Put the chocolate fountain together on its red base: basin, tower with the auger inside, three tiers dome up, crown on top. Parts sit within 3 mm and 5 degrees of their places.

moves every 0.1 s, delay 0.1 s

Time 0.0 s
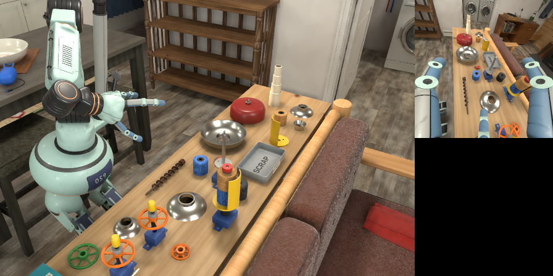C534 R454636483571547553547526415142t500418647i571541647m429541647e393576530

hold
B500501500
B500503500
B500506499
B501509499
B501512499
B501515499
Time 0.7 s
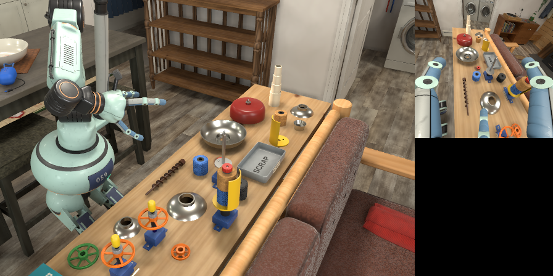C534 R455636484571547553546526415142t500418647i571541647m429541647e394576532

B501518499
B501521498
B501523498
B501525498
B502527498
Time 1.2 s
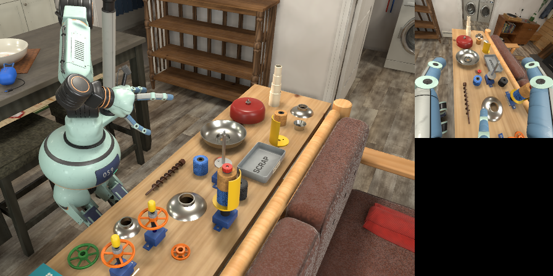C534 R460636493571547552546526415142t500418647i571541647m429541647e399576541

B502529497
B502532497
B502533497
B502535497
B502536497
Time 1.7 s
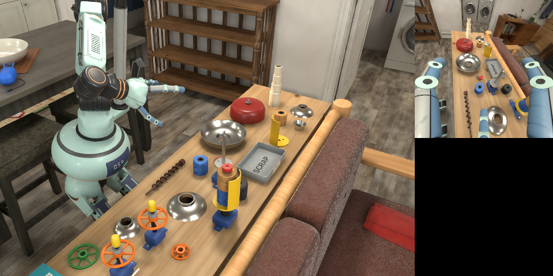C534 R468636507572547552545526414142t500418647i571541647m429541647e408576555

B502537497
B502538497
B502539497
B502539497
B502539496
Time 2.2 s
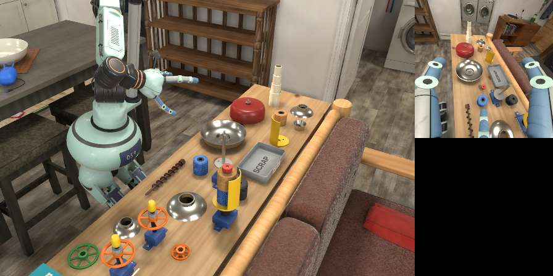C534 R479636523572547551544526414142t500418647i571541647m429541647e419576572

B502539496
B502539497
B502539497
B502538497
B502537497
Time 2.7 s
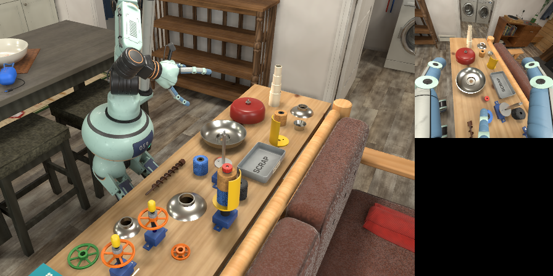C534 R488636539573547550543526413142t500418647i571541647m429541647e430576590

B502536497
B502535497
B502533497
B502531497
B502530497
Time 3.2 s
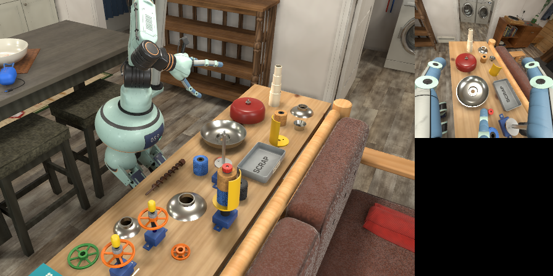C534 R500636556573547549542525413142t500418647i571541647m429541647e441576606

B502528498
B501525498
B501522498
B501520498
B501517499
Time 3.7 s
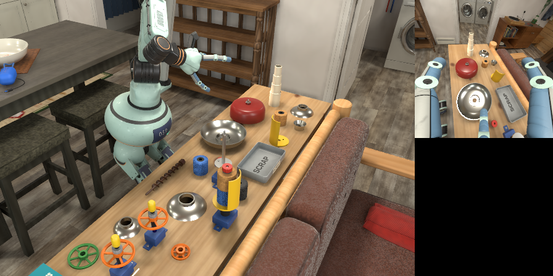C534 R507636567574547548541525412142t500418647i571541647m429541647e449576618

B501514499
B501511499
B501509499
B500506500
hold
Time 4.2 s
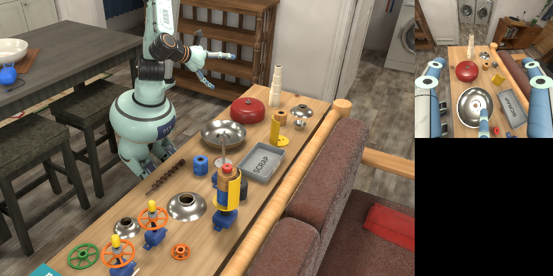C534 R511636573574547548541526412142t500418647i571541647m429541647e453576624

hold
hold
hold
hold
hold
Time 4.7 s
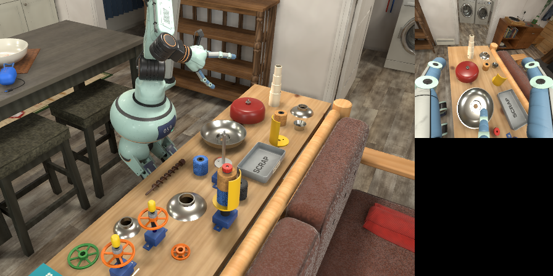C534 R512636573574547548541526412142t500418647i571541647m429541647e453576625

hold
R501507500502502501500t500508500i493496500m507496500
R502516500504506503500t500512500i490494500m510494500
R502526499508510506500t500511500i490495500m510495500
R503534500512514508500t500508499i491495499m509495499
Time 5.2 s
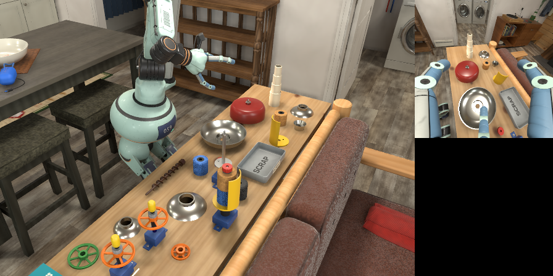C534 R512641573575547546535531411129t500428647i563536647m437536647e453577624

R504539500514518510500t500506500i491495500m509495500
R504541500516521512500t500505500i491494500m509494500
R503539500517522512500t500506500i490494500m510494500
R503538499517522512500t500507500i492495500m508495500
R503537500517522512500t500508500i496498500m504498500
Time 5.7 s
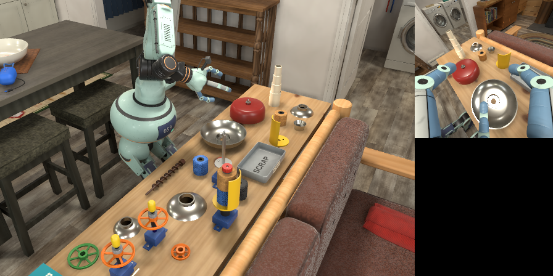C534 R514662573580551532494559420101t500438647i549528647m451528647e454577622

R504535500517522512500t500508500i498499500m502499500
R504536500517523513500t500500501i495497500m505497500
R504537500517522513500t500511500i479488497m521488497
R504539500517522512500t500503500i499500500m501500500
R504540499516521512500t500505499i499499500m501499500
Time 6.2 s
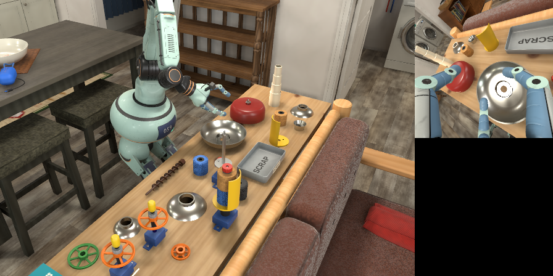C534 R516682573577561517451574454074t500448647i536521646m464521646e456578619

R504539499514519511500t500498500i511506501m489506501
R504535500512516509500t500498500
R503526500509511506500i505503500m495503500
R502517500505506504500
R500509500502503502500
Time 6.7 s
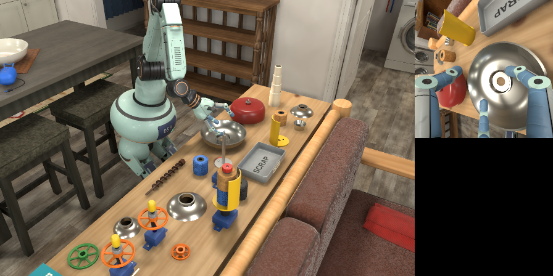C534 R518701572570570511431571489088t500448647i545526647m455526647e461582611

R500503500
hold
hold
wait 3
R501506501
R502512503
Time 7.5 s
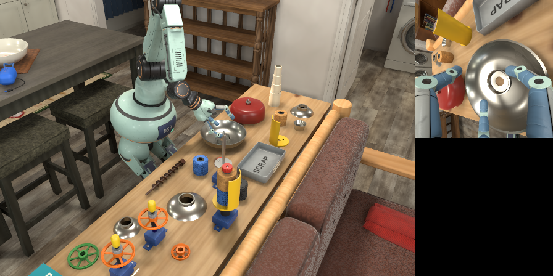C534 R518702572570571510430571490089t500448647i545526647m455526647e462583610

R503516503
R504516503
R506515502
R507514502
R506512501499501500500
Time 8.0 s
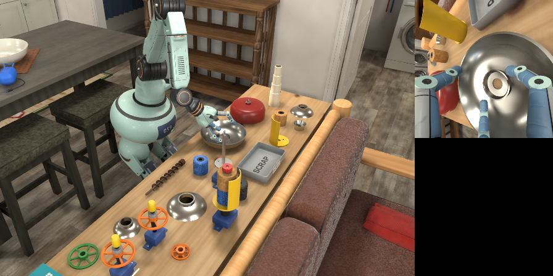C534 R520711574570571510430571490089t500448647i545526647m455526647e466587604

R505510501
R503506501t500507499i491495499m509495499
Rt500504500i496498500m504498500
R499501499t500505500i496498500m504498500
R498501499t500506499i492496499m508496499
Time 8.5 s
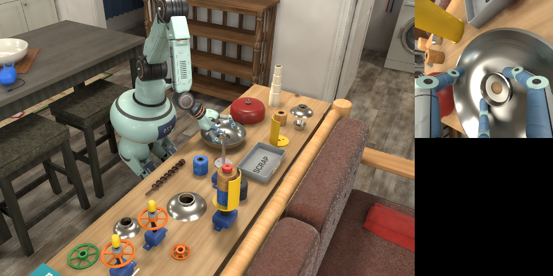C534 R522714574570571509430570490078t500452647i540523646m459523646e469589601

R498502500t500515497i482489496m519489496
Rt500523495i472484491m529484491
Rt500498501i499501501m501501501
Ri500505501
Rt500490503i498504501m502504501
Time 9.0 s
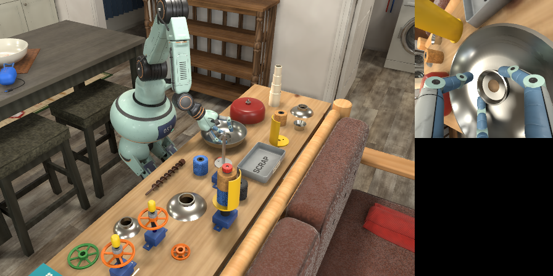C534 R521715574570571509430571490064t500465645i539518647m461518647e469590600

Ri495502500m505502500
Ri494502500m506502500
Ri493502500m507502500
Ri493501499m507501499
Ri492500499m508501499
Ri491500499m509500499
R500497500m509500499
R501490500i490500499m510500499
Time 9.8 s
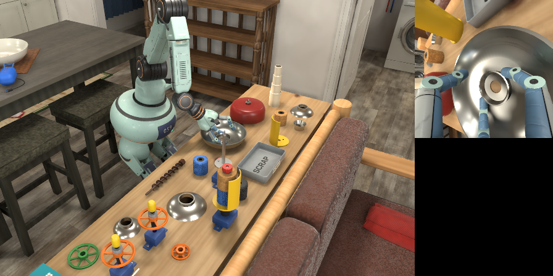C534 R521715574570571509430570490069t500460647i538521647m462521647e469590600

R503482502i489499498m510499498
R505474504i489497498m511497498
R506474505i488496498
R506478504m512496497
R505485503i487495497m513495497
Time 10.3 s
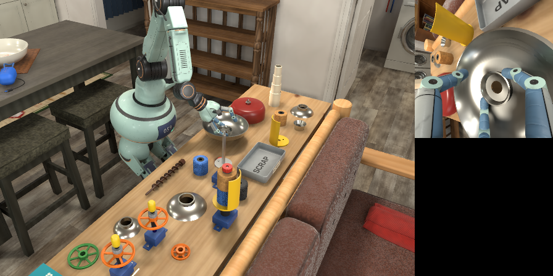C534 R524704576570571509430570490070t500460647i538523647m462523647e465584609

Rm513495497
Ri486495497m513495497
Ri485495497m514495497
Rm515495497
Ri484495497
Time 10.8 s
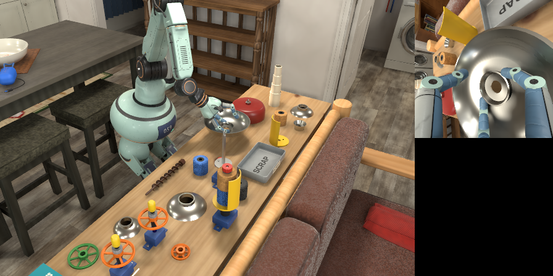C534 R525702576570571509430571490069t500460647i538521647m462521647e464582613

Ri484495496m516495497
Ri483495496
Rm517495497
R500499501i482495496m518495496
R503495505500498500500
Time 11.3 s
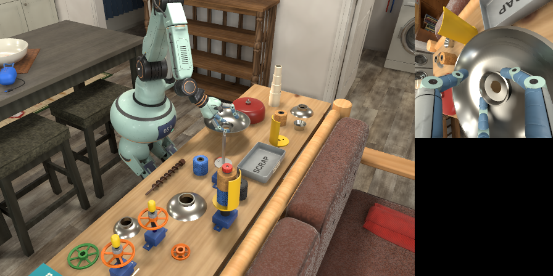C534 R525702576570571509430571490068t500460647i538520647m462521647e464582613

R506489512501497500500m519495496
R511482522501495500500i481496496
R516475531500492500500m520495496
R521471538500489499500i480496496
R524471543500486499500m521495496
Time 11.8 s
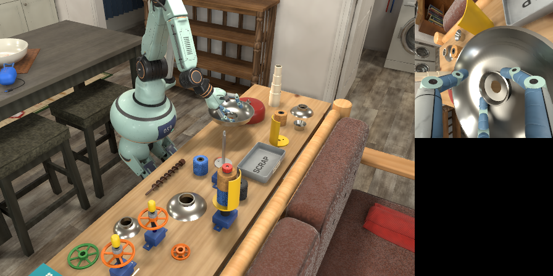C534 R531693587569571516431571484068t500460647i538520647m462520647e461579621

R525474546500485499500i479495495
R526478548501485500500i478495495m522495495
R527486549501486500500
R526495548501488499500i477495495m523495495
R523504541501491499500
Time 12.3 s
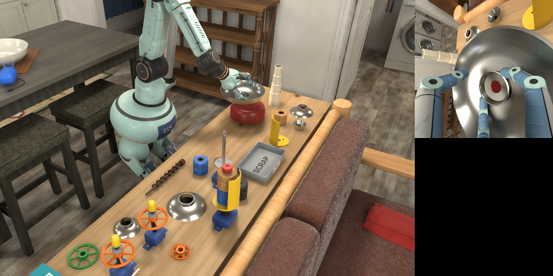C534 R545682613563570533438571466068t500460647i538520647m462520647e457576631

R518511532501494499500i476495495
R511516520i476495494m524495494
R505517509
R501511502500500500500i475496494m525494494
hold
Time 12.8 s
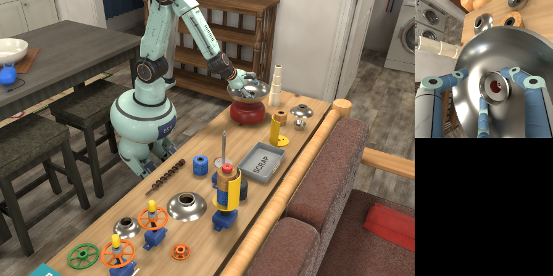C534 R552689626561570538441572462068t500460647i537520647m462520647e463578628

Ri474496493m526494493
hold
R500500500m527494493
Ri473495493
Rm528494493
Ri472495492m528494492
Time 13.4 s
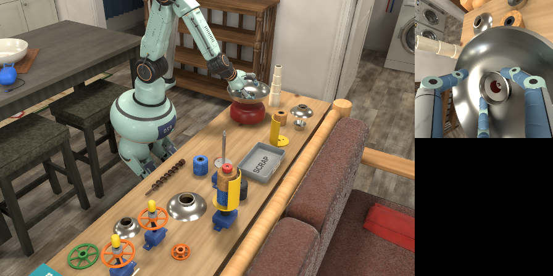C534 R552689626561570538441572462068t500460647i537520647m462520647e464578628

Rm529494492
hold
Ri471495492
R500501500m530494492
R500504500m530494491
R501505500i470495491
R501505500m531494491
R501505500500500499500i469495491
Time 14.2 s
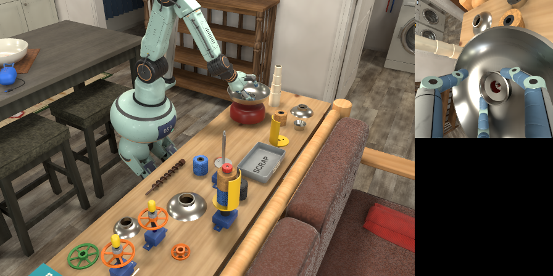C534 R552691626561570538441572462068t500460647i537520647m463520647e465579627

R500505500
R500505500i469495490m532494490
R500505500i468494490
R500505500m533494490
R500505500
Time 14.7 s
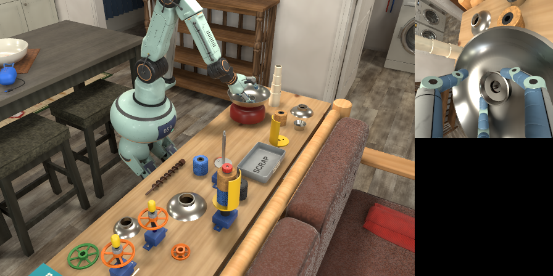C534 R552694626561569539442572462068t500460647i537521647m463520647e468580626

R500505500i467494489m534494489
R500505500
R500505500m534493489
R500505500i466494489m535493489
R499505500
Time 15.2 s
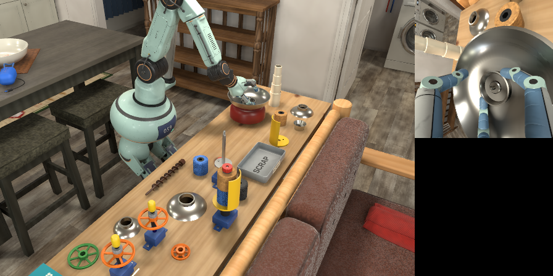C534 R552697626561569539442572462068t500460647i537520647m463521647e470581624

R500505500m535493488
Ri465495488m535494488
R500499500m536495488
Ri464497489m536496488
Rm536496488
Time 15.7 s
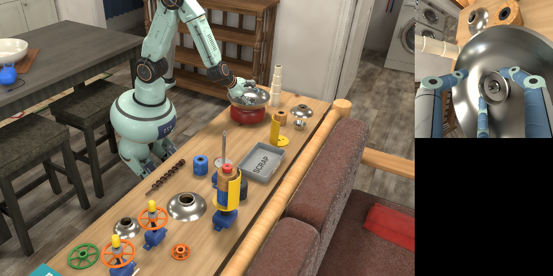C534 R552698626561569538442572462066t500460647i537519646m463519646e471582624

Ri463497488
Rm537496488
Rm537496488
Rt500490500i470503492m529502492
Rt500482500i478508495m522507495
Ri480510496m519509496
R500501500i482510497m517509497
Ri485510497m515509497
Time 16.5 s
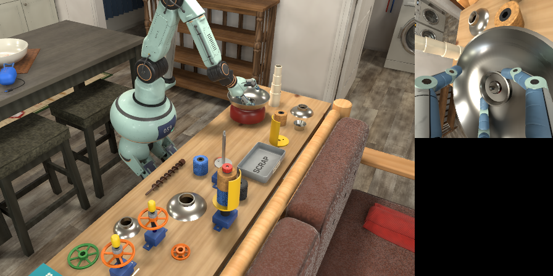C534 R552697626561569539442572462079t500445647i538523646m463523646e471581624

Ri487510498m513509498
Ri490511498m510510498
Ri492511499m508510499
Ri495512499m506511499
Ri497512499m503511499
Ri500513500m501512500
Ri502513500m499512500
Ri504514500m496513500
Ri506514500m494513500
Ri508515500m492514500
Ri511515499m490514499
Ri513515499m488514499
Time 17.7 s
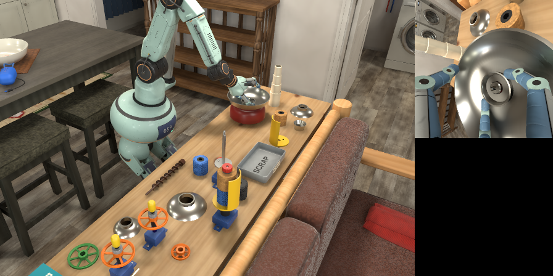C534 R552696626561569539442573462086t500442647i539527647m460527647e470581625

Ri514516499m487514499
Ri516515498m486514499
Ri517515498m485514498
Ri518515498m484514498
Ri517515498m484514498
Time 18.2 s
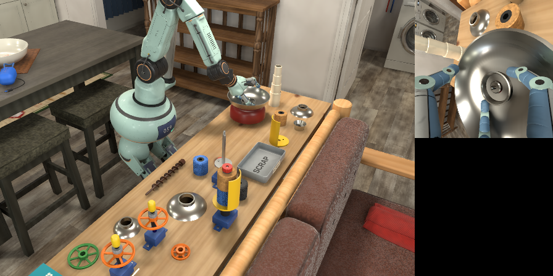C534 R552696626561569538442572462094t500442647i545529646m455528646e470581625

Ri516515497m485514498
Ri515515497m486514498
Rm486514498
hold
hold
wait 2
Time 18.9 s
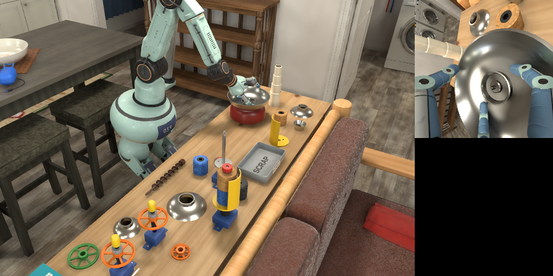C534 R552696626561569538442572462102t500442647i552530646m449529647e470581625

R500506501i510513498
R501505501
R501503501
R502501502501500500500i508512499m491513498
R502500502i505511499
R501500501i504508499m496509498
Ri502506499m499505499
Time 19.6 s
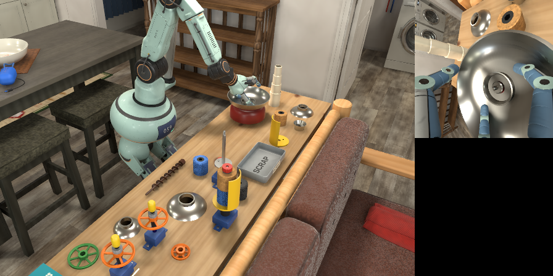C534 R553695627561569539442572463112t500442647i556535646m442536646e469581625

Ri501503499m501502499
Ri499502500m503500500
Ri498500500m504499500
Ri497499501m505497501
Ri496498501m507496501
Ri495497501m508495501
Ri495497500m505495501
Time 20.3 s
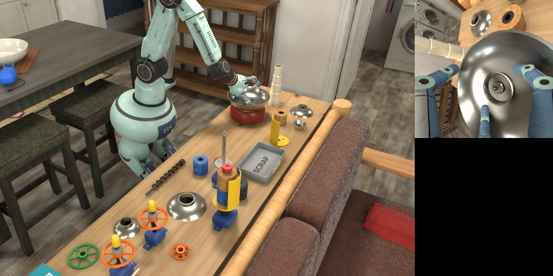C534 R553695627561569539442572463110t500442647i555534646m445535646e469581625

Ri495497500
Ri497497500m501497500
Ri499498500m500498500
R498495499i501498500
R495487497
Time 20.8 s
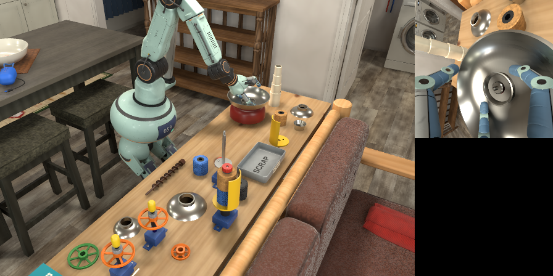C534 R553695627561569539442572463101t500442647i550530647m450530647e469581625

R492478496
R491470495t500502500i498499500m502499500
R498469500498496501500t500512500i490494500m511494500
R508472508494492503500
R519478515490486505500t500509500i490494500m510494500
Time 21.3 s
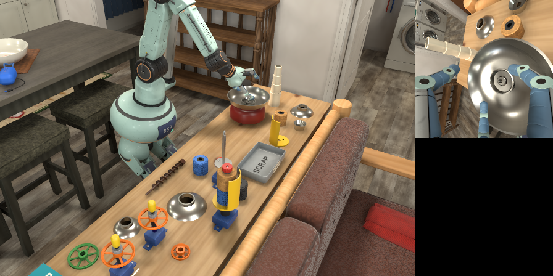C534 R550683625560569539443572461094t500445647i548528647m452527647e459577630

R525483520487480506500t500506500i490494500m510494500
R527487521485476506500t500511500i489494500m510494500
R526489519484476506500t500511500i490495500m509495500
R525489519483476507500t500505500i495498500m505497500
R524489519483476507500t500502500i499499500m501499500
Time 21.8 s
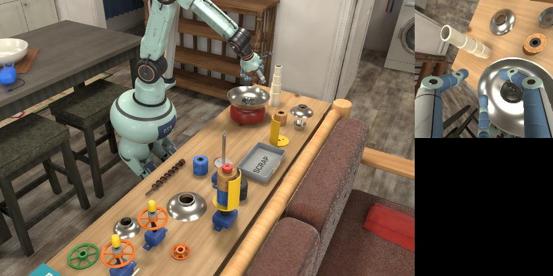C534 R562674635538584538457552427059t500462647i532518647m468518647e465578631

R523490518484476506500t500508498i491494497m509495497
R523490518484476506500t500502499i498499499m502499499
R524490520484476507500t500508498i490494497m510494497
R526489521484476507500t500499501i503502501m497502501
R526490520485479505500
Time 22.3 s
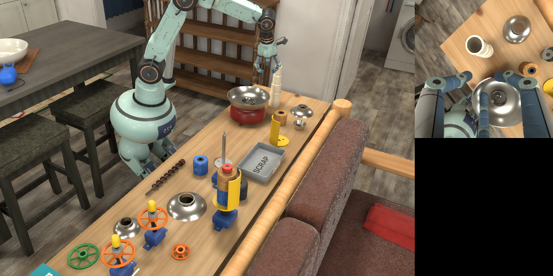C534 R575668645512597520492521403045t500468646i525515645m474515645e483585634

R524490519487481504500t500497501
R519491516491485504500
R514494512494491503500t500499500
R508497507497495501500
R503499503499498500500
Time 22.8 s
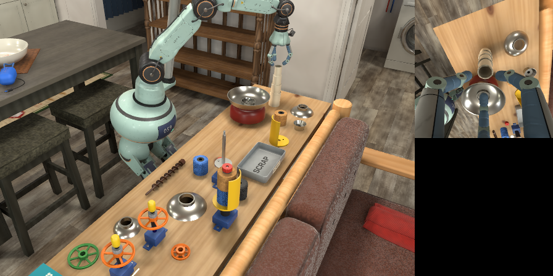C534 R586663654500600501522501403050t500467646i528516646m471517646e499597643

hold
hold
hold
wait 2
R503506500
R505512501
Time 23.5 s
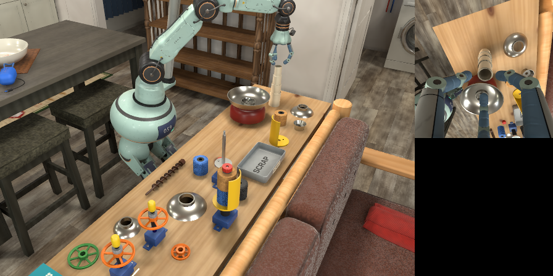C534 R587663655500600500524500403050t500467646i529516646m471517646e500597643

R505515502
R503515502500500499500
R502514501
R501512500
R500507499
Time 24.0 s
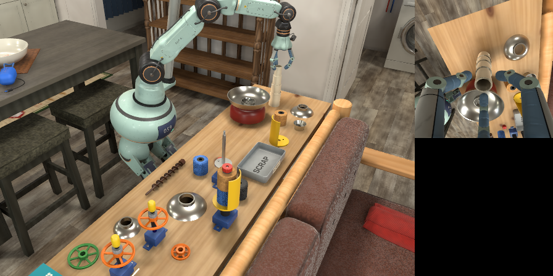C534 R589670655500600500524500403050t500467646i529516646m471517646e502599644

hold
hold
Rt500505500i496498500m503498500
hold
Rt500505500
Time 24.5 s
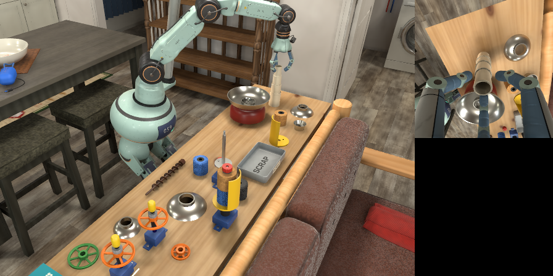C534 R589672655500600500524500403047t500469646i527516646m472516646e502599643

Rt500505500i496498500m503498500
Rt500505500i497498500m503498500
Rt500505500i497498500m503498500
Rt500505500i497498500m503498500
Rt500505500i497498500m503498500
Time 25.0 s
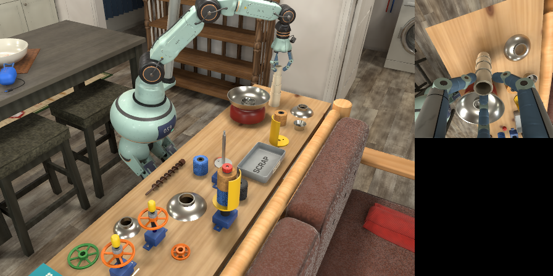C534 R588672655500600500524500403035t500476646i522513646m477513646e502599643

Rt500505500i497498500m503498500
Rt500499500i496498500m499501500
Rt500504498i496498498m505497498
Rt500514493i485491492m517490492
Rt500519491i480488488m523487488
Rm521488489
hold
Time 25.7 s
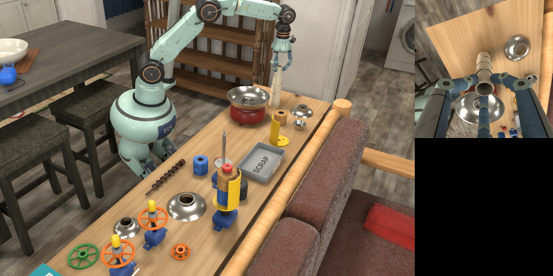C534 R589672655500600500524500403027t500481646i519511646m479512646e502599643

Rm520487489
Ri480489489
hold
hold
hold
R499492500
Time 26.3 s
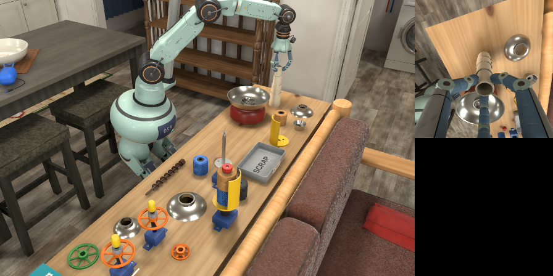C534 R589672655500600500524500403027t500481646i519511646m480512646e502599643

R497484499
R491477495
R486473491
R486475491t500519491i477487487m522485487
R489482493t500521489i475486484m525483484
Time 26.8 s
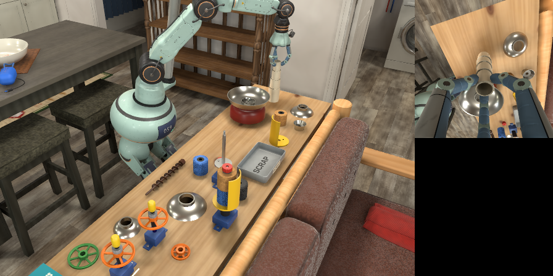C534 R585663653501600500524500403027t500481646i519511646m480512646e498596642

R495491496t500523488i472484482m528482482
R498497499i473484482
R500499500
hold
R500498500
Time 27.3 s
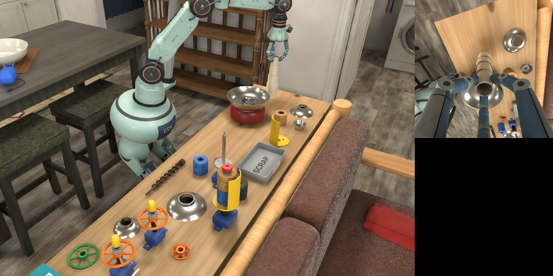C534 R582658651500600500524500403026t500481646i518511645m479512646e495593641

R498492499500501500500
R497483497500502500500
R494471495500504500500
R491462493500507501500
R486455489500510501500
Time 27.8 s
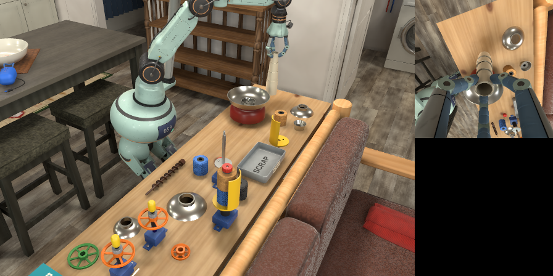C534 R581651650501600500521500402026t500481646i518511645m479512646e494592641

R480453484500512500500
R471462477500513500500
R463476471500513501500
R459492467500513501500
R459505467500512501500
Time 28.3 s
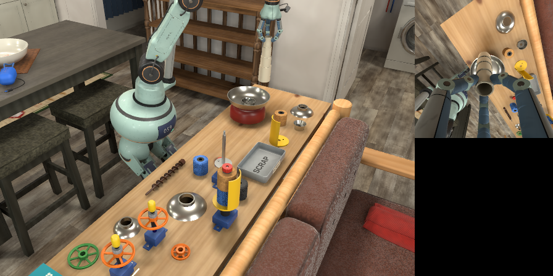C534 R568631639500600500499500400026t500481646i518511645m479512646e482585637

R464516471499510501500
R474524479499507500500
R484528487
R492528493
R497524497500500501500
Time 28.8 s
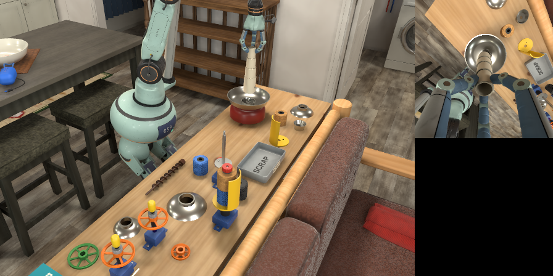C534 R551640626500600500483500401026t500481646i518511645m479512646e464578634

R499518499
R500509500
R500502500
hold
hold
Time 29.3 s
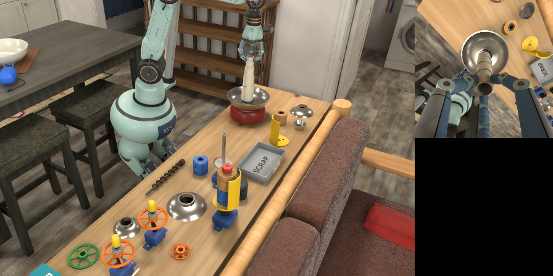C534 R550648625499600500483500401026t500481646i518511645m479512646e464578633

hold
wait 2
R501500500
R503501500
R504502500
R504502500
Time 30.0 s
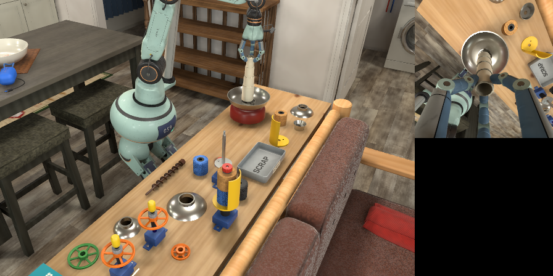C534 R551648625499600500483500401026t500481646i518511645m479512646e465578633

R503503500
R501504500
R500505500m528482482
R500505500
R500504500
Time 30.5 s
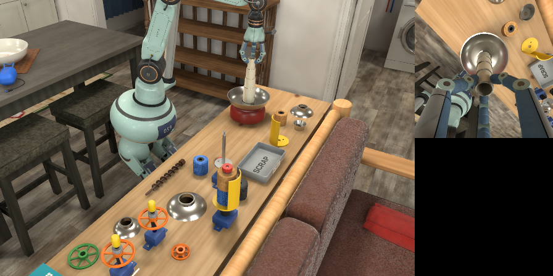C534 R552651625499600500483500401026t500481646i518511645m479512646e466578633

R500504500
R500505500
R500505500
R500505500
R500504500
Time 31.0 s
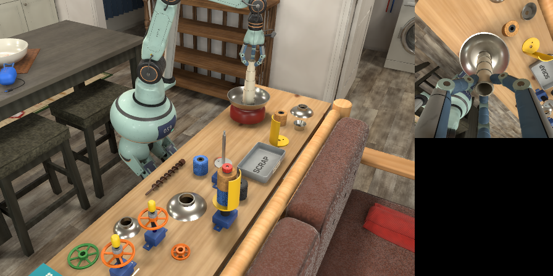C534 R552653625499600500483500401026t500481646i518511645m479512646e466578633

R500499500
hold
hold
R500500500
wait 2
R500500500t500520490i477486486m524484485
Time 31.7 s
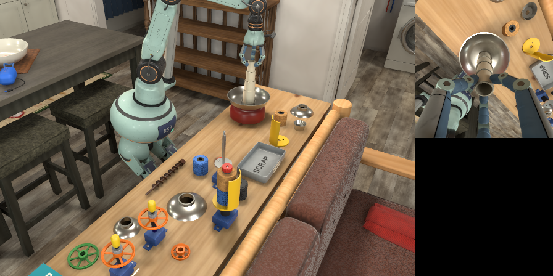C534 R552654625499600500483500401027t500481646i518511645m479512646e467578633

Rt500508496i490494495m511493495
Rt500499500i501500500m499500500
Rt500497500i502501500m498501500
Rt500496500i504502500m496502500
Rt500488500i510506500m491506500
Rt500488500m491506500
Rt500492500i506504501m496503500
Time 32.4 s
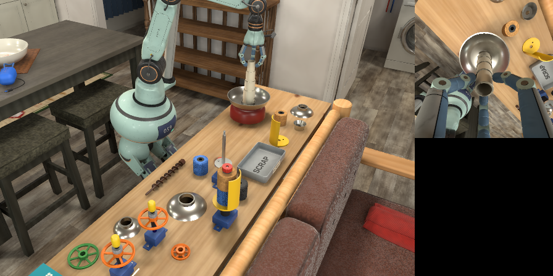C534 R552654625499600500483500401043t500471646i525514646m473515646e466578633

Ri502501501
hold
hold
R500492500
R500482500
R498473499
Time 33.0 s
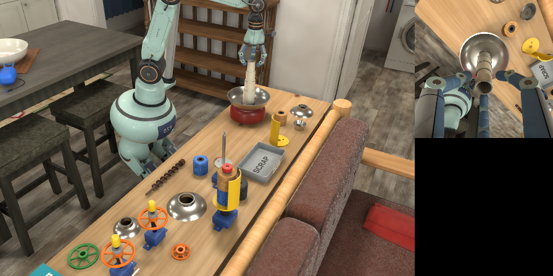C534 R552651625499600500483500401051t500466646i529517647m470517646e466578633

R496470495500501500500t500505500i495497500m504498500
R488480484500504500500t500511500i490494500m509495500
R479492472500507501500t500511500m509495500
R471503462500510501500t500504501i495497500m508495501
R467511455501513501500t500503500i497499499m503498500
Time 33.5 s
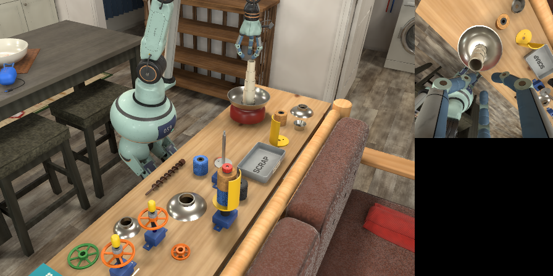C534 R545641616499600500476500403032t500477646i520512647m478513646e461577633

R464515452501516500500t500502499i497498499m502499499
R464515452500517500500t500508497i490494496m507496496
R464514451500518501500t500503499i497498499m504498499
R464515451501519502500t500505498i494496497m508495497
R465516451501520502500t500496502i505503502m497502502
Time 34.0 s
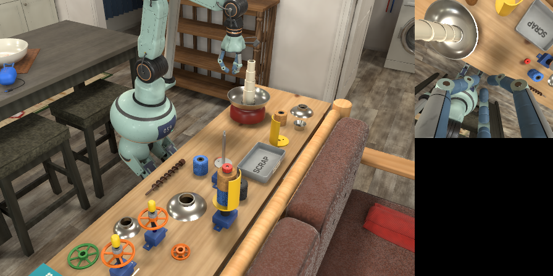C534 R526649590499600503447502415019t500482645i514508644m484509644e453575634

R465517451500521501500
R464518451500522501500
R465519452500522501500
R466522452501522501500
R465524452501523502500
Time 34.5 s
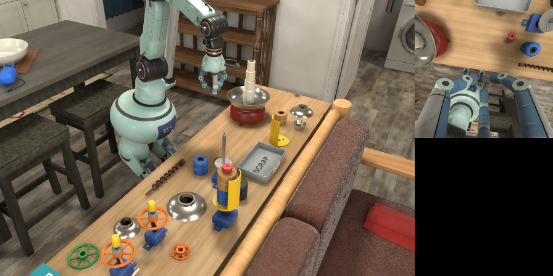C534 R508657566500600506420503439027t500478647i518510646m482511646e456576630

R466525452501523502500
R467526453500523501500
R467528453500523501500
R467529455501522502500
R467531455501522502500
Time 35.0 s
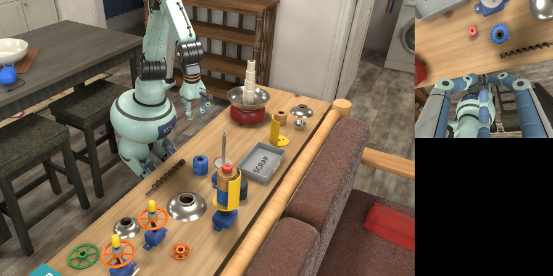C534 R487673539502600509402503483027t500478647i518511646m481511646e460581613

R468532455500522501500
R468533455500521501500
R468534455501520501500
R469534455501520501500
R469534455500519501500
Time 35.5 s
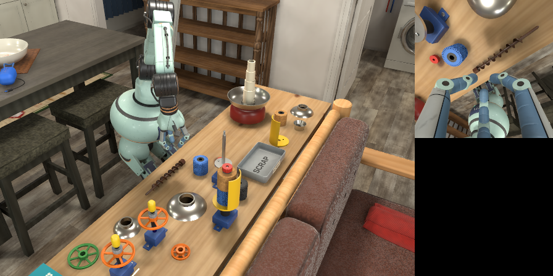C534 R469690515504599511402501522027t500478647i518511646m481511646e458592590

R469533457500517501500
R470532458500515501500
R473529462500513501500
R478524469500510501500
R485517478500506500500
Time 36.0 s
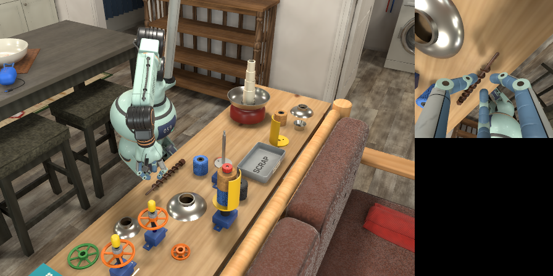C534 R453706493506599511413500549027t500478647i518511646m481511646e450611569

R491511485499504500500
R496506493
R499502498
hold
hold
hold
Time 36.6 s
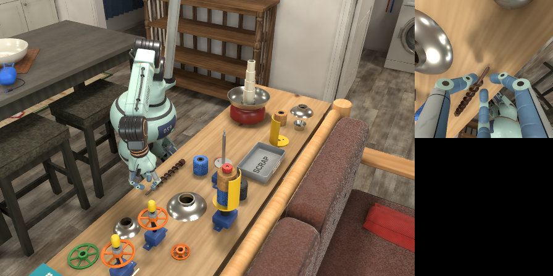C534 R450710488506599510416500554027t500478647i518511646m481511646e447619563

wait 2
R499501500
R499503500
R499505500
R498506499
R498506499500499500500
R498505500
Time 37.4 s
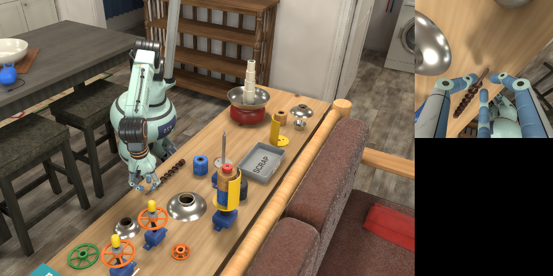C534 R449712487506599510415500553027t500478647i518511646m481511646e447620563

R499505500
R499505500
R499505500
R499505500
R499505500
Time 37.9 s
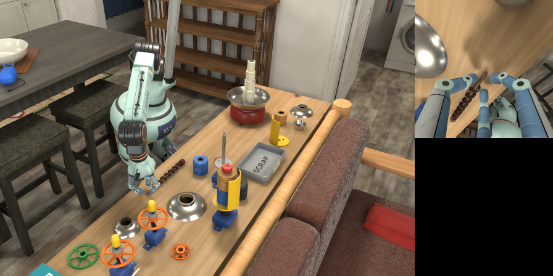C534 R448715487506599510415500553027t500478647i518511646m481511646e447621562

R499505500
R499505500
R500505499
R500505500
R500506500
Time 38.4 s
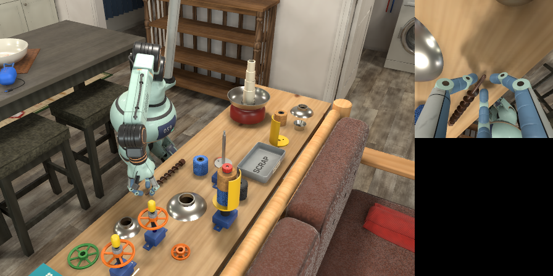C534 R448717487506599510415500553027t500478647i518511646m481511646e447622561

R500506500
R500505500
R500500500
Ri502501502
hold
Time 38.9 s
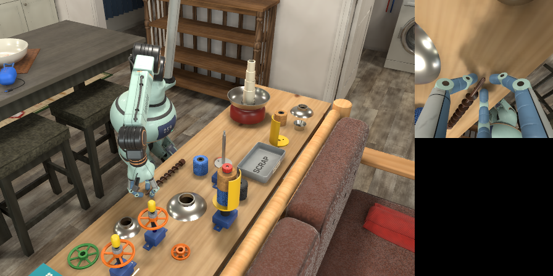C534 R448719487506599510415500553027t500478647i518510646m481511646e447623561

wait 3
Rt500505500i496498501m503498501
Ri496498501
Rt500506500i496497500m504498500
R501501501t500506500i495497500m505497500
Rt500505500i495497500m505497500
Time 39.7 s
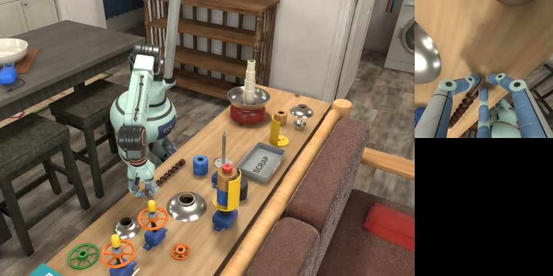C534 R448719487506599510415500553019t500483647i515509647m484509647e447623561

R500500500t500506500i495497500m505497500
Rt500502499i497498499m503498499
Rt500509495i490494493m510494494
Rt500515491i482489487m517489488
Rt500518489i480487485m519488486
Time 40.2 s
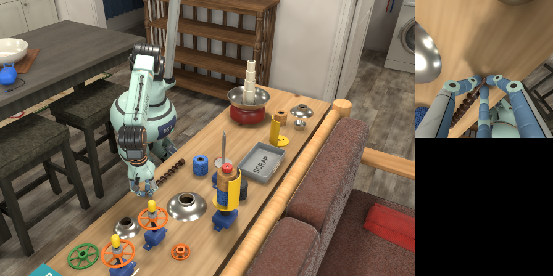C534 R448719487506599510415500553010t500487647i510507647m489507647e447623561

Rt500518490i486487489m513489490
Rt500518490i487487490
Rt500517490m512489491
Ri488486490m512488491
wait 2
R501492500498500501500t500518490i489486490m511488491
R501483501495500503500
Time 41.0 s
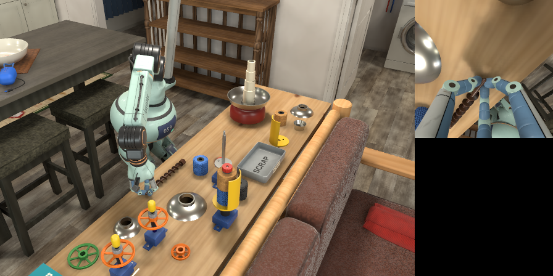C534 R448719487506599510415500553003t500488646i506506644m493505644e447623561

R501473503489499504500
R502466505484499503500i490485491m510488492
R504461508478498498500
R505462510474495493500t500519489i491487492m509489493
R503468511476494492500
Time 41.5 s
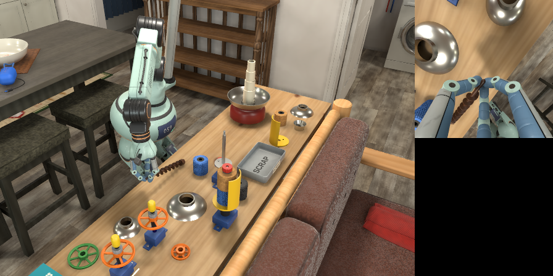C534 R450702489506598481414514548002t500487646i505503644m494504643e450603576

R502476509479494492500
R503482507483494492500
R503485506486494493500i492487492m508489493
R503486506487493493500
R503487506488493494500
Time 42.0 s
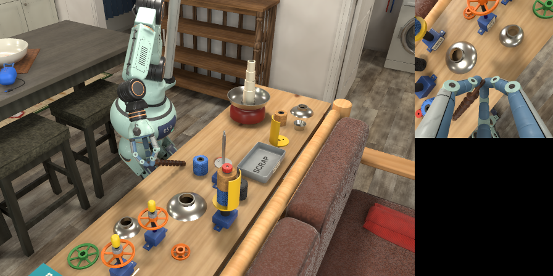C534 R451690493522584451413540529002t500487646i505503643m494504644e448588594

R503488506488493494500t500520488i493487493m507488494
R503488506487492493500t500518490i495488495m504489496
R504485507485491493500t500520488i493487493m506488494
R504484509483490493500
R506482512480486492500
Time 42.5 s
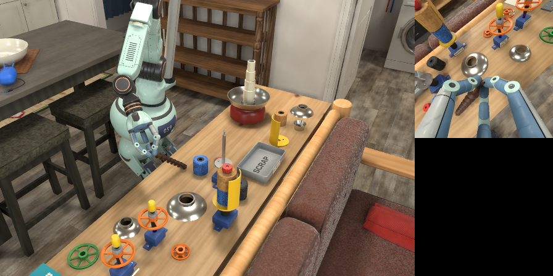C534 R454682496540567437416554505002t500487646i506503644m494504644e446584600

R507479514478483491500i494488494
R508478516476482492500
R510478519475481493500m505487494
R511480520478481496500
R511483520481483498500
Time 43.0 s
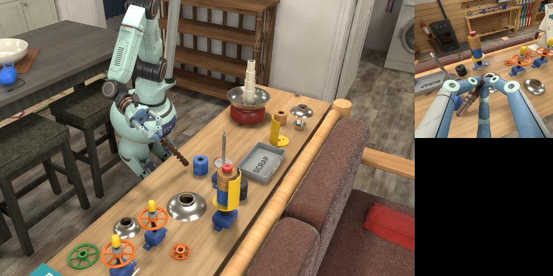C534 R459670505568531433430557456001t500488646i506502644m494504644e442584599

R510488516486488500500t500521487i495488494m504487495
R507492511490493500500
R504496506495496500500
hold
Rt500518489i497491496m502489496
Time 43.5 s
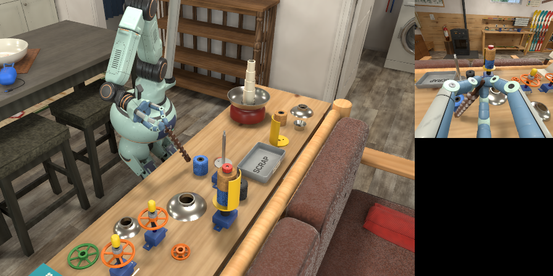C534 R463664512578519440439546435001t500488646i506502644m493504644e440585598

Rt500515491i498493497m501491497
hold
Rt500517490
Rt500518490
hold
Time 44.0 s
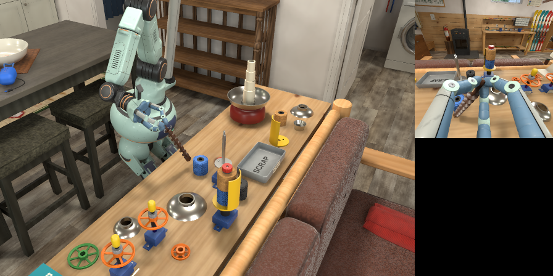C534 R463665512578519440439546435002t500488646i506503644m493504644e440585598

R501500501
R506496505500498500500
R512491510500497501500
R519485517499495502500
R526481523499492502500
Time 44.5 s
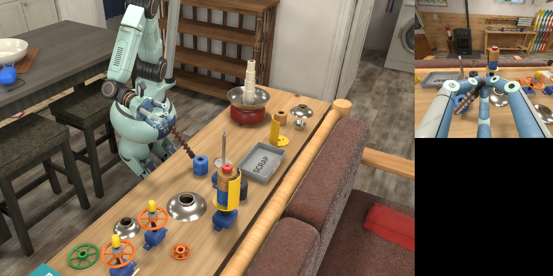C534 R467662515580520443441545433002t500488646i506503644m493505644e441584600

R532477528499489503500
R536473530499488504500
R538471533498486504500t500518489i496492496m502490496
R538472533498485504500t500520488i494491495m504488495
R538473532498484504500t500512494i484494489m515492490
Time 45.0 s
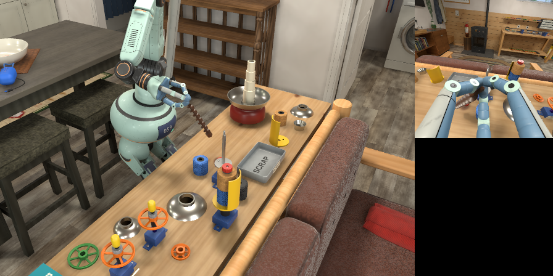C534 R486648531589524460454540421000t500493644i507501644m492502644e449577618

R538472532497483504500i483493488m517493489
R536473531496483504500t500498503i499501502m500502503
R522483520498489502500t500499503
Rt500501502i499500502m500500502
R500500500t500504500i496498500m504498500
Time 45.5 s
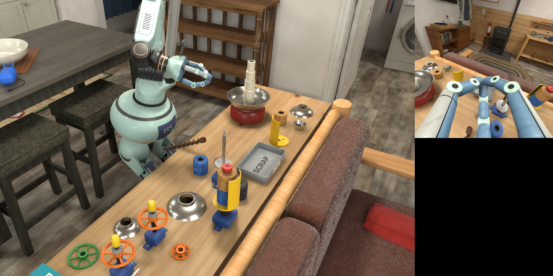C534 R502636546594528481472533410001t500491647i507504647m492504646e452575632

Rt500502499i497499499m503499499
Rt500505498i494497497m506497497
Ri494496497
hold
hold
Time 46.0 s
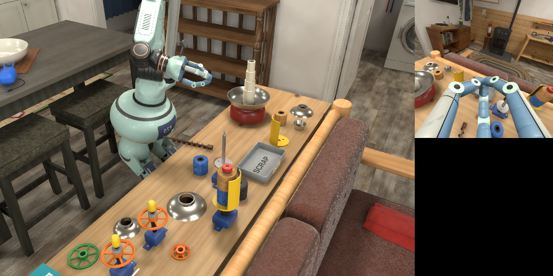C534 R502637546594528482472534410000t500493647i506504647m493504647e452575632

hold
hold
hold
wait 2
R500499500
R500495500e500496501
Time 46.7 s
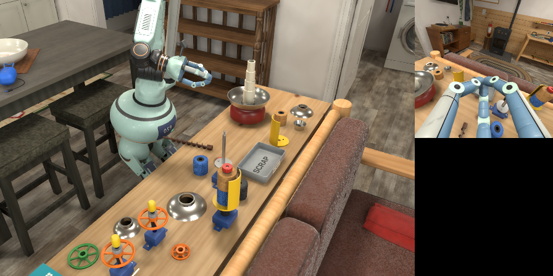C534 R502637546594528482472534410000t500493647i506504647m493504647e452575632

R500488500i495497497e499489501
R500481500e499482501
R501476499e499479502
R501474499e499478502
R500476500e499478502
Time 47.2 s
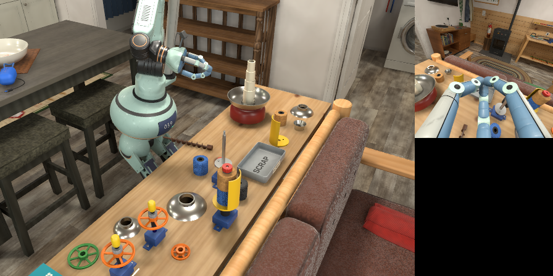C534 R502627545594528481472534410000t500493647i506504647m493504647e451568633

R500479500e499478500
R500480500e499478499
R500480500i495498497e499478499
R500481500e499477498
R500485500e498476496
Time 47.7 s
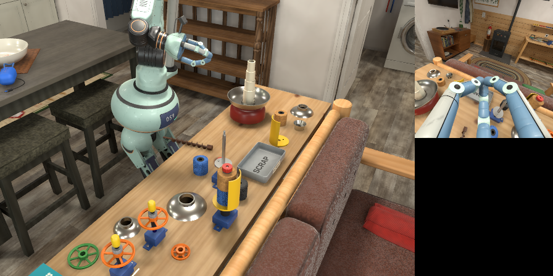C534 R502615546594528482472534410000t500493647i506504647m493504647e451556633

R500492500t500504497e498480494
hold
R499501500
hold
hold
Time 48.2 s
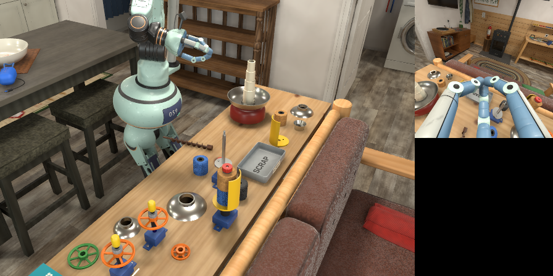C534 R502612545594528482472534410000t500493646i506504647m493504647e450549631

R501499500t500504498
B500501500
B500506500
B500513500
B500521500
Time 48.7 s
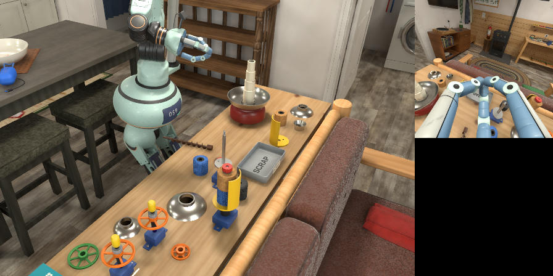C534 R502612546594528482472534410000t500493646i506504647m493504647e451549632

B500527500
B500530500
B500532500
B500531500
B500529500
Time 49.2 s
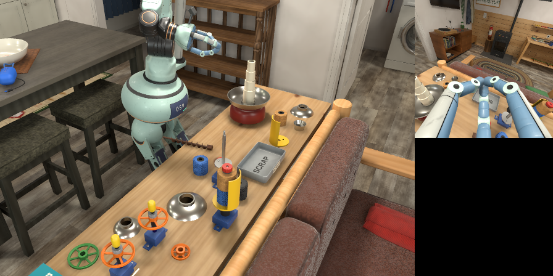C534 R511612560594528482472534410000t500493646i506504647m493504647e458549644

B499524500
B499518500
B500510500
hold
hold
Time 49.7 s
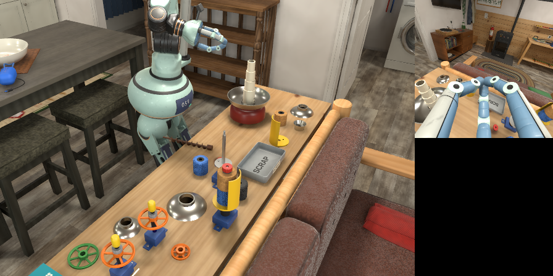C534 R516612569594528482472533410000t500493646i506504647m493504647e464549654

hold
hold
hold
hold
hold
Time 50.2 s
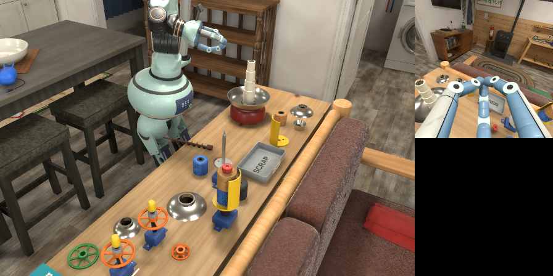C534 R516612569594528482472534410000t500493646i506504647m493504647e464549654

R494507501t500503498
R488515502500501499500t500499499i499500498m502499498
R479524503501502498500t500490500i508505500m493504500
R472533504501502498500t500483500i515509500m487508500
R466541505501502497500t500484501i515509501m486508501
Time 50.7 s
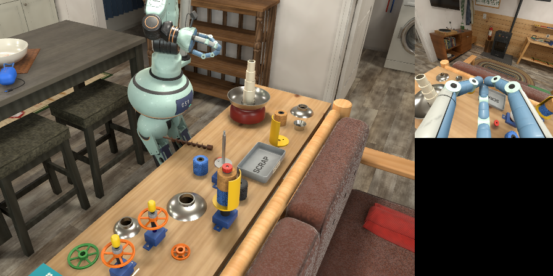C534 R511618569594527480472535411002t500490646i508505646m492504646e463549651

R461546505501503496500t500490500i510506500
R459549506501504495500t500497500m495503500
R458550506501504495500
R459549506502503496500i500499500
R459549506502503496500i500499500
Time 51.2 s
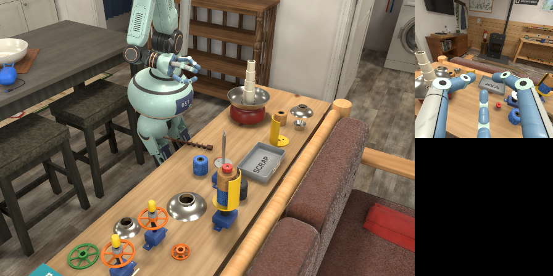C534 R488645573595518475469539413034t500474647i522513646m479512646e453555627

R458550507502504495500
R459549506502504495500
R459550506502504496500
R459549507502504496500
R459549507502503496500
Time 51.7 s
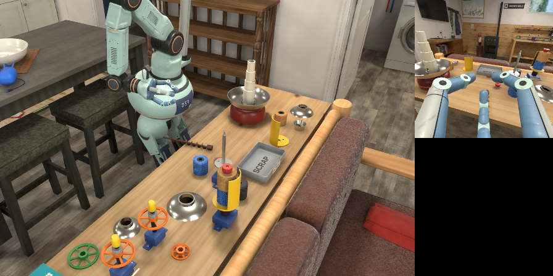C534 R465672577594510468467545417034t500474647i522512646m479512646e425577603

R460549507502503496500
R464549506502503497500
R470548504501503498500
R479544503501502499500
R487540502
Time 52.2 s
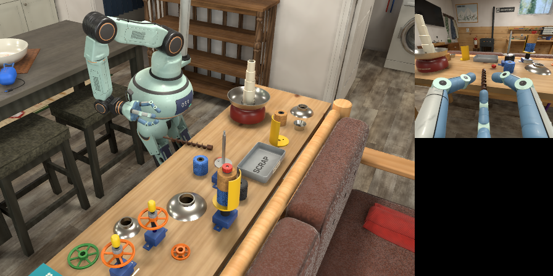C534 R446698580593503463467549420034t500474647i522512646m479512646e398606598

R494537500
R498534499
R500528499
R501519499
R501510499
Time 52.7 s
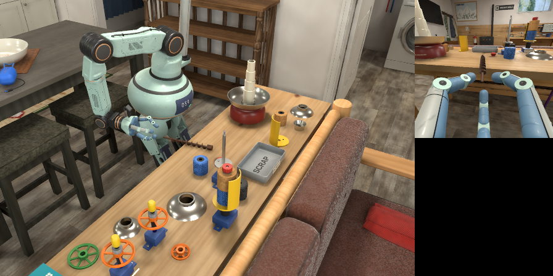C534 R444716580593503463467550420034t500474647i522512646m479512646e392626596

hold
R500500500
hold
hold
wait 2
R506503499t500502499i497499499m503499499
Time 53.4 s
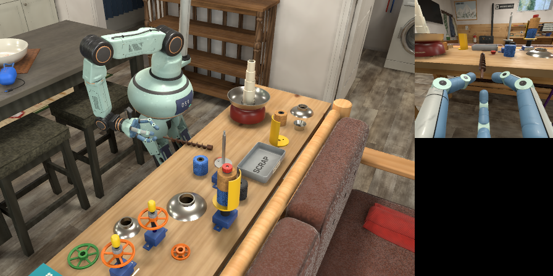C534 R444717580593504463466550420034t500474647i522512646m479512646e392628596

R513505498t500508497i490495496m510495496
R517506496500500499500t500503499i496498499m504498499
R518505495t500508497i491494496m509494496
R517504495t500499501i500500501m499500501
R516502495t500506498i493496497m507496497
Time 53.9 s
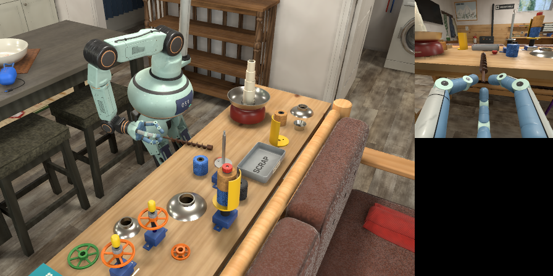C534 R451720578593503463467550420017t500482644i514508644m486508643e396631591

R514501495t500498501i502501501m498501501
R512501495t500497502i506503503m494503503
R507500497
hold
hold
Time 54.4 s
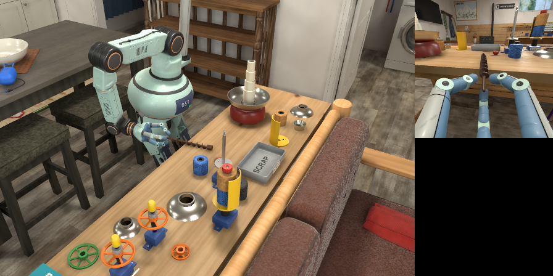C534 R457720576593503463467550420026t500479646i518510646m482510646e402632587

Rt500504500i496498500m504498500
hold
Rt500505500i495498500m505498500
Rt500504500i495498500m504498500
Rt500504500i496497500m504498500
Rt500504500i495497500m504497500
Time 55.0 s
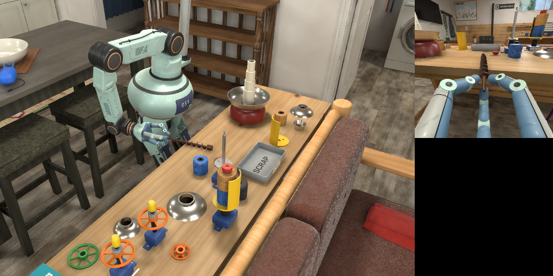C534 R457720576593503463467550420018t500483646i515509647m485509647e402632587

Rt500504500i495497500m504497500
Rt500504500i495497500m505497500
Rt500505500i495497500m505497500
Rt500503500i499500499m501500499
Rt500506497i491495494m509495494
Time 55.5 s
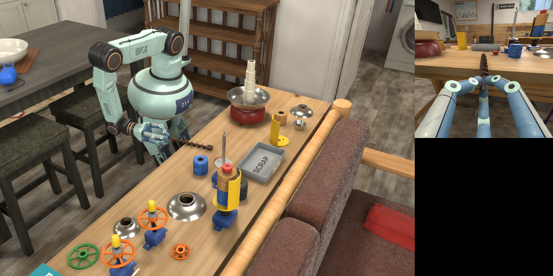C534 R457720576593503463467550420005t500489647i509505648m490505648e402632587

Rt500512493i483490488m517491488
Rt500516490i477487484m522487484
Ri478487484
Rm521488485
Ri479488485
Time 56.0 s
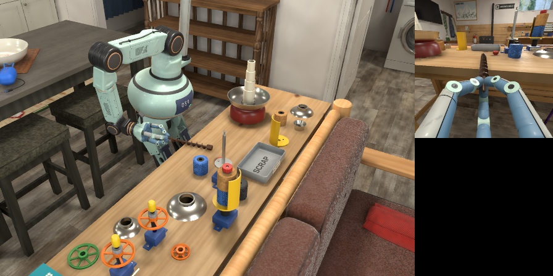C534 R457720576593503463467550420002t500491646i507504646m491504646e402632587

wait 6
R500494500501500503500
R501485500503500507500
R503475499504500511500
R505467498506500515500
R509461497507500519500
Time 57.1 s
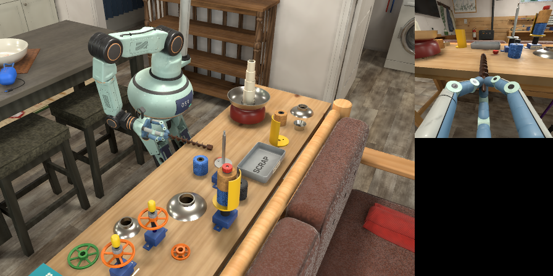C534 R458714576592513463462550422002t500491646i507504646m491504646e404620588

R513456496508500521500
R517455495509500521500
R521455494509499521500
R524456492509499521500
R526459492508499520500
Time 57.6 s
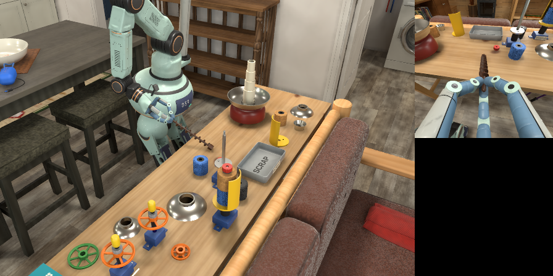C534 R463695574581549467445544429002t500491646i507505646m491504646e431574603

R528463492508499519500
R527467492507500517500
R525472493506500515500
R523475493506500514500m521489486
R523478493506500513500
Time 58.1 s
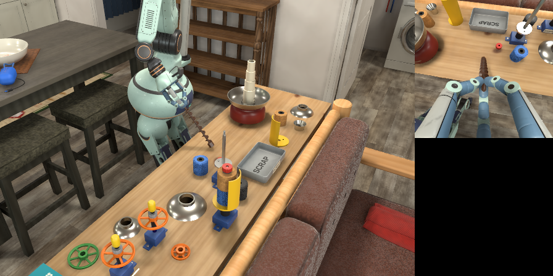C534 R478675570555580478431529434002t500491646i507505646m492504646e459554632

R523479494506500512500
R523481494505501512500
R523481494505501512500
R524482494505500512500
R523483494505500512500
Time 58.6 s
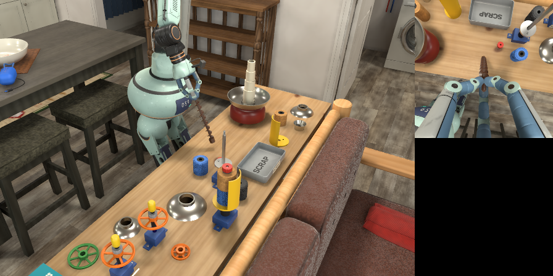C534 R490664566534593486425518436002t500491646i507505646m492504646e466551643

R518488495504501509500
R513492497503501506500
R507496499502500503500
R502498500
hold
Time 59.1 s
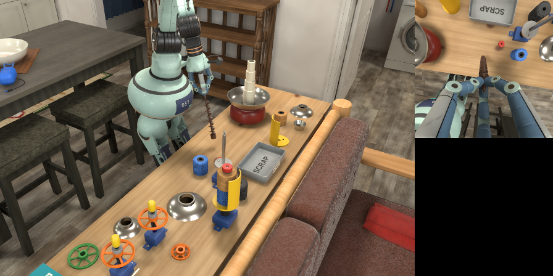C534 R499658564520598492423510437002t500491646i507505646m492504646e469552642

hold
hold
R503495505
R506488510500498500500
R510479518500496500500t500515490i480487485m521490486
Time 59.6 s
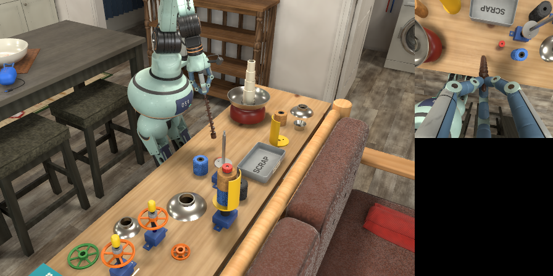C534 R499657564520598492423511438002t500491646i507505646m492504646e468551643

R514472524500495500500
R516466529500494500500
R518462531500493500500
R519460533500491500500
R520460533501490500500
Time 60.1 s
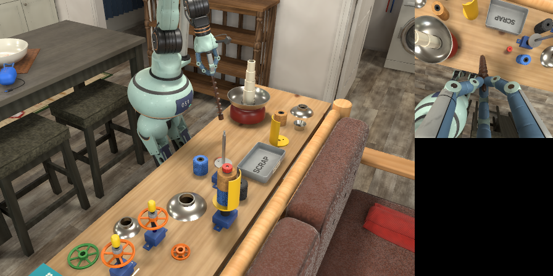C534 R507641578520598493429510430002t500491645i507504646m492505646e464549658

R520459533501490500500
R520460533501490500500
R520460534501490499500
R520460534501490499500
R520459533500490500500
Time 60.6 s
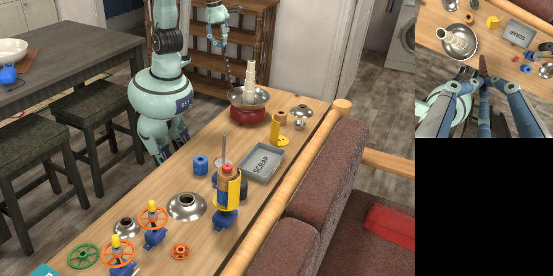C534 R518619596521598497443510418002t500491645i507504646m492505646e456548670

R520459533500490500500
R519460533501491500500
R519462532501492499500
R519467530501493499500
R516477526501495500500
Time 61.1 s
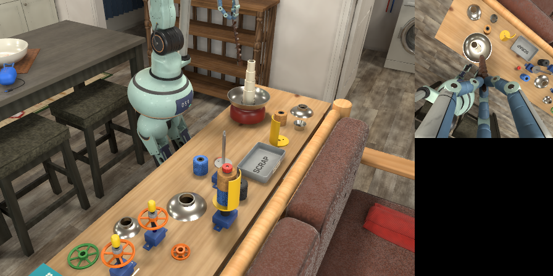C534 R528597614521598500458509410002t500491645i507504646m492505646e449548671

R511493517
R505507507
R502508502
hold
hold
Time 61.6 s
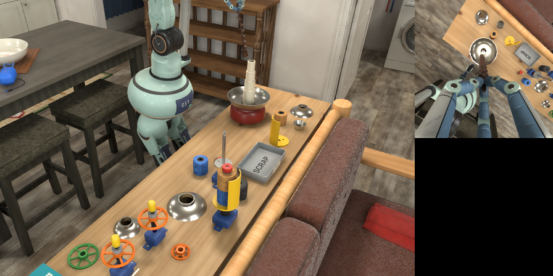C534 R533594622521598501462509408002t500491645i507504646m492505646e448548669

hold
hold
hold
Rt500515491i479488485
hold
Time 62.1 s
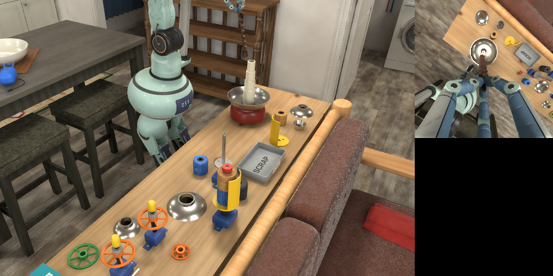C534 R533594622521598501462510408002t500491645i507504646m492505646e448548669

hold
R505501499
R510502498
R512504498
R512504498
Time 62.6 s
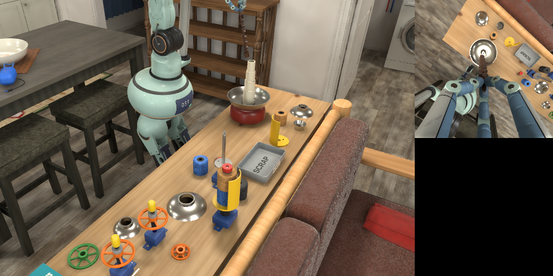C534 R535594622521598501462510408002t500491645i507504646m492505646e450548668

R510504498
R508504498
R504503499
hold
hold
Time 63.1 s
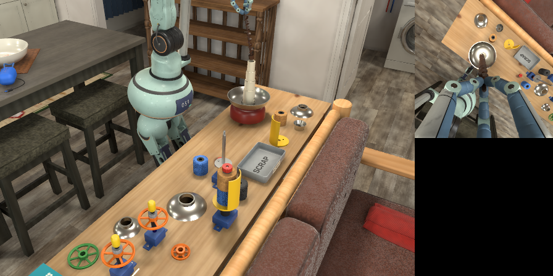C534 R540596621521598501462510408002t500491645i507504646m492505646e453548665

hold
hold
R500501500
R500503501
R500503501
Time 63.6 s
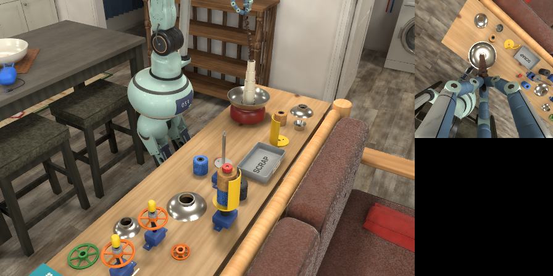C534 R540597621521598501462510408002t500491645i507504646m492505646e453548665

R500503501
R500503500
R500503500
R500503500
R500503500
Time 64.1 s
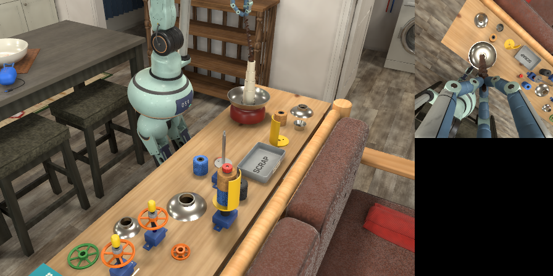C534 R540598621521598501462510408002t500491645i507504646m492505646e453548665

R500503500
R500502500
R501502500
R501503501
R502502501500500501500
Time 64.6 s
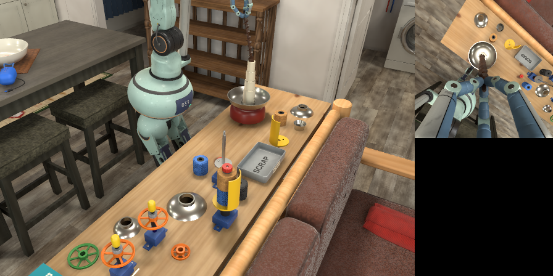C534 R540600621521598501462510408002t500491645i507504646m492505646e452548665

R504501501500500502500
R506501502499500503500
R506500502499500503500
R505500502499500503500
R504500502499500503500
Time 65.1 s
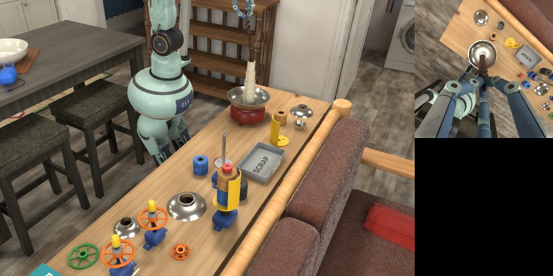C534 R542600622517598500461507408002t500491645i507504646m492505646e455548663

R505500501499500503500
R506500502499500504500
R506501502499500504500
R505500502499500504500
R504500502499500504500
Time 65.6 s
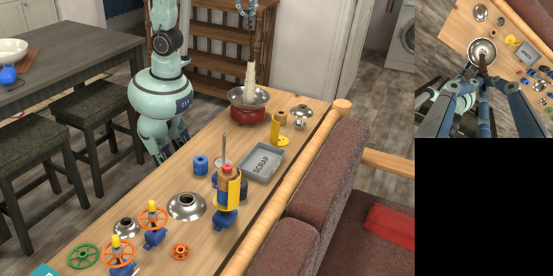C534 R545601623511599498461503408002t500491645i507504646m492505646e459548660

R505500501499500503500
R505501502500500503500
R505500502500500503500
R505500501499500503500
R505501502499500503500
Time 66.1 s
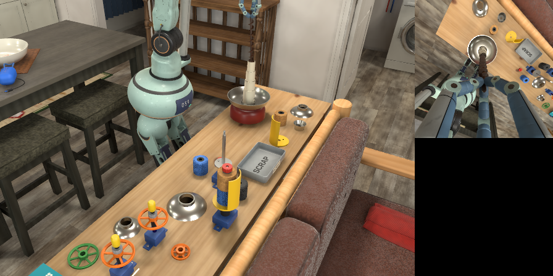C534 R548601624505600497461499408002t500491645i507504646m492505646e464549658

R505501502499500502500
R503502501500500502500
R501503500
R501504500500500500500
R500505500
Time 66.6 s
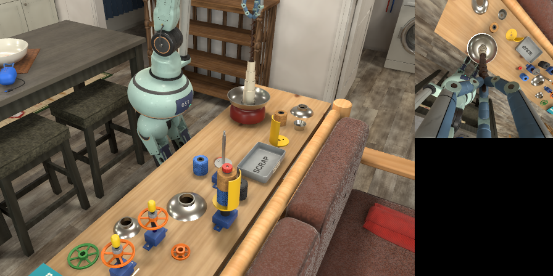C534 R549602625500600496461497408002t500491645i507504646m492505646e468549657

R499504500
R500504500
R500504500
R500503500
hold
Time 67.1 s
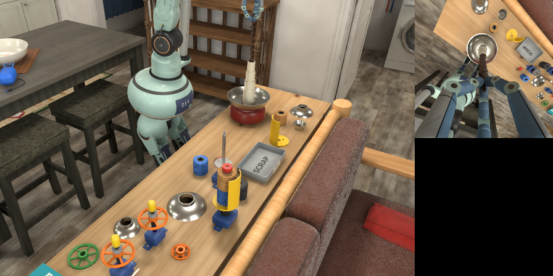C534 R549604625501600496461497408002t500491645i507504646m492505646e467549657

hold
hold
R502508500t500514492i478488484
R504517499
R504524499
R503528499
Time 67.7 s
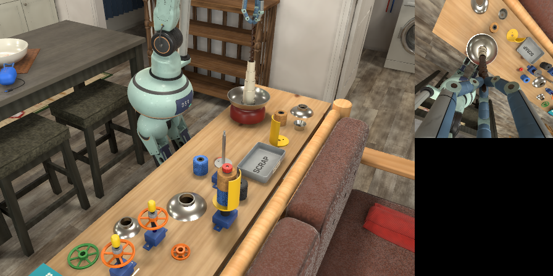C534 R550608624501600496461497408002t500491645i507504646m492505646e468549657

R502531499
R501534499
R501534500
R500534500
R500534500
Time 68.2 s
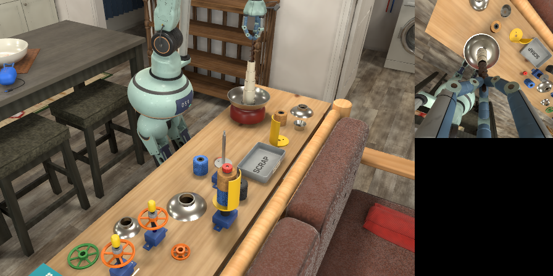C534 R551626624501600496461497408002t500491645i507504646m492505646e470549656

R500533500
R500527500
R500520500
R500510500
R500503500
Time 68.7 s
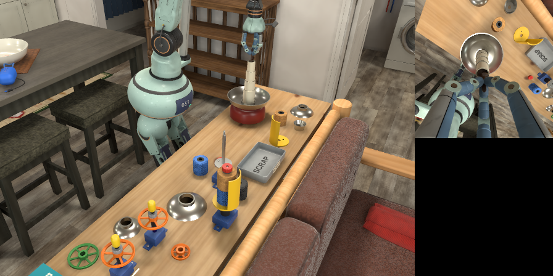C534 R551641624501600496461497408002t500491645i507504646m492505646e473550655

R500500500
hold
hold
R500502500
R500504500
R500505500
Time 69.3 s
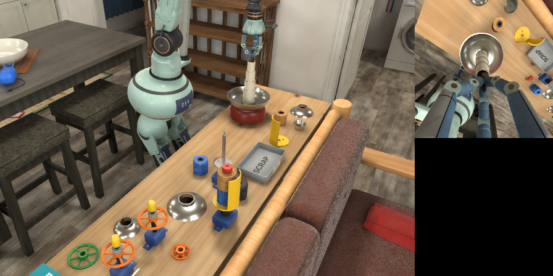C534 R551643624501600496461497408002t500491645i507504646m492505646e473550655

R500505500
R500505500
R500505500
R500505500
R500500500
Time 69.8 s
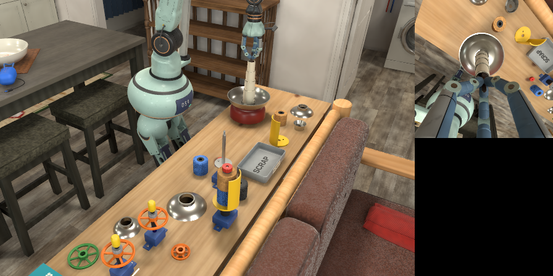C534 R551645624501600496461497408002t500491645i507504646m492505646e474550654

R500499500
hold
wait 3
R500500500499502500500
R500502500499505500500
R500503500500507500500
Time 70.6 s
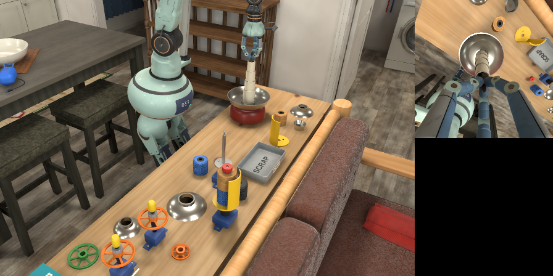C534 R551645624501600496460496408002t500491645i507504646m492505646e474550655

R500503500500510500500
R500503501500512500500
R500503501500513500500
R500503500500514500500
R500503500500514500500
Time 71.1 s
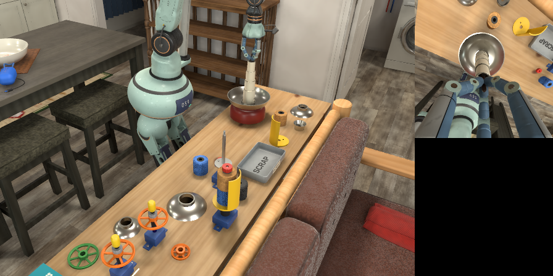C534 R551647624500600496443496418002t500491645i507504646m492505646e475551654

R500503500500514500500
R500502501500512500500
R500502501500510500500
R500503500500509500500
R500502500500506500500
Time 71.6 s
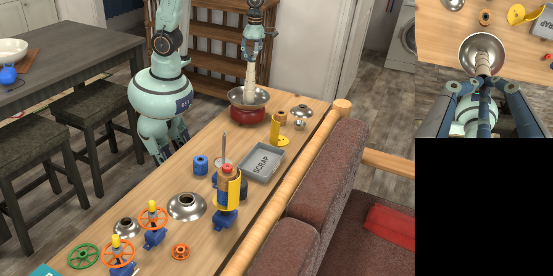C534 R551648625499600496425496434002t500491645i507504646m492505646e476551654

R500500500500498500500
hold
hold
R500500500500499500500
hold
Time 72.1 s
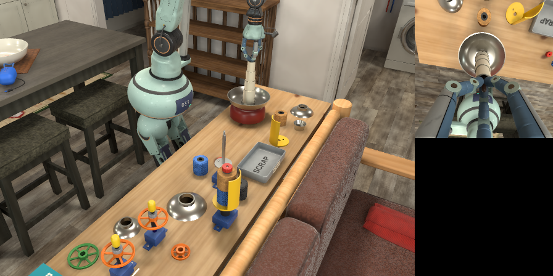C534 R551648625499600496424496435002t500491645i507504646m492505646e476551654

hold
Rt500511494i483490489m516493491
Rt500504498i494497497m506498497
Rt500499500i501500500m499500500
Rt500497500i503502500m497501500
Rt500495500i504502500m496502500
Rt500489500i510506499m491506500
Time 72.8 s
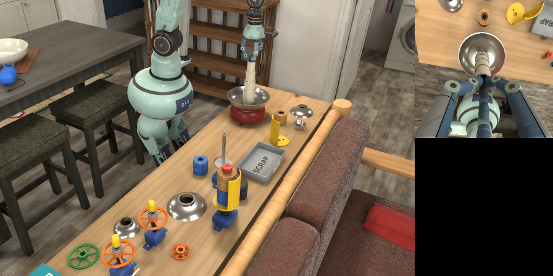C534 R551648625499600496425496434006t500489646i509505647m490505646e476551654

Rt500491501i509505500m492505500
Rt500492501
Rt500497501i503501501
Rt500499500
Rt500501500
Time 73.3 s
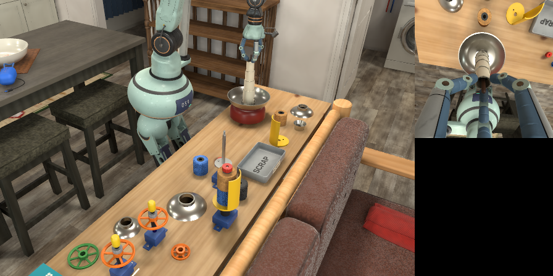C534 R551648625499600496425496434027t500478647i518511647m482510646e476551654

Rm499501501
R500499500
hold
R500498500500499500500
R500498500
R500498500m501499500
hold
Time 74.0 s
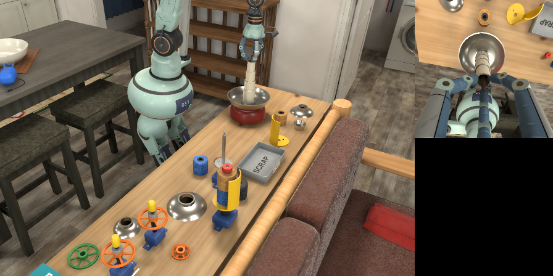C534 R551647625499600496425496434027t500479647i519510647m481511647e476551654

hold
hold
hold
R500493500
R500486500
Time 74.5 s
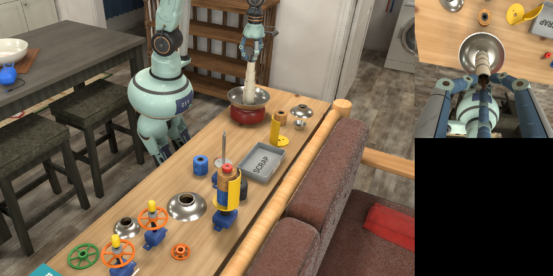C534 R551647625499600496425496434026t500479647i519510647m482510647e476551654

R500478500
R500472500
R500469500
R500471500
R500477500
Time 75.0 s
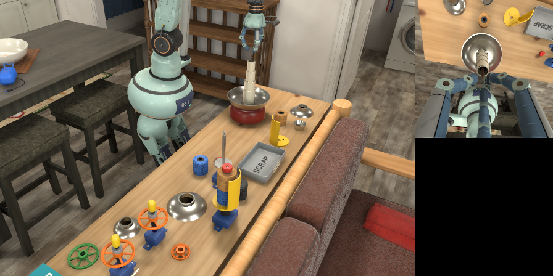C534 R551635624499600496425496434026t500479647i519510647m482510647e472550655

R500484500
R500492500
R500497500
hold
hold
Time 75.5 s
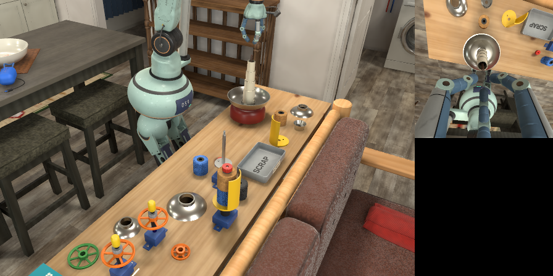C534 R551627624499600496425496434026t500479647i519510647m482510647e471550656

hold
B500496500
B501489500
B501481500
B502474500
B502470500
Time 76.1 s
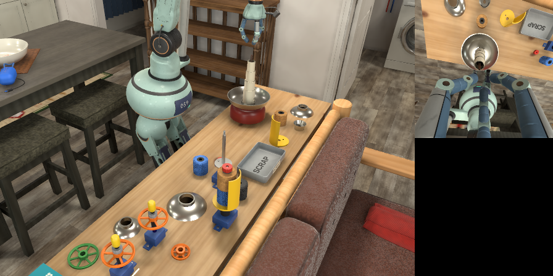C534 R549627621499600495425496434026t500479647i519510647m482510647e469550652

B502468500
B502469500
B501472500
B501477500
B501483500
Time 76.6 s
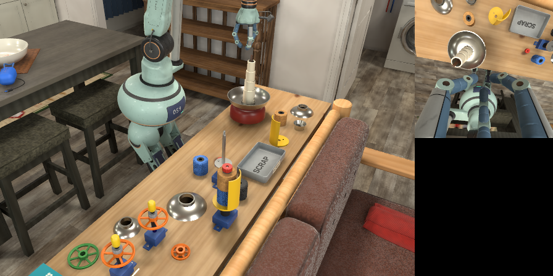C534 R541627606499600496425496434026t500479647i519510647m482510647e461550638

B501491500
hold
hold
hold
hold
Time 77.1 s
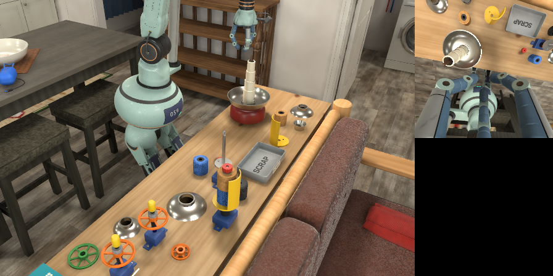C534 R539627602499600496425496434026t500479647i519510647m482510647e459550633

hold
hold
hold
R496504494500499500500t500494500i505503500m495503500
R492508487500498500500t500482500i515509500m485509500
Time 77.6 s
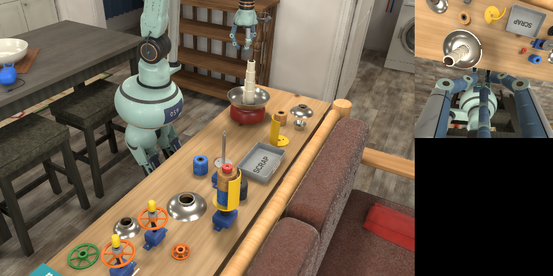C534 R539627602499600496425496434026t500479647i519510647m482510647e459550633

R487514479500497500500t500475500i522513500m478513500
R482518471499496500500
R477524463499494501500
R474527459499492501500
R472529455498491501500
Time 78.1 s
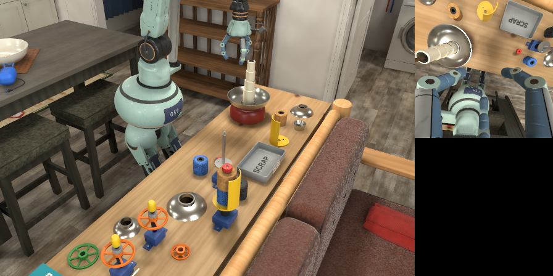C534 R531635589499600495430496429075t500454647i540523647m461523647e458550632

R472528455498491501500
R472528455498490501500
R472529455497489501500
R472529455497489501500
R472529455498489501500
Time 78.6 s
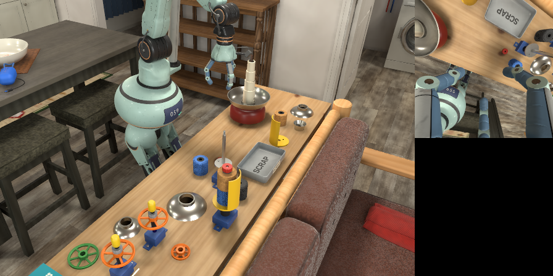C534 R516651565498600493444493417078t500453647i541524647m460523647e462551626

R472529454498488501500
R473529455497488501500
R472529455497488501500
R472529455498488501500
R473529454498489501500
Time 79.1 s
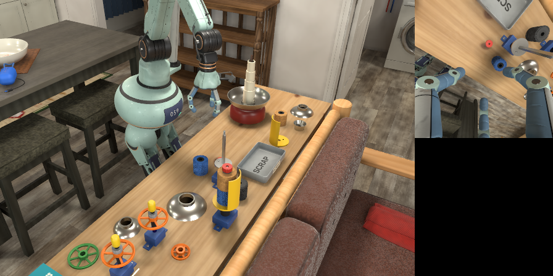C534 R500667540499599490463490408078t500453647i541524647m460523647e466556611

R475530453497489501500
R478530452497489501500
R480530451498489501500
R483531449498490501500
R487531448498490501500
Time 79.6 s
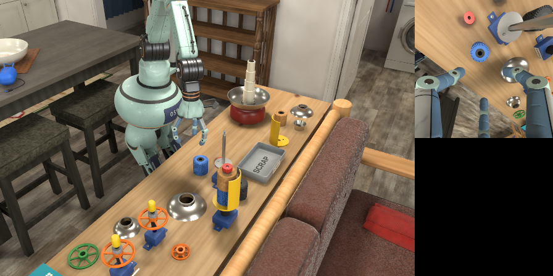C534 R487683515500599487483487402078t500453647i541524647m460523647e467568589

R493530449498491501500
R497529450498492501500
R502526456498493500500
R505521463498494500500
R506515473498496500500
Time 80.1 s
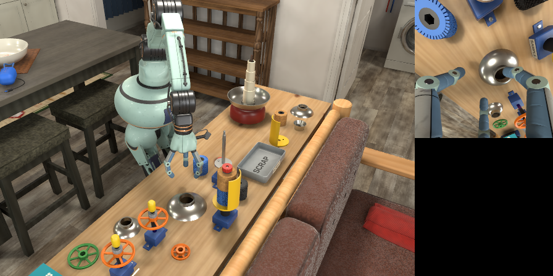C534 R483699488500599485499485401078t500453647i541524647m460523647e467588568

R505510482
R503504491
hold
hold
hold
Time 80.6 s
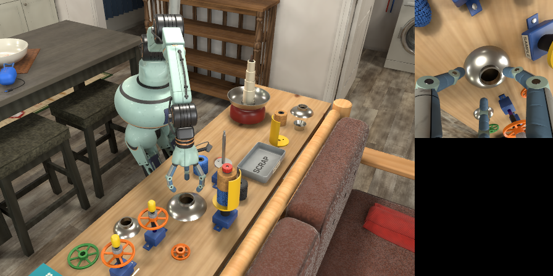C534 R484703479501599484503484401078t500453647i541524647m460523647e468597563

hold
hold
hold
R500507500500499500500
R500515499
R500518498
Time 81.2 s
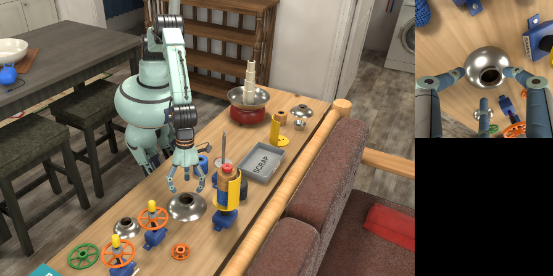C534 R484705480501599484503484401078t500453647i541524647m460523647e468597563

R500517499
R500515500
R500513500
R500508500
hold
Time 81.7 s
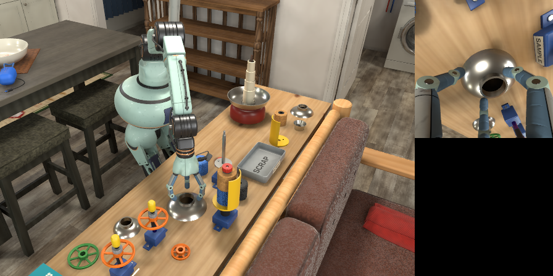C534 R484713479501599484504484401078t500453647i541524647m460523647e468602560

hold
Ri499500500
Rt500506500i492495499m508495499
Rt500502500i498499500m502499500
Rt500509499i489494498m511494498
Rt500501500i499500500m501500500
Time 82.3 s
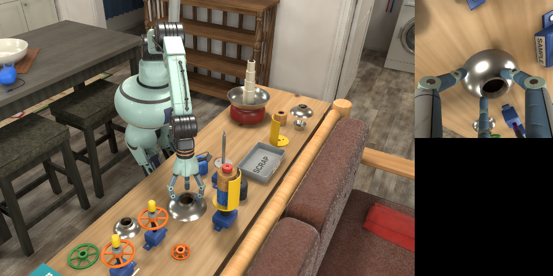C534 R484714479501599484504484401070t500456647i537521647m463521646e469603560

Rt500504499i495497499m505497499
Rt500500501i499500500m500500501
Rt500506499i493496499m507496499
Rt500512498i484492496m516492496
Rt500516495i478488492m522488492
Rt500498501i499502500m501501500
Rt500493502i498503501m502503501
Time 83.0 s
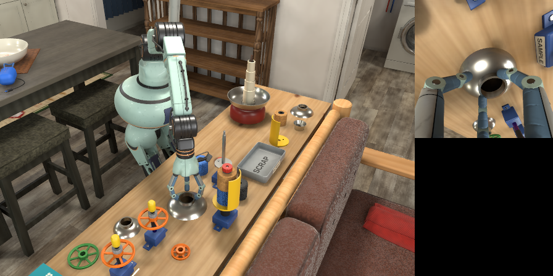C534 R484714479501599484504484401052t500471644i533514646m467515646e469603560

hold
Rt500497501i496503501m504503501
Rm505502500
Ri495502500m506502500
Ri494501499
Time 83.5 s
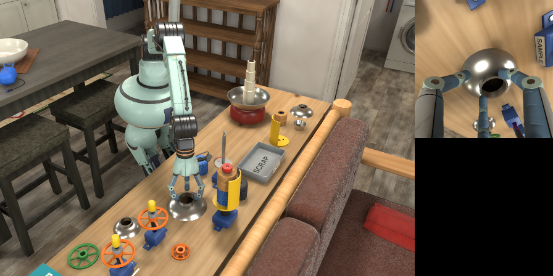C534 R484714479501599484504484401060t500464646i534519647m466519647e469602560

R500499500m507500499
R499493500i493500499m507499499
R497485501i493499499m508498498
R491477505i492499499
R486473508i492498499m509497498
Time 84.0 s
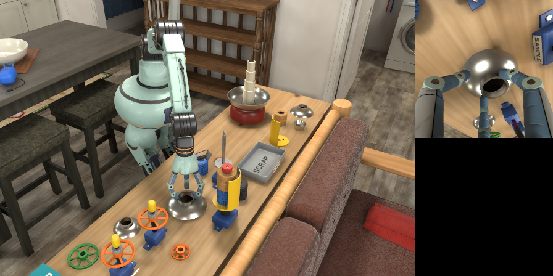C534 R484711479501599484504484401061t500464646i534520647m466520647e468600561

R485476508i491498498
R488483506i491497498m509497498
R494491503i490497498m510497498
hold
Ri489498498m511498498
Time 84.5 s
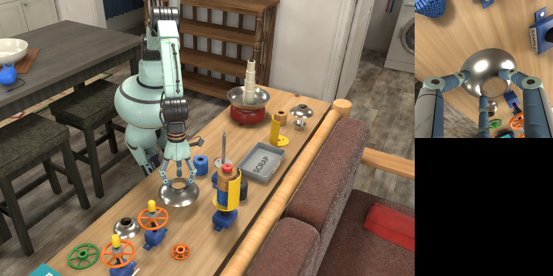C534 R478700483501599484504484401060t500464646i534519647m466519647e465591565

hold
R500498501i489498497m512498497
R500493505499498500500i488498497
R501485510499495500500
R502475516500491500500i487498497m513498497
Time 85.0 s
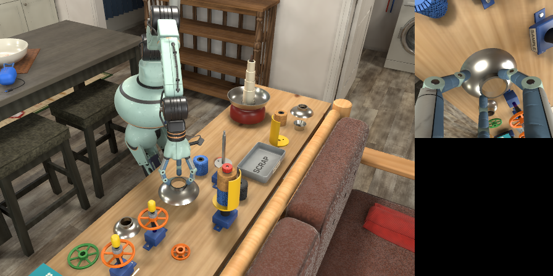C534 R478699484501599483505483402059t500464646i533518647m467518647e465589566

R502465523500488500500
R502458528500484500500m514498497
R503453532500481500500i486497497
R503451533501479500500
R503450533501477500500m515498496
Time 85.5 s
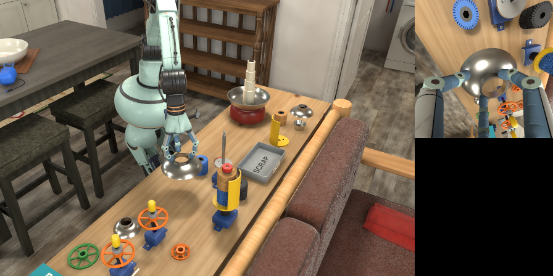C534 R479680496505598483529482406059t500464646i533518647m467518647e463573581

R503450533501475500500i485498496
R503451534501474500500
R505452535501474500500i484498496m516498496
R508454537501473500500i484498496
R512458540501472500500
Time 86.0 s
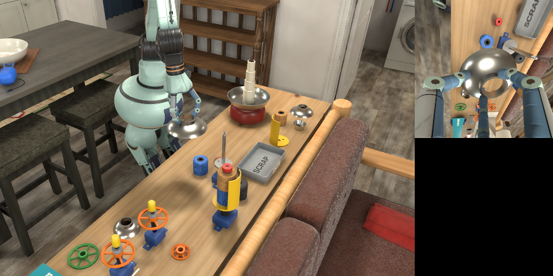C534 R481655513511598487565483426058t500464646i533518647m467518647e459558602

R515460542500471499500i483498496m517498496
R518466545501470499500
R522471547501470500500i482498496
R526477547501470500500m518497496
R529482548501470500500
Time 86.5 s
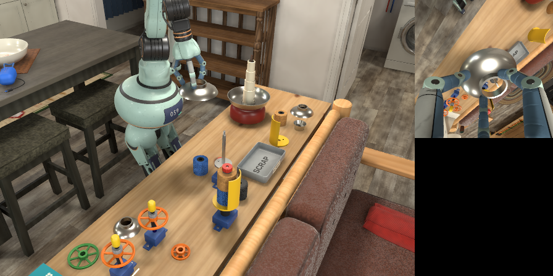C534 R489634536517598494594482469058t500464646i533518647m467518647e456551623

R532488549501470500500i481498495
R534492549501471500500m519497495
R535497548501472499500i481499495
R537499547501471499500i480499495
R537501547501472500500m520497495
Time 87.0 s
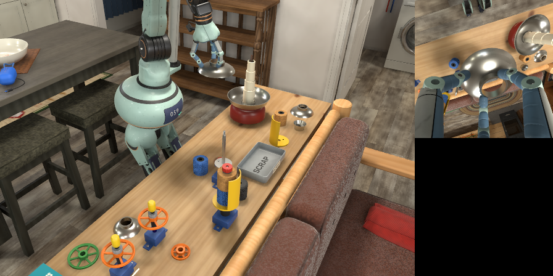C534 R507627565516599504595483528058t500464646i533518647m467518647e452549635

R536501547502474500500i480498495
R537501547502475499500
R537501547501476499500m521497494
R537501547501478500500i479498494
R537502547501479500500
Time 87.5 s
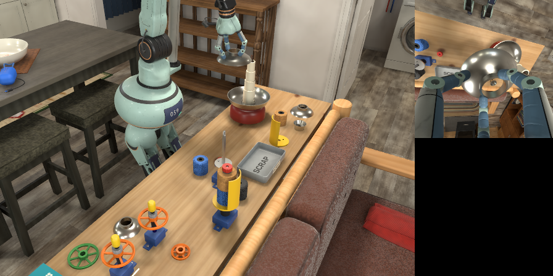C534 R527628591512599512571483569058t500464646i533518647m467518647e452549636

R535506544501481499500m522497494
R532510541501484499500i478497494
R526515533501489499500
R519520524501494500500m523497494
R513525516
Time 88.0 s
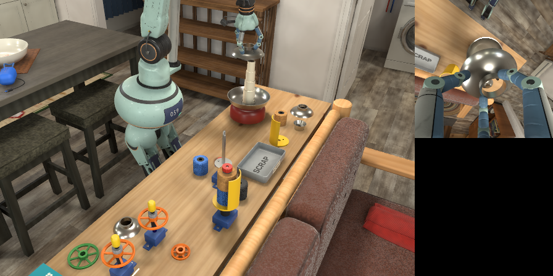C534 R544632613507599515546483587058t500464646i533518647m467518647e460550633

R509527511
R505524506i477497493m524497493
R502518502
R500510500
R500503500i476497493m525497493
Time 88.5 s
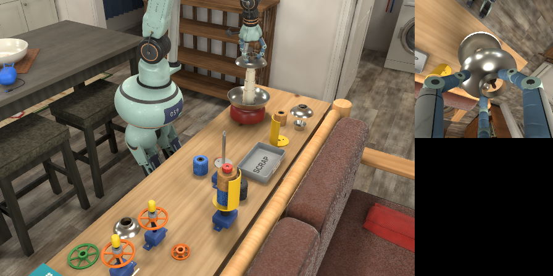C534 R548645619506598516544483588058t500464646i533518647m467518647e466551632

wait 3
Ri475497493m526497492
Rm526496492
hold
Ri474496492
Rm527496492
R500501500
R500505500501500499500
R500511501i473496492m527496491
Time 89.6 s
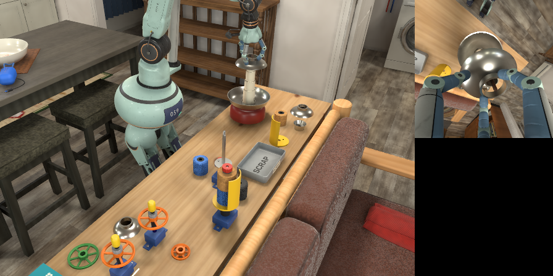C534 R548646619507598516544482588058t500464646i533518647m467519647e466551632

R500518501501500499500
R501523500502500499500m528496491
R500526499503500499500
R500527499503500499500i472496491m528495491
R500527500502500498500
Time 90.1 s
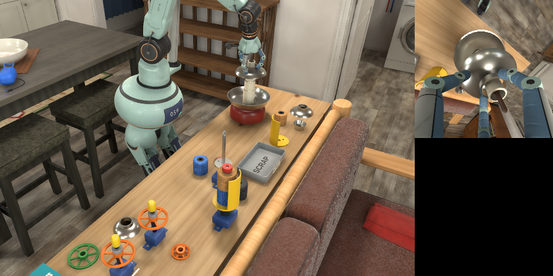C534 R548658619508598520544478587058t500464646i533518647m467519647e470553630

R500526500502500498500
R499522500502500499500m529495490
R499516500
R500508500i471496491
hold
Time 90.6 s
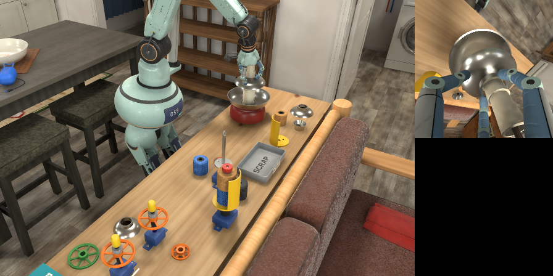C534 R548669619510597523543475587058t500464646i533518647m467518647e476555627

Rm530495490
hold
Ri470495490
Rm530495489
hold
Rm531495489
hold
Ri469495490
R500500500501500500500
R500502500502500500500i469495489
R500504499502500500500m531494489
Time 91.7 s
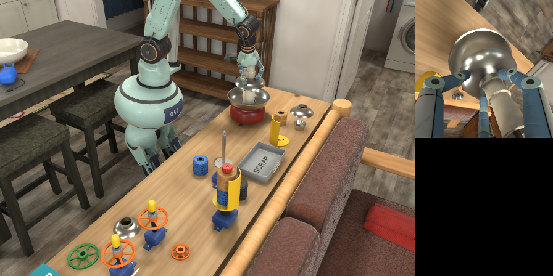C534 R548669619510597523543475587058t500464646i533518647m468518647e476555627

R500505499i468495489m532494489
R500505500t500495500i472498491m528497490
R500505501501500500500i473498491m527498490
R499505500502500500500
R499505499504500499500i474499491m526498491
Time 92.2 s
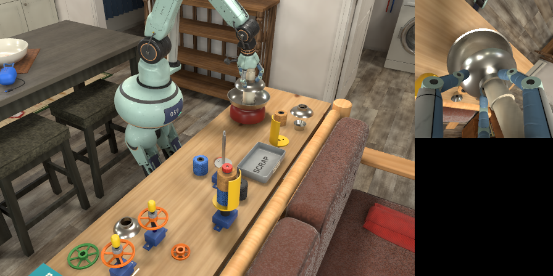C534 R548672619510596525543473586060t500460646i533518647m468518646e478556626

R500505500505500498500
R500505500506500497500i475499491m525498491
R500505500506500497500i476499492m524499492
R500505499505500498500i476499492
R500505499503500499500
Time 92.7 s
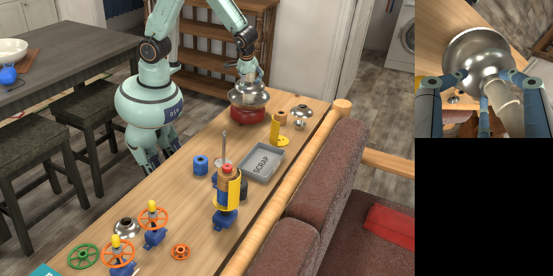C534 R548675619513593534542463583062t500459646i533520646m467519646e480558623

R501505500i477499493m523499493
R501506501m522498494
R500499501i477499494m521498494
Rm520497495
Rm520497495
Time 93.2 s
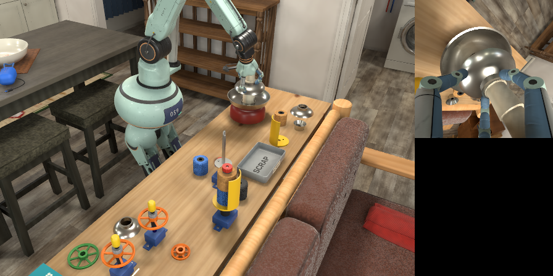C534 R548676619514592537541461582063t500459646i534520646m468521646e481558622

Ri478499494m519497495
Ri479499495
Rm518497496
Rt500498500i481499495m516498496
Ri482499496
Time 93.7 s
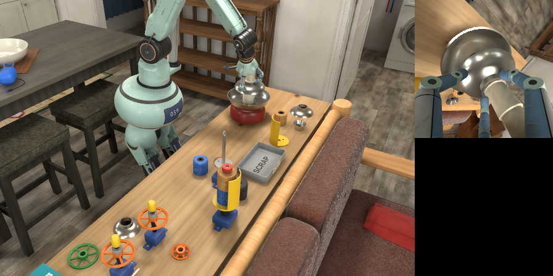C534 R548676619514592536542461582064t500459646i533521646m467521646e481558622

Rm515498496
Ri483499497m515498497
Ri484499497m514498497
Ri485499497m513498497
Ri486499497
Rm512499497
Ri487499497m512499498
R500501500i488499497m511499498
R501503500i489499497m510499498
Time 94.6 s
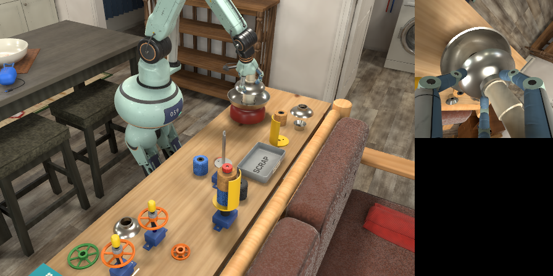C534 R548676619514592536542461582065t500457646i533521646m466521646e481558622

R501504500i490500498
R500505500m509499498
R500506500i491500498
R500506500i492500498m508499498
R500505501i493500499m507499499
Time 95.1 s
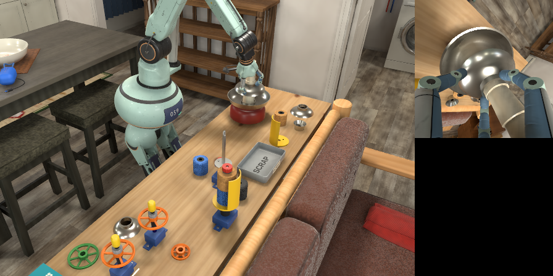C534 R548679619514592536541461582065t500457646i533521646m466521646e483559622

R500505501
R500506500500500499500i494500499m506499499
R500506500
R500505500i495499499m505499499
R501505500m504499500
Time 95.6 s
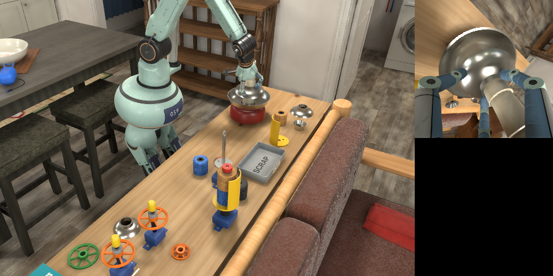C534 R548681619515592536541461582066t500457646i534521646m466521646e484560621

R501506501t500501501i496500500
R500505501i497500500m503500500
R500500500
Rt500501500i497500500m502500500
Ri498500500
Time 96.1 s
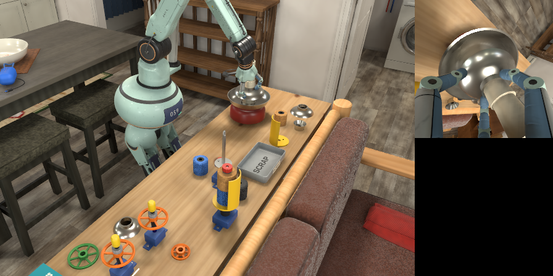C534 R548683619515592536541461582066t500457647i535521646m466521646e485561620

Rm501500500
hold
Ri499501500m500501500
Rt500500499i500501500m499501500
Rt500488499i510507500m488507500
Rt500486499i512508500m486508500
Rt500486500i512507500m489505500
Rt500493500i505502500m496501500
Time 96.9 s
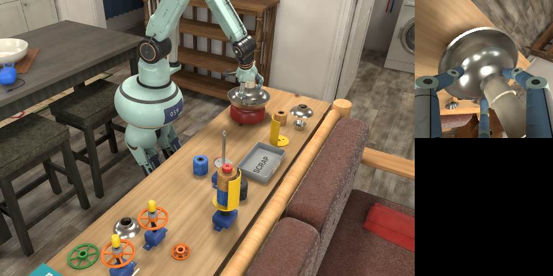C534 R548683619515592536541461582084t500448646i542526647m457526647e485561620

Rt500501500i501499500
Rt500504500
hold
hold
R499500499
hold
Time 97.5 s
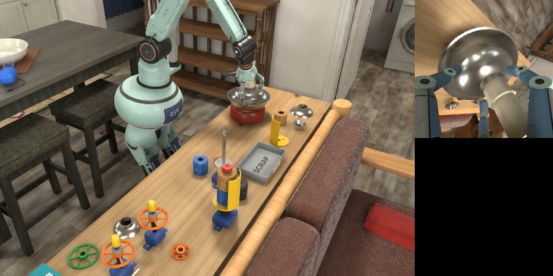C534 R548683619515592536541461582092t500446646i547527647m453527647e485561620

R500501499
hold
R500500500
hold
hold
R498497496
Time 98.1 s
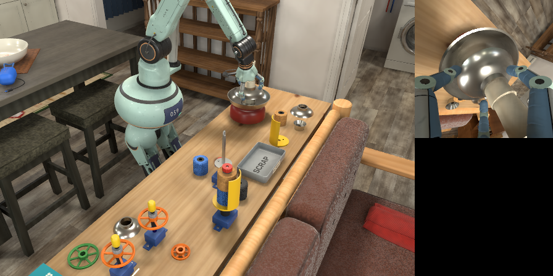C534 R548683619515592536541461582092t500446646i547527647m453527647e485561620

R496492490
R494486483
R491482479
R492480475
R495481474t500501500i498499500m502499500
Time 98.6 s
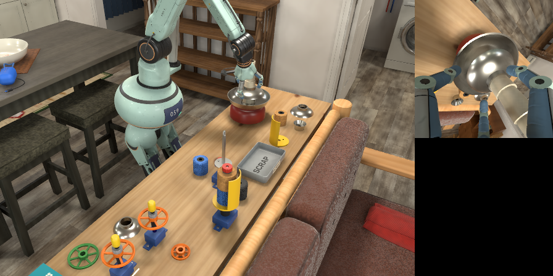C534 R545677612515592537541461582092t500446646i547527647m453527647e481559620

R503486471500501501500t500507500i494497500m505497500
R514493469499503501500t500507500i490494499m510494499
R529502474498505501500t500505500i496497500m504498500
R544510482497507502500t500505500i496497500m504498500
R552515497497509502500i495497500m505497500
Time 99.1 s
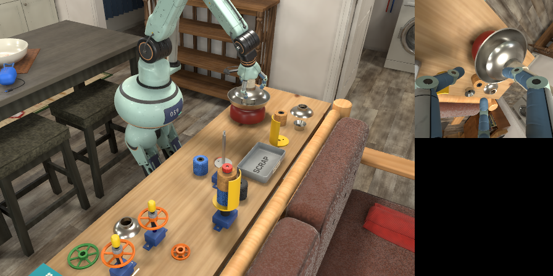C534 R550672597515592535545462581077t500452646i539523646m460523646e483561615

R554516512497510502500t500514498i482490496m518489496
R552515524496511502500t500502500i497499500m502499500
R550514531495512502500i504502501m496502501
R548514535496512502500m492505502
R547514537496512502500
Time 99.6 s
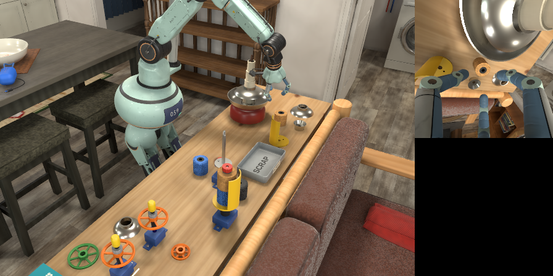C534 R578680603516595526561470573062t500459646i533519646m467519646e500572615

R546515537496512502500i502501500
R544517537496512502500
R542521536496511502500
R541525534496510501500
R533528527497508501500
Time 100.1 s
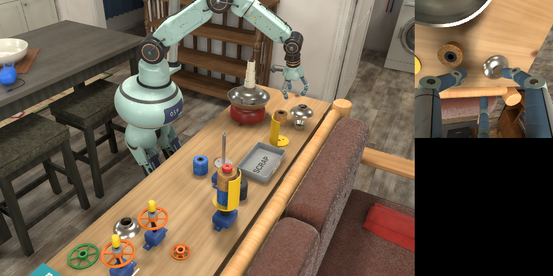C534 R601688621516597516576478561070t500457646i538521647m463521647e517586625

R524530520498506501500
R514526512499504500500
R506520505500503499500
R501512501
hold
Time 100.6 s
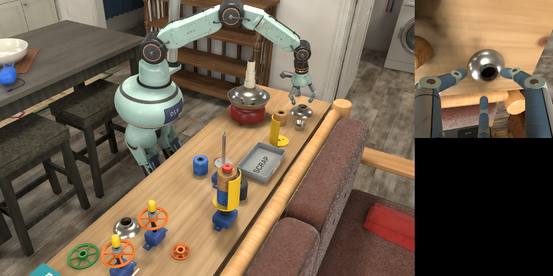C534 R614703632515598510584482552070t500457646i538521647m463521647e527601631

R500501500500500500500
hold
hold
hold
hold
R500507501
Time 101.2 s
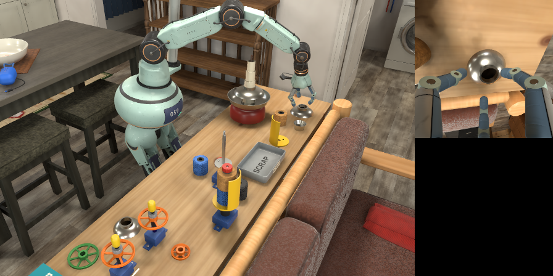C534 R614704632516598510584481551070t500457646i538521647m463521647e527602631

R500514502499500500500
R501518502
R501517501
R500516500500499500500
R500513500
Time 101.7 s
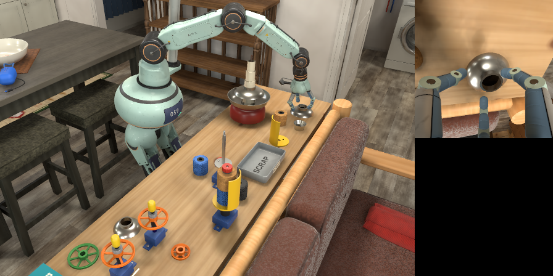C534 R614712633515598509584482552070t500457646i538521647m463521647e529606632

R500507500500500500500
R500503500
hold
Ri499500500m501500500
Rt500506499i492495498m508495498
Rt500502500i497499500m502499500
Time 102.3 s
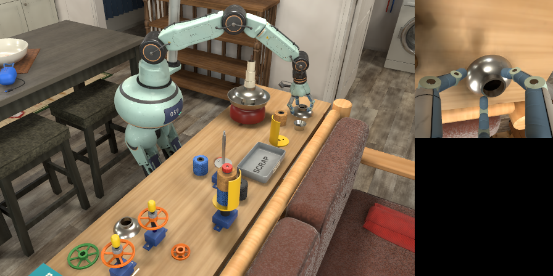C534 R614715633515598509583482552070t500457646i538521647m463521647e530608631

Rt500509499i489494498m511494498
Rt500499501i501500501m499500501
Rt500504500i494496499m506496499
Rt500499500i500501500m500501500
Rt500507499i492496498m508496498
R500500500t500514496i482491494m518491494
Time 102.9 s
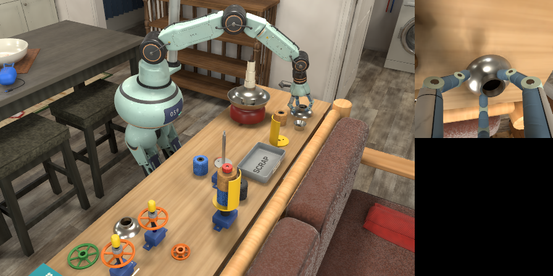C534 R614715633515598509583482552056t500463646i532517646m469517646e530608631

Rt500521493i473485488m527485488
Rt500513496i477489491m523489491
Rt500505499i478493492m522493492
Rt500486506i498508502m502508502
Rt500483506i497509502m502509502
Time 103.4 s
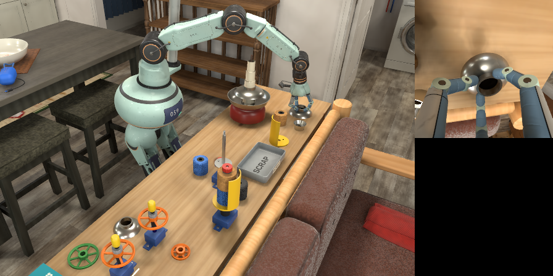C534 R614715633515598509583482552038t500480642i530509645m471509645e530608631

Rt500485505i497509502m503510502
Rt500496501i495506501
Rt500502499m505503500
Ri494501499
Ri493499499m506500499
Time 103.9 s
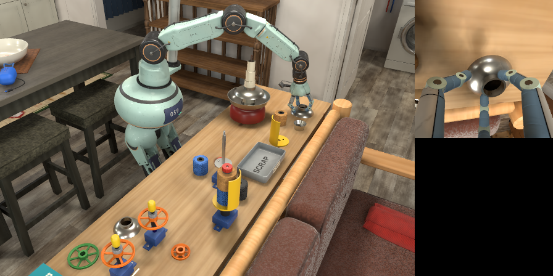C534 R614714633515598509583482552055t500467647i531520648m469519648e530608631

R500498500t500501500
R499491500i492498498m507499498
R495483500i491497498m508498498
R488475500m508497498
R483473499i491496498m509497498
R484477499i490496497
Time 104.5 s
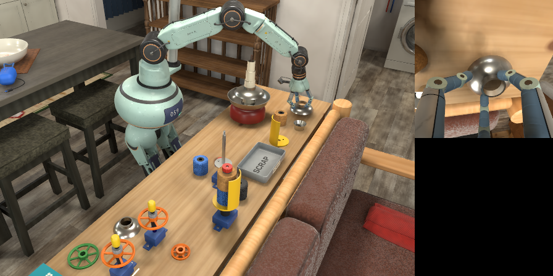C534 R612708633516598509583482552053t500468646i530518648m469519648e527601631

R489485500m510497497
R495493500i489497497m511497497
Ri489497497m511497497
Rm512497497
Ri488498497
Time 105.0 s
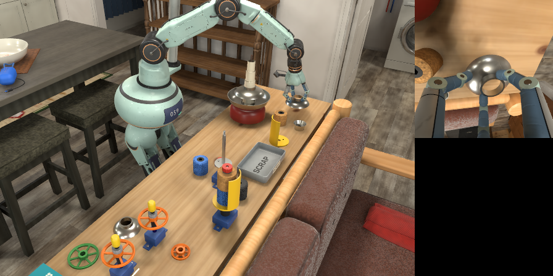C534 R607701632516598509583482552051t500468646i530516647m470517647e523594631

R498497500i488498496
R496490499i487498496m513497496
R492481499
R488470498500499500500i487498496m514497496
R483460497500498500500m515498496
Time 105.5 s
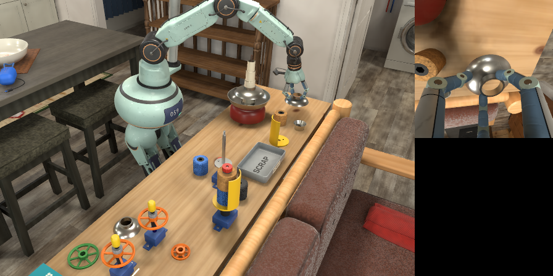C534 R605697632515598509583482552050t500468646i530515647m470516647e521590631

R480453496500498501500i486499496
R479449496500498501500m516498496
R479448496500497501500i485499496
R478448496501497501500
R478449496501497501500i484499496m517498495
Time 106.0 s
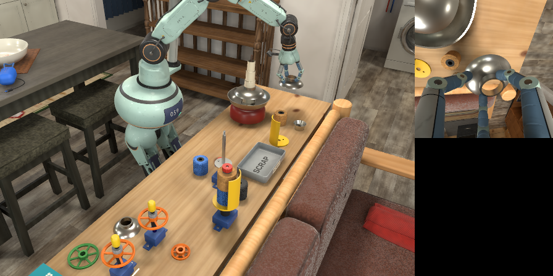C534 R595671630515598510581482556050t500468646i530516647m470515647e506573631

R477449496
R475450496500497501500m518499495
R473451495500497501500i483498496
R470454494500497501500m519499495
R465458493500497501500i482498495
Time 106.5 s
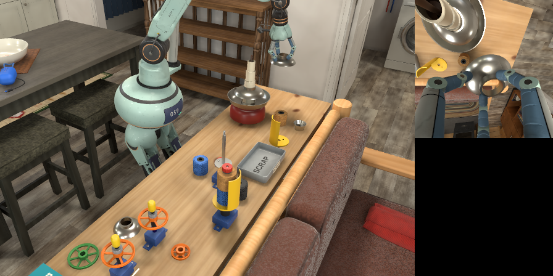C534 R582644628514598511579482559050t500468646i530516647m470516647e489561631

R458466492m519498495
R453477491500498500500i481498495
R451494491500498500500i480498495m519497495
R456508492500498501500m520497494
R466518494i480497494
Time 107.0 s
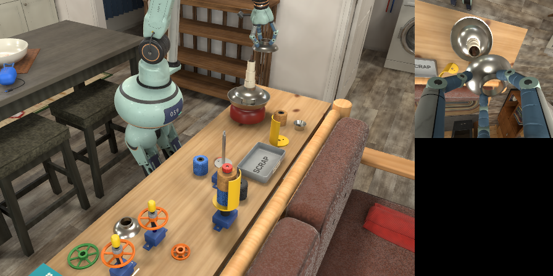C534 R559629624514598512576482563051t500468646i530517647m471516647e466551633

R477524496i479497494
R487526497m521497494
R493526498i478496493
R497522499
R499516499
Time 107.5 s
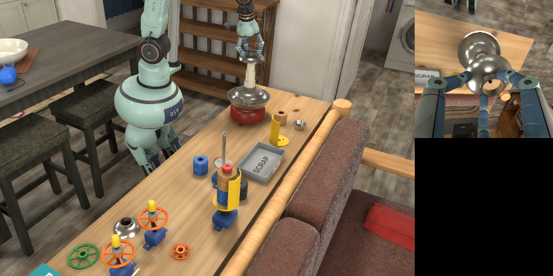C534 R547642621513598512575483563051t500468646i530517647m471516647e459550634

R499507500i477496492m522497493
hold
R500499500
Ri476496492m523496493
hold
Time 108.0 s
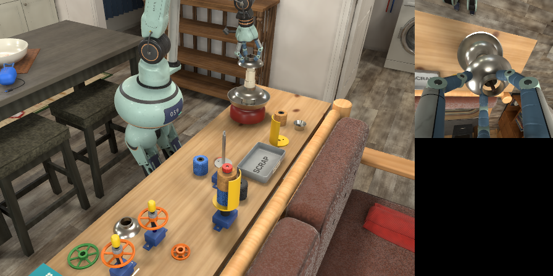C534 R546646621512599512575483563050t500468646i530516647m471516647e461550634

Rm523496492
R500500500m524496492
Ri475496491
hold
Rm525496491
R501502500501500500500i474495491
R502507500
R502513500m526496491
R501520501
R501523501i473495490
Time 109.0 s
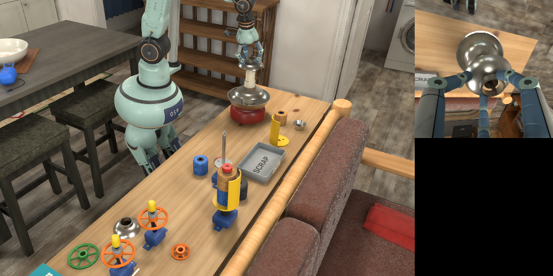C534 R547649621512598513575482563050t500468646i529516647m471516647e463550633

R501520500m526495490
R500513500m527495490
R499506500i472495490
hold
hold
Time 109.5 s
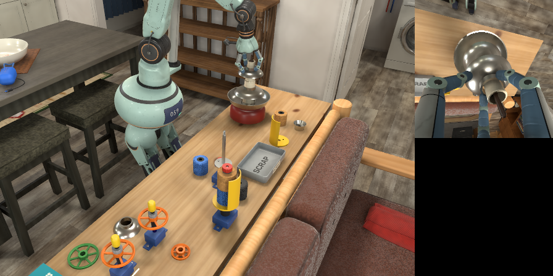C534 R547658621512598513575482563050t500468646i529516647m471516647e467551632

Ri471495489m528495489
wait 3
R500501500i470495489m529495489
R500503500500500499500
R500505500500500498500i470494488
R500505500
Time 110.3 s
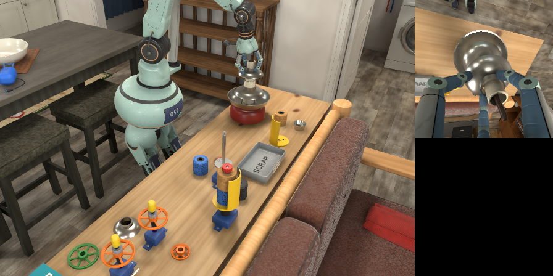C534 R547658621513598513575482563050t500468646i529516647m471516647e467551632

R500505501i469494488m530495488
R500505501
R500505500
R500506500
R500506500501500499500i468494487m531495488
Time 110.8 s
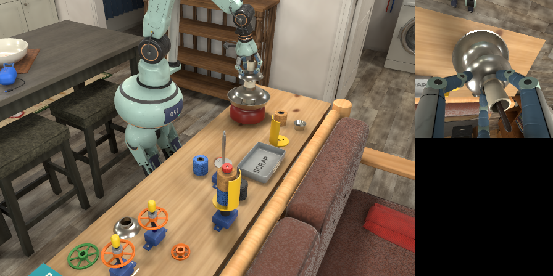C534 R547661622514598513575481563050t500468646i529516647m471516647e467552632

R500505500
R500505499501500499500
R500505499501500499500m531495487
R500505500502500498500i467494487m532495487
R500505500502500498500
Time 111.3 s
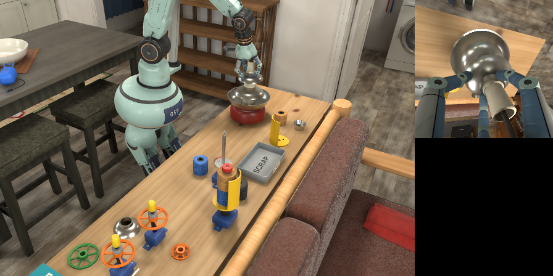C534 R547664621516598515575478563050t500468646i529516647m471516647e469552631

R500505499501500498500i467494486
R500505499501500498500
R500505500i466494486
R500505500501500499500m533495486
R500506500
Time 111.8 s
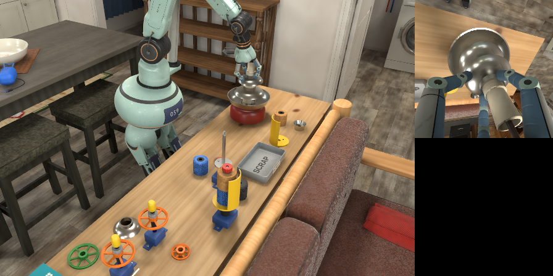C534 R547667621519597517574475562050t500468646i529516647m471516647e470552630

R500506500
R500505500
R500505500i465494485m534495486
R500506500
R500505500
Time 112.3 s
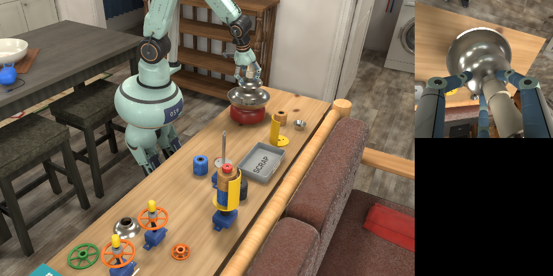C534 R547670621519597517574474562050t500468646i529516647m471516647e471553630

R500504500
R500500500i464493485
hold
Ri464493484m535495485
hold
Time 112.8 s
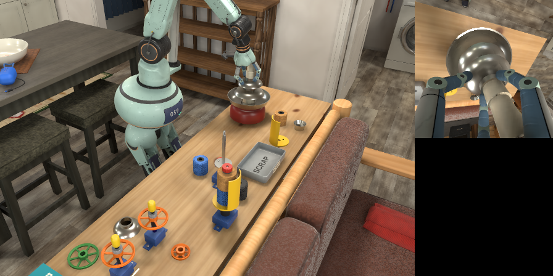C534 R547671621519597517574474562050t500468646i529516647m471516647e472553630

Ri463493484m535494485
hold
Rt500488500i473500489m525501490
Rt500482500i479504491m519505492
Ri482506492m516507493
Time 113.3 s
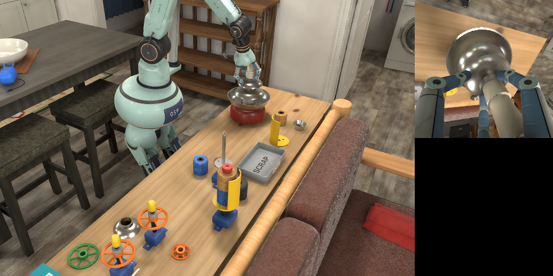C534 R547671621519597517574474562054t500462647i529517646m471517646e472553630

Ri485506493m514506494
Ri487504495m513504495
Ri489505496m512504496
Ri491504498m510504498
Ri493503499m508502499
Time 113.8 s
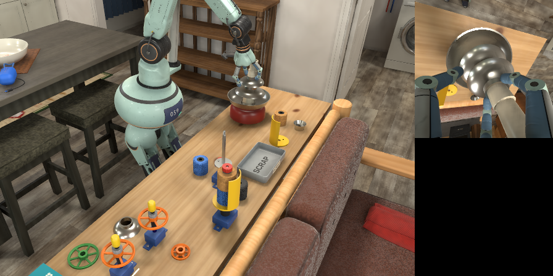C534 R547671621519597517574474562071t500450646i529527644m469528644e472553630

Ri495502500m506501500
Ri497501500m504500500
Ri499500500m502499500
Ri501499501m500499500
Ri503499501m498499501
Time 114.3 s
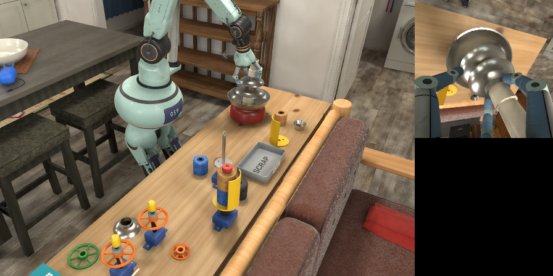C534 R547671621519597517574474562074t500450646i531529645m469529645e472553630

Ri504499501m496499501
Ri505499501m492497501
Ri509497501m491497501
Rm492498500
Ri506498500m495499500
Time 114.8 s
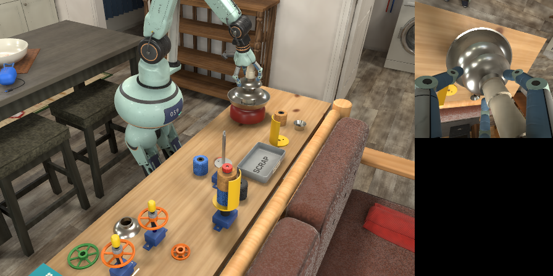C534 R547671621519597517574474562080t500450646i539526647m460525647e472553630

hold
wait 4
R499500500
R499500499
hold
hold
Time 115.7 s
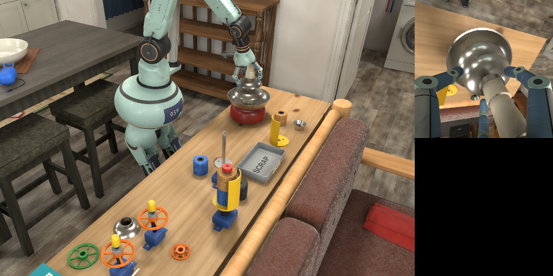C534 R547671621519597517574474562083t500450646i543525647m457525646e471553630

hold
R495495496
R489488491
R484482487
R482479484t500506500i495497500m505497500
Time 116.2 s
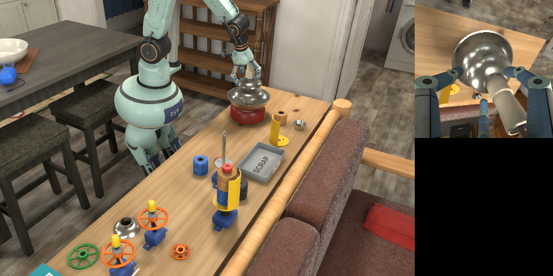C534 R544667619519597517574474562083t500450646i543525647m457525646e469552630

R480479481t500503500i497498500m503498500
R479482478501501500500t500511499i486492498m514492498
R479490473502508501500t500505500i496497500m504498500
R477496468504516501500t500505500i496497500m504498500
R475502462505522501500t500505499i494496499m506496499
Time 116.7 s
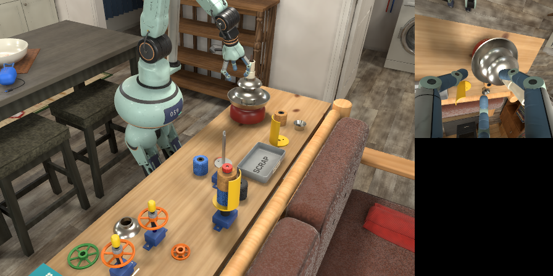C534 R533659606521596518579473555064t500459646i534520646m466520646e458550632

R473505458506526501500t500515497i481489495m519489495
R474507459507528501500t500505499i494497499m506497499
R475507461507529501500t500496502i506504502m494503502
R476506463507528501500t500492502
R477506464507528500500
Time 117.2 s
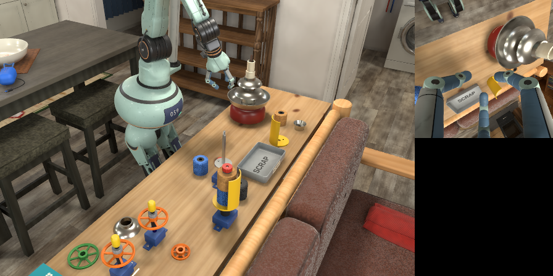C534 R520661586528594519594469512047t500466645i526515645m474515645e458550629

R477505465507528500500
R478505466508528500500m499501500
R479505467508529500500
R480506469508528500500
R480505469508528500500
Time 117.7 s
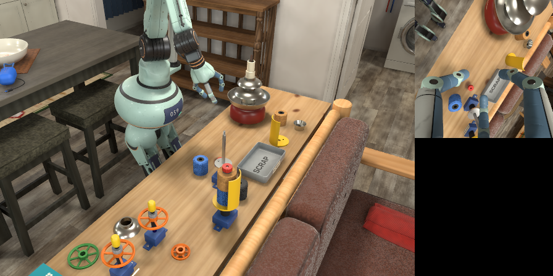C534 R507664566539591514583472452062t500461646i534520647m466519647e459552621

R480505470508528499500
R481505471508528499500
R481505471509528499500
R481505471509528498500
R481505471509528498500
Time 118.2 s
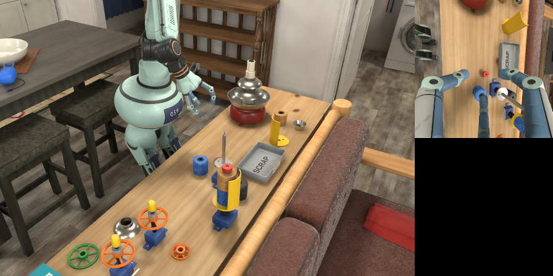C534 R496667549547588507546482413062t500461646i534520647m466519647e457554612

R481504472508527497500
R482504472509527497500
R482504472509528497500
R482505472509528496500
R481506472509528496500
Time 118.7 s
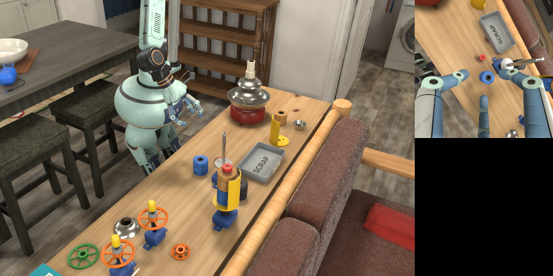C534 R486669533552585495495498400062t500461646i534520647m466519647e454557602

R482506472509527496500
R482506472509527495500
R482506472509527494500
R481507473509527494500
R482508473509527494500
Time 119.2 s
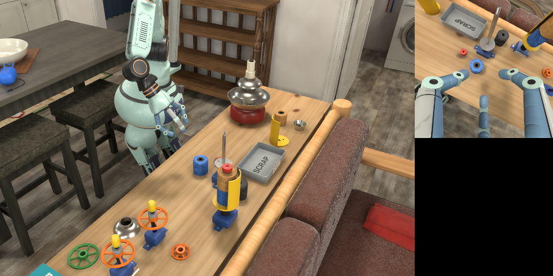C534 R476672518555582483447518417062t500461646i534520647m466519647e450561593

R482509472509527493500
R482509471508527493500
R481510472508527493500
R481511472508527492500
R482511471508527491500
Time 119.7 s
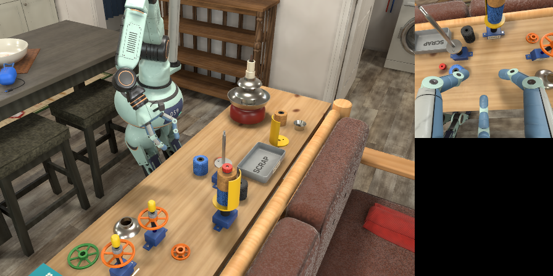C534 R467677504553579470420536453062t500461646i534520647m466519647e445567585

R481512470508527491500
R481513471508526491500
R481515470507527490500
R481516470507527490500
R480517469507527490500
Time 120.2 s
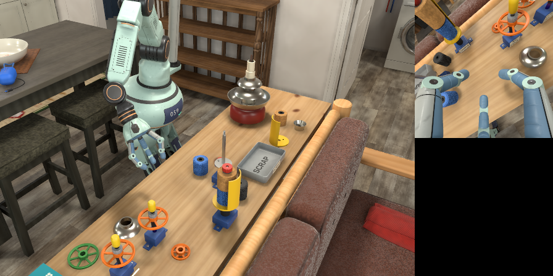C534 R455685486547575454418557508062t500461646i534520647m466519647e441575575

R479518467506526489500
R479519466505526489500
R478521465505526489500
R477522464505525488500
R479520467504521490500
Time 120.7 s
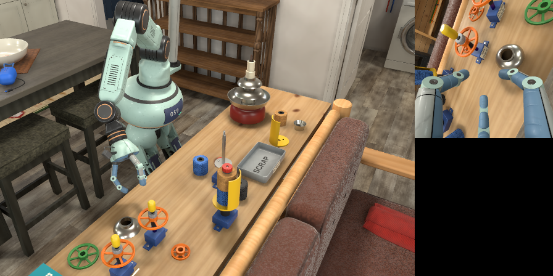C534 R443695467537572442446568550062t500461646i534520647m466519647e437587565

R482517472502517492500
R488512480501512495500
R492508487501508497500
R497503493
R499501498
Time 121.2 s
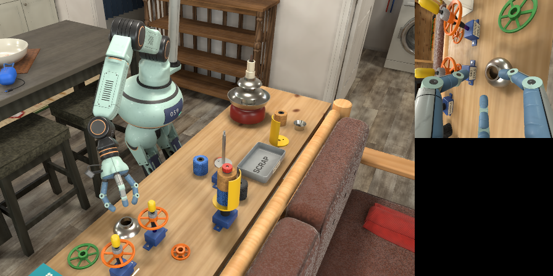C534 R436703455531571437469570564062t500461646i534520647m466519647e433600558

R500500500
hold
hold
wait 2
R500505496
R501510493
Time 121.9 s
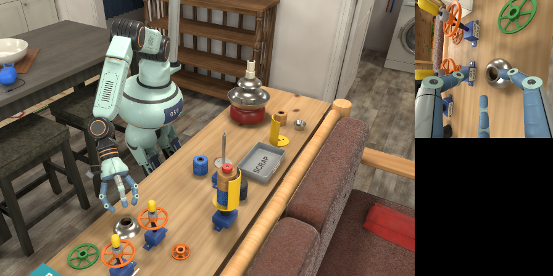C534 R435703455531571437469570564062t500461646i534520647m466519647e433600558

R502514490500500499500
R503515488
R503513489
R503511491
R503510492
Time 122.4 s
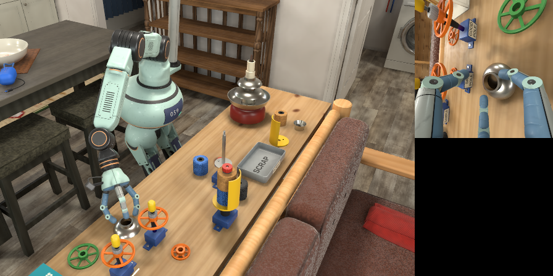C534 R437710449531571437469571564062t500461646i534520647m466519647e433608554

R503508493
R502505496
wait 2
Ri499500500m501500500
Rt500506499i491495498m508495498
Rt500515496i481489494m519489494
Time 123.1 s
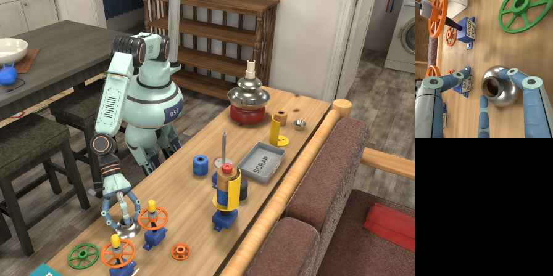C534 R438713447531571437469571564062t500461646i534519647m466519647e433613552

Rt500523492i472484487m528484487
Rt500516495i480489492m520489492
Rt500491504i503506503m497506503
Rt500488506i500508503m499508503
Rt500489505i500508503m498506503
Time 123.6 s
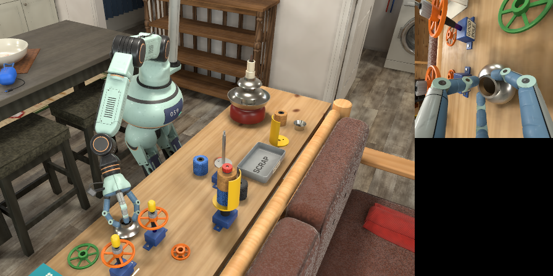C534 R438713447531571437469571564035t500480642i527509645m473509644e433613552

Rt500498501i499503500m501503500
Rt500505499i491496497m509496498
Rt500515495i480489491m520489492
Rt500522490i470483484m529484484
Rt500517492m529486485
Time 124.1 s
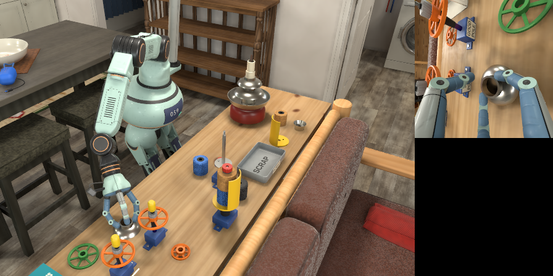C534 R438713447531571437469571564040t500475645i527513646m473513646e433613552

Rt500489505i499504502m501504502
Ri498511503m502510503
Rt500484507i498512503m503511503
hold
Ri496504499m505504499
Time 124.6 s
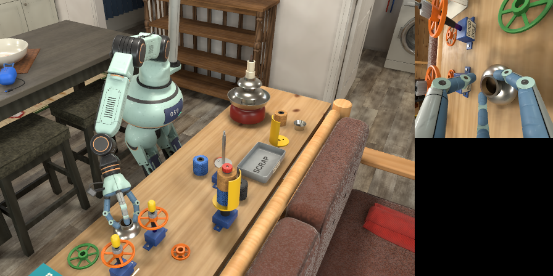C534 R438713447531571437469571564043t500474646i528514648m472514648e433613552

Ri495503499m505502499
Ri494502498m506501498
hold
R500499500i493501498m507500498
R499492500i493500498m507499498
R496483502i492499498m508498498
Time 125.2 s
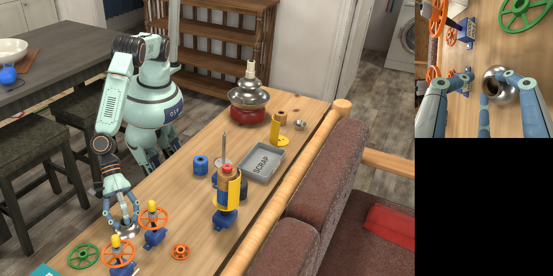C534 R438713447531571437469571564045t500472647i527517647m473517647e433613553

R490476506i492498498
R486474508i491497498m509497498
R486477507
R490484505i490496497m510496497
R495492503
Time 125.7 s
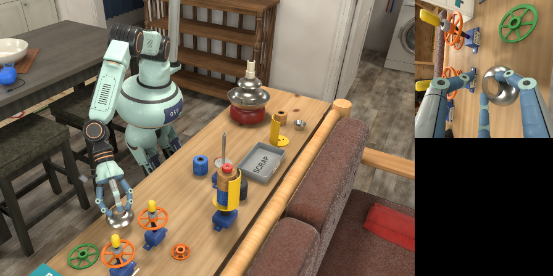C534 R432701450531571436469571564045t500472647i527517647m473516647e431604556

Ri489496497
Rm511497497
Ri488496497m511497497
Rm512497496
R501499502i487497496
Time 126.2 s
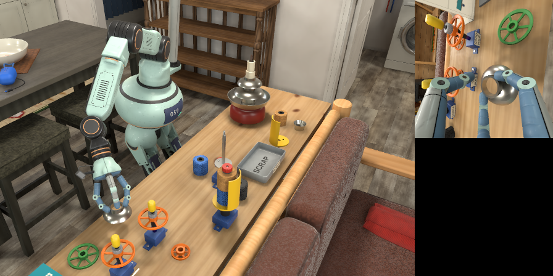C534 R431699451531571436469571564043t500472647i527515647m473515647e431602557

R505496507500499500500m513497496
R510491514500497500500
R516486524500494500500i486498496m514497496
R521481532500492500500
R526477538500490500500i485498495
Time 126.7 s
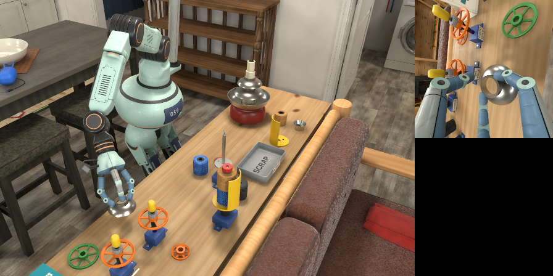C534 R435696457534571438466571562043t500472647i527514647m473514647e433595560

R529476541500489500500m515497496
R530475543500488500500
R530475543500486500500i484499495m516497496
R529475543501485500500m516497495
R529476543501485500500m517497495
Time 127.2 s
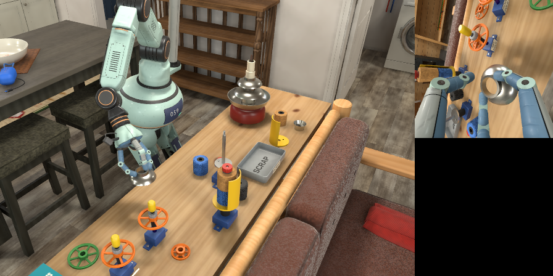C534 R451682479546570445454571553043t500472647i526514647m473514647e439577573

R530475543501485500500i484499495
R530475543501484500500i483499495
R530474543500483500500m518497494
R529475542500483499500i483498494
R529476543501483499500m519498494
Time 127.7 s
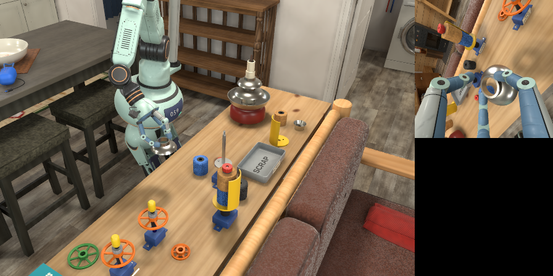C534 R467669502558571460441571538043t500472647i526514647m473514647e445564589

R530476543501482500500i482498494
R531476544501482500500m520497493
R530478543501482500500m520497493
R531479544500482500500i481498494
R531480544500482500500m521497493
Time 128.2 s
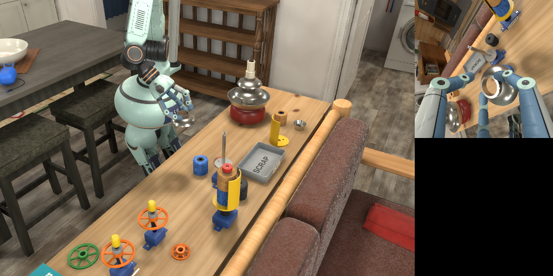C534 R483656526568571480432571518043t500472647i526514647m473514647e450556605

R531481545501482499500
R531483545501482499500i480498493m521497492
R532484545501482500500
R532484545500482500500m522497492
R532485546500483500500i479497493
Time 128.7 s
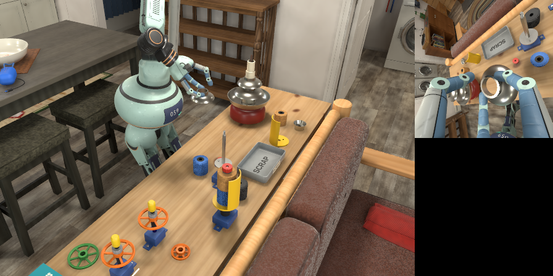C534 R500646551571571503430571496042t500472647i526514647m474514647e454551620

R532487546501483500500
R533488546501483499500i478497492m522498492
R533488546501484499500m523498492
R533488547500484500500
R532488546500485500500i477497492m523497491
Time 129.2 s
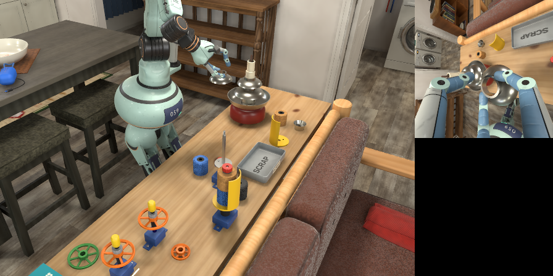C534 R518639576567570524434571475043t500472647i526514647m474514647e454549632

R533488546501485499500
R533489546501486499500i476497491m524497491
R533489547501487500500
R532489547501488500500
R532491545500489499500
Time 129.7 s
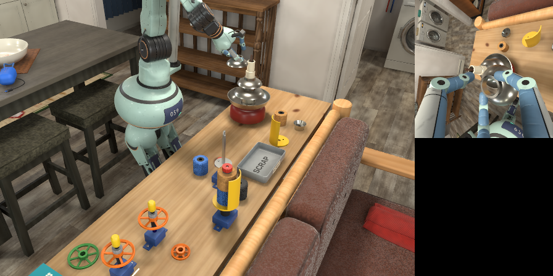C534 R535633602558571540443571458042t500472647i526515647m474514647e451548637

R531496542500490499500i475497491m525497491
R525504535501493500500
R520512528501496500500i474496490
R514520519m525497490
R509524512
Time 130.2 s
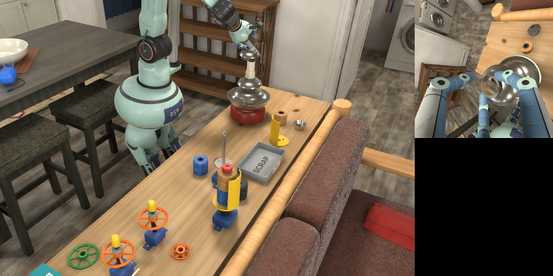C534 R550634623551571549450571450042t500472647i526515647m474514647e453549635

R504522506m526497490
R501516502i473496489
R500509500
hold
Ri472496489m527497490
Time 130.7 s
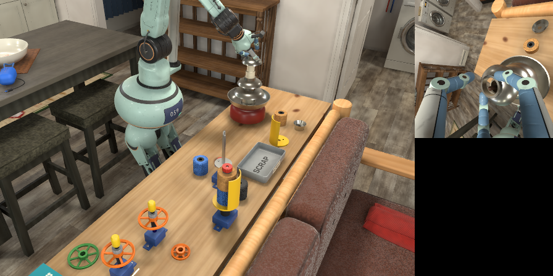C534 R552643626551570549450571450042t500472647i526515647m474514647e458550632

hold
Rm527497489
Ri471496488
Rm528496489
hold
Ri471495488
Ri470495488
Ri470495487
R499502499500500499500m529496488
R498504499
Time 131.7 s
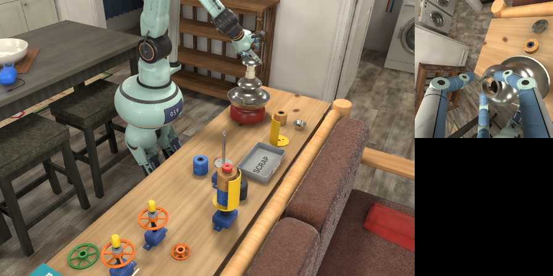C534 R552643626551570549450571450042t500472647i526514647m474515647e458550632

R498504499i469495487
R499504499
R499504500
R500503500i469495486m530495487
R500503500i468495486
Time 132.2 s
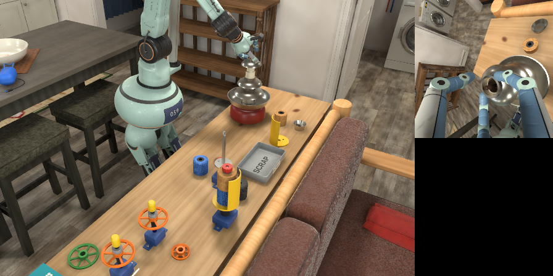C534 R551646626552570549451571450042t500472647i526514647m474515647e459550632

R500503500
R500503500
R500503500m531495487
R500504500
R500505500i467495485
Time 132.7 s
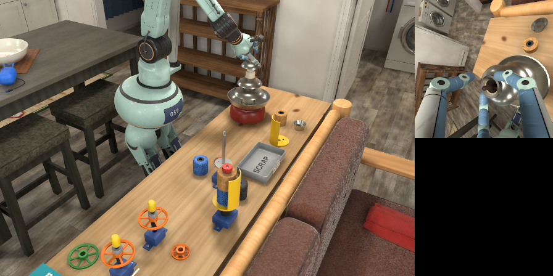C534 R551647626552570549451571450042t500472647i526514647m474515647e460550631

R500506500
R500506500m532495486
R500505500
R500505500
R500505500i466495485
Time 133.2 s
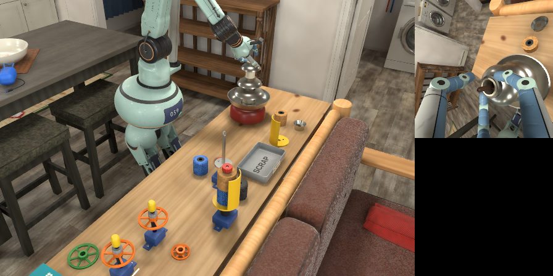C534 R551650626552570549451571450042t500472647i526514647m474515647e462550630

R500506500i466494484
R500505500m533495486
R500505500
R500505500i465494484m533494485
R501505500
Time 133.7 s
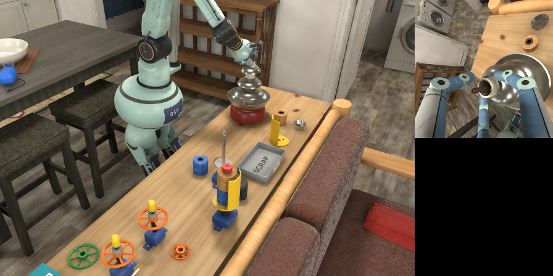C534 R551653626552570549451571450042t500472647i526514647m474515647e463551629

R501505500
R500506500m534494485
R500505500i465495483
R500505500
R500505500m534494484
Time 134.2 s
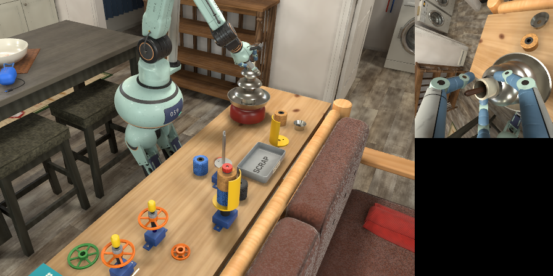C534 R552656626552570549451571450042t500472647i526514647m474514647e465552628

R500504500i464494483
R500503499m535494484
R500500500m535495484
Ri464495483
Rm536496484
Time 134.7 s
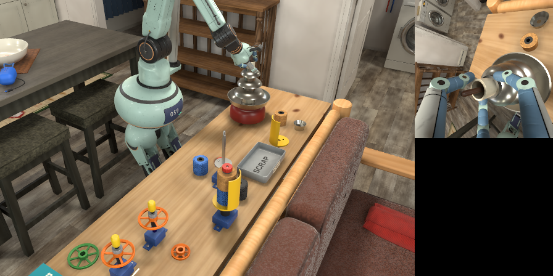C534 R551657626552570549451571450041t500472647i525514647m474513647e466552627

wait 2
Ri464495482m537496483
Rt500497500i466497483m535498484
Rt500485500i475503488m525505489
Rt500483500i480507490m521508491
Ri483508491m518509491
Ri485507493m516508493
Rt500498500i487507495m513508495
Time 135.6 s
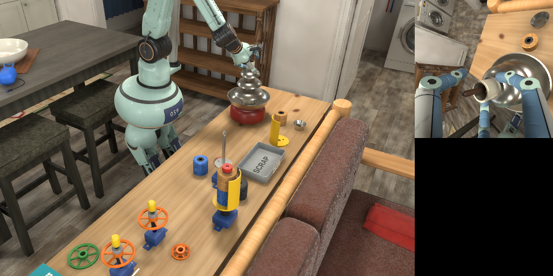C534 R551657626552570549451571450056t500456647i526518644m474518644e466552627

Ri489507496m511508497
Ri491507498m509509498
Ri493508499m507509499
Ri495508500m504510500
Ri497509501m502511501
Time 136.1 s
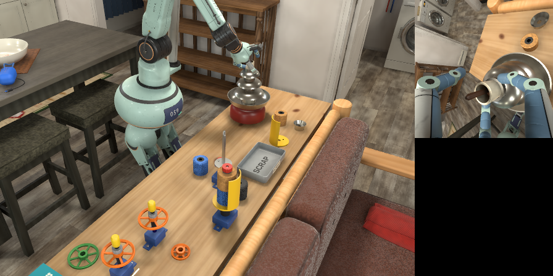C534 R551656626552570549451572450060t500454647i527521643m473521643e466552628

Ri499510502m500512502
Ri501510502m498512502
Ri503511502m496512502
Ri505511502m494513502
Ri506511502m492513502
Ri508511502m491513502
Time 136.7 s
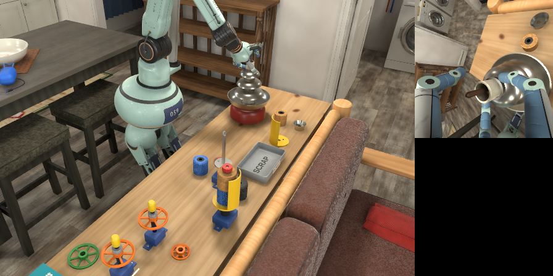C534 R551656626552570549451571450063t500454647i529523645m471522645e465552628

Ri509511502m490513502
Ri510511502m489512502
Ri511511502m488512502
Ri511510501m489512501
Ri510509500m490511500
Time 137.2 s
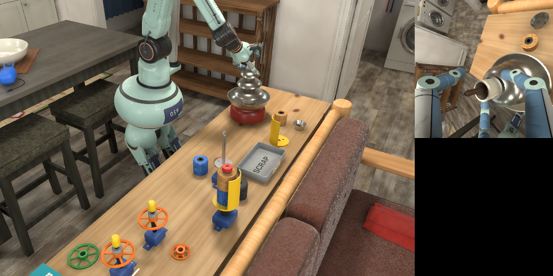C534 R551656626552570549451571450072t500454647i536524647m463524647e465552628

Rm496502499
Ri505508500m503492499
Ri500501500m505490500
Ri496493500m505492500
R500499500i495492500
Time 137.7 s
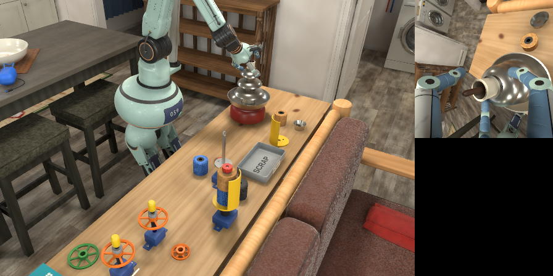C534 R551657626552570549451571450085t500454647i545532647m457527647e466552627

R501499501i496494499
R501499501
R501498501
R501498501
R501499501
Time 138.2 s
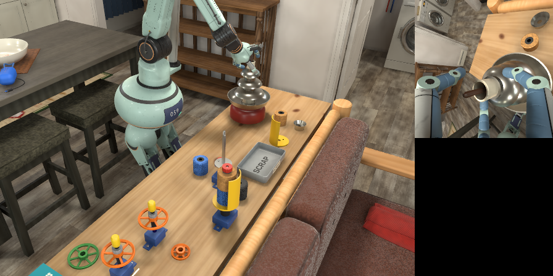C534 R552656626552570549451571450076t500454647i540524646m460524647e466552628

hold
hold
R500491500
R500481500
R499472500
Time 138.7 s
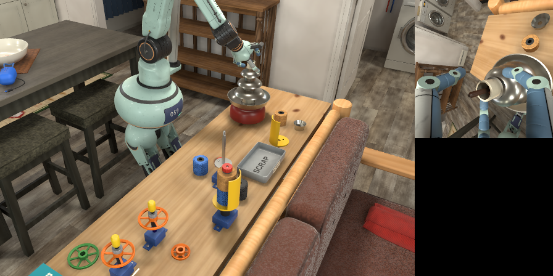C534 R552653626552570549451571450076t500454647i540523646m460524647e465551628

R499466501
R500464500
R500465500500499500500
R500471500
R500479500
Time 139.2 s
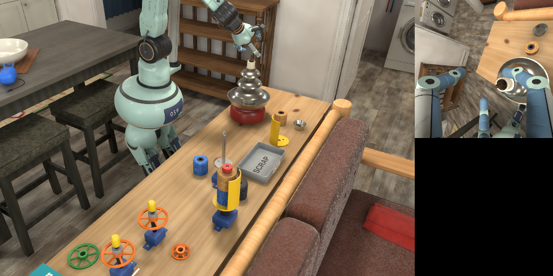C534 R552635626552570549451571450076t500454647i540523646m460524647e455549634

R500489500
hold
hold
hold
B500501500
B500503500
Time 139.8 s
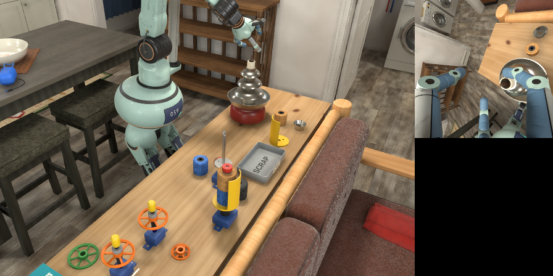C534 R552631626552570549451571450076t500454647i540523646m460524647e452549636

B500507500
B500512500
B500516500
B499519500
B499522500
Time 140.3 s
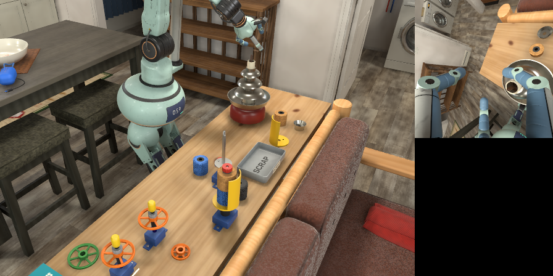C534 R555631631552570549451571450076t500454647i540523646m460524647e455549640

B500525499
B500528499
B499530500
B499532500
B500534500
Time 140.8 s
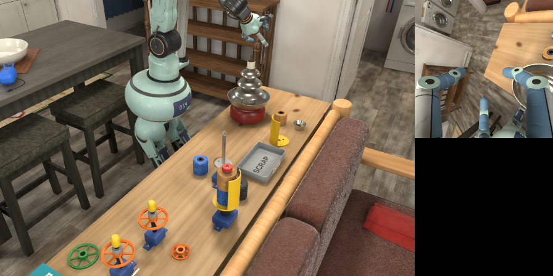C534 R563631644552570549451571450076t500454647i540523646m460524647e462549652

B500536500
B499537499
B499538499
B499538500
B499539500
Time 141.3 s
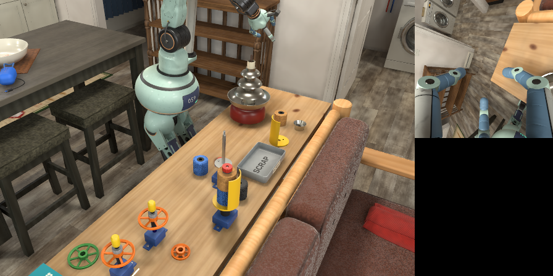C534 R573631661552570549451571450076t500454647i540523646m460524647e472549669

B500538499
B500537499
B499536500
B499534500
B499532500
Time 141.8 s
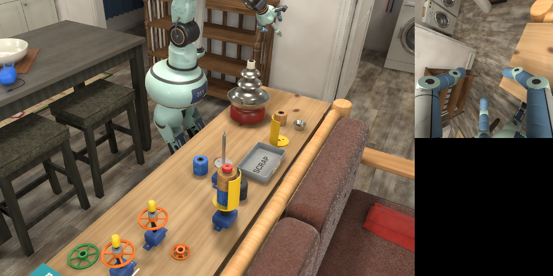C534 R583631678552570549451571450076t500454647i540523646m460524647e483549686

B500529500
B500527500
B500524499
B499521499
B499518500
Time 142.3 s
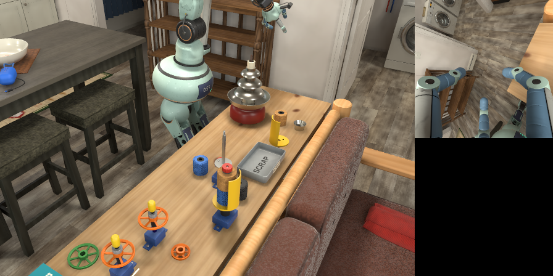C534 R591631691552570549451571450076t500454647i540523646m460524647e491549700

B500515500
B500510500
B500506500
hold
hold
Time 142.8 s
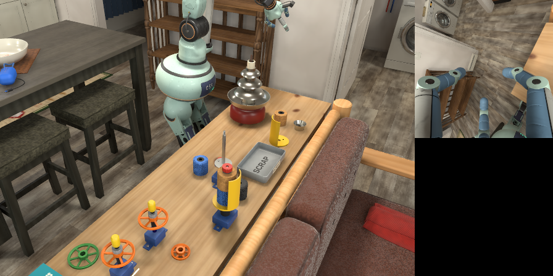C534 R594631696552570549451571450076t500454647i540523646m460524647e494549706

hold
hold
hold
R501504495498497500500
R502509488495493500500t500505500i494496500m506496499
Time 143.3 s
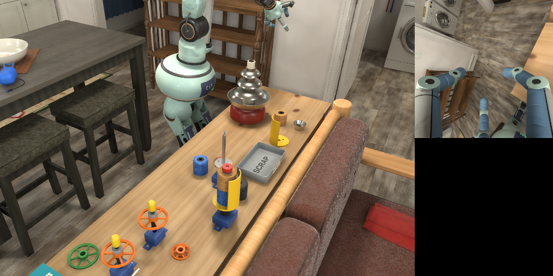C534 R594631696552570549451571450076t500454647i540523646m460524647e495549706

R505515481491488500500t500501500i499499500m501499499
R506520476487483500500t500507499i492495499m508495498
R507523472485479500500t500499500i501501500m499501500
R507523471484476500500
R506522472484475500500m496502501
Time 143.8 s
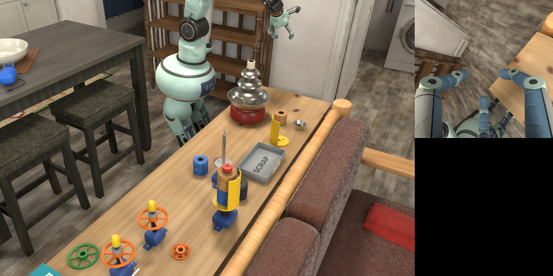C534 R596641683537580547471558424066t500458646i536521646m465521646e506551698

R506521474484475500500
R506521475485474501500t500499500i501500500
R506520476486473502500
R506519477487473502500
R506518478488473502500
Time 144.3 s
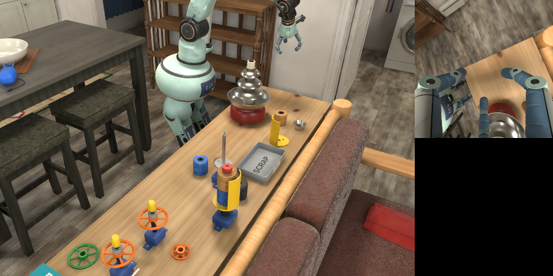C534 R599653669514592536514534407072t500456647i538522646m462522647e521558689

R505519478488472503500
R505519478489472504500
R505518479490472504500
R505517480491472505500
R505518480491472506500
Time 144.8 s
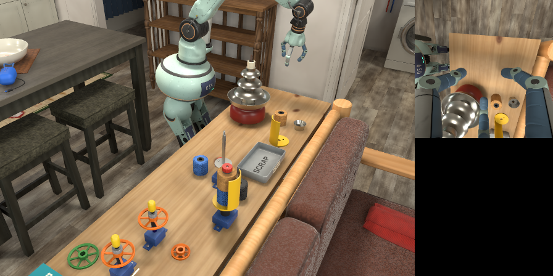C534 R601663657493598518560519422072t500456647i538522646m462522647e534566684

R505518480492472506500
R505518479492472507500
R505518480493472507500
R505518480494471508500
R504518479494471509500
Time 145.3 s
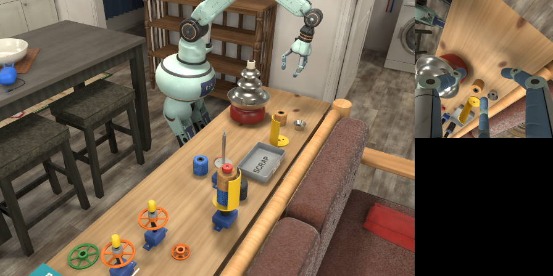C534 R604673645476597496590521461072t500456647i538522646m462522647e545576682

R505518479494472510500
R505519479494473511500
R505519479495473512500
R505519478495473512500
R504520478495474513500
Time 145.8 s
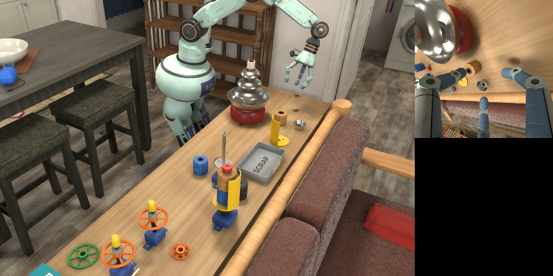C534 R606683632465589472592539508072t500456647i538522646m462522647e555587681

R504521477496474514500
R505522476496474515500
R505522474495475515500
R505524473495475516500
R505525472496476516500
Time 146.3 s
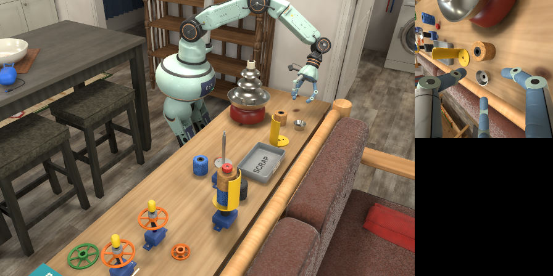C534 R608693620461577449568561541072t500456647i538522646m462522647e563600679

R505525472496479515500
R504522474496482514500
R503517481497487510500
R502511487498492506500
R501506493
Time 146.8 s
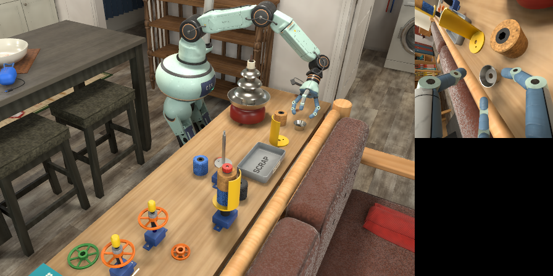C534 R611705605465563431529578555072t500456647i538522646m462522647e567614676

hold
hold
hold
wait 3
R498507495
R495514491
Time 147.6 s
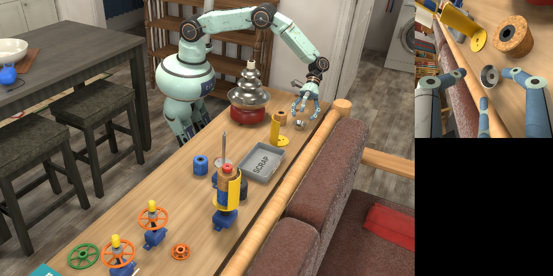C534 R611706604465562430528579555072t500456647i538522646m462522647e568616675

R493517488
R494516487
R494514488
R495510490
R497506493
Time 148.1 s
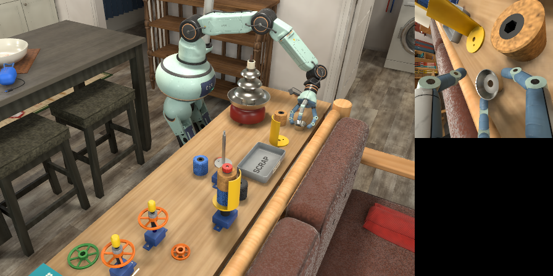C534 R608714598465562430528579555072t500456647i538522646m462522647e568622672

hold
hold
Ri499500500m501500500
Rt500507499i491496499m509495499
Rt500516497i480489495m520489495
Rt500526492i470483488m530483488
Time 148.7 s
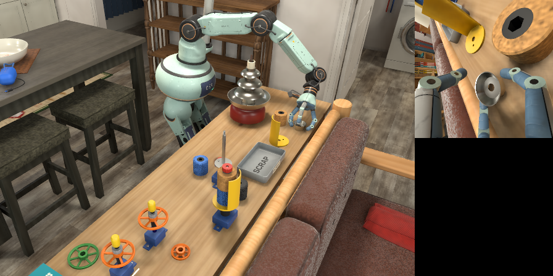C534 R607716596465562430528579555063t500459646i534519646m466519646e567623671

Rt500498501i502501501m498502501
Rt500491503i508507503m493507503
Ri509510504m491510504
Ri505506502m495505502
Rt500500501i500501500m501500500
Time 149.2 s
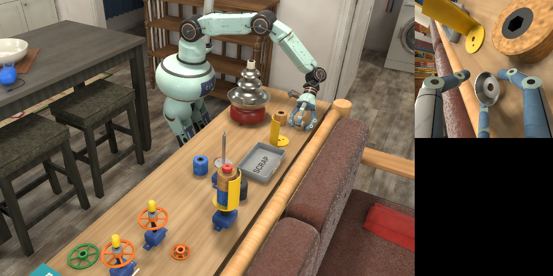C534 R607716596465562430528579555060t500463646i534519647m466519647e567623671

Rt500507498i489494497m511494497
Rt500516495i479487492m522487492
Rt500524491i470482486m530482486
Rt500515495i479489491m521489491
Rt500490505i502505503m498505503
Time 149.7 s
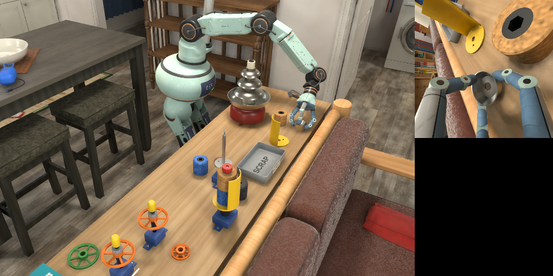C534 R607716596465562430528579555032t500482640i526508643m474507644e567623671

Rt500487507i501509503m500509503
Rt500493504i496505501m506505500
Rt500506499i488496497m513496496
Rt500513495i481490493m519491492
Ri481491492m519491492
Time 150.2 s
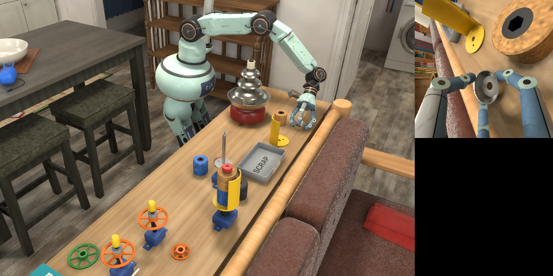C534 R607716596465562430528579555039t500476645i527513646m474512646e567623671

Rt500493503i497503501m501504501
Ri498504501m500505501
Rt500489504i498505501m500506502
Ri496503500m503505500
Rm504504500
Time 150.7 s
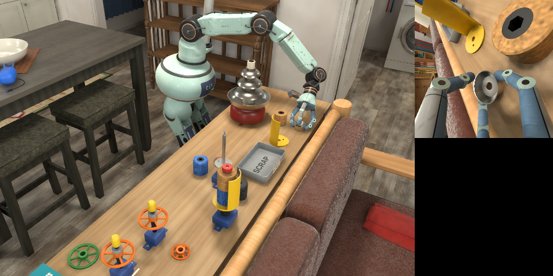C534 R607716596465562430528579555044t500472647i527514647m472514647e567623671

Ri495502499m505503499
R500495501m505502499
R501488502i494501499m506501499
R504479507
R507473513m507498499
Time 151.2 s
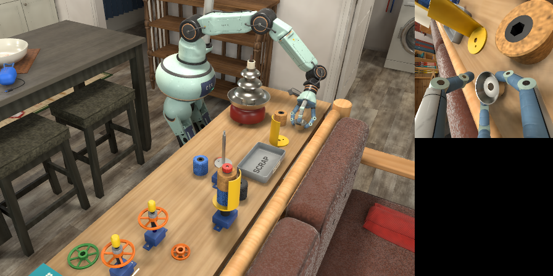C534 R608712597465562430528579555046t500471647i527517648m473518648e567621671

R507475515i493498498m507498498
R507480513i493497498m508497498
R504488508
Ri492497497m508497497
Ri491497497m508497497
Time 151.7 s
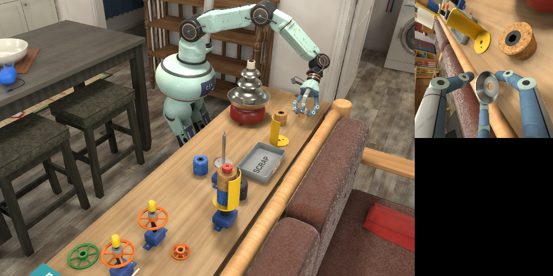C534 R611702603465562430528579555045t500471647i527516647m473516648e567613675

Ri491497497m509497497
Ri491497497
hold
R498495501500499500500i490498497m510498497
R495487504
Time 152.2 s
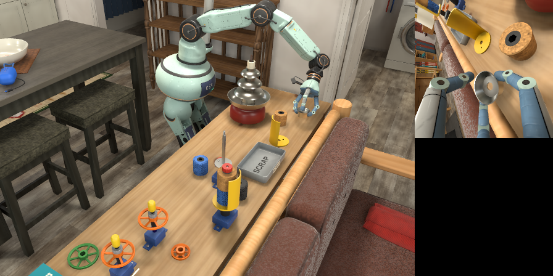C534 R610702603465562430527579555044t500471647i527514647m473515647e567613675

R489476508499498501500i489498497m511497497
R484467511499498501500
R480458514500497500500
R477452515500496500500i488498497m512498497
R476451516500495501500
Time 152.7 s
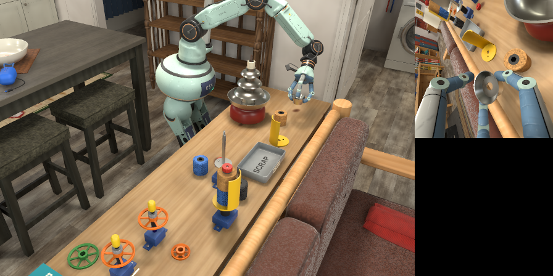C534 R603685608469561427524579556043t500471647i527514647m473514647e560596679

R475450516500495501500
R473450515500495501500i487498497
R470451515500495501500m513499496
R468453514500495501500
R466455513499495501500
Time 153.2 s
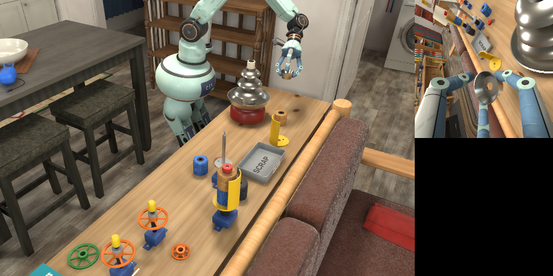C534 R588658617477560424518580558043t500471647i526514647m474514647e540570688

R463458511499495501500i486499496m514499496
R459461510500495501500
R455465508500496501500
R452470506500496501500
R455479504500497501500i485498496m515498496
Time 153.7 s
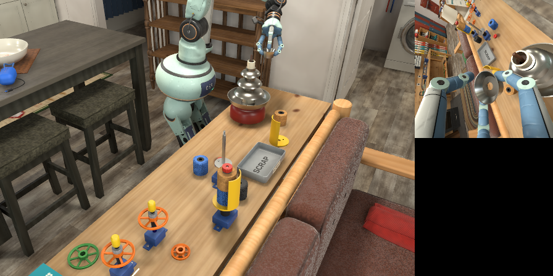C534 R569638622483559421511580558043t500471647i526514647m474514647e512553699

R459488503
R471500501500500500500i485498495
R485510500500500500500i484498495m515499495
R496510500m516499495
R500505500
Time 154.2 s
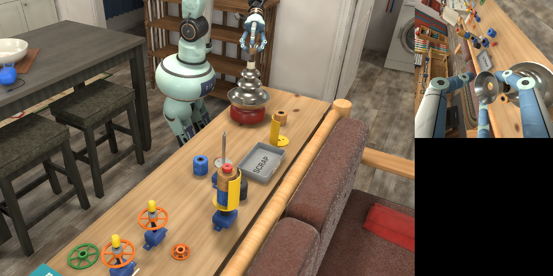C534 R550635623486559421509580559043t500471647i526514647m474514647e495549706

hold
hold
Ri483498495m517498495
Ri483498494m517498494
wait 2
Ri482498494
R501501502501500499500m518498494
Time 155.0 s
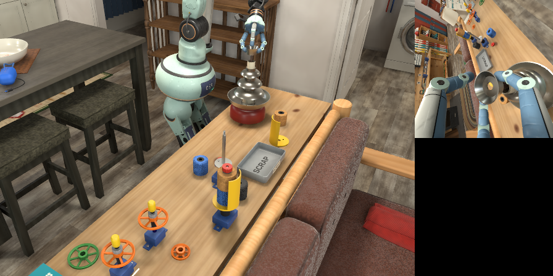C534 R551636623486559421509580559043t500471647i526514647m474514647e495549705

R501502503
R501503503501500499500
R501505502
R501505501i481498493
R500505500m519498493
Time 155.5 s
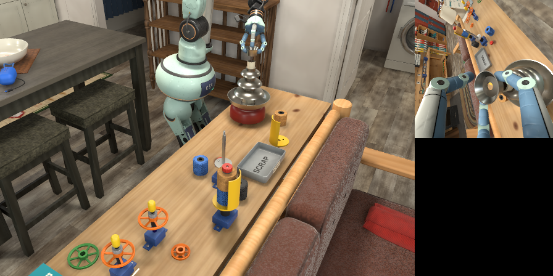C534 R551637624487561422510580560043t500471647i526514647m474515647e496549705

R500505500
R500505500
R500505500
R500505500i480498493
R500505500m520498493
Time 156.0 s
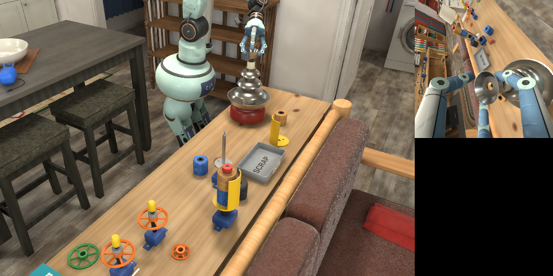C534 R551640624486561422510579560043t500471647i526514647m474514647e497549705

R500505500
R500505500
R500505500
R500505500i479497493m521498493
R500505500
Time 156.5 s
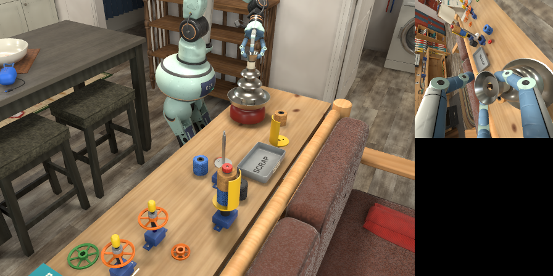C534 R551643624487561422510579560043t500471647i526515647m474515647e499549704

R500504500
R500503500
R500503500
R500503500i478497492m522497492
R500503500
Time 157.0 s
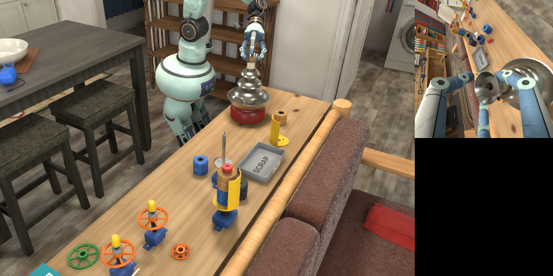C534 R551645624486561422510579560043t500471647i526515647m474515647e500550703

R500503500
R500503500
R500503500
R500504500i477497492
R500505500m523497492
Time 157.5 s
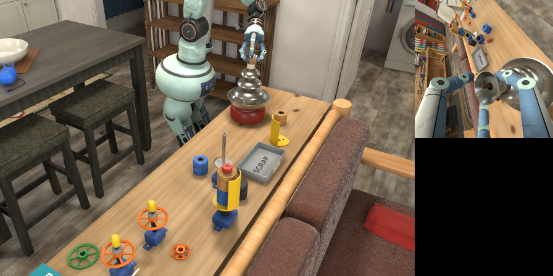C534 R551647624486561422510579560043t500471647i526515647m474515647e502550702

R500505500
R500504500
R500499500
Ri477499492m524499492
hold
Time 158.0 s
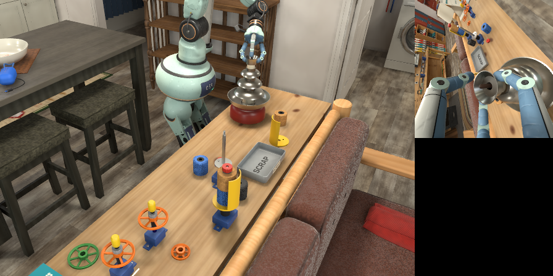C534 R551648625486561422510579560042t500471647i526513647m474514647e502550702

Ri477499492
R500500500m524498491
Ri476499492
Rm525498491
Rt500490500i486505494m516504493
Rt500478500i498512496m503511496
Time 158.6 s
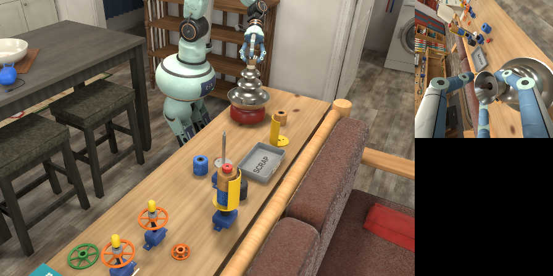C534 R551648624486561422510579560042t500471647i526514647m474514647e502550702

Ri501514497m499513497
Ri504514498m496512498
Ri506512499m495511499
Rt500498500i510504501m490504501
Ri512499503m487499503
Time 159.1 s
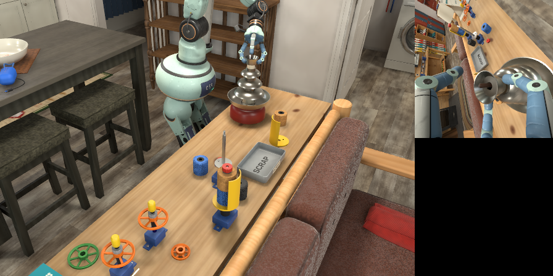C534 R551648624486561422510579560075t500450647i531531644m470530644e502550702

Ri510496503m489497503
Ri507495502m492496502
Ri504497500
hold
hold
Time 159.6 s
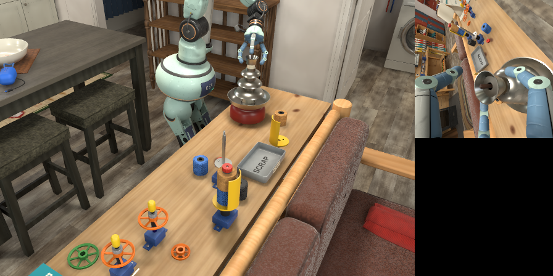C534 R551648624486561422510579560086t500449647i544526647m456526647e502550702

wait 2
R500499499
R500498498
R500498498
R499498499
R499498499
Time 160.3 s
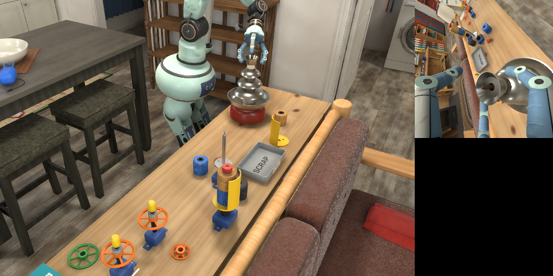C534 R551647624487561422510579560087t500449647i544526646m456526647e502550702

hold
hold
R502497506
R503492514
R503487522
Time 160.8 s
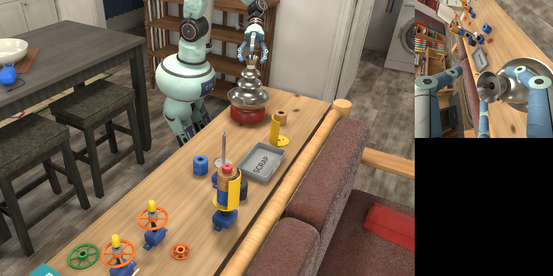C534 R551645625487561422510579560087t500449647i544526646m456526647e501550703

R504484527
R505483529
R506483531501500500500
R506483532
R505484531
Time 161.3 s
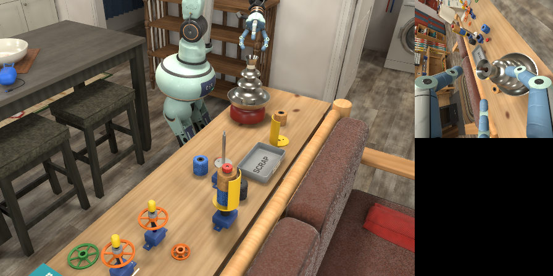C534 R554636641487561422510579560087t500449647i544526646m456526647e493548706

R504488525
R503492517
R502496508
hold
R500500500
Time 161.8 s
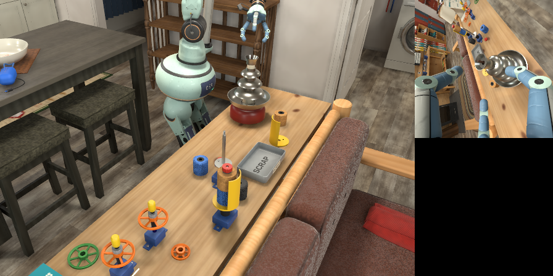C534 R556632651487561422510579560087t500449647i544526646m456526647e489548707

hold
hold
hold
hold
hold
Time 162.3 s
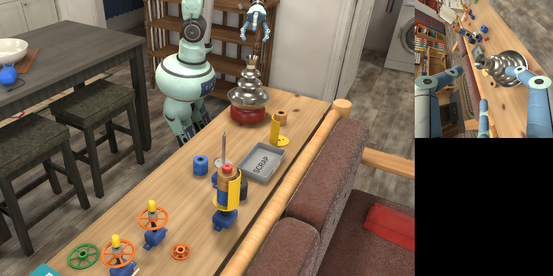C534 R556632651487561422510579560087t500449647i544526646m456526647e489548707

hold
hold
hold
hold
hold
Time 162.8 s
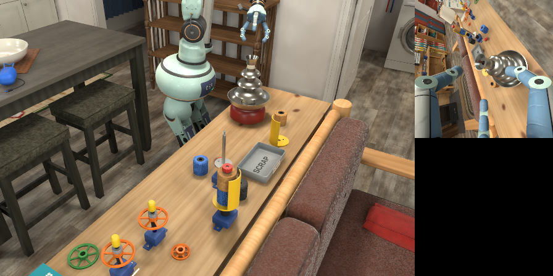C534 R556632651487561422510579560087t500449647i544526646m456526647e490548707

done
